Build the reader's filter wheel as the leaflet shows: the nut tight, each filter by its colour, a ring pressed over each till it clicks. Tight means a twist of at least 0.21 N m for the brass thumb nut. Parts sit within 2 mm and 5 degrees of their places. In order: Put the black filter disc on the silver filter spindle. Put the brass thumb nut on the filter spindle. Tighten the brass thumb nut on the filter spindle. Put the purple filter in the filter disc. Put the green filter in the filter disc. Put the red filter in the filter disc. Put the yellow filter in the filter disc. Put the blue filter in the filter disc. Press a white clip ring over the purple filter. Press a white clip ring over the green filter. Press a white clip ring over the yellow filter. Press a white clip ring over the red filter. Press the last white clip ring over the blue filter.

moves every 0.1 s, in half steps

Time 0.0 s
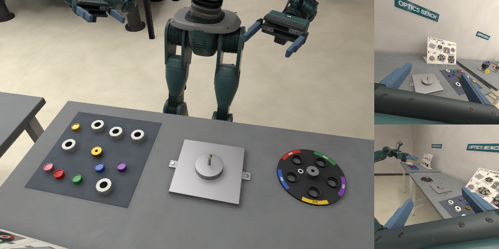C547 R430599464568510428435463434110e422624565 L543592405436506424423498564110e605619510

hold
B502502501
B507507504
B514514509
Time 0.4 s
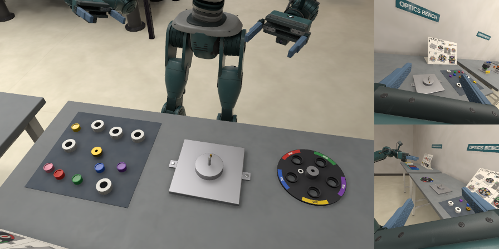C547 R431599461569509428436462433110e423624563 L545591403436506423423498564110e606619509

B520521513
B525526516
B530530519
B532533521
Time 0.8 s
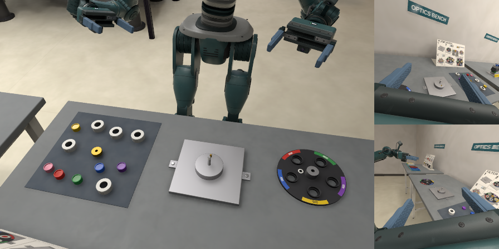C547 R442599442573509432439463430110e428624545 L559592390441506420420498559110e613619500

B533534521
B533533521
B530531520
B527528518
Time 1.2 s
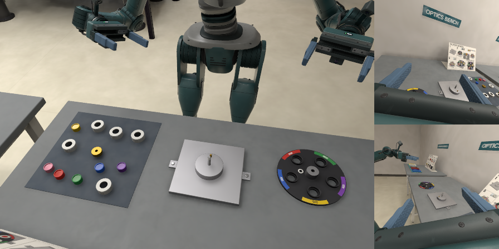C547 R457599419577510437444463426110e436624521 L577592375446506416416498554110e624619488

B523523514
B517518511
B511511507
B504504503
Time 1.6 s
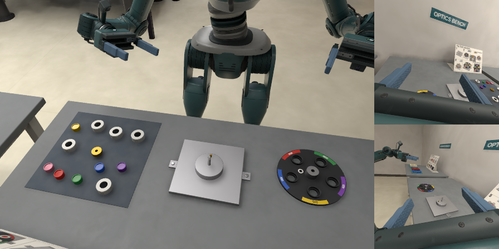C547 R465599409579510439446463425110e441624508 L585592368448506415415498552110e630619482

hold
hold
hold
hold
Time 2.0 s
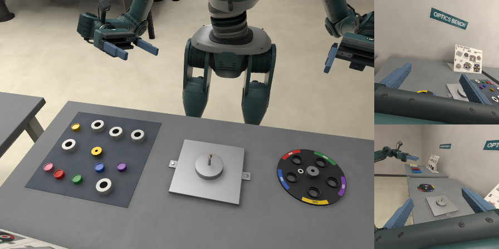C547 R464599410579510439446463425110e441624508 L585592369448506415415498552110e630619482

hold
hold
R500504500 L500504500
R500518500e500518500 L500518500e500518500
R500534500e500536500 L500534500e500536500
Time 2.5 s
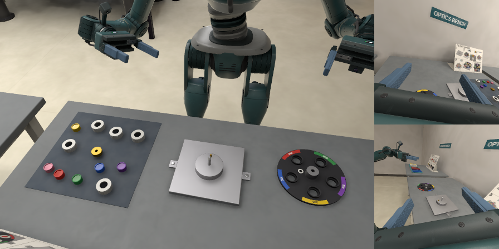C547 R464601410579510439446462425110e441626508 L585594369448506415414498552110e630621483

R500542500e500544500 L500544500e500542500
R500542500e500542500 L500542500e500542500
R500534500e498538498 L500534500e500540498
R500518500e498522498 L500516500e500522498
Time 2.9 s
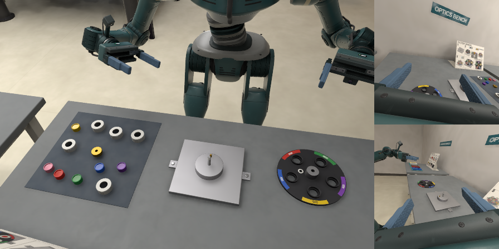C547 R464610410579509439446463425110e441635508 L585603369448506415414498552110e630630482

hold
R500500500
L500502500
hold
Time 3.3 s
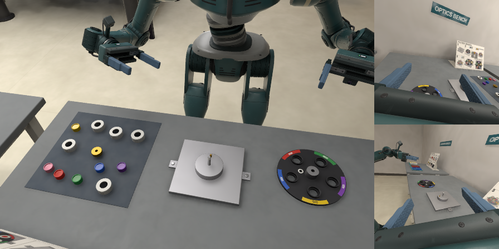C547 R464610410579510439446462425110e441635508 L585603369448506415414498552110e630630482

hold
E491513
E471539
E448569
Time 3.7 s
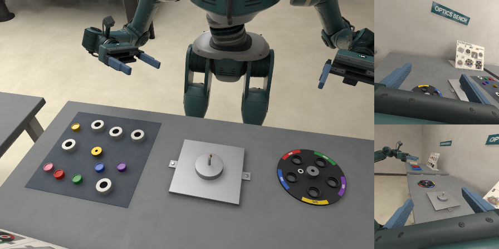C547 R464610410579510439446463425110e441635508 L585603369448506415414498552110e630630482

E433589
E434587
E452563
hold
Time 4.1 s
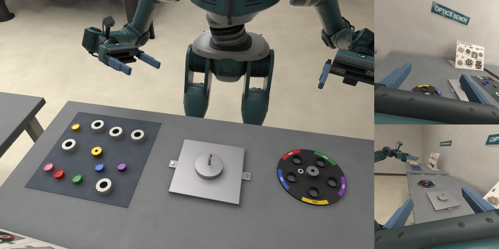C547 R464610409579510439446463425110e441635508 L585603369448506415414498552110e630630482

hold
hold
hold
hold
hold
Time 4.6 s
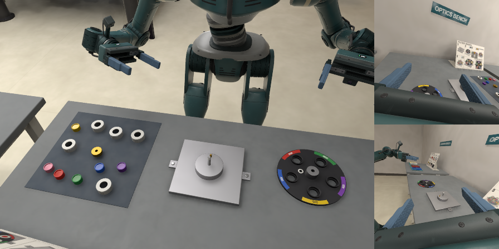C547 R464610410579510439446463425110e441635508 L585603369448506415414498552110e630630482

L498510492504498498460
L494524483511496495460
L488542470518494491460
L483556461523492487460
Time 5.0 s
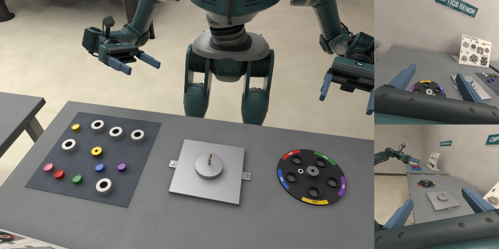C547 R464610410579510439446463425110e441635508 L583610364452517414413498548086e628634478

L479564461526492485460
L474570466531490485500
L471572476531490485500
L468570484530490483500
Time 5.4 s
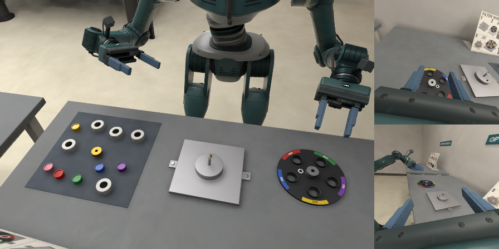C547 R464610409578510439446463425110e441635508 L578625357461540417409498541051e620640466

L472568484530490483500
L476564483526492485500
L481562485519494489500
L491556491513496494500
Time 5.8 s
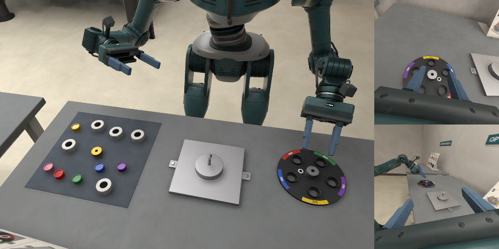C547 R464610409579510439446463425110e441635508 L573637353470556423407500536050e613643458

L496542495507498497500
L500526500
L500512500
L500504500
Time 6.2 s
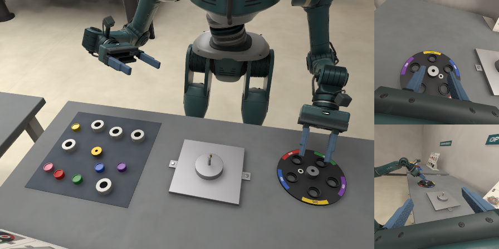C547 R464610410579510439446463425110e441635508 L573644353472559424406500535050e612643459

hold
hold
L499504489
L498510479
L496516473
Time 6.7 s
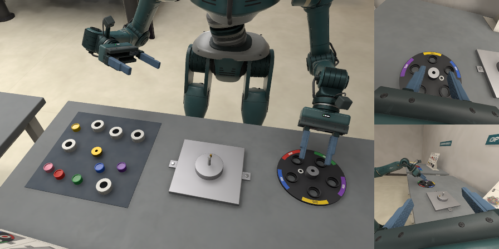C547 R464610410579510439446463425110e441635508 L573645350472559424406500535050e612643457

L495522476501500502500
L498526481
L499526489
L498522496
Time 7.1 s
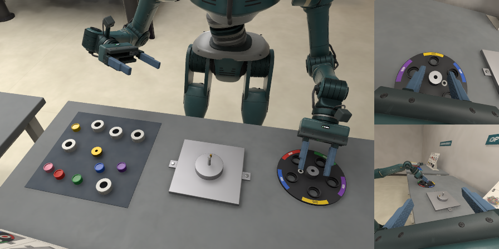C547 R464610409579510439446463425110e441635508 L572650346471559424406499535050e610644455

L499518498
L499512498
L500504500
hold
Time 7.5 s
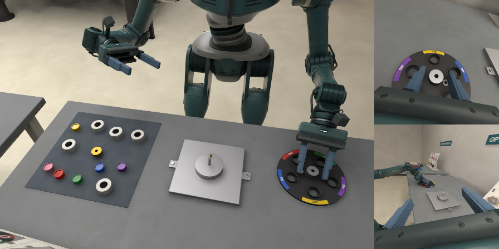C547 R464610409579510439446463425110e441635508 L572653346472559424406499535050e610644456

L500500500500500500460
L500500500500500500460
L500500500500500500460
L500500500500500500463
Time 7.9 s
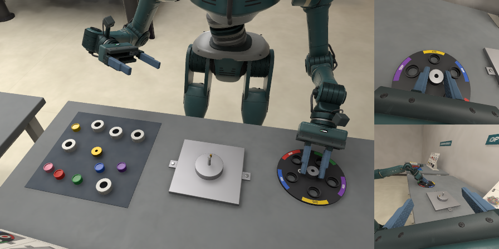C547 R464610409579510439446463425110e441635508 L572653346472559424406499535030e610644456

hold
hold
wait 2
L500484500
L500464500
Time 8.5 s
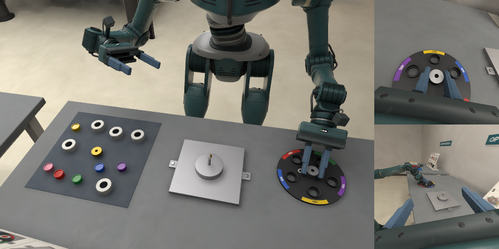C547 R464610409579510439446463425110e441636508 L572652346472559425406499535029e610644455

L499436498
L497420499498502501500
L487434502498514501500
L473462504500526500500
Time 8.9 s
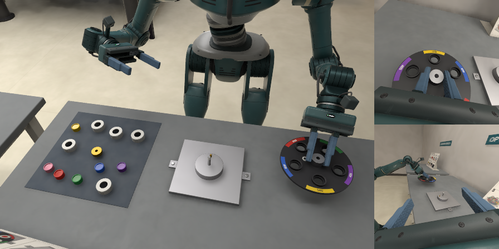C547 R464610409579510439446463425110e441635508 L571638346468559426408499539029e612642449

L467484505500532500500
L465494506500534500500
L465496506500536500500
L466498508500536500500
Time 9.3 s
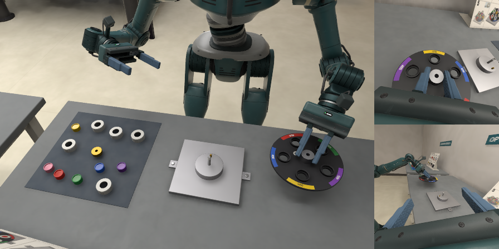C547 R464610409579510439446463425110e441635508 L563636347451560437421499561029e618638443

L466496508498534501500
L466496508500534500500
L466496508500534500500
L466498508501534502500
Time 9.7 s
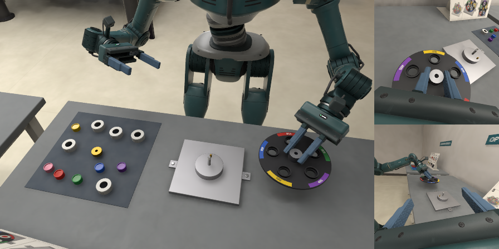C547 R464610409579510439446463425110e441635508 L555636349436560452440500580029e621635437

L466498508501536502500
L466496508498536501500
L467496509498534501500e485492465
L469496509500534500500e481492465
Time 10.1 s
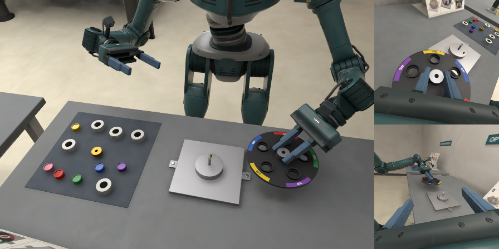C547 R464610409579510439446463425110e441636508 L548636351425559471463500593029e620632429

L466498508500534500500
L466496508500534500500
L469498509500532500500
L472496507500530500500
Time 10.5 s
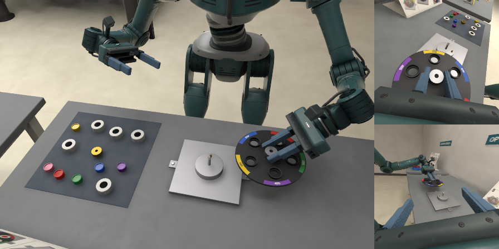C547 R464610409579510439446463425110e441636508 L540636352420560492489499599029e615630420

L477498507500526500500
L480498505498520501500
L487498504498514501500
L492496502500508500500
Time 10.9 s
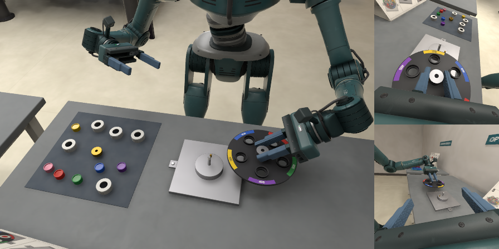C547 R464610409579510439446463425110e441636508 L536636353420560504505500600029e611627415

hold
L500498500501502502500
hold
L500498500500500500500
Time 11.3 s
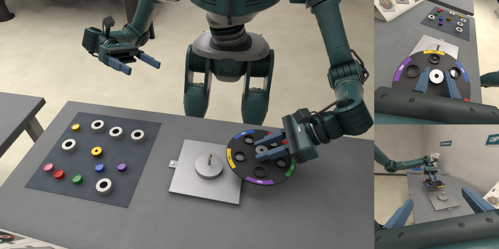C547 R464610409579510439446463425110e441636508 L536636353420559506508499600029e611627414

L498498501
L487496500
L469494500
L442494499
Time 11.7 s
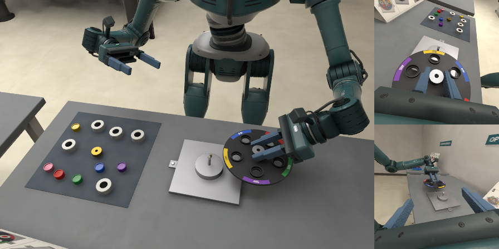C547 R464610409579510439446463425110e441636508 L532635353420560506507499600029e609627413

L421498498500502500500
L412498498e437498480
L412498498498502501500e434498483
L422498500498502501500
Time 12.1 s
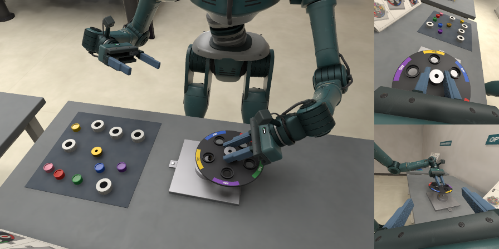C547 R464610409579510439446463425110e441635508 L514635353420560508509499600029e596626409

L439498498
L460500499
L475498499500500500500
L487498502
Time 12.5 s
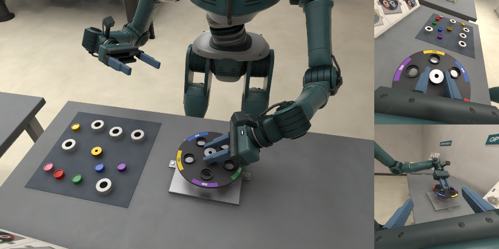C547 R464610409579510439446463425110e441635508 L504635352420560508509500600029e589625407

hold
hold
hold
L503500505
L504500509500502500500
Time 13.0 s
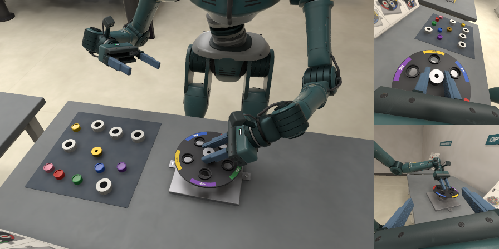C547 R464610409579510439446463425110e441635508 L503635353420560508509500600029e589625407

L505500511
L503502510501502502500
L501508506
L501514502
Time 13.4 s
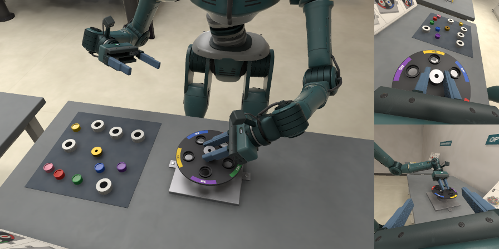C547 R464610409579510439446463425110e441635508 L504636355420559509511499599029e590626408

L501516502
L500514500
L502510499
hold
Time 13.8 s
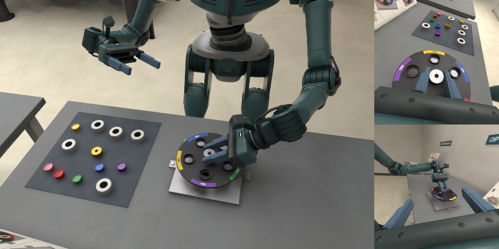C547 R464610409579510439446463425110e441635508 L504640355420559509511499599029e590627409

hold
hold
L500510500500498500500
L502520499
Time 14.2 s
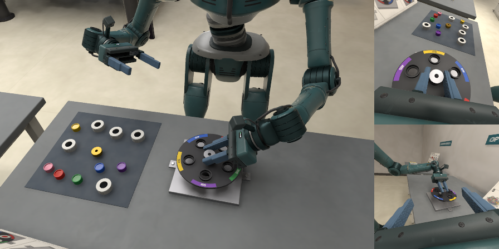C547 R464610410579510439446463425110e441635508 L504641355420559509510499599029e590627409

L502522499
L502520499
L502516499
L502514499
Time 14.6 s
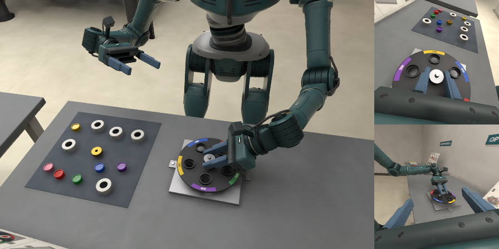C547 R464610410579510439446463425110e441635508 L504645355420559509510499599029e590628410

L502508499
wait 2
L502500499
L502500499500498500513
hold
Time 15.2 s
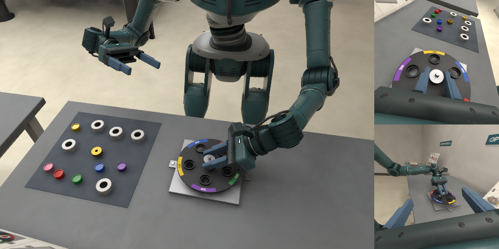C547 R464610409579510439446463425110e441635508 L504646355420559508509500600034e590629411

L501500502500500500500
hold
hold
L500500500
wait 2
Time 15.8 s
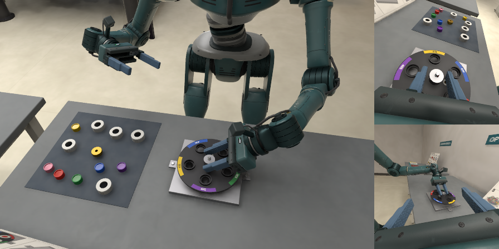C547 R464610409579510439446463425110e441635508 L504646355420559508509500600042e591629411

R496504495503500505460 L500484500
R489510487507500510460 L500466500e497496493
R483518479511498517460 L505444497e498490487
R475526472516496523460 L513428496500496500500
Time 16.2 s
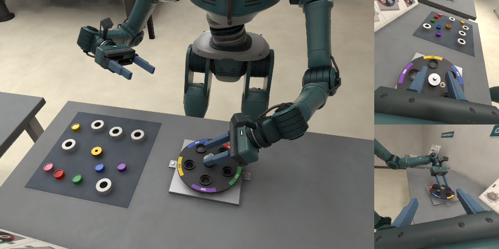C547 R461613406578521441451462422083e436634506 L505636355420559507509500600042e590628409

R472528469518496529460 L544436485500486500500
R471530467519498531500 L575456477500480500500
R470530466519498531500 L591468472500476500500
R467530465519498531500 L595474472500474500500e558504519
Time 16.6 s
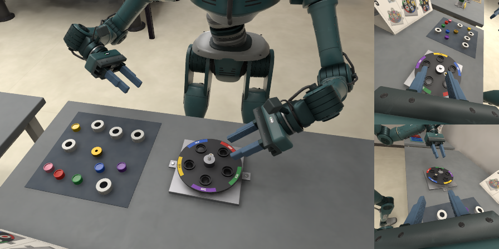C547 R456619400573543447460464416052e422625497 L519627351420559496495500600042e601626410

R466530467519498531500 L595478472500474500500e553504523
R466530467519496531500 L597478471500474500500
R465530468519496531500 L593478473500474500500
R465530468519498531500 L585482474501476502500
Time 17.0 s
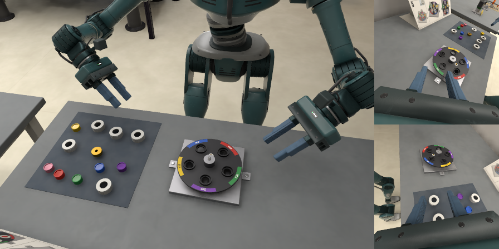C547 R447627392560569459472469409048e413616486 L542622344422559478473500596042e613626414

R465528468519498531500 L572484479500480500500
R464526466519498531500 L558486483500484500500e525496510
R464528466520498532500 L540490487500490500500e514498506
R465528468520498532500 L527496491500494500500e509498505
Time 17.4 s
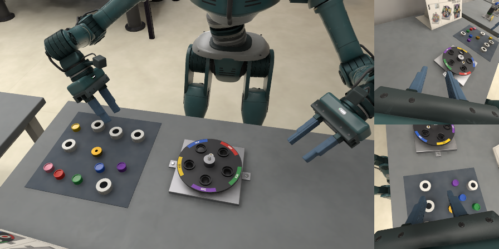C547 R440633384542586472480478404048e410611472 L553619341425559470463500593042e620625417

R463526469519498531500 L513498496
R463524469519496531500
R462524467519496531500
R464524466519498531500
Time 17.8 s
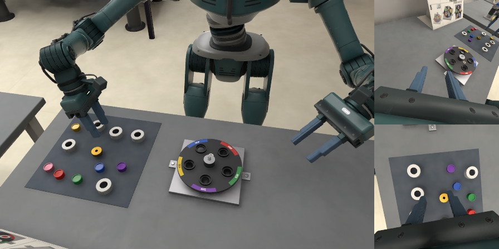C547 R432639377521597486487489401048e412607458 L555619341425559470463500593042e620625418

R465522470517498530500
R468522471517496530500
R473528477514498524500
R481532483511498517500
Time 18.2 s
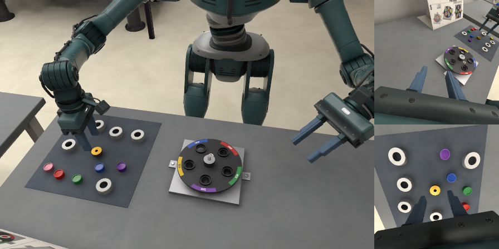C547 R425645372502600499490499400048e417605446 L555619340425559470463500593042e620625418

R489530492
R496524497
R500514500
hold
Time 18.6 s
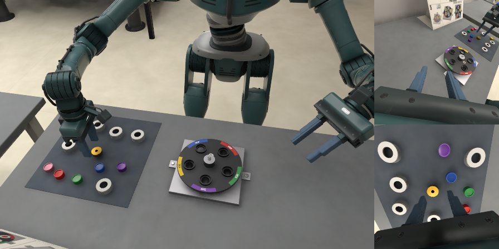C547 R424649371500600500491500400048e418606445 L554619341425559470463500593042e620625417

R500502500501500502500
hold
hold
R503510505
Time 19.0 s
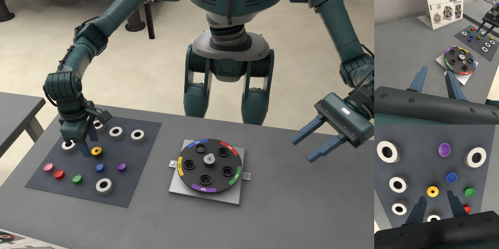C547 R424649371500600500491500400048e418606445 L554619341425559470463500593042e620625417

R508520512499502498500
R505528511
R503530507
R502528504
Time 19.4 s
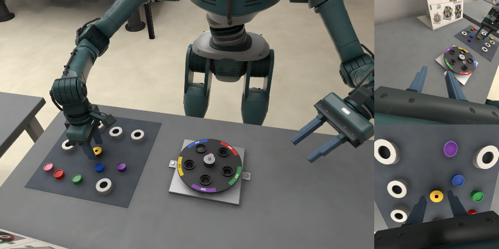C547 R426655373500600500490500400048e418608447 L554619341425559470463500593042e620625417

R500522500
R500512500
hold
hold
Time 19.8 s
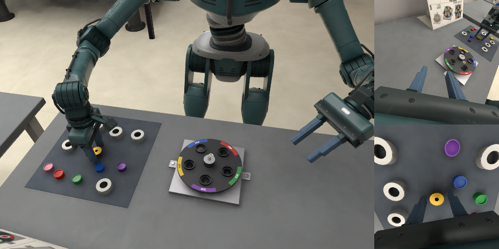C547 R426657373500600500490500400048e419609448 L554619341425559470463500593042e620625417

R500500500500500500460
R500500500500500500460
R500500500500500500460
R500500500500500500467
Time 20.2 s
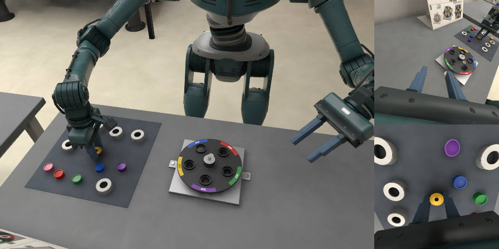C547 R426657373500600500490500400029e419609448 L554619341425559470463500593042e620625417

hold
hold
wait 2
R500484500
R502466499500498500500
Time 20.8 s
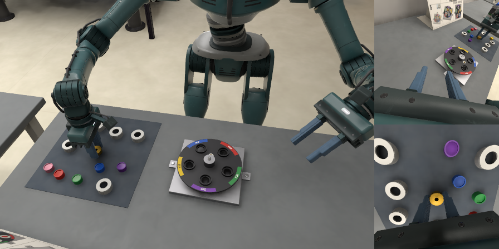C547 R426655373500600500490500400029e419609447 L554619341425559470463500593042e620625417

R508442498500496500500
R519430498500490500500
R540444492500480500500
R562468486500470500500e511488472
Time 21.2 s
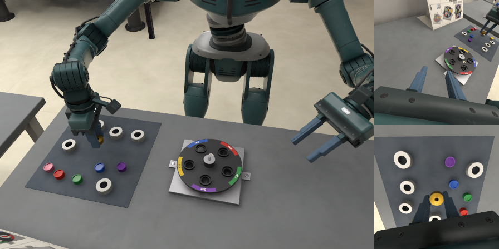C547 R432643372500600500502500400029e418605444 L554619341425559470463500593042e620625417

R570482484501466502500
R572484483500466500500e518490469
R570488484500466500500e516482468
R570488484500464500500e520486468
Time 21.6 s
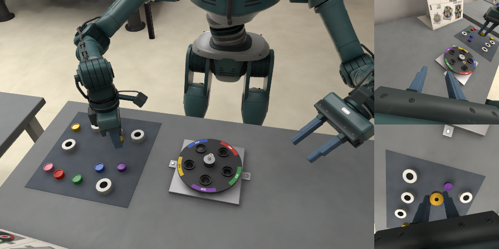C547 R446640369500600500525500403029e422603438 L554619341425559470463500593042e620625417

R570488484500464500500e524488466
R568488485500466500500e521480465
R568488485500466500500e524480466
R570488484500466500500e532486465
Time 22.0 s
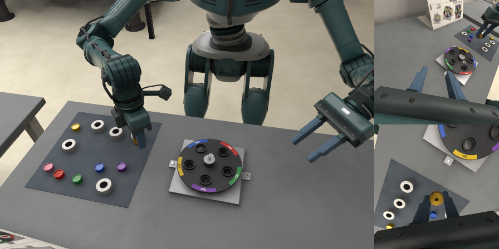C547 R463637365500600500553500415029e427599430 L554619341425559470463500593042e620625417

R570488484500466500500
R570488484500466500500
R570486484500466500500
R570488484500466500500
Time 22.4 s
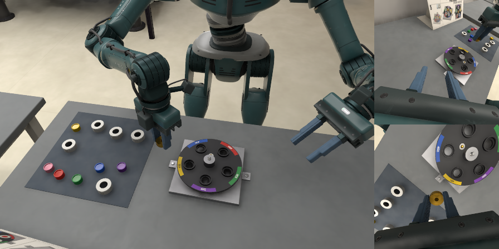C547 R476635362500600500570500429029e436597423 L554619341425559470463500593042e620625417

R570488484500466500500
R570488484500466500500
R569486482498466501500
R569488482498466501500
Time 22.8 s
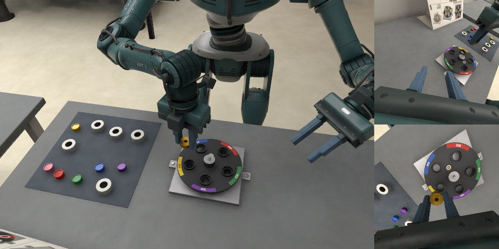C547 R492632358500600500586500450029e447594416 L554619341425559470463500593042e620625417

R568488485500466500500
R560492486500470500500
R546506489500476500500
R530522492500484500500
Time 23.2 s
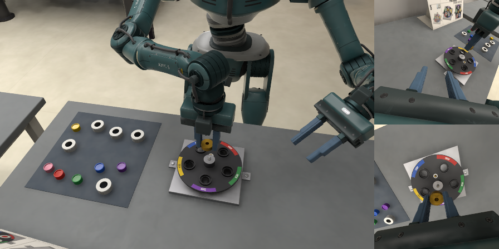C547 R505632355500600500596500472029e457591412 L555619341425559470463500593042e620625417

R516526497
R506524499498498501500
R500512500
hold
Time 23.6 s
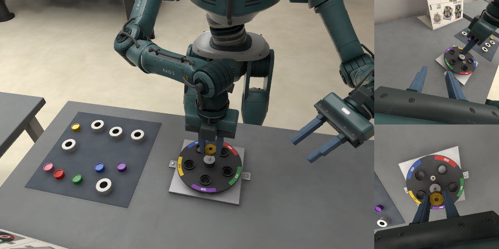C547 R507636355500600499597500474029e459593412 L554619341425559470463500593042e620625417

hold
R499512503
R496522506
R496524506e491506504
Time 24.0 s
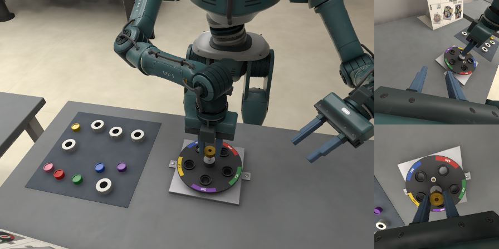C547 R506639356500600499597500474029e459595412 L554619341425559470463500593042e620625418

R497518504
R498514501
R500514500
R500512500
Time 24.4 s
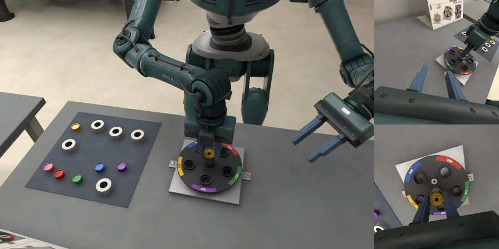C547 R506642356500600499597500474029e458596413 L555619341425559470463500593042e620625418

R500510500
R500508500
hold
hold
R499504498500520500500
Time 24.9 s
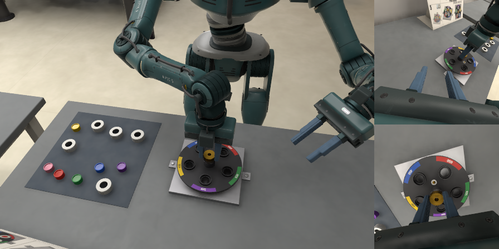C547 R506643356500600499597500474029e458596413 L554619341425559470463500593042e620625418

R499504498500544500500
R499504498500570500500
R499504498499588498500
R499504498499598498500
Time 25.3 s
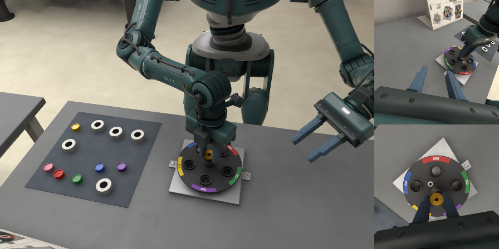C547 R506643356499600500574500432029e460599414 L555619341425559470463500593042e620625418

R499504498498600496500e504514505
R499502498498600496500
R499502498498598496500
R499502498496600497500
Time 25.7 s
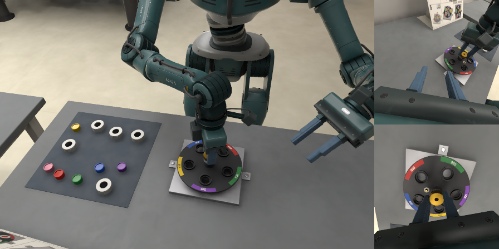C547 R506643356499600501508501400029e462602415 L554619341425559470463500593042e620625418

R499502498496594497500
R499502498496578497500
R499502498497558499500e502508504
R499502498498532501500
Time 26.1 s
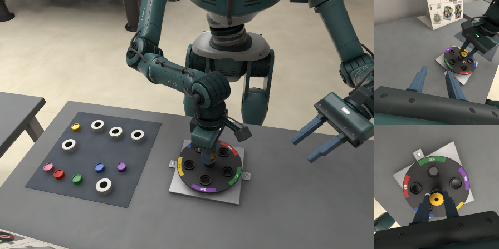C547 R506644356500600501452501412029e464604416 L554619341425559470463500593042e620625418

hold
hold
R499502498498500501510
R499502498498500501509
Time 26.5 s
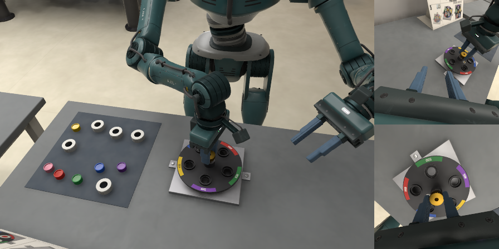C547 R506644356500600501448501415029e464604416 L554619341425559470463500593042e620625417

hold
hold
R500500500498496501500
R500500500500478500500
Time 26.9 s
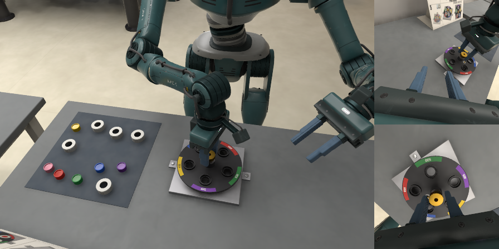C547 R506644356500600500448500414038e464605416 L554619341425559470463500593042e620625417

R500500500500456500500
R500500500501430502500
R500500500501410502500
R500500500501400502500
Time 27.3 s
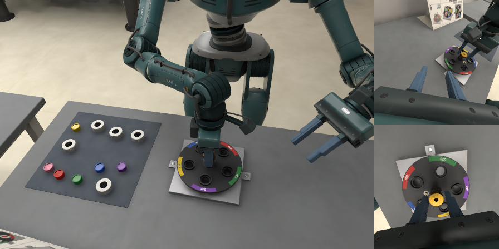C547 R506644356500600500496500400038e462603415 L555619341425559470463500593042e620625417

R500500500501398502500e486480494
R500500500501398502500
R500498500501398502500
R503500501501400502500
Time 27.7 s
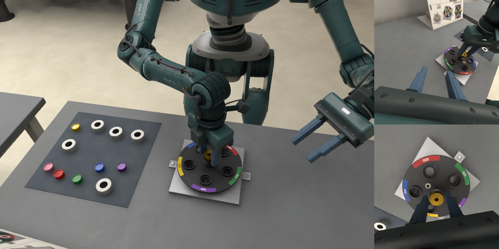C547 R506644356500600500567500426038e459599414 L554619341425559470463500593042e620625417

R500500500501400502500
R500500500501398502500
R500500500501400502500e491482495
R500500500501398502500
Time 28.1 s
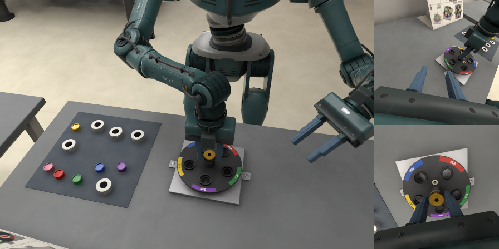C547 R506644356500600499600500493038e458596413 L554619341425559470463500593042e620625417

R500500500501400502500
R500500500501400502500
R500500500501400502500
R500500500501400502500
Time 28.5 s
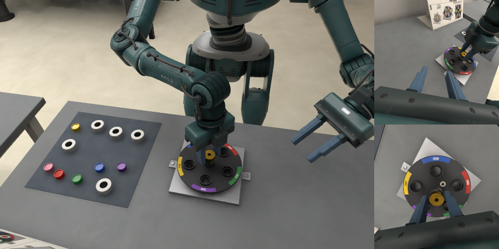C547 R506644356500600500577500564038e457593412 L554619341425559470463500593042e620625418

R500500500501398502500e494482496
R500500500501400502500
R500500500499400503500
R500500500499400503500
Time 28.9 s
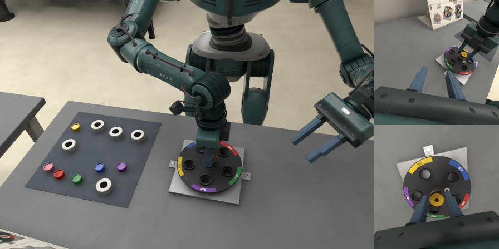C547 R506644356500600500511500599038e456590412 L554619341425559470463500593042e620625417

R500500500501398502500
R500500500501400502500
R500500500501398502500
R500500500501400502500
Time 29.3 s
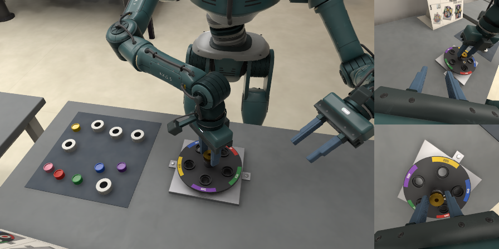C547 R506644356500600500439500579038e455589411 L554619341425559470463500593042e620625417

R500500500501398502500e496484497
R500500500499398503500
R500500500499400503500
R500500500501398502500
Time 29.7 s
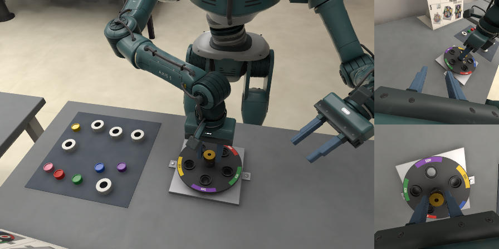C547 R506644356500600499401500515038e455586411 L554619341425559470463500593042e620625417

R500500500501402502500
R500500500501420502500
R500500500501444502500
R500498500500468500500
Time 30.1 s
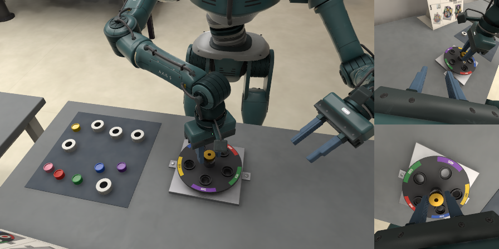C547 R506644356500600500410499456038e455585411 L554619341425559470463500593042e620625417

R500496500
R500496500
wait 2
R500500500500500500463
hold
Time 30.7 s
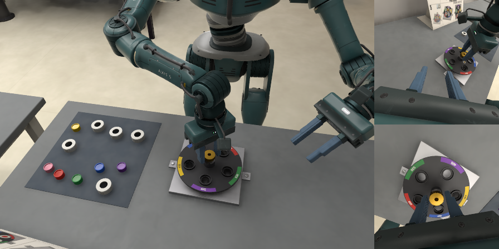C547 R506643356500600500412500452038e454585411 L554619341425559470463500593042e620625417

hold
hold
hold
hold
hold
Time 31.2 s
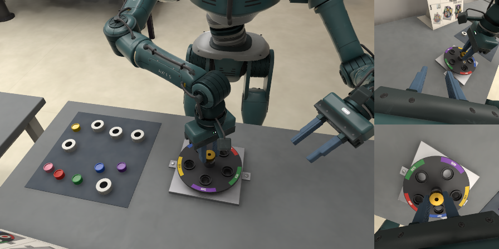C547 R506643356500600500412500452029e454585411 L555619341425559470463500593042e620625417

hold
R500500500500504500500
R500500500500522500500
R500500500500544500500e502496499
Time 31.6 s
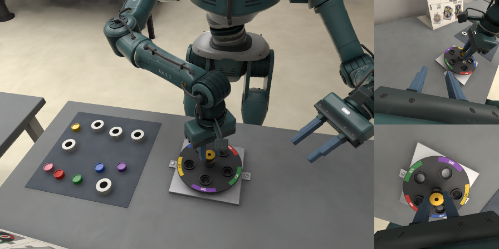C547 R506643356500600500409500458029e454585411 L554619341425559470463500593042e620625417

R499500498499570498500
R499500498499590498500
R499500498499598498500
R500500500499602498500
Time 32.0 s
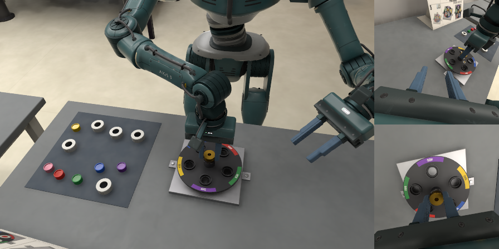C547 R506643356499600500402500519029e455586411 L555619341425559470463500593042e620625418

R500500500499602498500e500502500
R500500500498602496500
R499500498498602496500
R499500498498600496500
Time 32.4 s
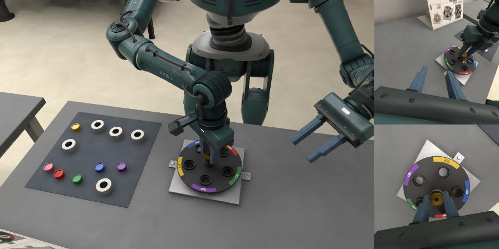C547 R506643356499600500451499587029e455588411 L554619341425559470463500593042e620625417

R499500498498600496500
R500500500498602496500
R500500500496602497500
R499500498496602497500e497508504
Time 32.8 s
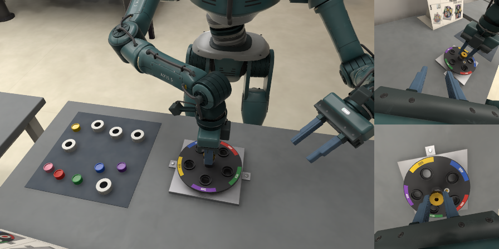C547 R506643356500600501516499599029e456591412 L554619340425559470463500593042e620625417

R499500498496600497500
R499500498497602499500
R499500498497600499500
R499500498497602499500
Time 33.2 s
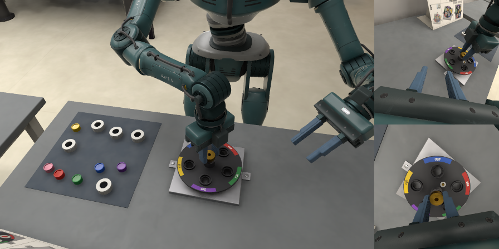C547 R506644356500600500586500552029e457593412 L555619341425559470463500593042e620625418

R499500498497602499500e501508502
R499500498497600499500
R499500498497602499500
R499500498497602499500
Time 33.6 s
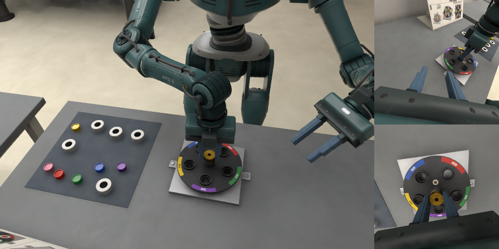C547 R506644356499600500597501477029e458595413 L555619341425559470463500593042e620625417

R499500498498602496500
R499500498498600496500
R499500498496600497500e504510503
R499500498496602497500
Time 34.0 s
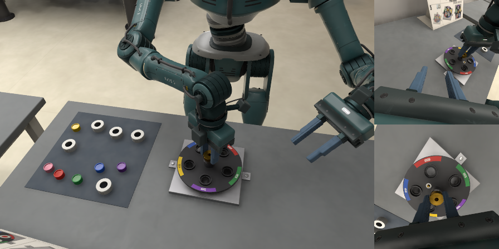C547 R506644356499600500555501416028e460599414 L555619341425559470463500593042e620625417

R499500498498600496500
R499500498498602496500
R499500498496602497500
R499500498496598497500e505516506
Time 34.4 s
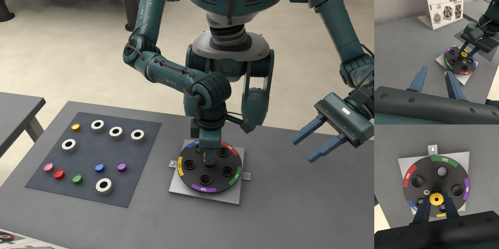C547 R506644356500600501481501402028e462602415 L555619341425559470463500593042e620625418

R499500498496582497500
R499500498497556499500
R499500498497530499500
hold
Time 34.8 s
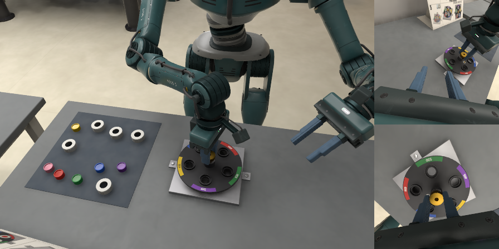C547 R506644356500600501448501414028e464604416 L555619341425559470463500593042e620625417

R499500498498502501500
hold
hold
R499500498498498501510
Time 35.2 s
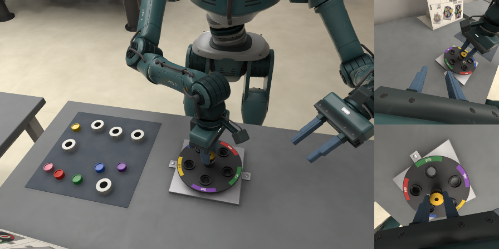C547 R506644356500600501447501415030e464604416 L554619341425559470463500593042e620625417

R499500498498498501509
hold
hold
R500500500500496500500
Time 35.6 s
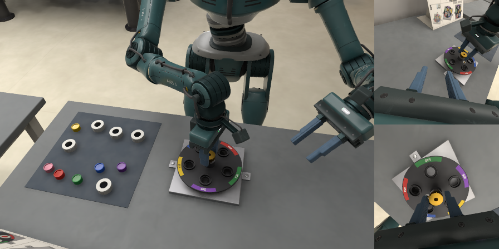C547 R506644356500600500448500414037e463604416 L554619341425559470463500593042e620625417

R500500500500478500500
R500500500498456501500
R501500502499430503500
R503500501501408502500e488480493
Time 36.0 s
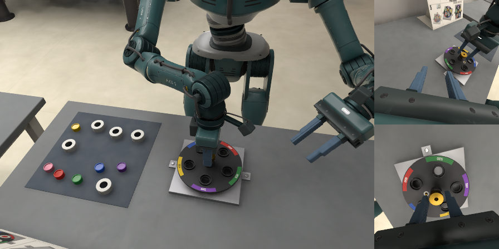C547 R506644356500600499478499402037e462603415 L554619341425559470463500593042e620625417

R502500499501402502500
R499500498501400502500
R498500501501400502500
R500500500501398502500
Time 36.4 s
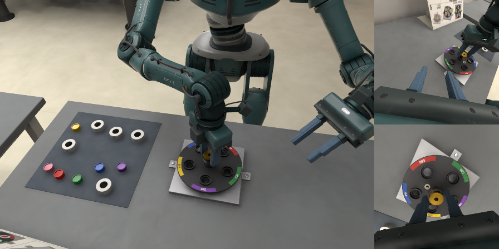C547 R506644356500600499559499419037e460600414 L554619341425559470463500593042e620625418

R500500500501398502500
R500498500502398504500e489480496
R500500500502400504500
R500500500501400502500
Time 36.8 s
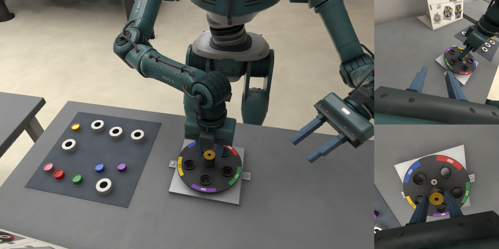C547 R506644356500600500599500484037e458596413 L554619341425559470463500593042e620625418

R501500502501400502500
R500498500501400502500
R500500500501400502500
R500502500501398502500e494484496
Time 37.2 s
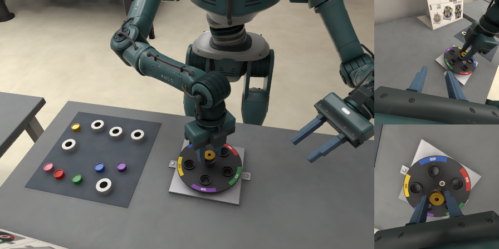C547 R506644356500600500583500556037e457594412 L554619341425559470463500593042e620625417

R500500500501400502500
R500498500501398502500
R500500500501398502500
R500500500501398502500
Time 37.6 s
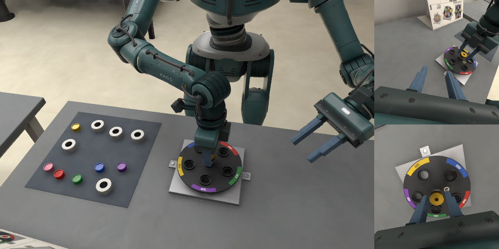C547 R506644356500600500520500598037e456591412 L554619341425559470463500593042e620625418

R498500501501400502500
R500500500501400502500e496484497
R500500500499398503500
R500500500499400503500
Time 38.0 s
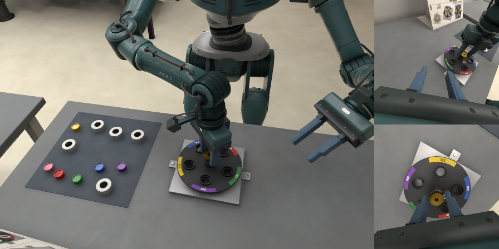C547 R506644356500600499447500585037e455588411 L555619341425559470463500593042e620625418

R500500500501400502500
R500500500501398502500
R500500500501398502500
R500500500501400502500
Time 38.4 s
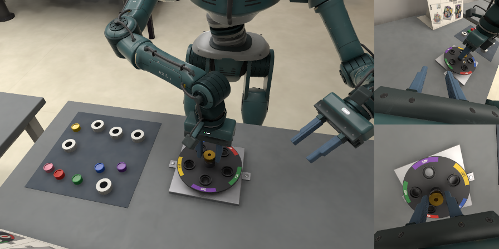C547 R506644356500600500403500524037e455587411 L554619341425559470463500593042e620625418

R500500500501400502500
R500500500501402502500e500486496
R500500500501418502500
R500500500500442500500
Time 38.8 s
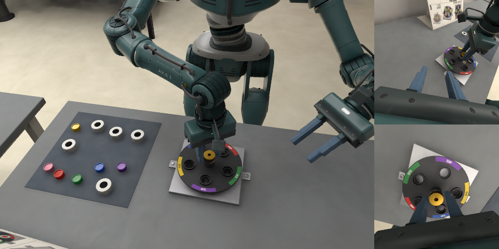C547 R506644356500600500409500460037e455584411 L554619341425559470463500593042e620625417

R500500500500470500500
R500500500500490500500
hold
hold
R500500500500502500463
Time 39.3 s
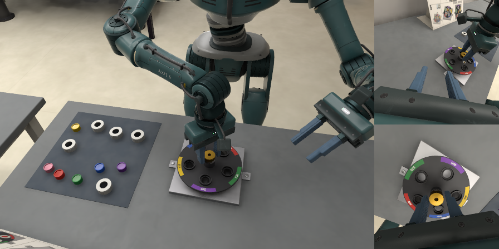C547 R506644356500600500412500452037e454584411 L554619341425559470463500593042e620625417

hold
R500500500500500500500
hold
R499500498500504500500
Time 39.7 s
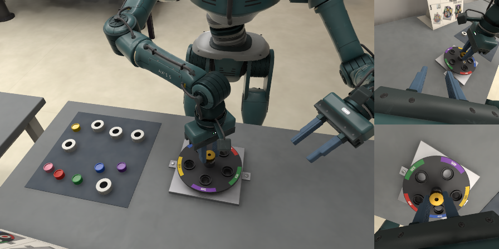C547 R506644356500600500412500452029e454584411 L555619341425559470463500593042e620625417

R499500498500522500500
R499500498500544500500
R499500498499570498500
R499500498499592498500
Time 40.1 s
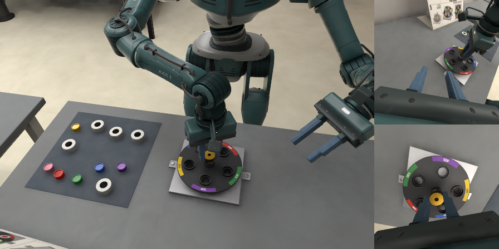C547 R506644356500600500402500482028e455585411 L555619341425559470463500593042e620625417

R499500498499600498500e502502499
R499500498499602498500
R499500498498602496500
R499500498498602496500
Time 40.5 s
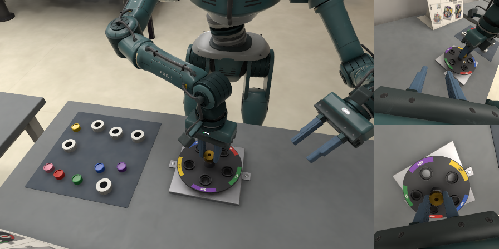C547 R506644356499600500416499555028e455587411 L555619341425559470463500593042e620625417

R499500498496602497500
R499500498496602497500
R499500498498602496500e497506504
R499500498498602496500
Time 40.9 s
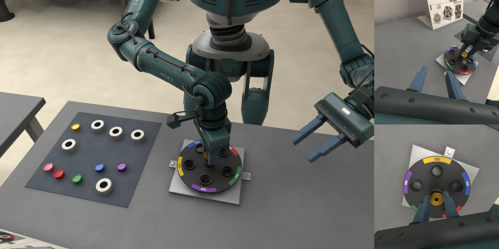C547 R506644356499600501478499597028e456589411 L555619341425559470463500593042e620625417

R499500498496602497500
R499500498496602497500
R499500498496602497500
R499500498497600499500e499508503
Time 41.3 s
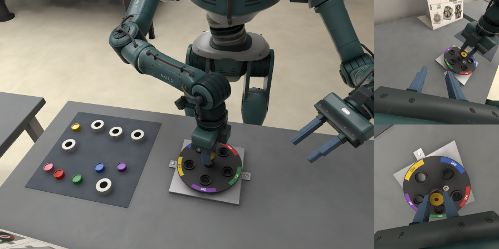C547 R506644356500600501552499585028e457592412 L555619341425559470463500593042e620625418

R499500498497600499500
R499500498497600499500
R499500498497602499500
R500500500497602499500
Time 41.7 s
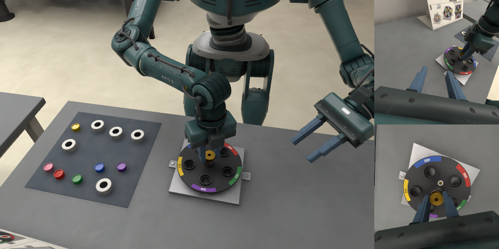C547 R506644356500600501594500534028e457594412 L554619341425559470463500593042e620625417

R500500500496600497500e498512505
R500500500496600497500
R500500500499602498500
R500500500498600496500
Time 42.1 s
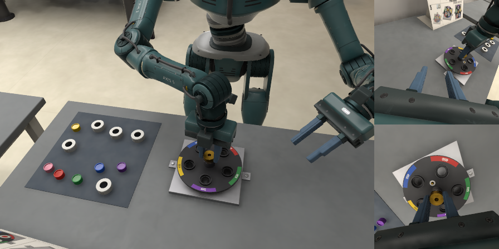C547 R506644356499600500587501451028e459597413 L555619341425559470463500593042e620625417

R500500500498600496500
R499500498498602496500e504512505
R499500498498602496500
R499500498496602497500
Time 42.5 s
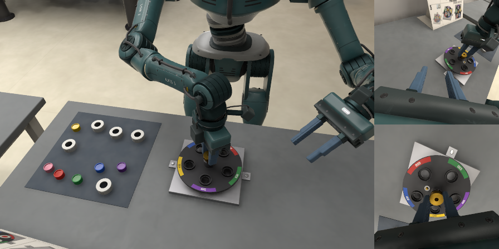C547 R506644356499600501538501407028e461600414 L555619341425559470463500593042e620625418

R499500498496600495500
R499500498496596497500e503516507
R499500498496580497500
R499498498497558499500
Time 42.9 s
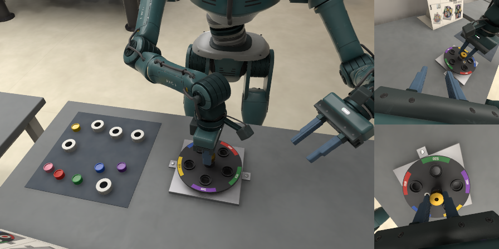C547 R506644356500600501466501406028e463603415 L555619341425559470463500593042e620625417

R499498498497530499500
R499498498498510501500
hold
hold
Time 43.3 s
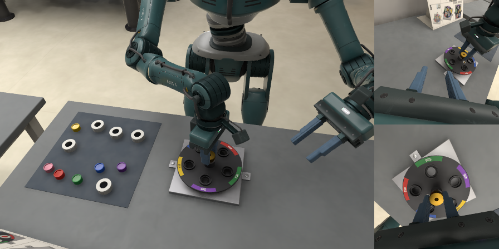C547 R506644356500600501448501415028e463604415 L554619341425559470463500593042e620625417

R499498498498500501510
R499498498498500501509
R500500500498498501500
hold
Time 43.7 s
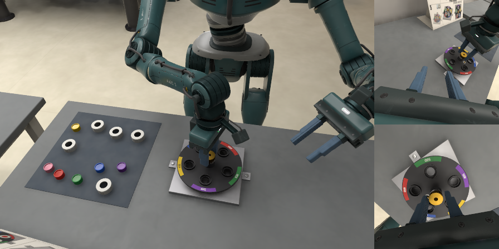C547 R506644356500600500448500415037e463604415 L554619341425559470463500593042e620625417

R502502499500486500500
R502500499500466500500
R500500500501440502500
R501500502501414502500
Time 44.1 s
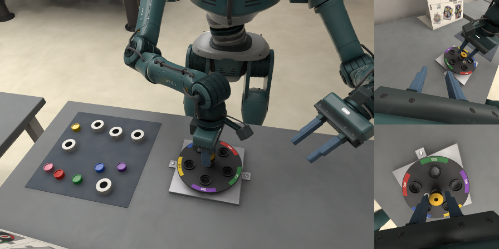C547 R506644356500600500471500404037e462603415 L554619341425559470463500593042e620625417

R500500500501398502500e484480494
R500500500501394502500
R498500501501394502500
R500500500501394502500
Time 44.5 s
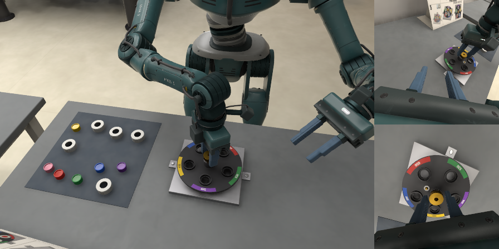C547 R506644356500600500547500412037e460600414 L554619341425559470463500593042e620625417

R500500500501394502500
R500500500501394502500e490480494
R500500500501396502500
R500498500501394502500
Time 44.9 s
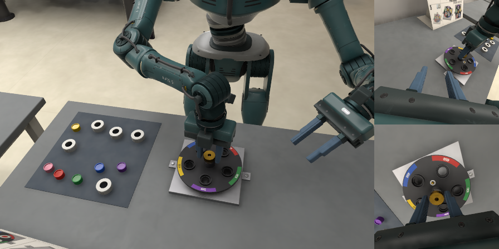C547 R506644356500600500596500472037e458596413 L554619341425559470463500593042e620625417

R500500500501394502500
R500500500501396502500
R500500500501394502500
R500500500501394502500e494482496
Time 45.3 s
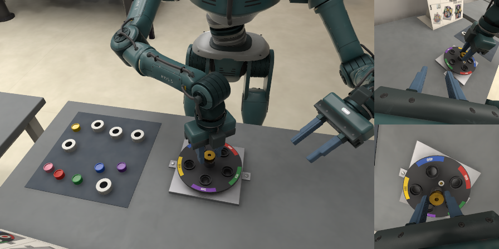C547 R506644356500600500586500550037e457593412 L554619341425559470463500593042e620625417

R500500500499394503500
R500500500499396503500
R500500500501394502500
R500500500501394502500
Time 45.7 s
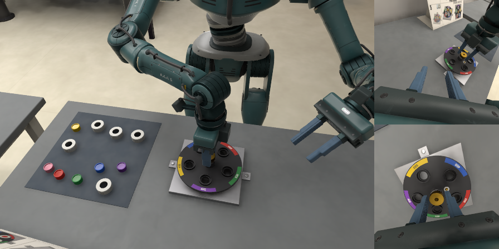C547 R506644356500600499533501594037e456590412 L554619341425559470463500593042e620625417

R500500500501394502500
R500500500501394502500e496484497
R500500500499394503500
R498500501499392503500
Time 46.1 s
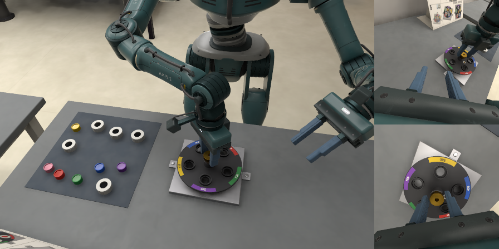C547 R506644356500600500455500589037e455588411 L554619341425559470463500593042e620625417

R500500500501394502500
R500500500501394502500
R500500500501406502500
R500500500501426502500
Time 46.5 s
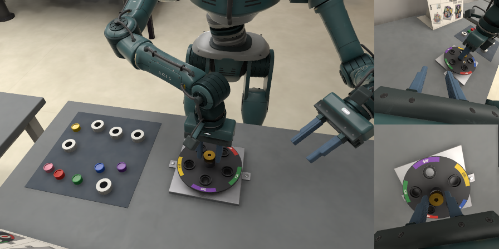C547 R506644356500600500403500523037e455587411 L555619341425559470463500593042e620625417

R500500500501454502500
hold
R500500500500496500500
hold
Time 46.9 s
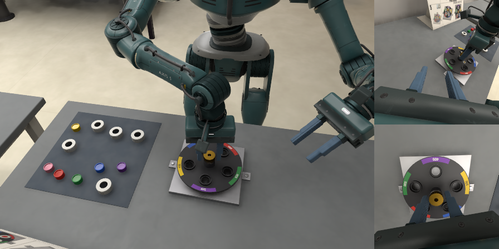C547 R506644356500600500400500502037e455586411 L554619341425559470463500593042e620625417

R500500500500500500463
hold
hold
hold
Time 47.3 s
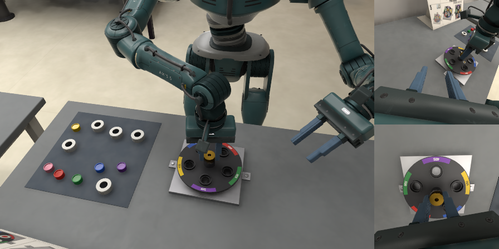C547 R506644356500600500400500502029e455586411 L555619341425559470463500593042e620625417

R500500500500514500500e498496501
R500500500499534498500
R500500500499560498500
R500500500499586498500
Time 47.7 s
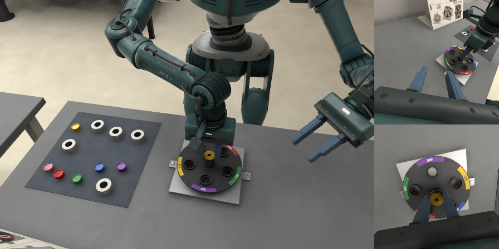C547 R506644356500600500404500527028e455586411 L555619341425559470463500593042e620625417

R500500500499602498500e497504504
R500500500498606496500
R500500500498604496500
R500500500496604497500
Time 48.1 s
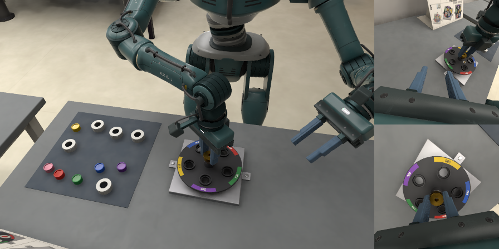C547 R506644356499600501450499587028e456588411 L555619341425559470463500593042e620625417

R500500500496606497500
R500500500496606497500
R500500500496604497500e495508504
R500500500496606497500
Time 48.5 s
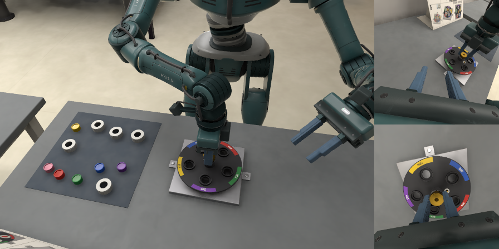C547 R506644356499600501528500596028e456590412 L554619341425559470463500593042e620625417

R499500498496604497500
R499500498496606497500
R499500498496608497500e501510502
R499500498497606499500
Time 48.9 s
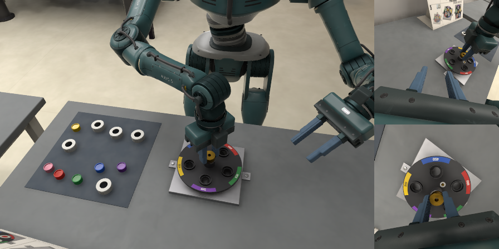C547 R506644356500600500588500547028e457593412 L555619341425559470463500593042e620625417

R499500498499606498500
R499500498498604496500
R499500498496604497500
R499500498498606496500e504510503
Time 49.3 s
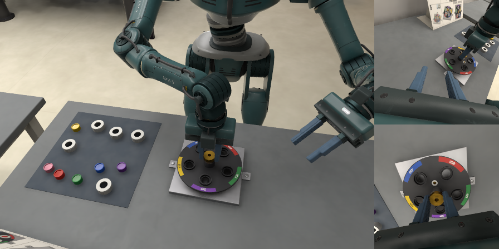C547 R506644356499600500595501470028e458596413 L555619341425559470463500593042e620625418

R499500498498608496500
R499500498498606496500
R499500498496604497500
R499500498496606497500
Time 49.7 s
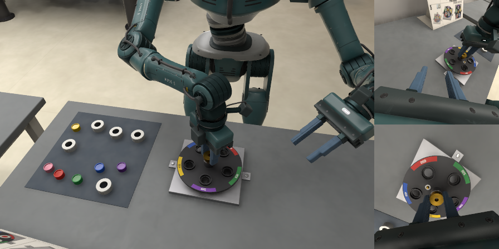C547 R506644356499600501544501410028e460599414 L555619341425559470463500593042e620625418

R499500498496594497500e504512503
R499500498496572497500
R499500498496546497500
R499498498497520499500
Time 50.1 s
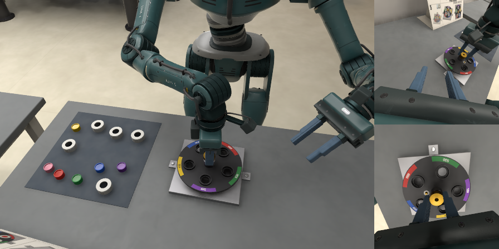C547 R506644356500600501490501400028e461602415 L555619341425559470463500593042e620625417

hold
hold
R499498498497500499510
R499498498497500499509
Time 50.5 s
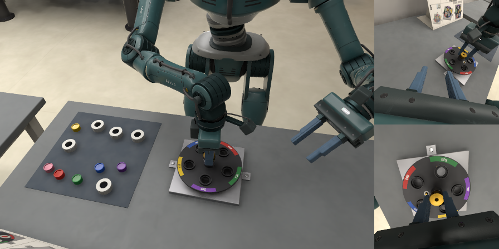C547 R506644356500600501488501401030e461602415 L555619341425559470463500593042e620625417

hold
hold
R501502502500496500500
R500502500501478502500
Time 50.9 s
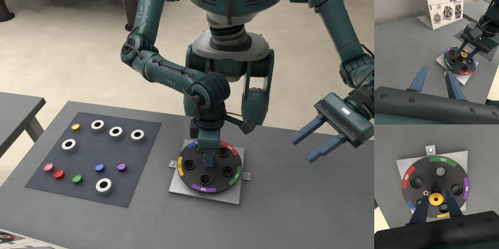C547 R506644356500600500489500401037e461602415 L554619341425559470463500593042e620625417

R500500500501454502500
R500500500501426502500
R500500500501406502500
R500500500501400502500
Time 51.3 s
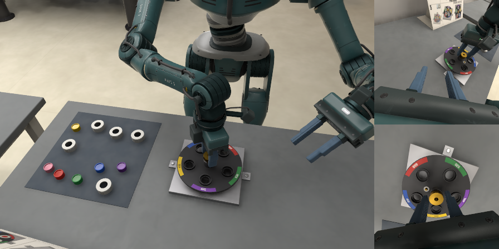C547 R506644356500600500530500405037e460600414 L555619341425559470463500593042e620625417

R500500500501396502500e487480495
R500500500501396502500
R500500500501396502500
R500500500501398502500
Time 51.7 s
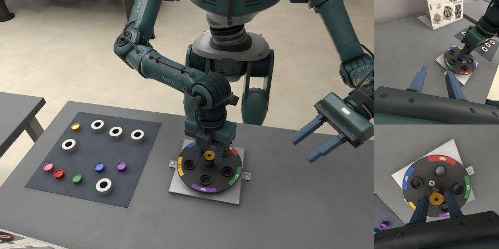C547 R506644356500600500593500462037e458596413 L554619341425559470463500593042e620625417

R501500502501396502500
R500500500501396502500
R500500500501396502500
R500500500501398502500e494482496
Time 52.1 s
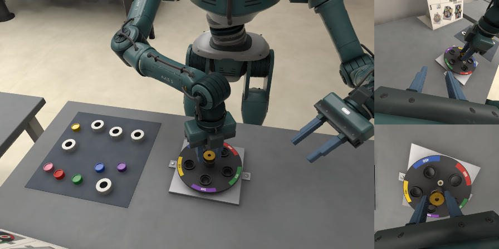C547 R506644356500600500595500530037e457594413 L554619341425559470463500593042e620625417

R500500500501396502500
R500498500501398502500
R500500500501398502500
R500500500501396502500
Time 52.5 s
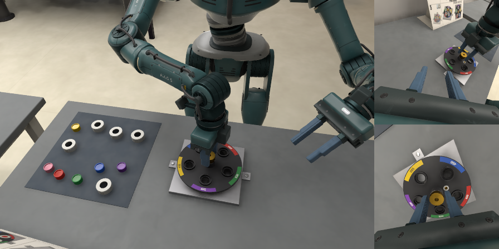C547 R506644356500600500538500593037e456591412 L555619341425559470463500593042e620625418

R500500500501396502500
R500500500501398502500
R500500500499398503500e497484495
R500500500499396503500
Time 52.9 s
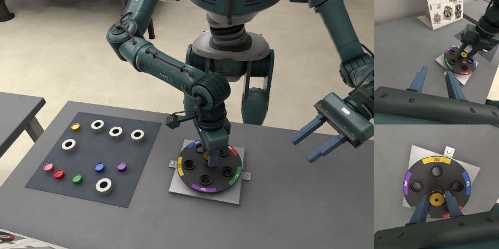C547 R506644356500600500461500592037e455588411 L554619341425559470463500593042e620625418

R500500500501396502500
R500500500501396502500
R500500500501400502500
R500500500501418502500
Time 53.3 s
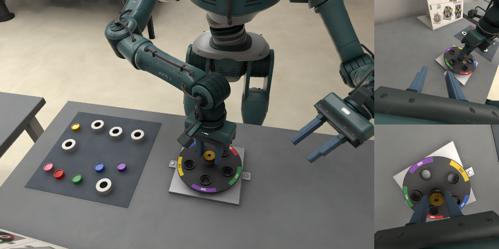C547 R506644356500600500412500547037e455587411 L554619341425559470463500593042e620625418

R500500500501440502500
R500500500500468500500
hold
hold
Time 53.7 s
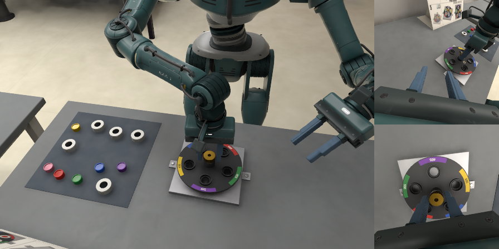C547 R506644356500600500401500511037e455586411 L554619341425559470463500593042e620625418

R500500500500502500463
hold
hold
hold
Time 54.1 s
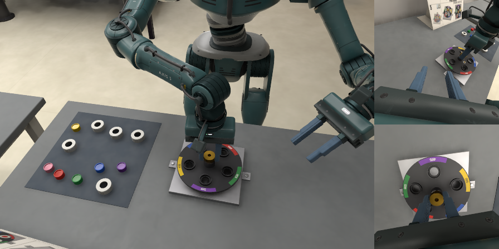C547 R506644356500600500401500512029e455586411 L555619341425559470463500593042e620625418

R500500500500502500500
R500500500500518500500
R500500500500538500500e500498500
R500500500500562500500
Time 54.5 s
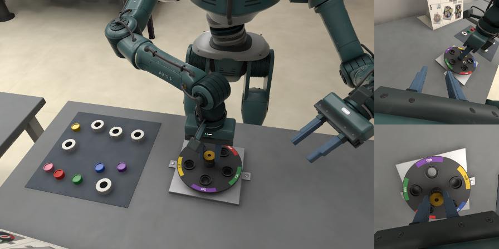C547 R506644356500600500402500521028e455586411 L554619341425559470463500593042e620625418

R500500500499580498500
R500500500499584498500
R500500500499584498500e499506503
R500500500498570496500
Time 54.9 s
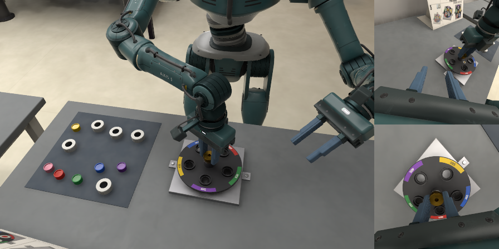C547 R506644356499600500436499577028e456588411 L554619341425559470463500593042e620625417

R500500500498550496500
R500500500499528498500
hold
hold
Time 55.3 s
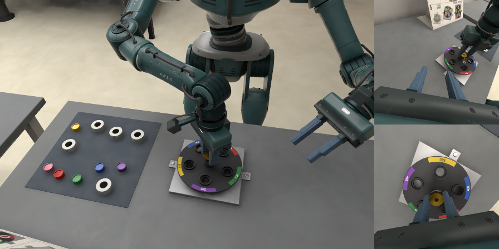C547 R506644356500600501455499589028e456588411 L554619341425559470463500593042e620625417

R500500500497516499500
R500500500497526499500
R500500500499520498500
hold
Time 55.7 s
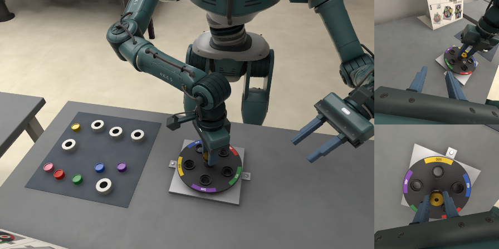C547 R506644356500600500465500594028e455589411 L555619341425559470463500593042e620625417

hold
R500500500500504500510
R500500500500504500509
hold
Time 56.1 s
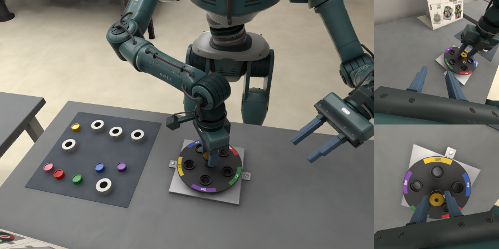C547 R506644356500600500467500594037e455589411 L554619341425559470463500593042e620625417

hold
hold
hold
R500484500
R498468501498498501500
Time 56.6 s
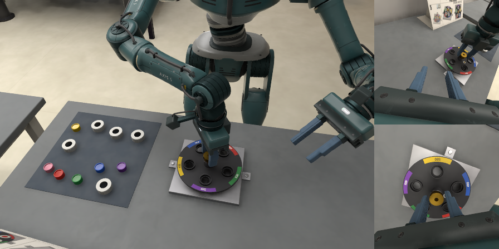C547 R506643356500600500467500595037e455588411 L554619341425559470463500593042e620625417

R487458502493492503500
R477460502489484505500e467474505
R466472503486476507500
R461490503483472511500
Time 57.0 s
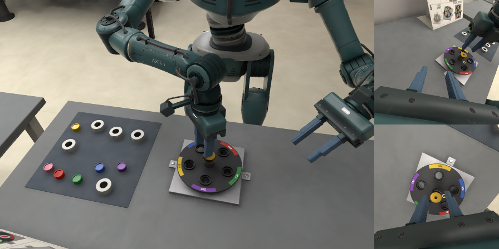C547 R501635357497600492457506590037e449584412 L555619341425559470463500593042e620625418

R461500503483472511500
R461500501483472511507
R459500502480472510500
R461500503480472510500
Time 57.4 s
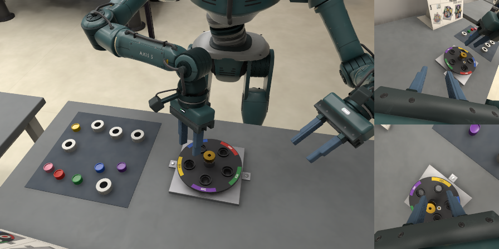C547 R493635357493597476438514577044e438583417 L555619341425559470463500593042e620625418

R461502503483472511500
R461500503483472511500
R461500503482472509500
R461500503480472510500
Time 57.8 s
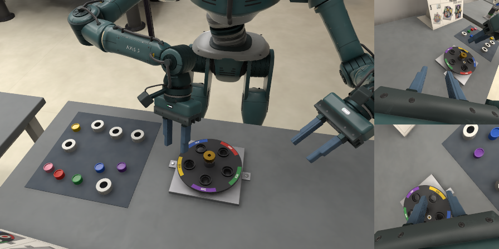C547 R485635357492593463423518562044e428583424 L555619341425559470463500593042e620625418

R463500502480472510500
R464500504483470511500
R464500504483470511500
R464500504480472510500
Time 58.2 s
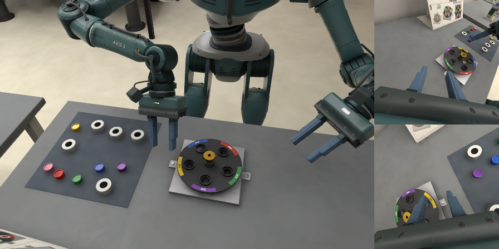C547 R476635358496585447409519537044e418583433 L555619341425559470463500593042e620625418

R464502504480472510500
R464502504482472509500
R464502504482472509500
R464506504480472510500
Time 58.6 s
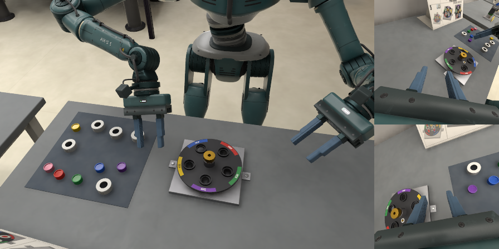C547 R468635359503576435402516514044e410583443 L554619341425559470463500593042e620625418

R465510506480472510500
R465512506480472510500
R465514506481472511500
R465516506483472511500
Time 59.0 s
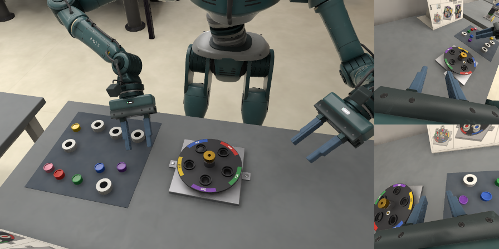C547 R460638360513566426401509491044e404583455 L554619341425559470463500593042e620625418

R463520507482472509500
R461524508482474509500
R458528509487482506500
R455530508495490503500
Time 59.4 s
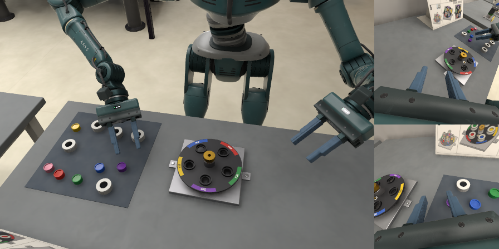C547 R451643362523558422404501472044e401583463 L554619341425559470463500593042e620625418

R465524506498496501500
R478516504
R490508503
hold
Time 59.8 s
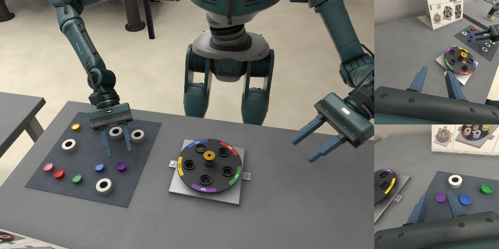C547 R446647363524557422405500470044e401583466 L554619341425559470463500593042e620625418

hold
R498508487
R497518475
R499526474
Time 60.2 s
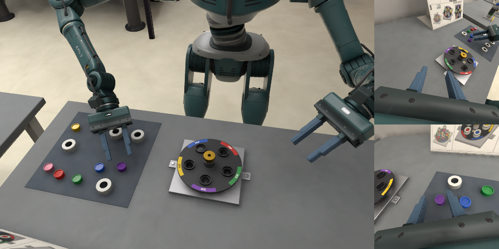C547 R446648361524557422405500470044e401584463 L554619341425559470463500593042e620625418

R500528482500502500500
R501526488
R501524493
hold
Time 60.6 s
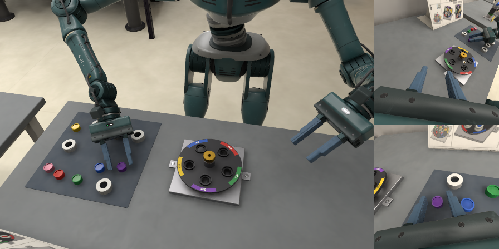C547 R446655357524557422404500471044e403588460 L554619341425559470463500593042e620625418

R500504500
hold
R498500501500500500460
R500500500500500500460
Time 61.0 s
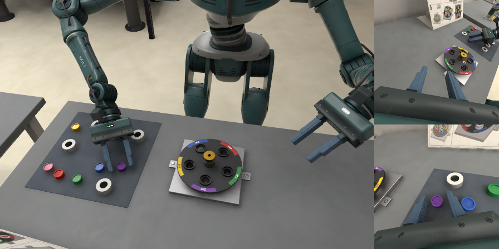C547 R446655357524557422404500471040e403589460 L554619341425559470463500593042e620625418

R500500500500500500460
hold
hold
hold
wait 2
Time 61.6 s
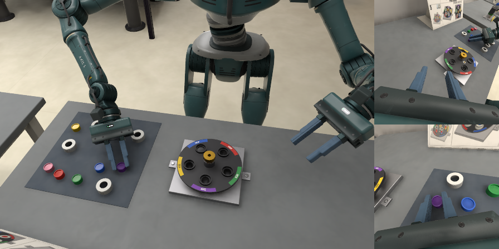C547 R446655357524557422404500471024e403589460 L554619341425559470463500593042e620625418

R500486500
R502468499
R508446498501496502500
R520432495500490500500
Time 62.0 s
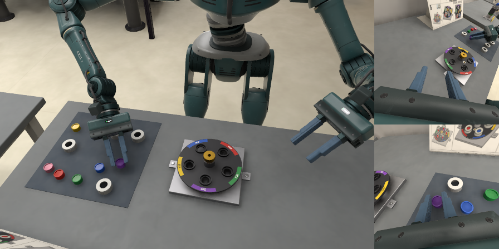C547 R447648357524557422405500470023e402584460 L554619341425559470463500593042e620625418

R539446490502480499500
R559466485502470499500
R568480480500466500500
R569482482500466500500
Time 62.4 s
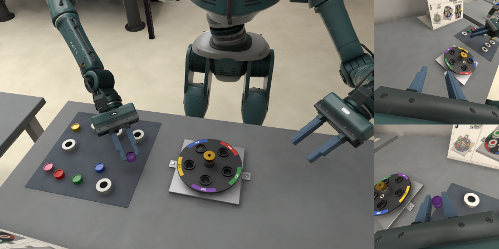C547 R458640354540557429413500451023e405569449 L554619341425559470463500593042e620625418

R566480484501468502500
R564476485501468502500
R564478485501466502500e564442436
R564482485501466502500e555468449
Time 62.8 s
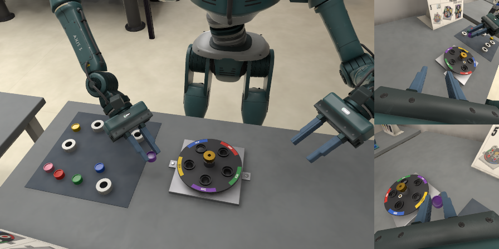C547 R471635350554557439425500434023e418552434 L554619341425559470463500593042e620625418

R566490486503466501500e549490454
R567496487502466499500e545506456
R567498487500464500500e541516460
R565500486500466500500e543524459
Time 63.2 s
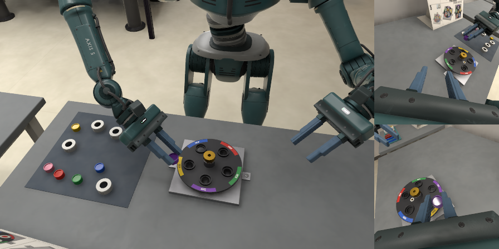C547 R488633347570558458448500414024e429552424 L554619341425559470463500593042e620625417

R564502485500468500500e543530461
R562502486500468500500e542536464
R556506486500470500500e541540469
R546514489500476500500e537546471
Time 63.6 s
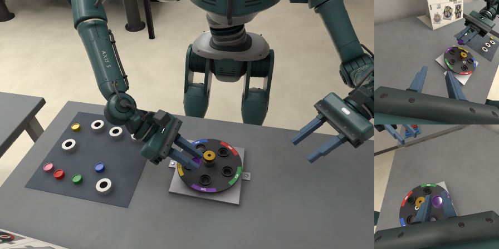C547 R501634344578558476471501404023e438560416 L554619341425559470463500593042e620625417

R530530492500486500500e524548482
R514540497500492500500e509552491
R504536500
R499526498
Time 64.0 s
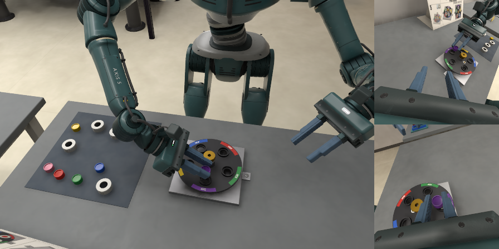C547 R505641343580558483478501402023e442570414 L554619341425559470463500593042e620624418

R500514500
hold
hold
hold
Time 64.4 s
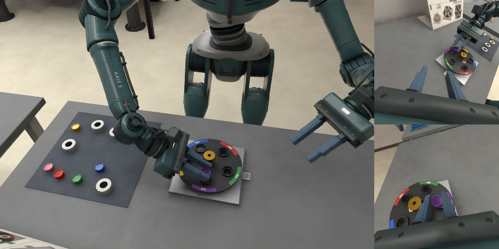C547 R505643343579558483478501402023e442571414 L554619341425559470463500593042e620624418

R500506496
R500512491e505522497
R501512493e501522502
R499512498
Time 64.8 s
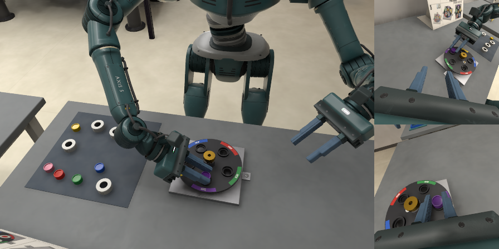C547 R505645342580558483478501402024e443574414 L554619340425559470463500593042e620625417

R498510501
R500510500
hold
hold
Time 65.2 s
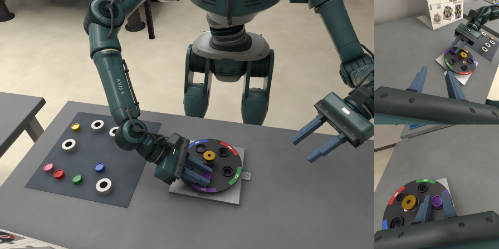C547 R505646342580558483478501402024e443576414 L555619341425559470463500593042e620625417

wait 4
R497500499
hold
hold
R497500499498500501510
hold
R500498500500500500500
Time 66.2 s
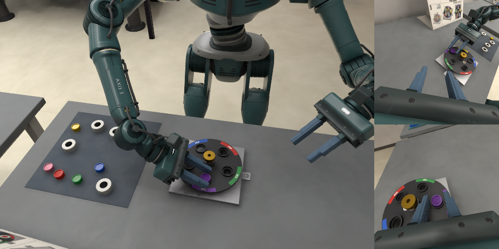C547 R505646342579558482478500402034e443576414 L554619341425559470463500593042e620625417

hold
hold
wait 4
R501502502
hold
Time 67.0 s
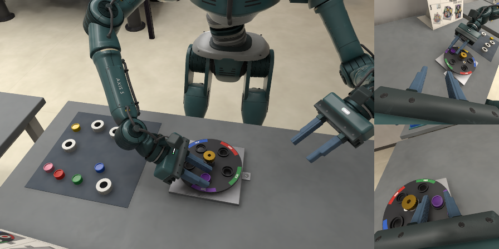C547 R505646342579558482478500402034e443576414 L554619341425559470463500593042e620625417

hold
hold
R500482500
R498464501
R486442503500506500500e466462517
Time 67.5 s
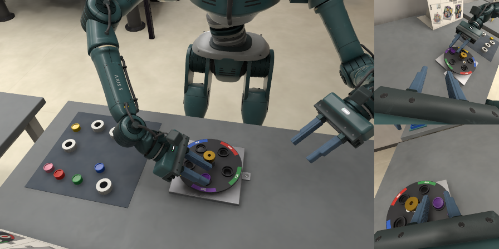C547 R505643342579558482478500402034e442573414 L554619341425559470463500593042e620625417

R469434504500512500500
R438452505500522500500
R413484509500532500511
R403502511500536500500
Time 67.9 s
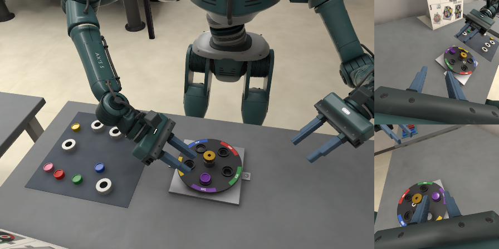C547 R495633343576558472465500406034e428565422 L555619341425559470463500593042e620625418

R401508510503536501500
R401514510503536501500
R401520510500536500500e455498549
R399520511500536500500
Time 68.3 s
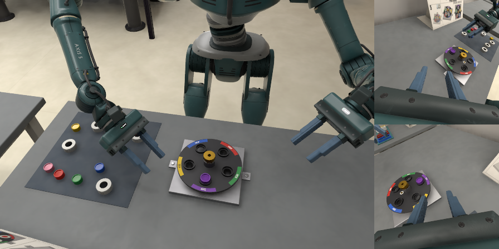C547 R470636345564559450438501421045e416563434 L555619341425559470463500593042e620625418

R401516510501536502500
R399514511501536502500
R399512511500536500500
R397512512500538500500
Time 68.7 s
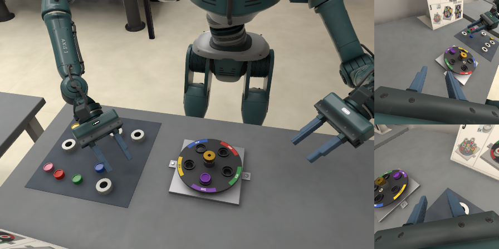C547 R448639348547560435419500441045e408564444 L555619341425559470463500593042e620625417

R400512513501536502500
R400512513501534502500
R404514513500532500500
R421524512502522499500
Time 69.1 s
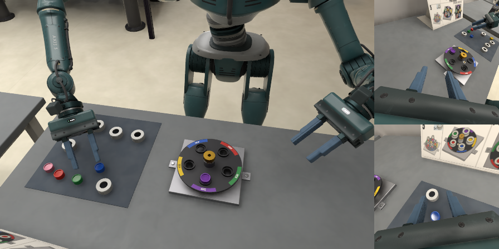C547 R426642351528560425406500465045e404565453 L555619341425559470463500593042e620625417

R440528509501510502500
R461524506
R474516506
R490508503
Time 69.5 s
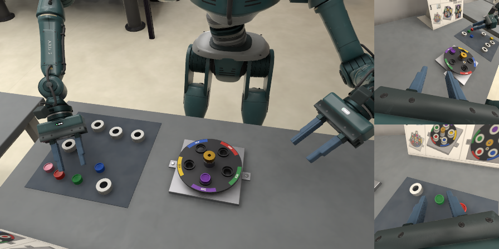C547 R416647352525561424405500469045e403570455 L554619341425559470463500593042e620625417

R497502499
hold
hold
R504508489
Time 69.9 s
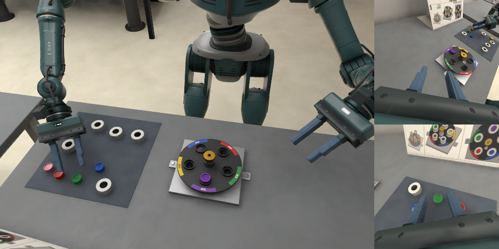C547 R415647352525561424405500469045e403570455 L554619341425559470463500593042e620625417

R508518480501500497500
R508524480
R506528486
R504526489
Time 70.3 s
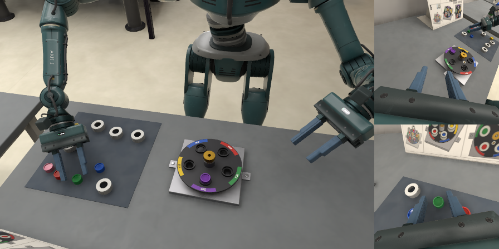C547 R417653348525561425405501469045e405575451 L554619341425559470463500593042e620625417

R502522495
hold
R500504500
hold
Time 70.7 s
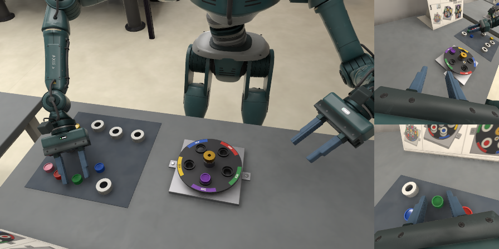C547 R417655348525561425405501469045e405577450 L554619341425559470463500593042e620625417

R500500500500500500460
R500498500500500500460
R500498500500500500460
R500500500500500500466
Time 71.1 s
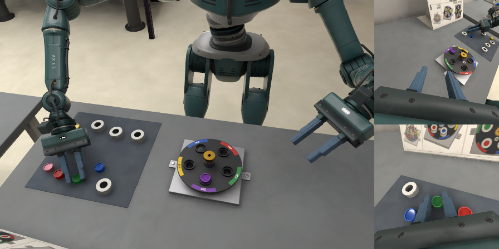C547 R417655348525561425405501469025e405577450 L554619341425559470463500593042e620625417

hold
hold
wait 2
R500486500
R500468500
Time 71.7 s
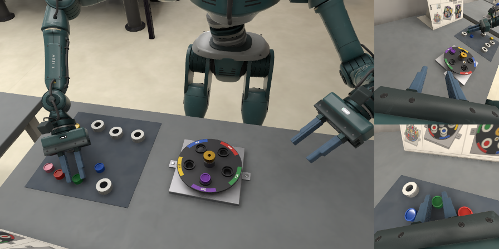C547 R417654348525561425405501469024e405576450 L554619341425559470463500593042e620625417

R509444500500498500500e496446500
R524432499500494500500
R555446500500488500500
R589470499500482500500
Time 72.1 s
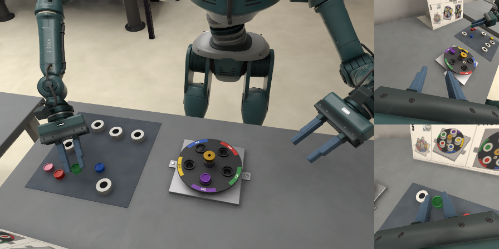C547 R421642348527560425406501466024e405565450 L555619341425559470463500593042e620624418

R604486499500478500500
R604490499500478500500
R604492499500478500500
R606490500500478500500
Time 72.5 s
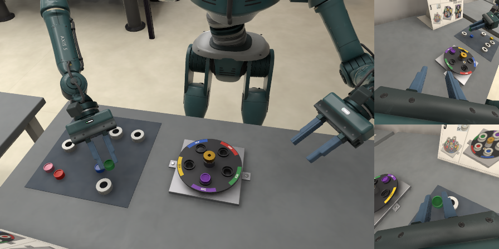C547 R444639348539561431413501451024e408562445 L554619341425559470463500593042e620624418

R604490499500480500500
R605490500498478501500
R605488500498478501500
R602488499500480500500
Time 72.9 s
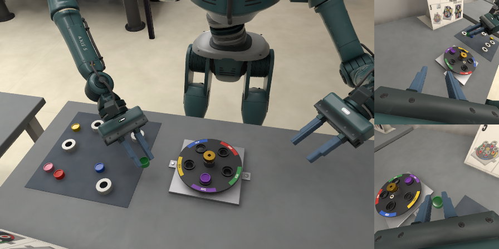C547 R469637348551560438423500436024e414560437 L554619341425559470463500593042e620624418

R606484500500478500500
R602486499500478500500
R600488500500480500500
R602490499500480500500
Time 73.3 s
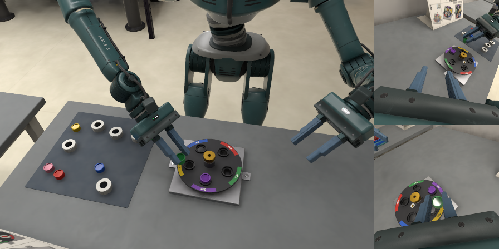C547 R493634348560560448434500425024e424557427 L554619341425559470463500593042e620624418

R600494500500480500500
R598498501500480500500e560496458
R585506501500482500500e556500464
R569512500500484500500e544512472
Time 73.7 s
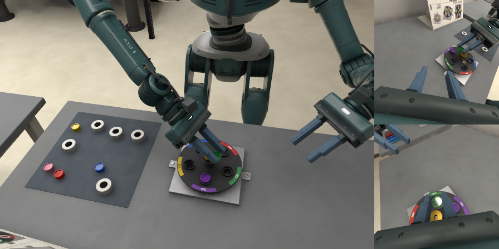C547 R514633348567561457446500416024e436556418 L555619341425559470463500593042e620625417

R542528500e526528481
R518542500500496500500e512540488
R504538500
R500526500
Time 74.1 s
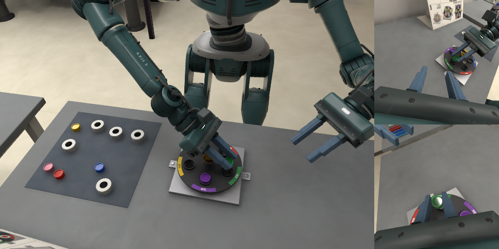C547 R520641348569561460450500413024e440564415 L554619341425559470463500593042e620625417

R499514498
R500504500
hold
hold
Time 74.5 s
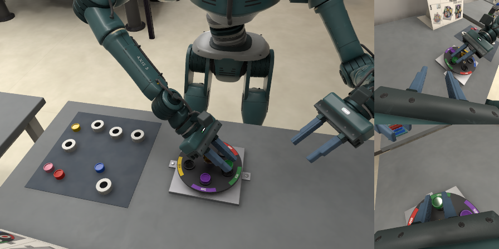C547 R520642348569561460450500413024e440565415 L555619341425559470463500593042e620625417

R499506498
R498512496
R500514496
R501512497
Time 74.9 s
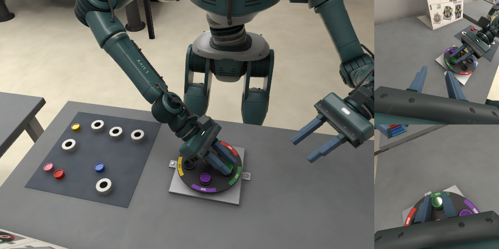C547 R520644347569561460450500413024e440567415 L554619341425559470463500593042e620625417

R500510500
R500510500
hold
hold
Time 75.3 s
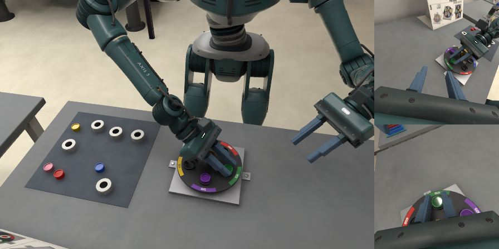C547 R520646347569561460450500413024e441569414 L554619341425559470463500593042e620625417

hold
R498500501500500500510
hold
hold
hold
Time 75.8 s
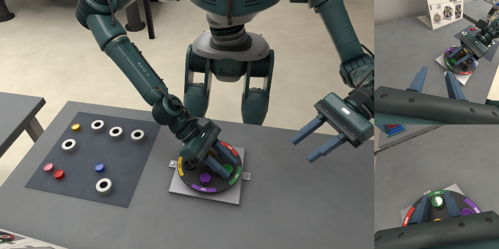C547 R520646347569561460450500413034e440569415 L554619341425559470463500593042e620625417

hold
hold
R500482500
R498464501
R487444502500504500500
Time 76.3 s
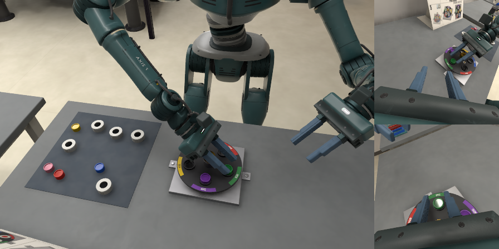C547 R519641347569561460450500414034e440565415 L555619341425559470463500593042e620625417

R468432502500506500500
R436452505500510500500
R408482507500514500510
R392500506499516498500
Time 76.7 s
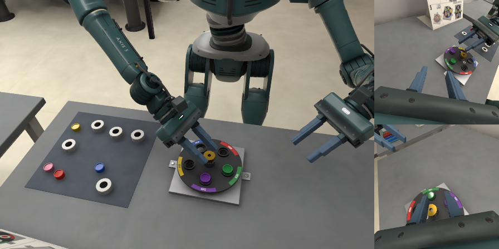C547 R503633348565560454442500418041e431556421 L555619341425559470463500593042e620625417

R389504505499518498500
R393508508499518498500
R394510507497516499500
R390514507500516500500
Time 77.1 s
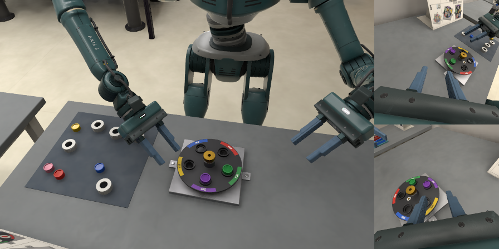C547 R479635350559559445432499427044e417559433 L555619341425559470463500593042e620625417

R392514506500518500500
R392514506499518498500
R393514508499516498500e466514550
R390510507500518500500
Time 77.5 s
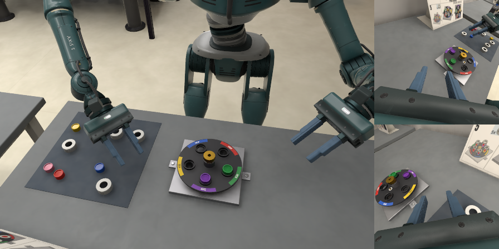C547 R455637351551558437423500437044e409563444 L554619341425559470463500593042e620625418

R393510508498518501500
R393510508497518499500
R390508507499518498500
R393508508500516500500
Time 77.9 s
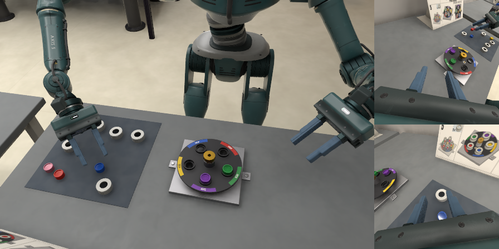C547 R434639352544558431416499446044e403566453 L554619341425559470463500593042e620624418

R392508506500516500500 L500500500
R394510507499516498500
R399512507499516498500
R419520506500510500500
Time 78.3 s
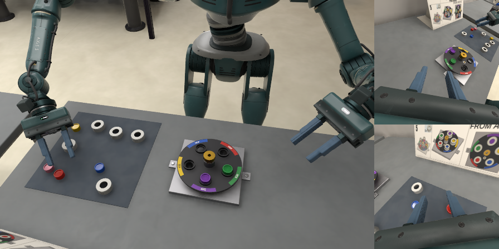C547 R408642354535557426410500457044e402571458 L554619341425559470463500593042e620624418

R437526504498506501500
R459524502
R475518503
R489508501
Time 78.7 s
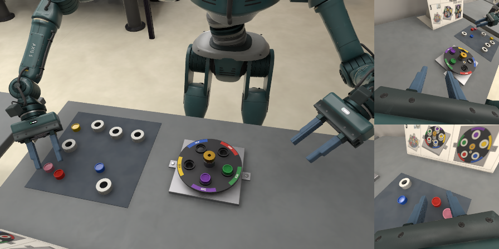C547 R400646355534557425409500459044e402576457 L554619341425559470463500593042e620624418

hold
hold
hold
R509510496502500499500
R517520489
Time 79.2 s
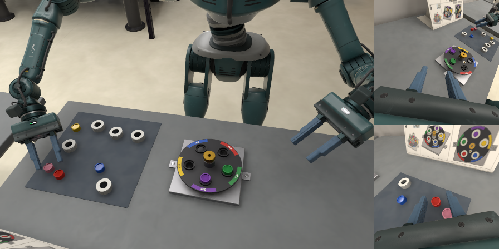C547 R401647355534557425409500459044e403576456 L554619341425559470463500593042e620624418

R516526488
R511530490
R506528495
R505520496
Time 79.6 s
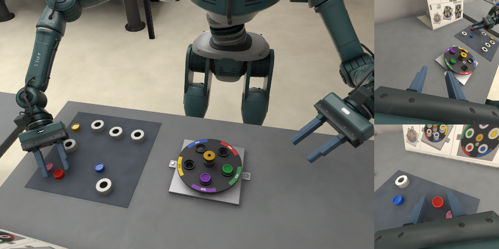C547 R404653352534557425409500459044e404580453 L554619341425559470463500593042e620624418

R501512497
hold
hold
R500500500500500500460
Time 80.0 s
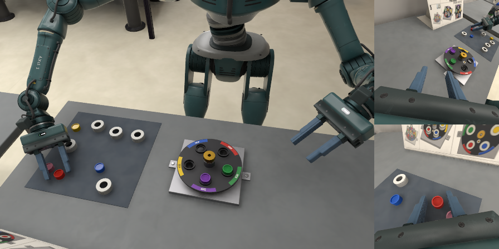C547 R404655352534557425409500459044e405582453 L554619341425559470463500593042e620624418

R500500500501500502460
R500500500500500500463
hold
hold
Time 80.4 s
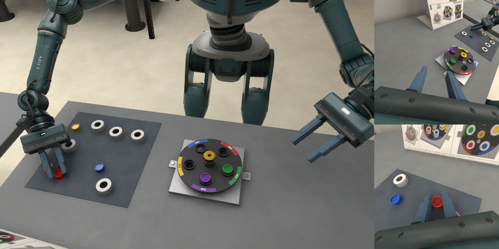C547 R404655352534557425409500459024e405582453 L554619341425559470463500593042e620624418

hold
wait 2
R500484500
R503464501
R512442501
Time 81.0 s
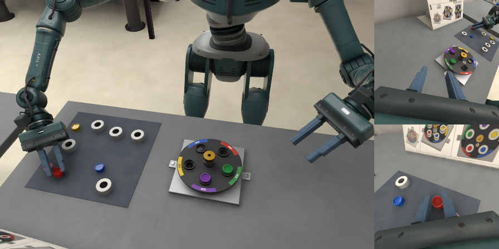C547 R404651352534557425409500459024e404579454 L554619341425559470463500593042e620624418

R528432502501502502500e486440522
R558446505500506500500
R588472506502508499500
R599488507502510499500
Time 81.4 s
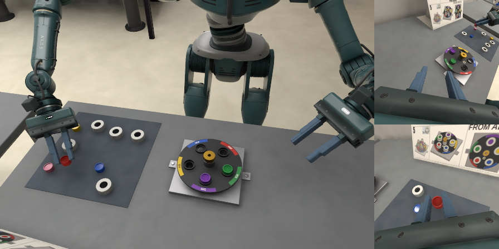C547 R413641353531557424408500462024e401568458 L554619341425559470463500593042e620625418

R602492508500510500500
R605492509500510500500
R604492508500510500500
R602492508500510500500e514486469
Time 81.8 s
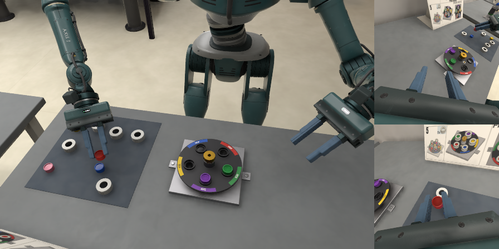C547 R436638355525558422405500469024e403562455 L554619341425559470463500593042e620625418

R604492508500510500500e515504466
R601492507500510500500e516518464
R602490508499510498500e516526464
R600488509499510498500e526520452
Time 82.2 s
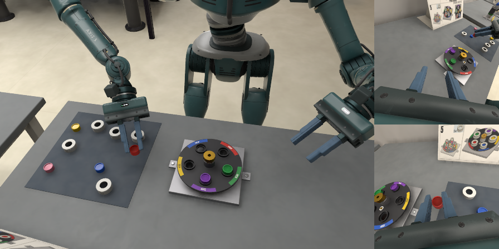C547 R461636357518558420402500478024e407565447 L554619341425559470463500593042e620625418

R599488508500510500500e536512441
R601486507498510501500e550508429
R604488508498510501500e559506425
R604490508500510500500e568510425
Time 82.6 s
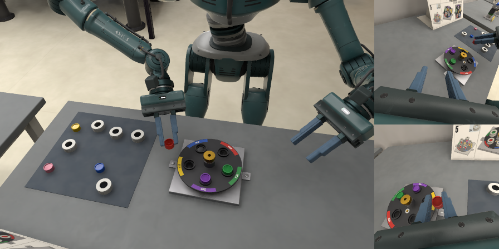C547 R484634359512557419401500485024e417567432 L554619341425559470463500593042e620625418

R600494509500510500500
R599496508500510500500
R597500508500510500500
R586504507500510500500
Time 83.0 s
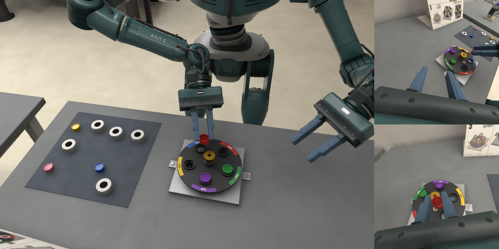C547 R506633361505558418400500493024e435570418 L554619341425559470463500593042e620625417

R570510506500508500500
R544528503
R521542501
R506542499
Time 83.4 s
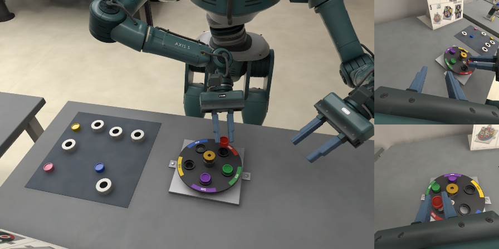C547 R516638362502558418400499497024e446576412 L554619341425559470463500593042e620625418

R502528499
R500514500
hold
R500500500500502500500
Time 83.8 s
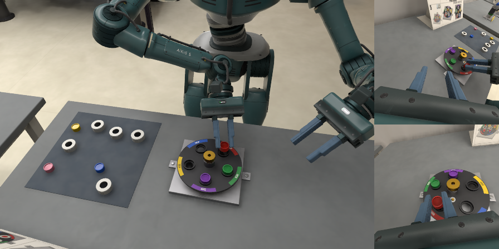C547 R517642362502558418400500497024e447579412 L554619341425559470463500593042e620625418

hold
hold
R497508499
R497514499
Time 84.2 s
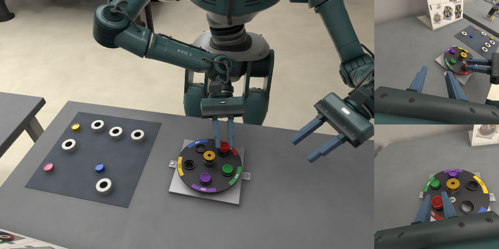C547 R517642362502558418400500498024e447580412 L554619341425559470463500593042e620625418

R497514499
R499512498
R500510500
R500508500
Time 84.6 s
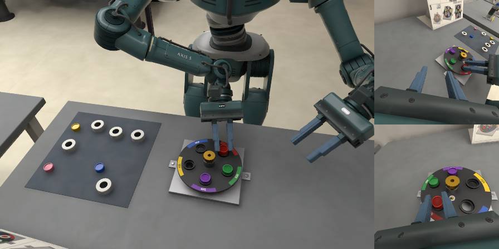C547 R516646362502558418400500498024e447581412 L554619341425559470463500593042e620625418

R500506500
hold
hold
R500500500500500500510
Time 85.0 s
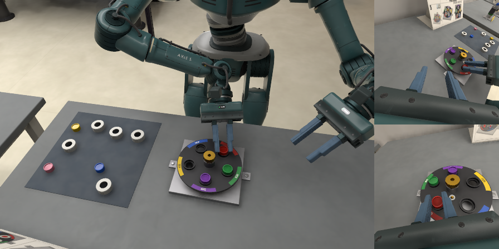C547 R516646362502558418400500498024e448582412 L554619341425559470463500593042e620625418

hold
hold
hold
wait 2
R500484500e501484497
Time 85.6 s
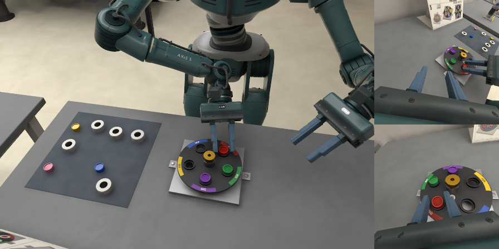C547 R516646362502558418400500498034e448582412 L554619341425559470463500593042e620625418

R498466501
R489446505
R474434510
R444452518500498500500
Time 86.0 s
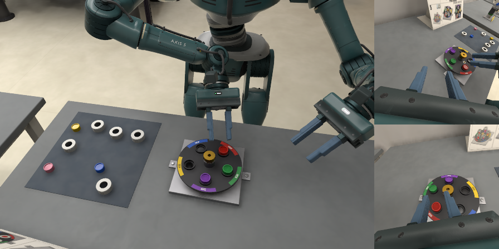C547 R512634363502557418400500497034e443574413 L555619341425559470463500593042e620625418

R417480527
R404496531500498500500
R410502530502496499500
R446502517e442516550
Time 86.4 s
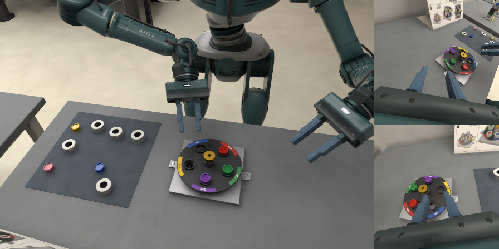C547 R493633369504558419400500495034e424570425 L554619341425559470463500593042e620625418

R485502505500500500500e470548530
R500502500e485564523
Re487564524
Re490562525
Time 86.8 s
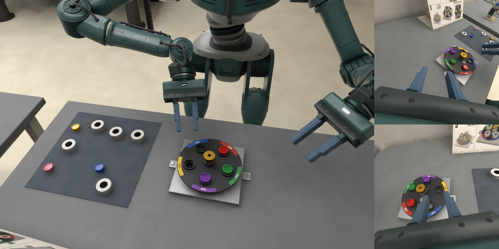C547 R492633370504558419400500495034e419581431 L554619341425559470463500593042e620625418

R500500500e494562525
R501498497498500501500e498566528
Re502564528
R500500500e504560527
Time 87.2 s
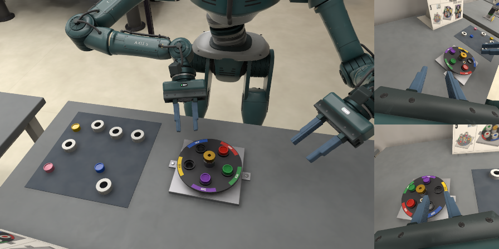C547 R492633369504558419400500495034e419595437 L554619341425559470463500593042e620625418

Re507560528
Re512560530
R490500503500500500511e506550535
R454504516e472516556
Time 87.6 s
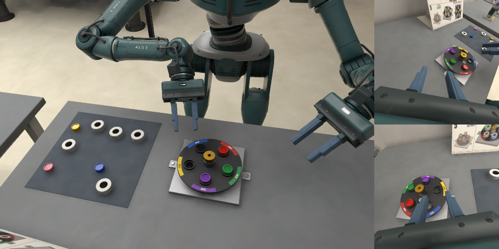C547 R490633370504559419400500495043e420607444 L555619341425559470463500593042e620625417

R419508526500498500500
R404510531
R402512532500496500500
R405514533
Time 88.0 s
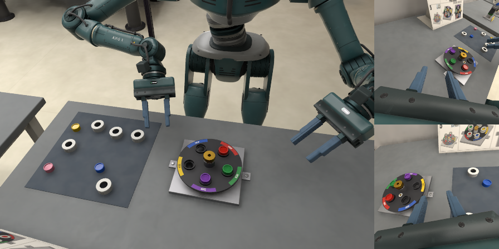C547 R469636377505558419400499493045e406600462 L554619341425559470463500593042e620625418

R405514533500498500500
R403512534502498499500
R402510532502498499500
R402510532500496500500
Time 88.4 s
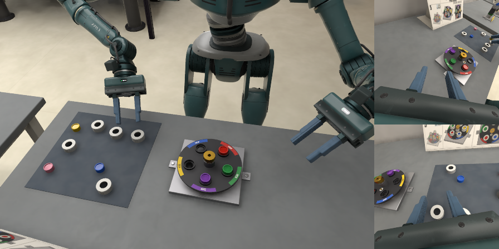C547 R448638384507559419400500491045e399585482 L554619341425559470463500593042e620625418

R404508531
R402508532502498499500
R402510532502498499500
R404508531500498500500
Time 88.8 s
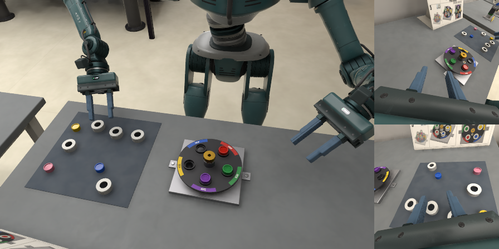C547 R426640391509559420401500489045e398572496 L554619341425559470463500593042e620625418

R404510531500498500500
R408512531500498500500
R416514528500498500500
R431520522
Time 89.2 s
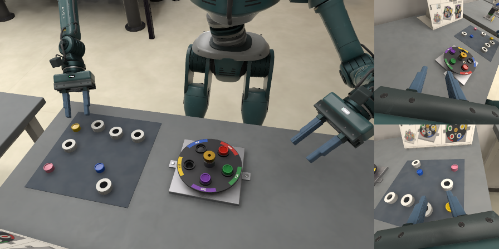C547 R406643397510559420401500488045e399565501 L554619341425559470463500593042e620625418

R448526516e499496494 Le500500500
R469522509e497500490
R478518506501500502500e498504492
R489506501e499504498
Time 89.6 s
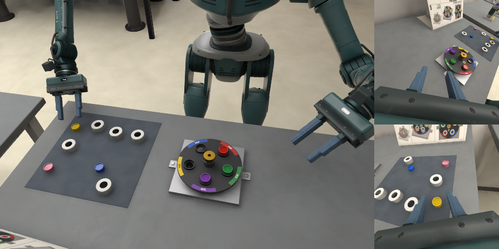C547 R400647399510559420401500487045e399565500 L554619341425559470463500593042e620625418

R498502501e500502500
hold
R500500500
R500502500
R505510493502500499500
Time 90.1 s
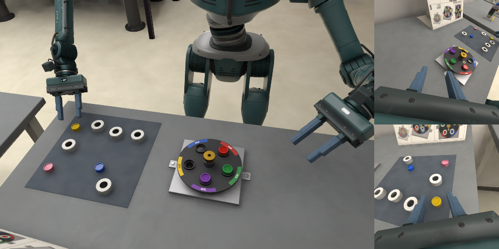C547 R400647399510559420401500487045e399566500 L554619341425559470463500593042e620625418

R510520488
R510528488
R506526490
R501524493
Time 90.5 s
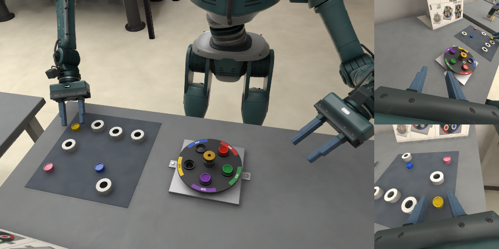C547 R402652397511560421401500487045e398570498 L554619341425559470463500593042e620625418

R500518496
R501510497
hold
hold
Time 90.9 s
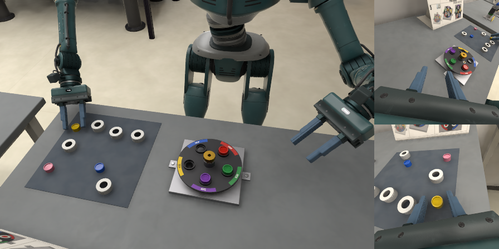C547 R402655396510560420401500487045e398572497 L554619341425559470463500593042e620625418

R500500500500500500460
R500500500500500500460
R500500500500500500460
hold
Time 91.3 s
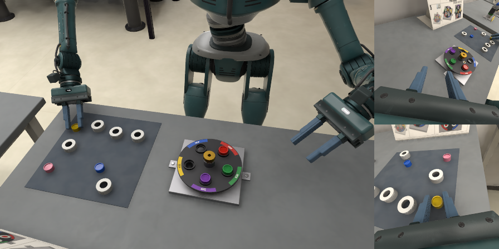C547 R402655396511560420401500487028e398572497 L554619341425559470463500593042e620625418

hold
hold
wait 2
R501486502
R501468502
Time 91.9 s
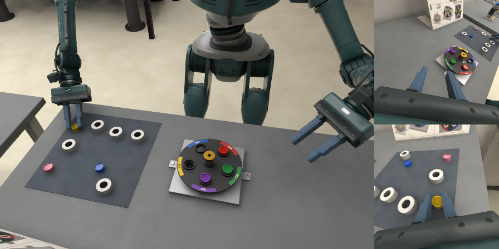C547 R402654396510560420401500487023e398572497 L554619341425559470463500593042e620625418

R508450498
R515440495
R532446484
R560466469500502500500e498490483
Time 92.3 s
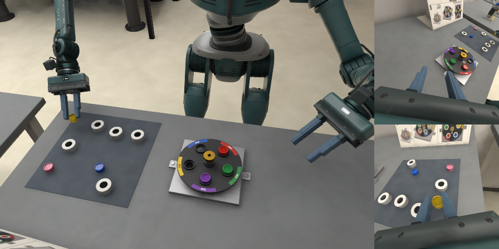C547 R406642395510560421401500487023e399563498 L554619341425559470463500593042e620625418

R579480457e495524480
R585486455498504501500
R583490455
R587492455500502500500e514638493
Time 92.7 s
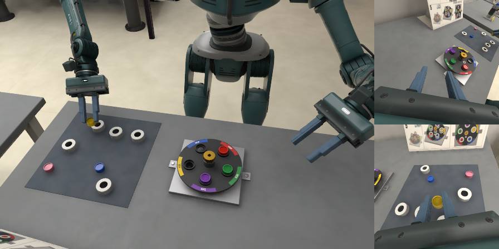C547 R423639386508560420400500490023e398576495 L554619341425559470463500593042e620625417

R594490455499502498500e526644476
R594490455
R589488455498502501500
R591486454498504501500
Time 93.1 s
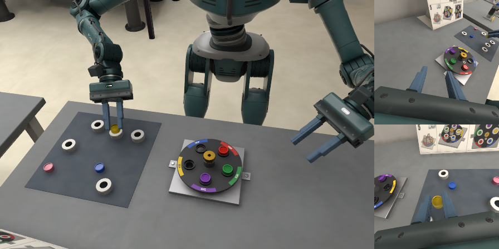C547 R444637376507560420400500491023e405605487 L554619341425559470463500593042e620625417

R594486455500504500500
R592484456
R591486454500502500500e567560414
R591488454500504500500e575554417
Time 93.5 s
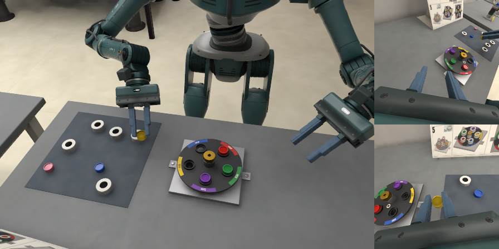C547 R464634366505560420400500493023e418621468 L554619341425559470463500593042e620625417

R592492456e576542419
R590496456500502500500e574530424
R586498458500502500500
R574504464500502500500
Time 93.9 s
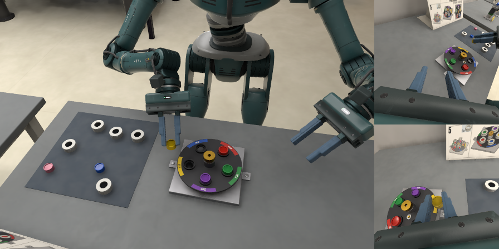C547 R484633356503560420400500496023e435628451 L554619341425559470463500593042e620625417

R558514472498502501500
R532532484
R514542493499500498500
R504538498
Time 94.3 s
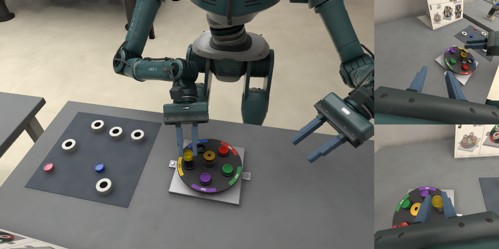C547 R493639352502559420400500497023e442630448 L554619341425559470463500593042e620625417

R501526502
hold
hold
hold
hold
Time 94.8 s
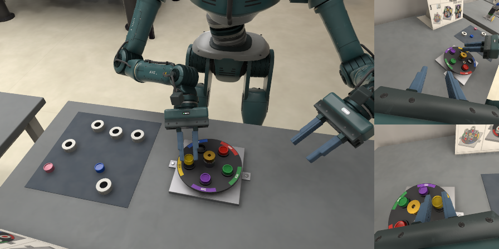C547 R493643353503560420400500497023e442631449 L554619341425559470463500593042e620625417

R500508500
R500518500
R500518500
R500514500
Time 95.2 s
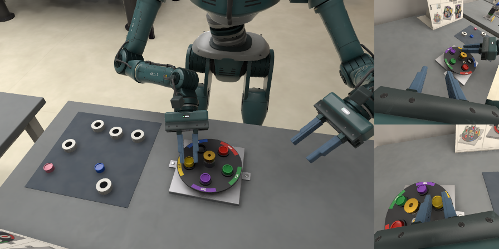C547 R493645352503559420400500497023e442632450 L554619341425559470463500593042e620625417

R500514500
R500512500
R500508500
hold
hold
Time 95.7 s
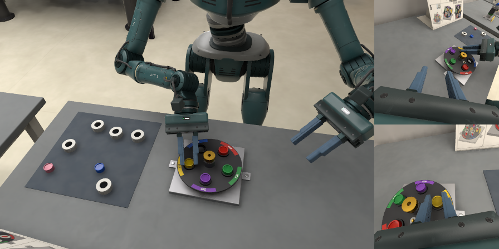C547 R493647352503559419400500497023e442632451 L554619341425559470463500593042e620625417

R500502500501500502510
R500500500
hold
hold
hold
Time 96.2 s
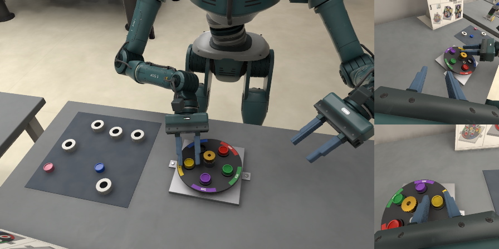C547 R493647353502560420400499497033e443632450 L554619341425559470463500593042e620625417

hold
R500484500e505500497
R498466501
R490444503
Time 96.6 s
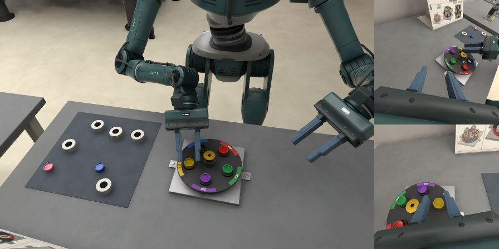C547 R492642353502560420400499497033e443632450 L554619341425559470463500593042e620625417

R475434503500502500500
R444452509
R415478512500504500511e444484532
R400496513e440484547
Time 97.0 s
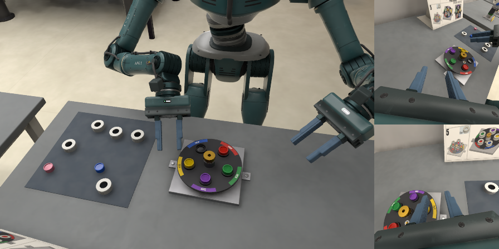C547 R479633355501559420400500499041e434627451 L554619341425559470463500593042e620625418

R398502514499504498500
R400512513
R402522514500504500500
R402528514e456476557
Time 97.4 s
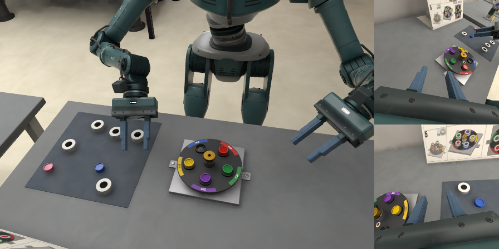C547 R456637358499559419400500501044e421622463 L554619341425559470463500593042e620625417

R404530513500504500500
R409526513
R412522511500502500500
R427524509500502500500
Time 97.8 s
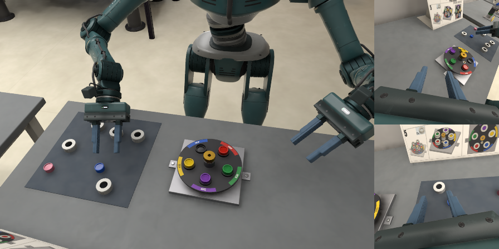C547 R436642360497559419400500503044e413615474 L554619341425559470463500593042e620625418

R446528508
R465524506
R478516504
R490508503
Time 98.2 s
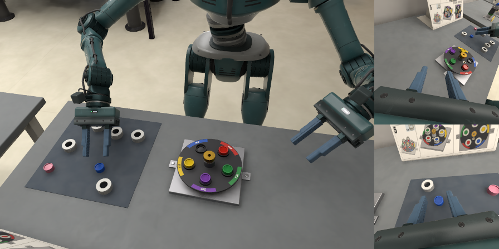C547 R429647361497559419400500504044e410612477 L554619341425559470463500593042e620625418

hold
hold
R500512491
R502524481
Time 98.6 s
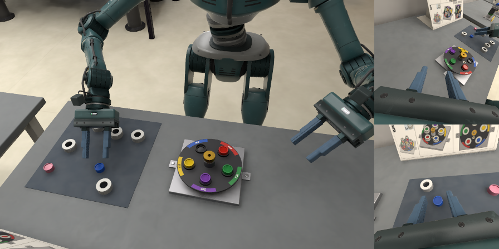C547 R429649360497559419400500504044e410613477 L554619341425559470463500593042e620625418

R502530481e518524487
R500530487
R500526491
R500522496
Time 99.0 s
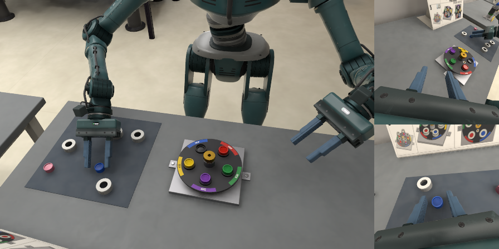C547 R429655357497559419400500504044e414617474 L554619341425559470463500593042e620625417

hold
R500504500
hold
R500500500500500500460
R500500500500500500460
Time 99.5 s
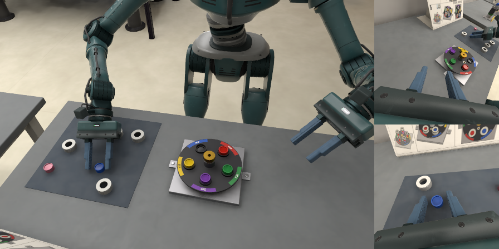C547 R430656357497559419400500504044e414617474 L554619341425559470463500593042e620625417

R500500500500500500460
hold
hold
hold
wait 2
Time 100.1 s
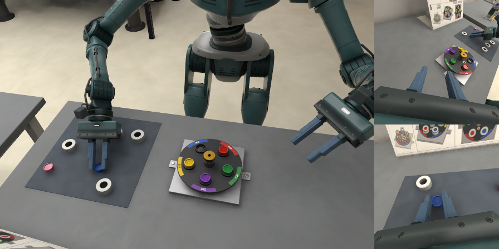C547 R430656357497559419400500504024e414617474 L554619341425559470463500593042e620625418

R500484500
R500464500
R512440501500498500500
R529428504500494500500
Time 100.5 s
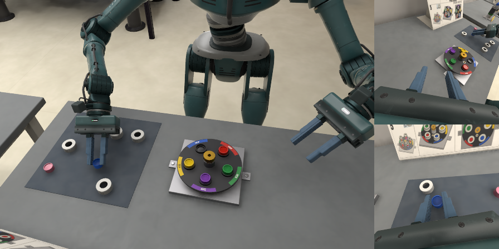C547 R430648357498559419400500503024e412615474 L554619341425559470463500593042e620625418

R562444508501488502500e498496492
R594470510500484500500
R608484512500480500500
R608486512500480500500
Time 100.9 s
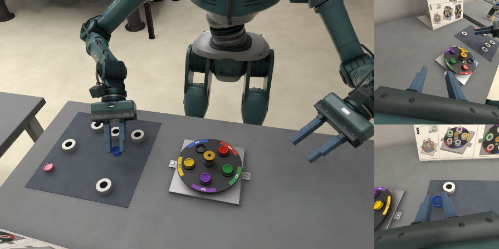C547 R448640359506559420400500492024e413615471 L554619341425559470463500593042e620625418

R611486513500480500500
R608486512500480500500e528524471
R608482512500478500500e531524467
R606478513500478500500
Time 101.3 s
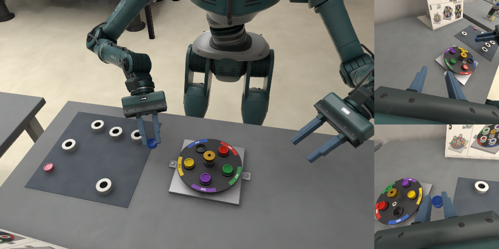C547 R472636362519559422403500477024e419620465 L554619341425559470463500593042e620625418

R609484514500480500500
R606490513500480500500
R594498510500482500500e540522467
R578508509500484500500
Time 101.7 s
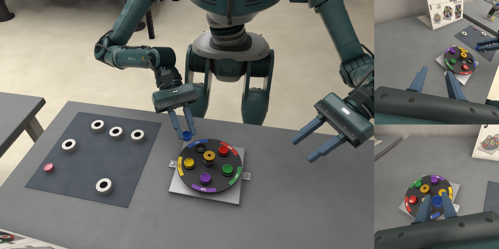C547 R495634365530559425407499462024e427624456 L554619341425559470463500593042e620625418

R550530507500490500500
R523544502
R507540501
R501526502
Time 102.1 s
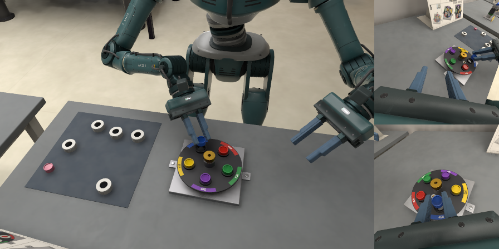C547 R502641366533559426409499458024e431628456 L554619341425559470463500593042e620625418

R498514501
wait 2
R500500500
hold
R500504500
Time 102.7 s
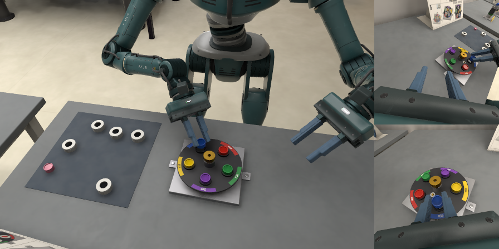C547 R502643366533559426409499458024e431628457 L554619341425559470463500593042e620625418

R500512500
R499516498
R499514498
R500512500
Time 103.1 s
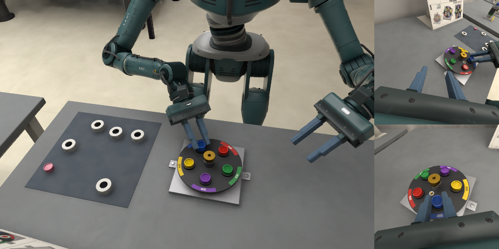C547 R502646366533559427409499458024e431629458 L554619341425559470463500593042e620625418

R498510501
R500508500
R500504500
hold
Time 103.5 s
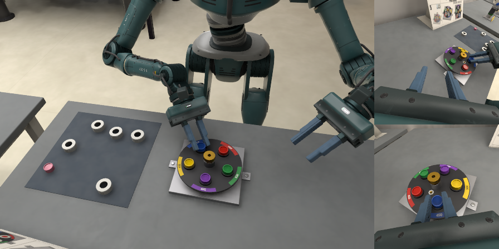C547 R502647366533559426409499458024e431629458 L554619341425559470463500593042e620625418

hold
R500502500500500500510
hold
R500500500
hold
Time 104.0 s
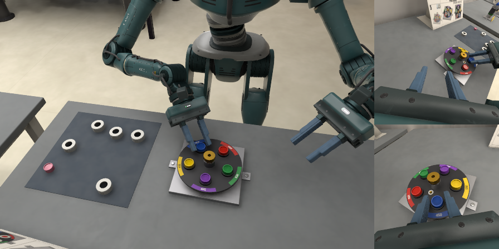C547 R502647366533559426409499459034e431629459 L554619341425559470463500593042e620625418

hold
hold
R500500500
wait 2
R500486500e501500497
R498468501e498496492
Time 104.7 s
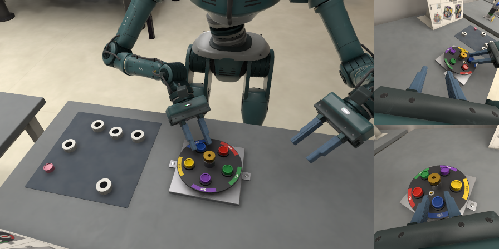C547 R502645366533559426409500458034e432629458 L554619341425559470463500593042e620625418

R491446504500502500500e491488486
R476434510502504499500e481480489
R448452521502512499500
R421480534500518500522
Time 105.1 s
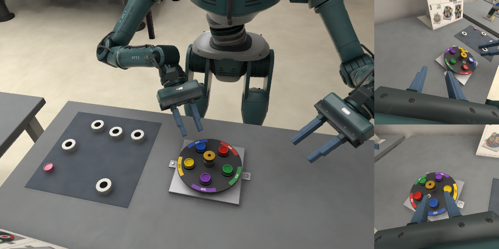C547 R493634369529559425407500464035e427625458 L555619341425559470463500593042e620625417

R406500541500520500500
R404510540500522500500e452476579
R404516540500522500500e458474583
R406520541500522500500
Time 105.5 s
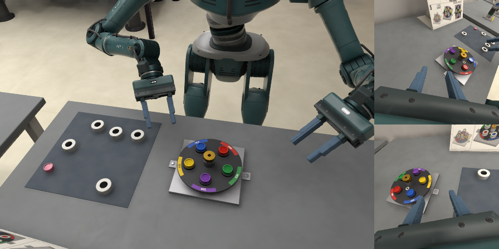C547 R472636378516559421402500480056e416620475 L554619341425559470463500593042e620625418

R407520538500522500500
R406520539500520500500
R406518541502520499500
R405514542502522499500e471432565
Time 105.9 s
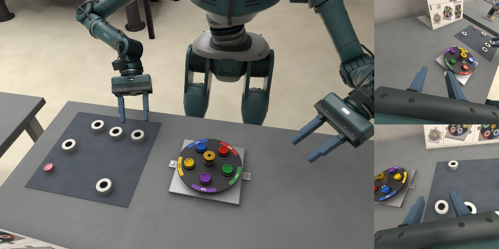C547 R451640387504560420400501496056e407607491 L554619341425559470463500593042e620625417

R405512542500522500500
R408514540501522502500
R424514532501518502500
R443512525500512500500e484432512
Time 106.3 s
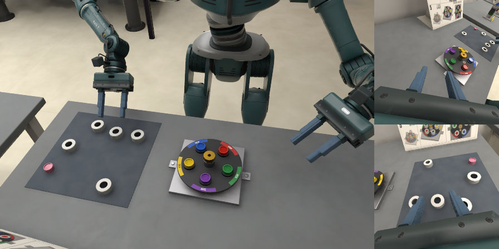C547 R433643395492559420401500510056e402590501 L554619341425559470463500593042e620625418

R451510522502510499500e487440506
R456514519502508499500e497468512
R457522521
R460526519
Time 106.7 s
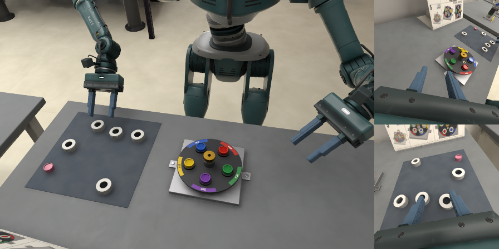C547 R423646400489560421401501514056e401582504 L554619341425559470463500593042e620625417

R471520514501502502500
R484512508
R493506503
hold
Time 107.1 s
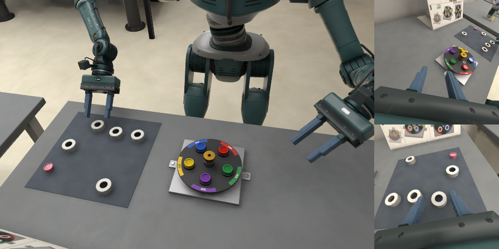C547 R420649401488560421401500515056e402583508 L554619341425559470463500593042e620625417

hold
hold
R498508492497500499500
R495518485
R494524483
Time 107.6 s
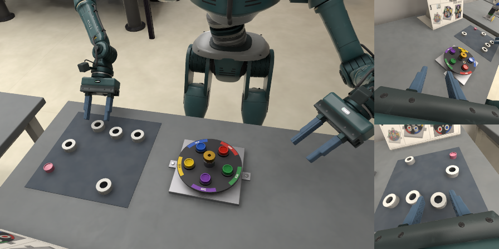C547 R420650400488559420401500515056e402585506 L554619341425559470463500593042e620625417

R496526487
R498524492
R501520497500502500500
R502512499
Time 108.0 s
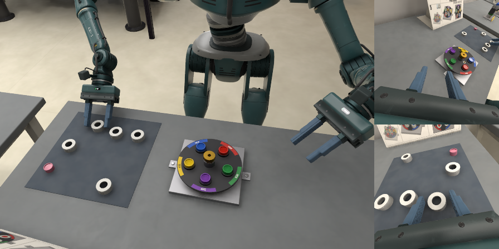C547 R419656397488559420401500516056e403590504 L554619341425559470463500593042e620625417

R502504499500500500500
hold
R500500500500500500460
R500500500500500500460
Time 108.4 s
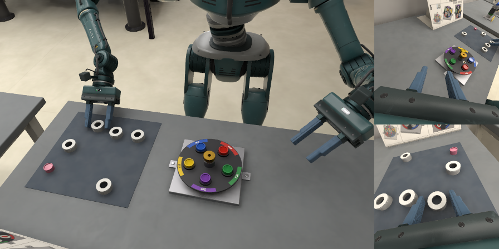C547 R419656397488559420401500516056e403591504 L554619341425559470463500593042e620625417

R500500500500500500460
R500500500500500500460
R500500500500500500490
R500500500500500500490
R500500500500500500490
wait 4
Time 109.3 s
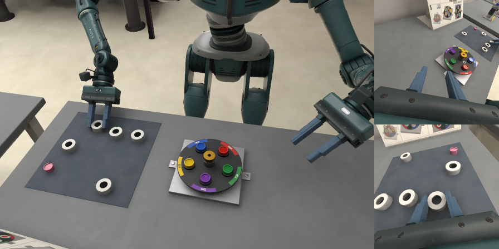C547 R419656397488559420401500516038e403591504 L554619341425559470463500593042e620625417

R498486501
R500466500
R507444497
R515434490e486446485
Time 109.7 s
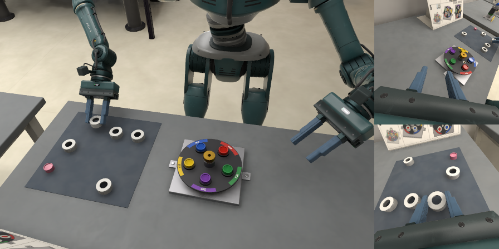C547 R420649397488559420401500516038e400583503 L554619341425559470463500593042e620625417

R524454486
R520480486e494490478
R515492486498502501500e503526492
R522494485e509550500
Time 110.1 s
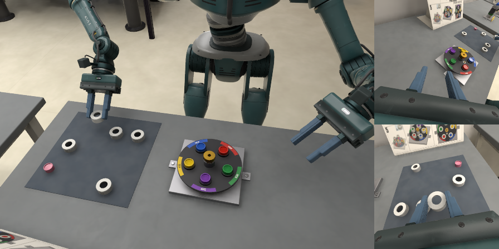C547 R424643394487559420401500516038e399581499 L554619341425559470463500593042e620625418

R525494483e512558501
R523494482e513554498
R524496482e515558495
R543494470500502500500e526586476
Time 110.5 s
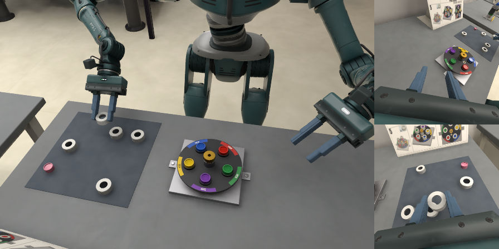C547 R429642390487559420401500516038e402594499 L554619341425559470463500593042e620625417

R569492453
R583490442500502500500
R585490441500502500500
R583490442500502500500
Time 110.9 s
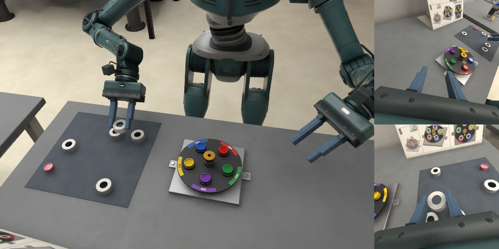C547 R444640380486559421402500518038e413617484 L554619341425559470463500593042e620625417

R583490442500502500500
R584488444500502500500e574554413
R582486445499504498500e577542416
R580486446e573528418
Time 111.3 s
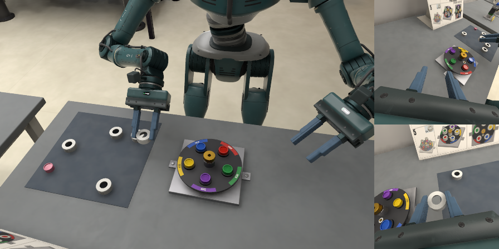C547 R465638366484560421402500520038e429629464 L554619341425559470463500593042e620625418

R582486445498502501500e573518418
R581486443498502501500e575510421
R581488443500502500500
R582492445500502500500
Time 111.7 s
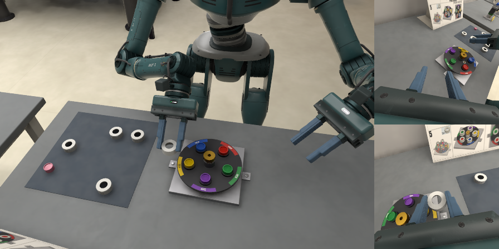C547 R483635354482559422402500522038e445631447 L554619341425559470463500593042e620625417

R582496445500502500500
R574498451499502498500
R564502458
R542520471
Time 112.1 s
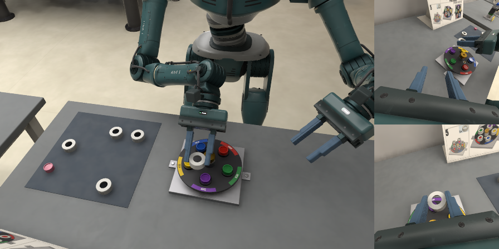C547 R499635343481559422403500524038e460628435 L554619341425559470463500593042e620625417

R523536484500500500500
R508536494
R502528499
R500516500
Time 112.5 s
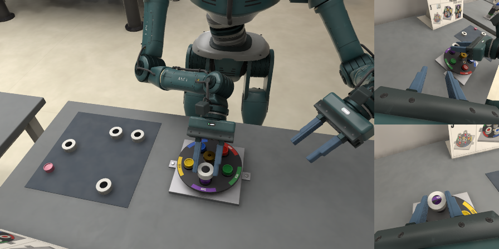C547 R502641341481559422403500524038e463629436 L554619341425559470463500593042e620625417

hold
hold
R498510501
R498520501
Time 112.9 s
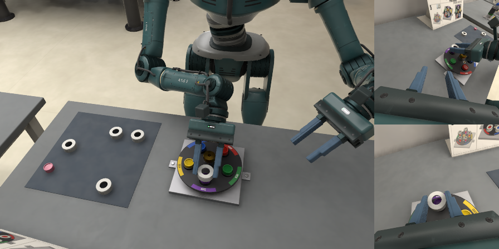C547 R502644341481559422403500524038e463629436 L554619341425559470463500593042e620625417

R498522501
R500518500
R500520500
R500522500
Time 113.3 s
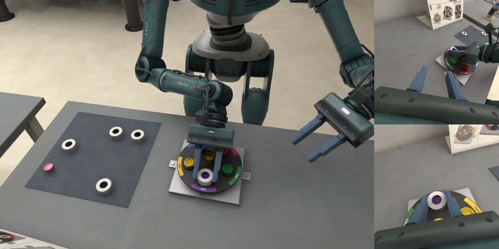C547 R502648341481559422403500524038e462630437 L554619341425559470463500593042e620625417

R500524500
R499524503
hold
R499524503
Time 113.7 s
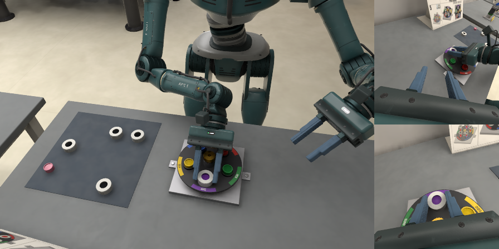C547 R502649341481558421403500524038e462631438 L554619341425559470463500593042e620625418

hold
hold
R498512501502500499500e505506506
R498502501
R498496501500500500500
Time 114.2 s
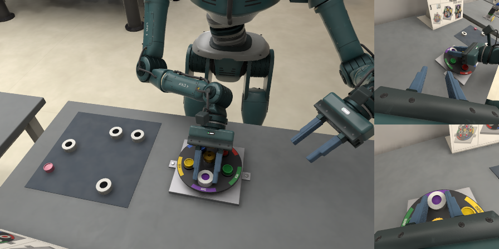C547 R502649341481558421403500523038e463631438 L555619341425559470463500593042e620625418

R498494501
hold
hold
R498496501
R498498501497502499510
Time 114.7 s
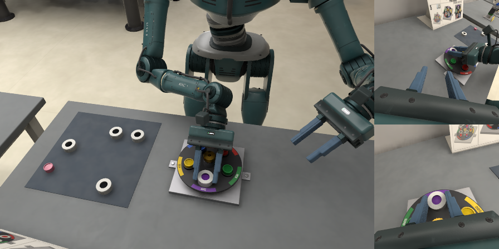C547 R502649341481558421403500523038e463631438 L554619341425559470463500593042e620625417

hold
R500498500500500500500
hold
hold
hold
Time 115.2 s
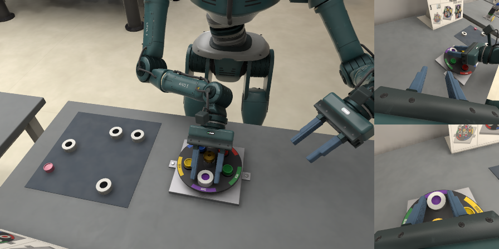C547 R502648341481558421403500524048e463631438 L554619341425559470463500593042e620625418

R500484500
R498466501
R494444505
R484432512500498500500
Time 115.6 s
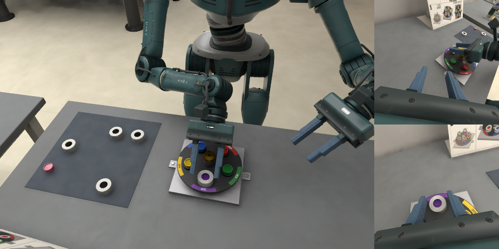C547 R501641341481558421403500524048e462630437 L554619341425559470463500593042e620625418

R462446532502492499500
R436472551504488500508
R422492560504488500500
R421500561504488500500e416506565
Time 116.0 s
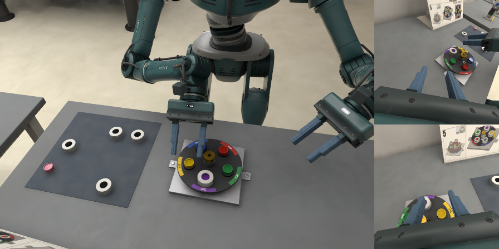C547 R489633351487560421401500517056e448630443 L554619341425559470463500593042e620625418

R421506563504486500500e416500574
R421508563504486500500e415488577
R420514563507486501500e414478584
R422520560506486499500
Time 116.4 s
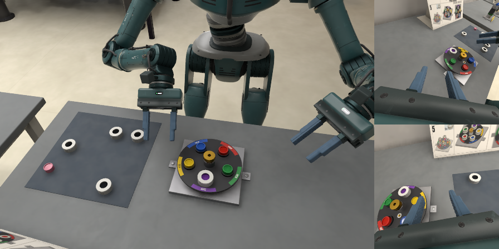C547 R472635364495563422400500506056e429628460 L554619341425559470463500593042e620625418

R424526559504486500500
R424532559504488500500
R422530560504488500500
R423524562504486500500e434412592
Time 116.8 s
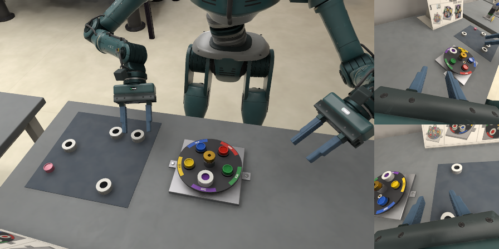C547 R455641378503565424400500496056e412615481 L554619341425559470463500593042e620625418

R427520560504488500500e444400581
R430518556504490500500e454388565
R443522543503492501500
R458528532
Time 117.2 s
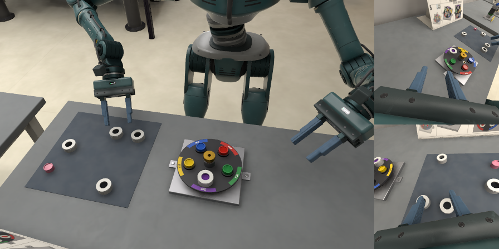C547 R440645389509567426401500488056e401593495 L554619341425559470463500593042e620625418

R470524521502500499500
R482516513
R492508506
hold
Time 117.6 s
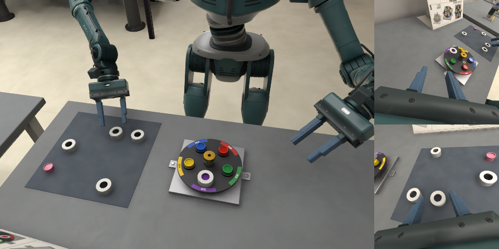C547 R435649393509567427401500488056e400587497 L554619341425559470463500593042e620625418

R500500500
hold
R499502498
R500510491
R503518483
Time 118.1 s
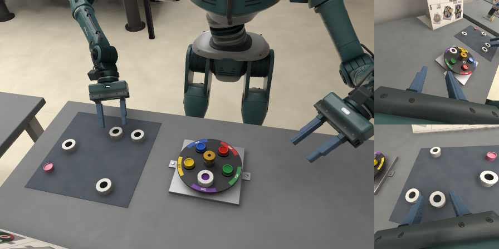C547 R435650391509568427401500488056e401589497 L554619341425559470463500593042e620625418

R503524483501500502500
R503528488
R503524492
R500520496
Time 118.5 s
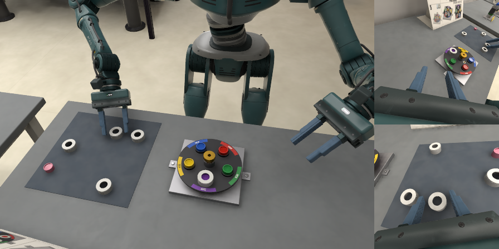C547 R436655389509568427401500488056e403597495 L554619341425559470463500593042e620625418

R499510498
hold
hold
R500500500500500500460
R500500500500500500460
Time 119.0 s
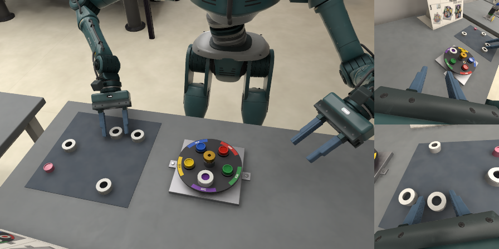C547 R436656389509568427401500488054e403598495 L554619341425559470463500593042e620625418

R500500500500500500460
R500500500500500500460
R500500500500500500490
R500500500500500500490
R500500500500500500490
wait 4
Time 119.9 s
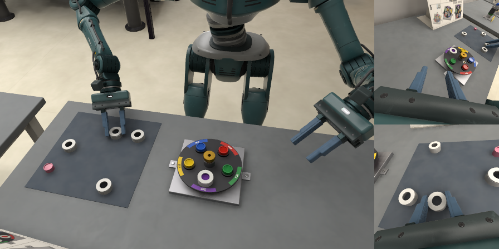C547 R436656389509568427401500488038e403598495 L554619341425559470463500593042e620625418

R500486500
R502468499
R507444497500498500500
R520430490500494500500
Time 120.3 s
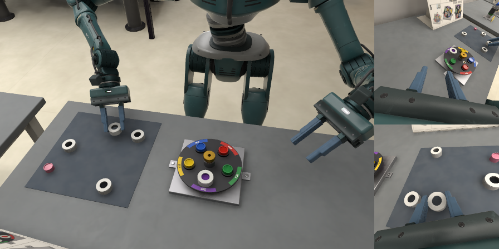C547 R436651389509568427401500488038e402593495 L554619341425559470463500593042e620625418

R548446475500488500500e504522476
R577470461500482500500
R591482454500478500500
R592482451498478501500
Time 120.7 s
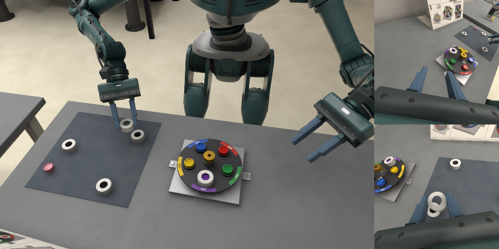C547 R452641381518568429403500475038e405603485 L554619341425559470463500593042e620625418

R591480454498478501500
R591478454500478500500
R593478453500478500500
R593480453500476500500e533514413
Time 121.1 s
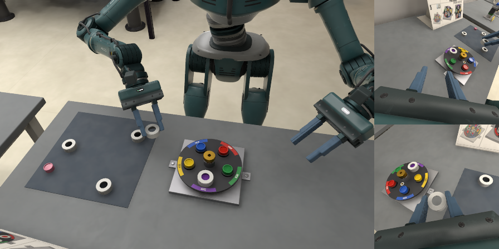C547 R472636371530568433409499459038e413613467 L554619341425559470463500593042e620625418

R592486456499476498500e529496413
R590492456499478498500e525480414
R592496456500478500500e531476414
R591498454500478500500e534470415
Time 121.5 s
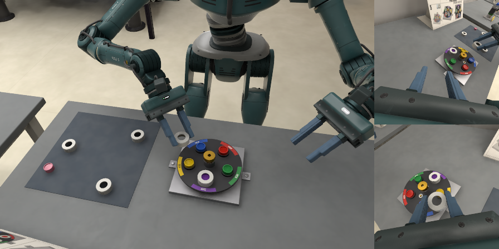C547 R492634361541568439418500443038e419610448 L554619341425559470463500593042e620625418

R592500456500478500500e535460416
R589500455500478500500e539454419
R580500459499480498500e545464432
R568504465499482498500e539460443
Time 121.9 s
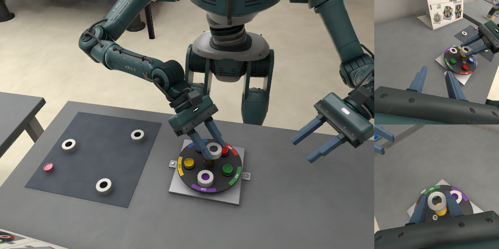C547 R512635351551568447428499431038e429602431 L554619341425559470463500593042e620625417

R549520476500488500500e527458456
R524536486500494500500e516472474
R508536494e506490490
R499524498
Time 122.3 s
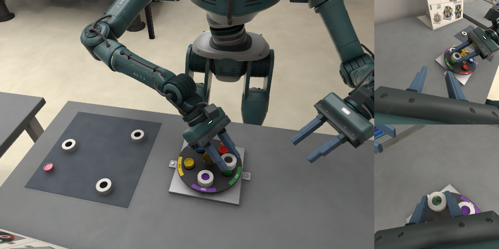C547 R519640347554568450433499426038e433596424 L554619341425559470463500593042e620625418

R499514503
hold
R500500500
hold
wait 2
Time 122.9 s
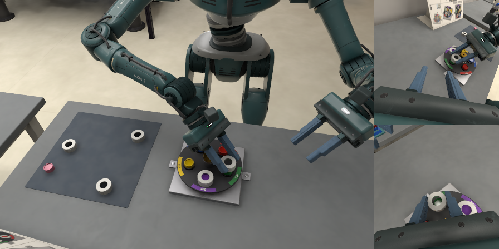C547 R519642347554568450432500426038e433596424 L554619341425559470463500593042e620625417

R499510498
R500518496e505496496
R501522497e505494496
R502518499e503496496
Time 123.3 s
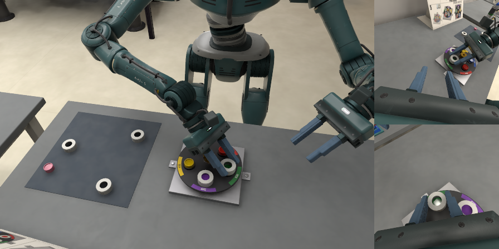C547 R519644347554567450432500426038e434596424 L554619341425559470463500593042e620625418

R500520500
R499520498
R500522500
R498524501
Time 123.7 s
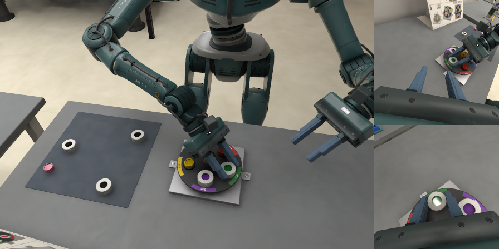C547 R519648347555567450432500426038e434597424 L554619341425559470463500593042e620625417

R498526501
hold
hold
R499512498501500502500e502490495
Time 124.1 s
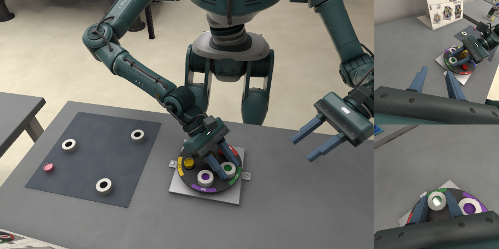C547 R519648347555566449432500426038e434597424 L554619341425559470463500593042e620625418

R500502500500500500500e497482495
R500498500e497484495
R500496500e499486494
R500494500
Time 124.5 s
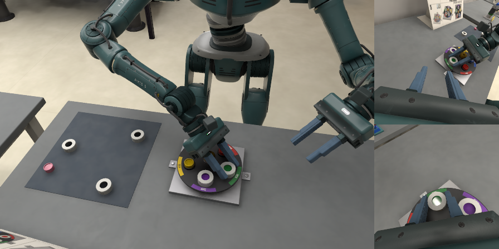C547 R519648347555566449432500426038e434593423 L554619341425559470463500593042e620625417

hold
hold
R500496500
R500500500500500500510e502488495
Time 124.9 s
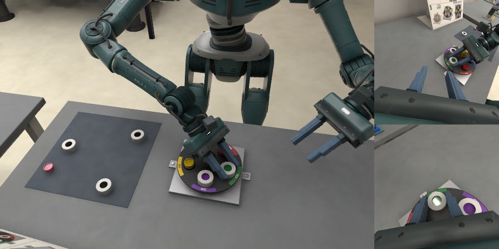C547 R519648347555566449432500426038e434593423 L554619341425559470463500593042e620625417

R500500500500500500509
hold
hold
hold
hold
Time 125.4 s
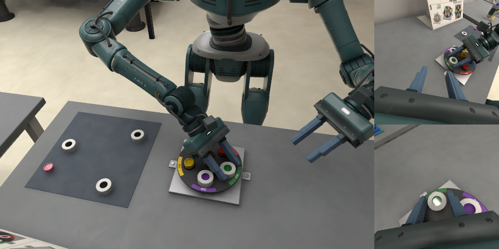C547 R519648347555566449432500426047e434592422 L554619341425559470463500593042e620625417

R500484500e499480494
R498464501e492460493
R489442505500502500500e482456500
R478432515500506500500
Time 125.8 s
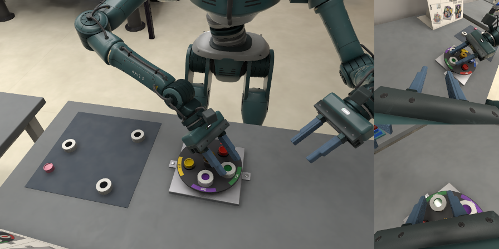C547 R519643347555566449432500427047e432585421 L554619341425559470463500593042e620625417

R451448532499512498500
R424478550497518499509
R410494557496522497500
R412500556498522496500
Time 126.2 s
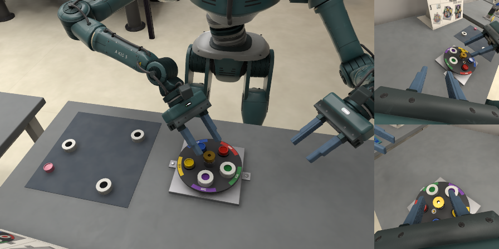C547 R503633357548565441423500436056e418583433 L554619341425559470463500593042e620625417

R412502556499522498500
R410502557497522499500
R408504558496524497500
R410506557496522497500
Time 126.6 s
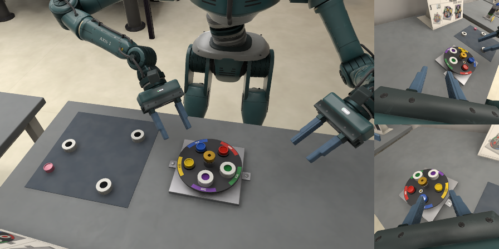C547 R484633369538563432413500451056e405585453 L554619341425559470463500593042e620625417

R412518556497522499500
R415530554499522498500
R418542551499520498500
R427544546497516499500
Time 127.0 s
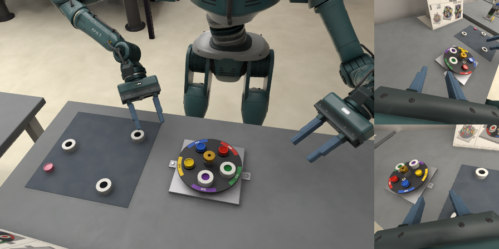C547 R464639381527561426406500465056e399584473 L554619341425559470463500593042e620625417

R440544540499510498500
R455538531500504500500
R469528519
R481518511
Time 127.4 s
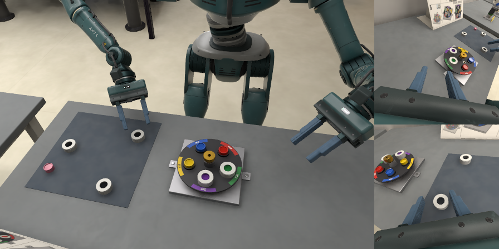C547 R454647388524560424405500470056e398582483 L554619341425559470463500593042e620625417

R490508507
hold
hold
hold
hold
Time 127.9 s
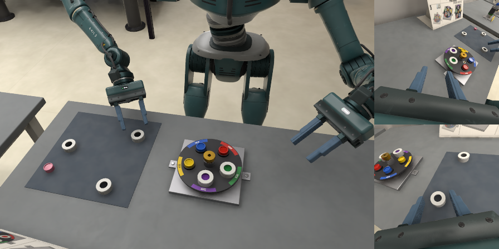C547 R452648389524561424405500470056e398582484 L554619341425559470463500593042e620625417

R504510489
R506518481
R506526481
R505528487502500499500
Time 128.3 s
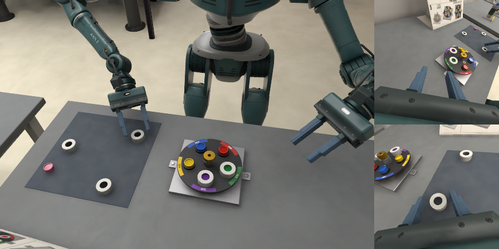C547 R454653386524561424405500470056e399585481 L554619341425559470463500593042e620625417

R503526492
R500520496
R501510497
hold
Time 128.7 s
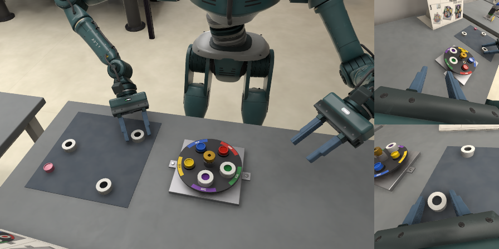C547 R454656385524561425405500470056e399588478 L554619341425559470463500593042e620625417

hold
R498500501500500500460
R498500501500500500460
R500500500500500500460
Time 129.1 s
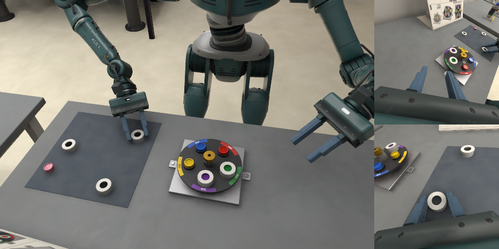C547 R454656385524561425405500470039e399588479 L554619341425559470463500593042e620625417

R500500500500500500460
R500500500500500500490
R500500500500500500490
R500500500500500500490
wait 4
R500484500
R502464499
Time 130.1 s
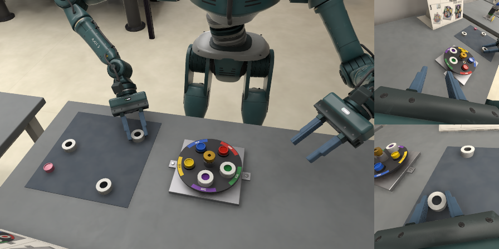C547 R454655385524561424405500470038e399587479 L554619341425559470463500593042e620625417

R510440493500498500500
R523426482500494500500
R549438463498484501500
R572460443498476501500
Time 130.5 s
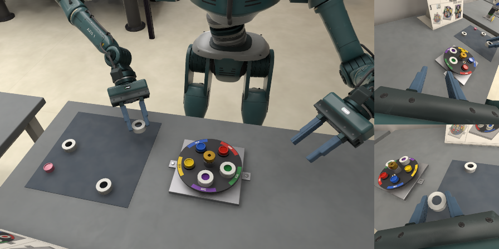C547 R460641381529561426407500464038e399582476 L554619341425559470463500593042e620625417

R581464434500474500500
R580464437500474500500
R580472437498472501500
R583486433498472501500
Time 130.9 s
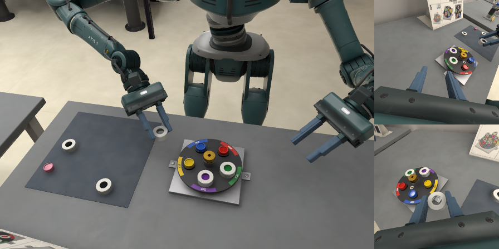C547 R478634366543560433416500446038e404581455 L554619341425559470463500593042e620625417

R578496436500474500500
R570502444500476500500e549466412
R548518461500484500500e543470433
R527534478500492500500e532484456
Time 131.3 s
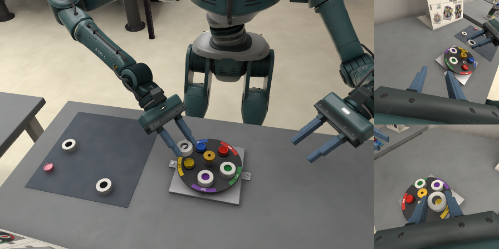C547 R493636354554560442427500432038e414575436 L555619341425559470463500593042e620625418

R512536492e518502478
R502528499e507506492
R498516501500500500500
hold
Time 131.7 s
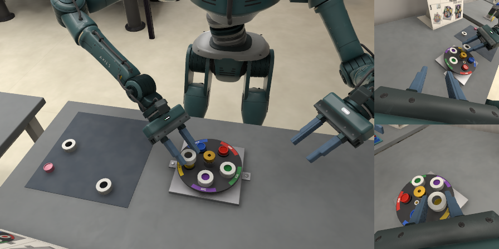C547 R494642353555560442428500431038e416576433 L554619341425559470463500593042e620625418

hold
hold
R500510500
R502520499
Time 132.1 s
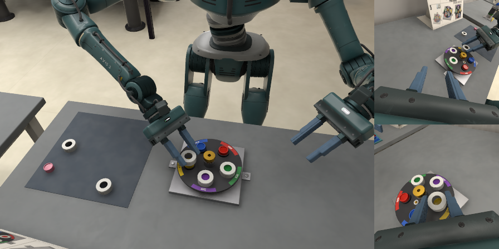C547 R494643353555560442428500431038e417576433 L554619341425559470463500593042e620625418

R501520497e507504492
R499520498
R500520500
R501522502
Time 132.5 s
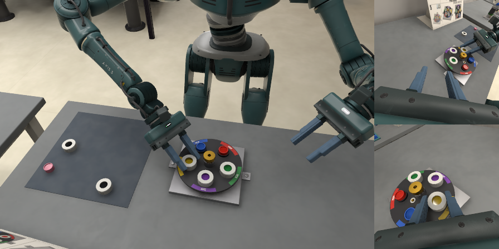C547 R494647353555560442428500431038e418578432 L554619341425559470463500593042e620625417

R500520500e506508495
R498524501
R498526501
hold
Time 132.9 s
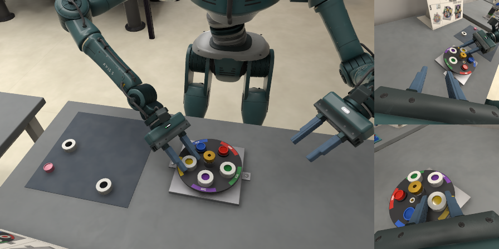C547 R495648353556559441428500431039e418579432 L554619341425559470463500593042e620625418

hold
R500512500501500502500
R500502500
R500496500500500500500
R500494500
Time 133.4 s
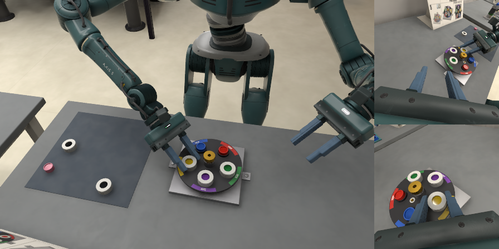C547 R495648353556559442428500431038e418579432 L554619340425559470463500593042e620625418

hold
hold
R500496500
R500498500498500501510
R500498500498500501509
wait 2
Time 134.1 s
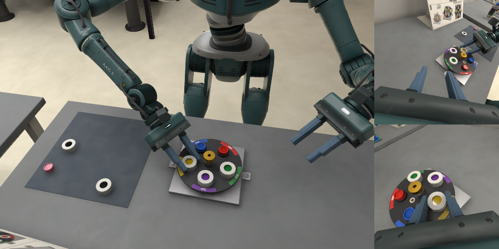C547 R495648353556559442427500431038e418579432 L554619341425559470463500593042e620625418

hold
R498502501500500500500
hold
hold
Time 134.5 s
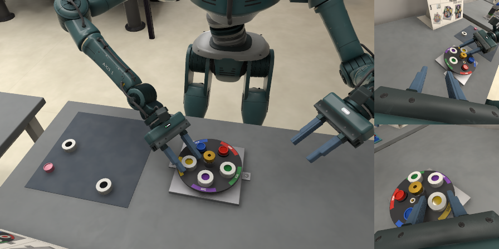C547 R495647353556558441428500431047e418579432 L554619341425559470463500593042e620625418

hold
R500488500
R498468501
R493444503500502500500
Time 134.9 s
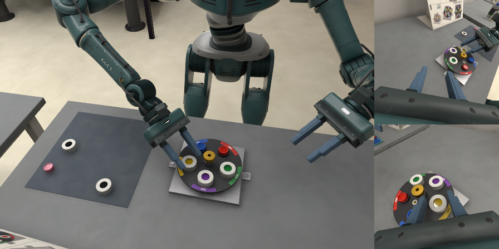C547 R494642353556558441427500431047e417576432 L554619341425559470463500593042e620625418

R481434507500506500500
R452450515500518500500
R422474522500528500509
R407496527502534499500
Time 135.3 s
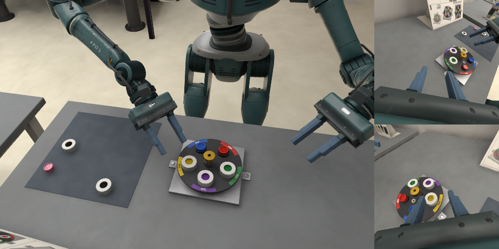C547 R482633356546559433418500443055e409573442 L554619341425559470463500593042e620625418

R407504527500534500500
R407512527500534500500
R406516526500534500500
R405518528500534500500
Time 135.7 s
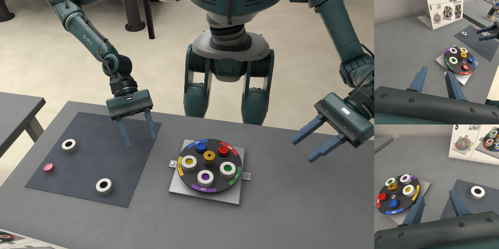C547 R460636362527559424406500467056e402579459 L554619341425559470463500593042e620625418

R406518530500534500500
R406516530500534500500
R406514530500534500500
R405512528500534500500
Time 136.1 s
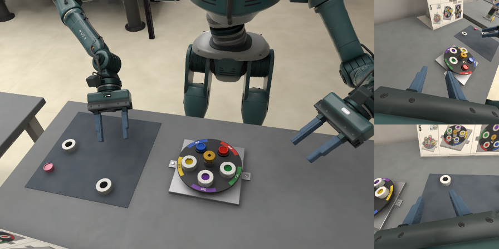C547 R439639369506559419400500492056e399581472 L554619341425559470463500593042e620625418

R403512529500534500500
R404512531500534500500
R405510533500534500500
R408514531500532500500
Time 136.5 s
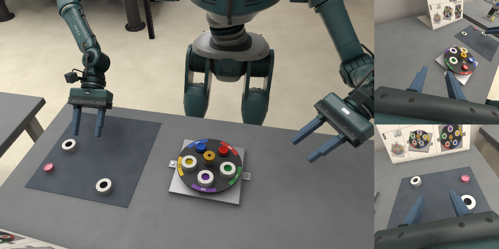C547 R418642376485559420402500518056e398579482 L554619341425559470463500593042e620625418

R416516528500528500500
R432522524500518500500
R450526520
R467524514
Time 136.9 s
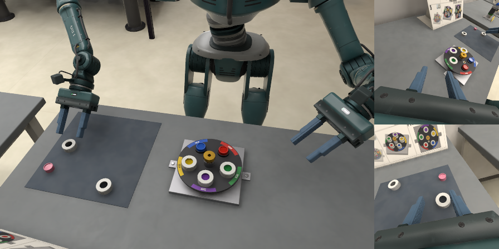C547 R404646381477559422404500528056e398578486 L554619341425559470463500593042e620625418

R479516508
R490508503
hold
hold
hold
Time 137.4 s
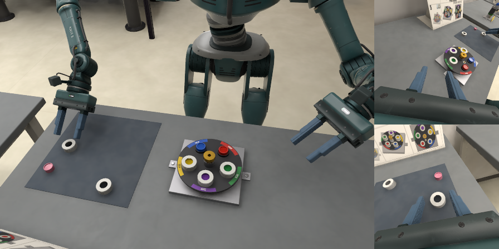C547 R402648382477559422404500528056e398578487 L554619341425559470463500593042e620625418

R500510491500502500500
R498520481
R496526482
R498526487
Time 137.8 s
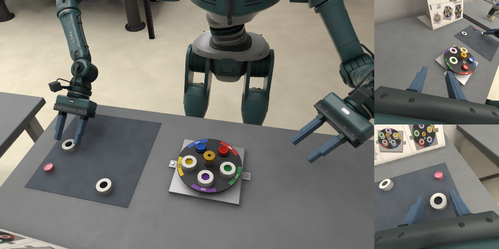C547 R402651379476559423404500529056e398580483 L554619341425559470463500593042e620625418

R498524492502500499500
R497520495
R499512498
hold
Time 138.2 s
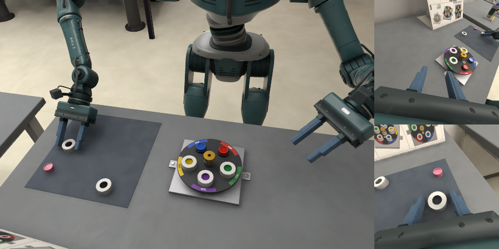C547 R402656378476559423404500529056e398583481 L554619341425559470463500593042e620625418

R500500500
R500500500500500500460
R500500500500500500460
R500500500500500500460
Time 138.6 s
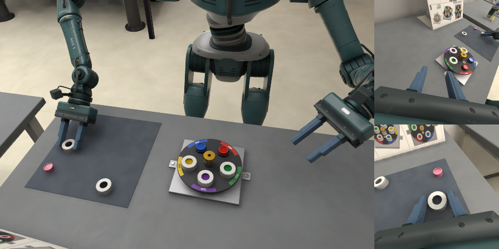C547 R402656378476559423404500529046e398583481 L554619341425559470463500593042e620625418

R500500500500500500460
R500500500500500500461
hold
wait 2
R500484500
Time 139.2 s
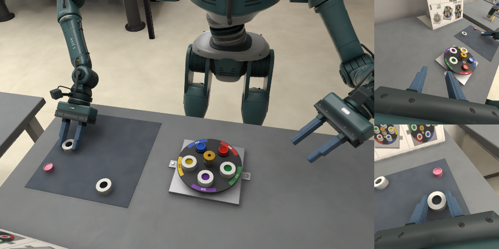C547 R402656378476559423404500529039e398583481 L554619341425559470463500593042e620625418

R503466501
R509444500
R523432498
R554446492500496500500
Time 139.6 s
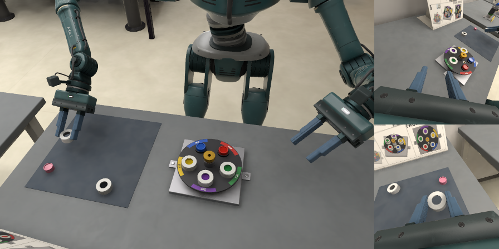C547 R406643377477559423404500529039e398578484 L554619341425559470463500593042e620625418

R584472486498494501500
R600486482498494501500
R604492485500496500500e504514449
R602492486499496498500e508516443
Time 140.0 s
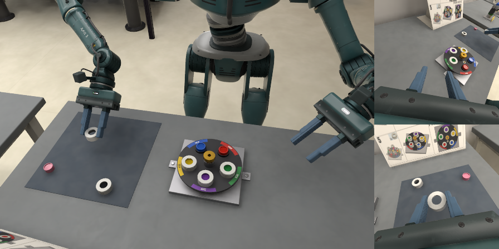C547 R425641375479559422403500525039e398581477 L554619341425559470463500593042e620625418

R601490484499494498500
R601492484500494500500
R601492484500494500500
R604492485500494500500
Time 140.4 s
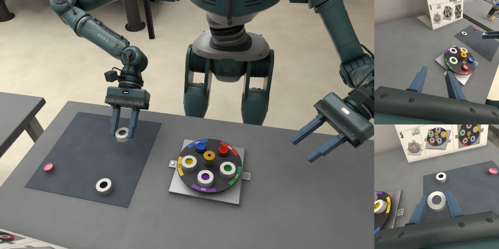C547 R450638371483559421402500521039e402587463 L554619341425559470463500593042e620625417

R601490484500494500500
R599488485500494500500
R601486484500494500500
R601488484500496500500
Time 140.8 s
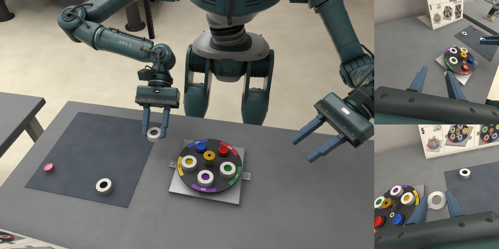C547 R473636367487559420401500516039e411593446 L554619341425559470463500593042e620625417

R602488486500496500500
R599490485500494500500
R599492485500494500500
R601494484498494501500e576510437
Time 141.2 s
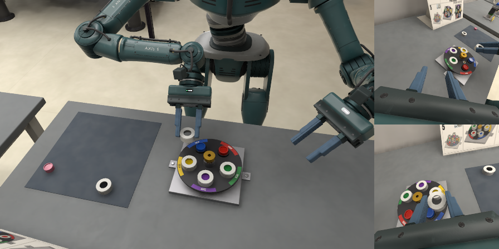C547 R495634364490559420401500513039e426598431 L554619341425559470463500593042e620625417

R602496486497494499500
R591500487499496498500
R575506490500496500500
R552520493500496500500
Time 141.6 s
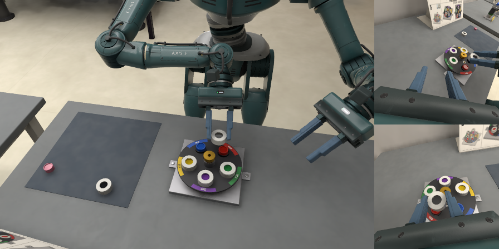C547 R514634362492558419400500510039e442600420 L554619341425559470463500593042e620625417

R529536495
R513536498
R503524501
R500514500
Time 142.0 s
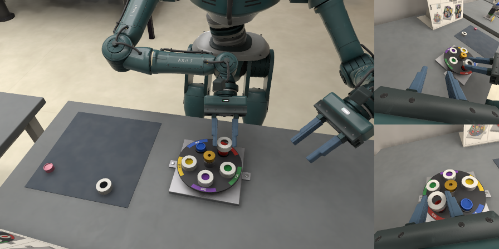C547 R516641362493558419400500509039e446603420 L554619341425559470463500593042e620625417

hold
hold
hold
R499510503
R497520504
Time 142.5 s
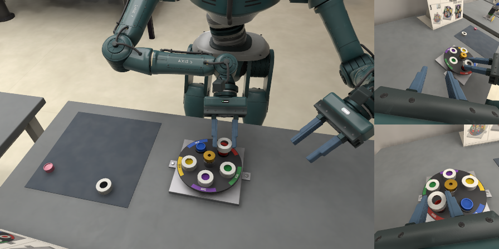C547 R516642362493558419400500509039e446604421 L554619341425559470463500593042e620625417

R497522504
R498520501
R500520500
R502522499
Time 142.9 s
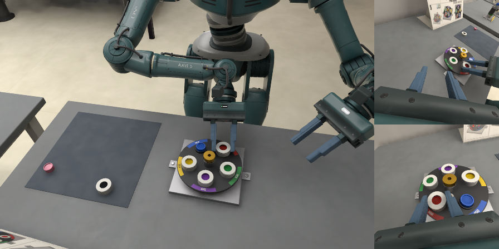C547 R516647362493558419400501509039e446606422 L554619341425559470463500593042e620625417

R500524500
R498526501
R498526501
hold
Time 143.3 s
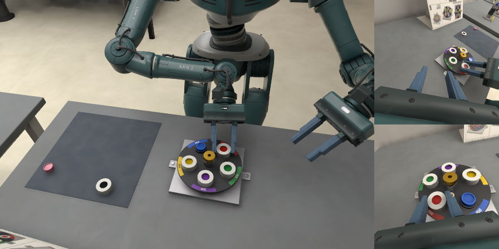C547 R516648362493556418400500509039e447607422 L554619341425559470463500593042e620625418

hold
hold
R498512501504500500500
R498502501503500501500
R499496503500500500500
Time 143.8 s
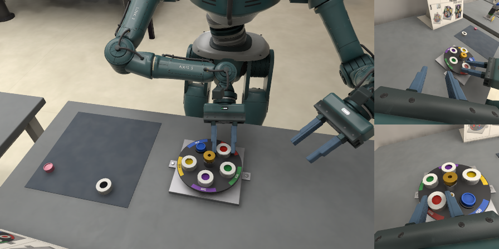C547 R516648362493557418400500509039e447607422 L554619341425559470463500593042e620625417

R499494503
hold
hold
R499496503
R499498503500500500510
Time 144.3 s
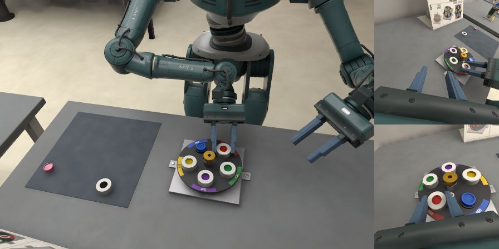C547 R516648362493557418400500509039e446607422 L554619340425559470463500593042e620625417

R499498503500500500509
hold
hold
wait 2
R500484500
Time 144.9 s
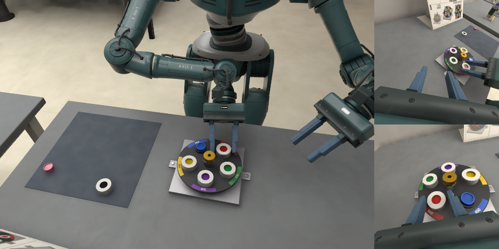C547 R516648362493557418400500509048e446607422 L554619341425559470463500593042e620625417

R499464498
R488440497
R471428494
R439450489
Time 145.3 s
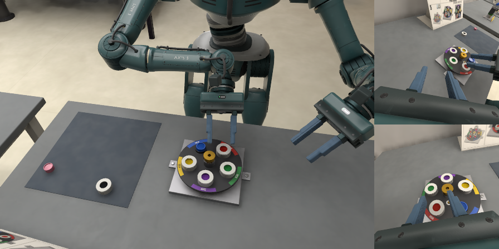C547 R513636362493557418400500509048e443601421 L554619341425559470463500593042e620625417

R409478482500500500509
R394494478
R395500480500498500500
R395504480
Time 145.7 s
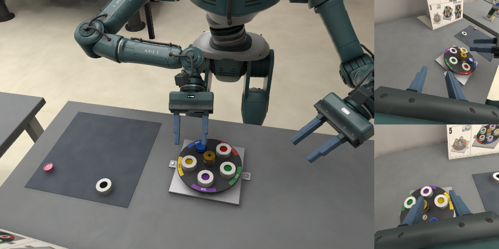C547 R494633358493557418400500508057e425595430 L554619341425559470463500593042e620625417

R395510480
R397522479503500501500
R397530479
R399530480500498500500
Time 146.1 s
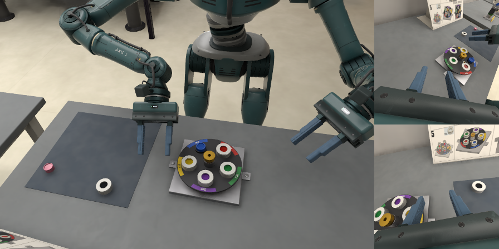C547 R471636353494558419400500508057e413592442 L554619341425559470463500593042e620625417

R397528481500498500500
R397522481
R405518482
R419522484
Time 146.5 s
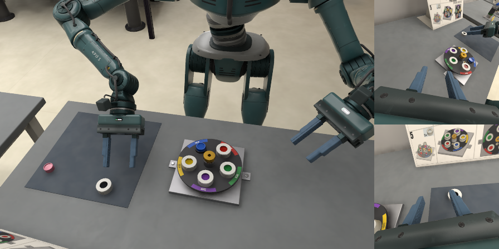C547 R446643348495558419400500507057e407589451 L554619341425559470463500593042e620625417

R439528489
R459524493
R476516496
R490510498
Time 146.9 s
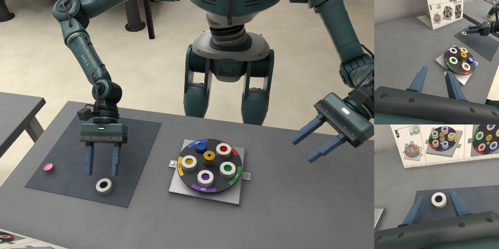C547 R436647346495558418400500507057e406589453 L554619341425559470463500593042e620625417

R497504499
hold
hold
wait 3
R499498498
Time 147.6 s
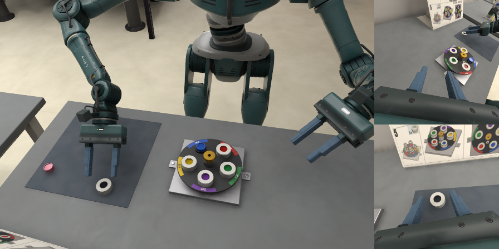C547 R436648346494558418400500507057e406589453 L554619341425559470463500593042e620625417

hold
R500500500
hold
R502502499
R503510492502498499500
R501520484
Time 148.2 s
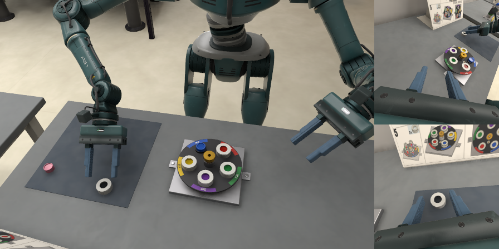C547 R436649345495558419400500506057e407590452 L554619341425559470463500593042e620625417

R500528482
R500532487
R500526491
R500522496
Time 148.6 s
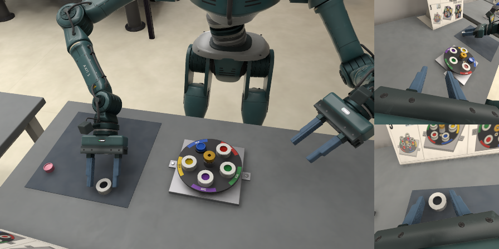C547 R436655342495558419400500506057e409593449 L554619341425559470463500593042e620625417

hold
hold
R500500500
R500500500501500502460
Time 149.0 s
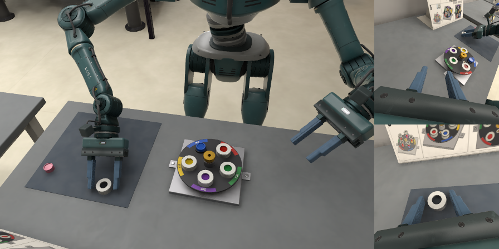C547 R436656342495558419400500506057e410594449 L554619341425559470463500593042e620625417

R500500500501500502460
R502500499500500500460
R500500500500500500460
R500500500500500500490
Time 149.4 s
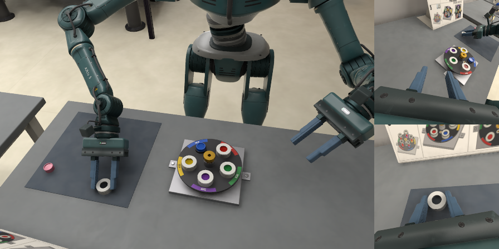C547 R436656342495558419400500506039e410594449 L554619341425559470463500593042e620625417

R500500500500500500490
R500500500500500500490
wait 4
R500486500
R501468502
R506444504500498500500
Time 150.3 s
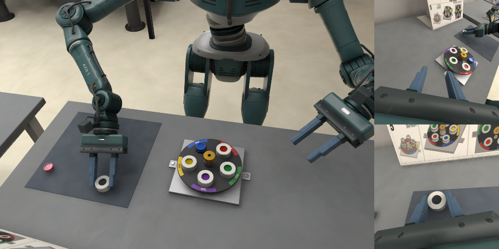C547 R436653342495558419400500506039e409592449 L554619341425559470463500593042e620625417

R520432508500496500500
R552444519500490500500
R580466528500484500500
R595472532500480500500
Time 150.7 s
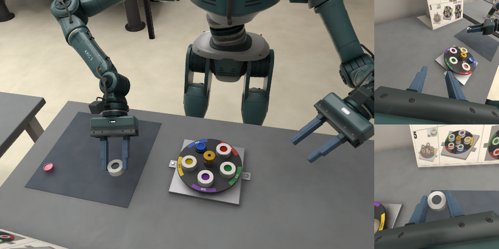C547 R449640347502558419400500497039e407586450 L554619341425559470463500593042e620625417

R596474533500478500500
R594474534500478500500e502488490
R594474534499480498500e506488484
R597482535499480498500e510498480
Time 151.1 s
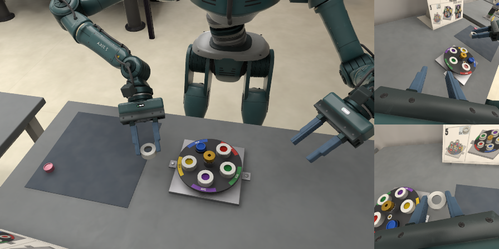C547 R471635354516558420402500481039e408585448 L554619341425559470463500593042e620625417

R599490534500478500500e516508474
R600498536500478500500
R595500536500478500500
R590502534500480500500
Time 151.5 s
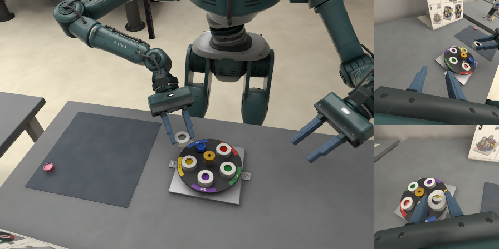C547 R492634362528558423406500465039e412587442 L554619341425559470463500593042e620625417

R576506528502484499500
R551522518502490499500
R525536510500494500500
R511534504
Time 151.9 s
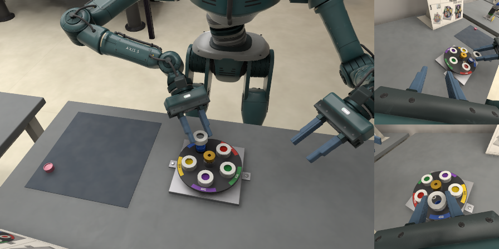C547 R502639366534558426409500459039e416591438 L554619341425559470463500593042e620625417

R503524501
R500512500
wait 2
R500500500
hold
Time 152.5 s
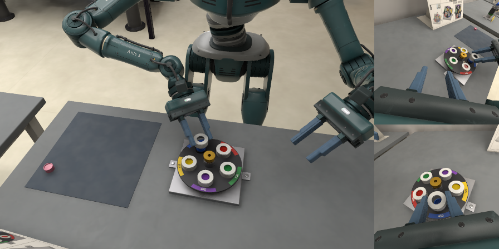C547 R502642366534558426409500459039e417593438 L554619341425559470463500593042e620625417

R500506500
R499514498
R498520496
R501520497
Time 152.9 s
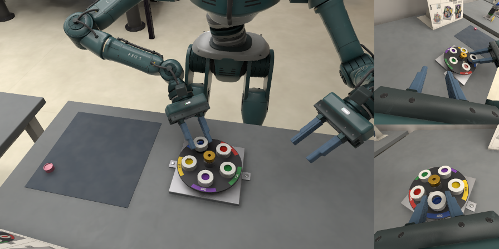C547 R502645366534558426409500459039e417595438 L554619341425559470463500593042e620625417

R502520499
R500520500
R498520501
R500526500
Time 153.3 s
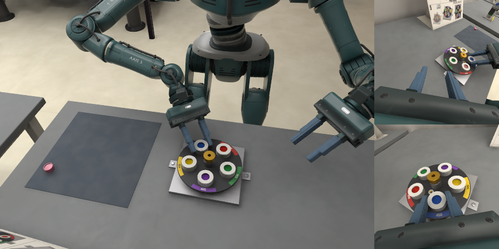C547 R502647366534557425409500458039e418597439 L554619341425559470463500593042e620625417

R498526501
hold
hold
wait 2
R500514500503500501500
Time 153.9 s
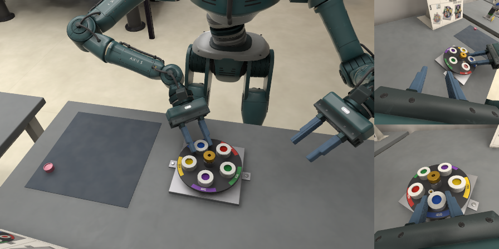C547 R502648366534556425409500458039e418598439 L554619341425559470463500593042e620625418

R500502500500500500500
R502498499
R502496499
R502494499
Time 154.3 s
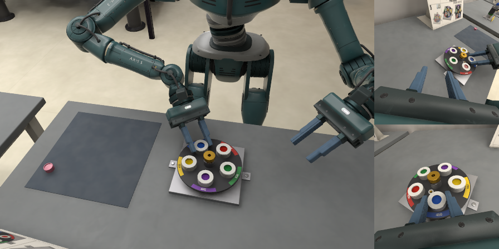C547 R502648366534556425409500458039e418598439 L554619341425559470463500593042e620625417

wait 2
R502496499
R502498499500500500510
R502500499500500500508
hold
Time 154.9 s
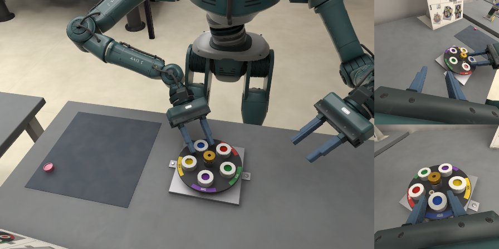C547 R502647365534556425409500458047e418598439 L554619341425559470463500593042e620625417

R498504501500500500500
hold
hold
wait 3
R498500501
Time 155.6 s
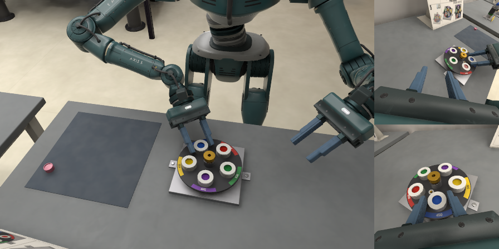C547 R502648366534556425409500458047e418598439 L554619341425559470463500593042e620625417

R498502501
hold
hold
hold
R500484500
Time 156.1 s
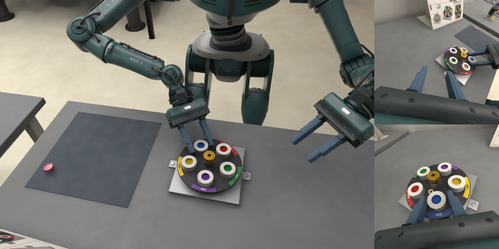C547 R502648366534556425409500458047e418598440 L554619341425559470463500593042e620625417

R500466500
R495442503
R486426507500500500540
R461426517500500500540
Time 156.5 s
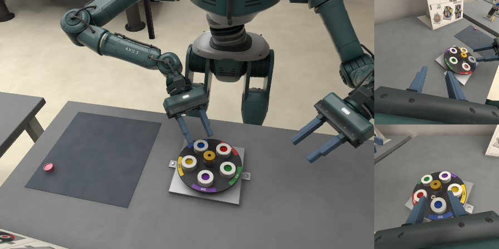C547 R500636366535556425409500458052e415591440 L554619341425559470463500593042e620625417

R437436526500500500538
R426446531
R428456530
R437464526
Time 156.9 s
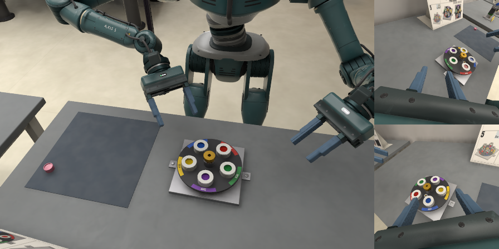C547 R485624373535556425409500458088e404580454 L554619341425559470463500593042e620625417

R450472520
R465480515
R478488509
R488494503
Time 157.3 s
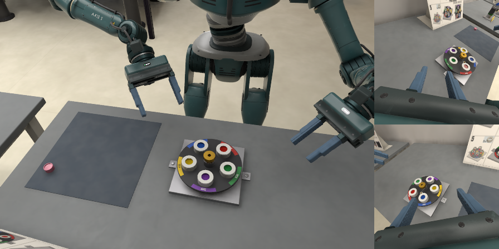C547 R477619376535556425409500458090e400575464 L554619341425559470463500593042e620625417

hold
hold
hold
hold
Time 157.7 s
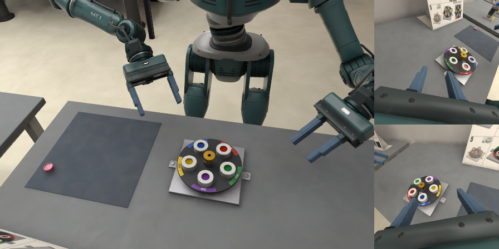C547 R476619376535556425409500458090e400575464 L554619341425559470463500593042e620625417

hold
hold
hold
hold
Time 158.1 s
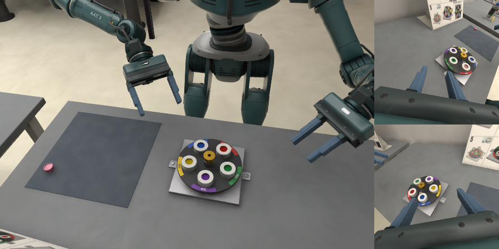C547 R476619376535556425409500458090e400575464 L554619341425559470463500593042e620625417

done
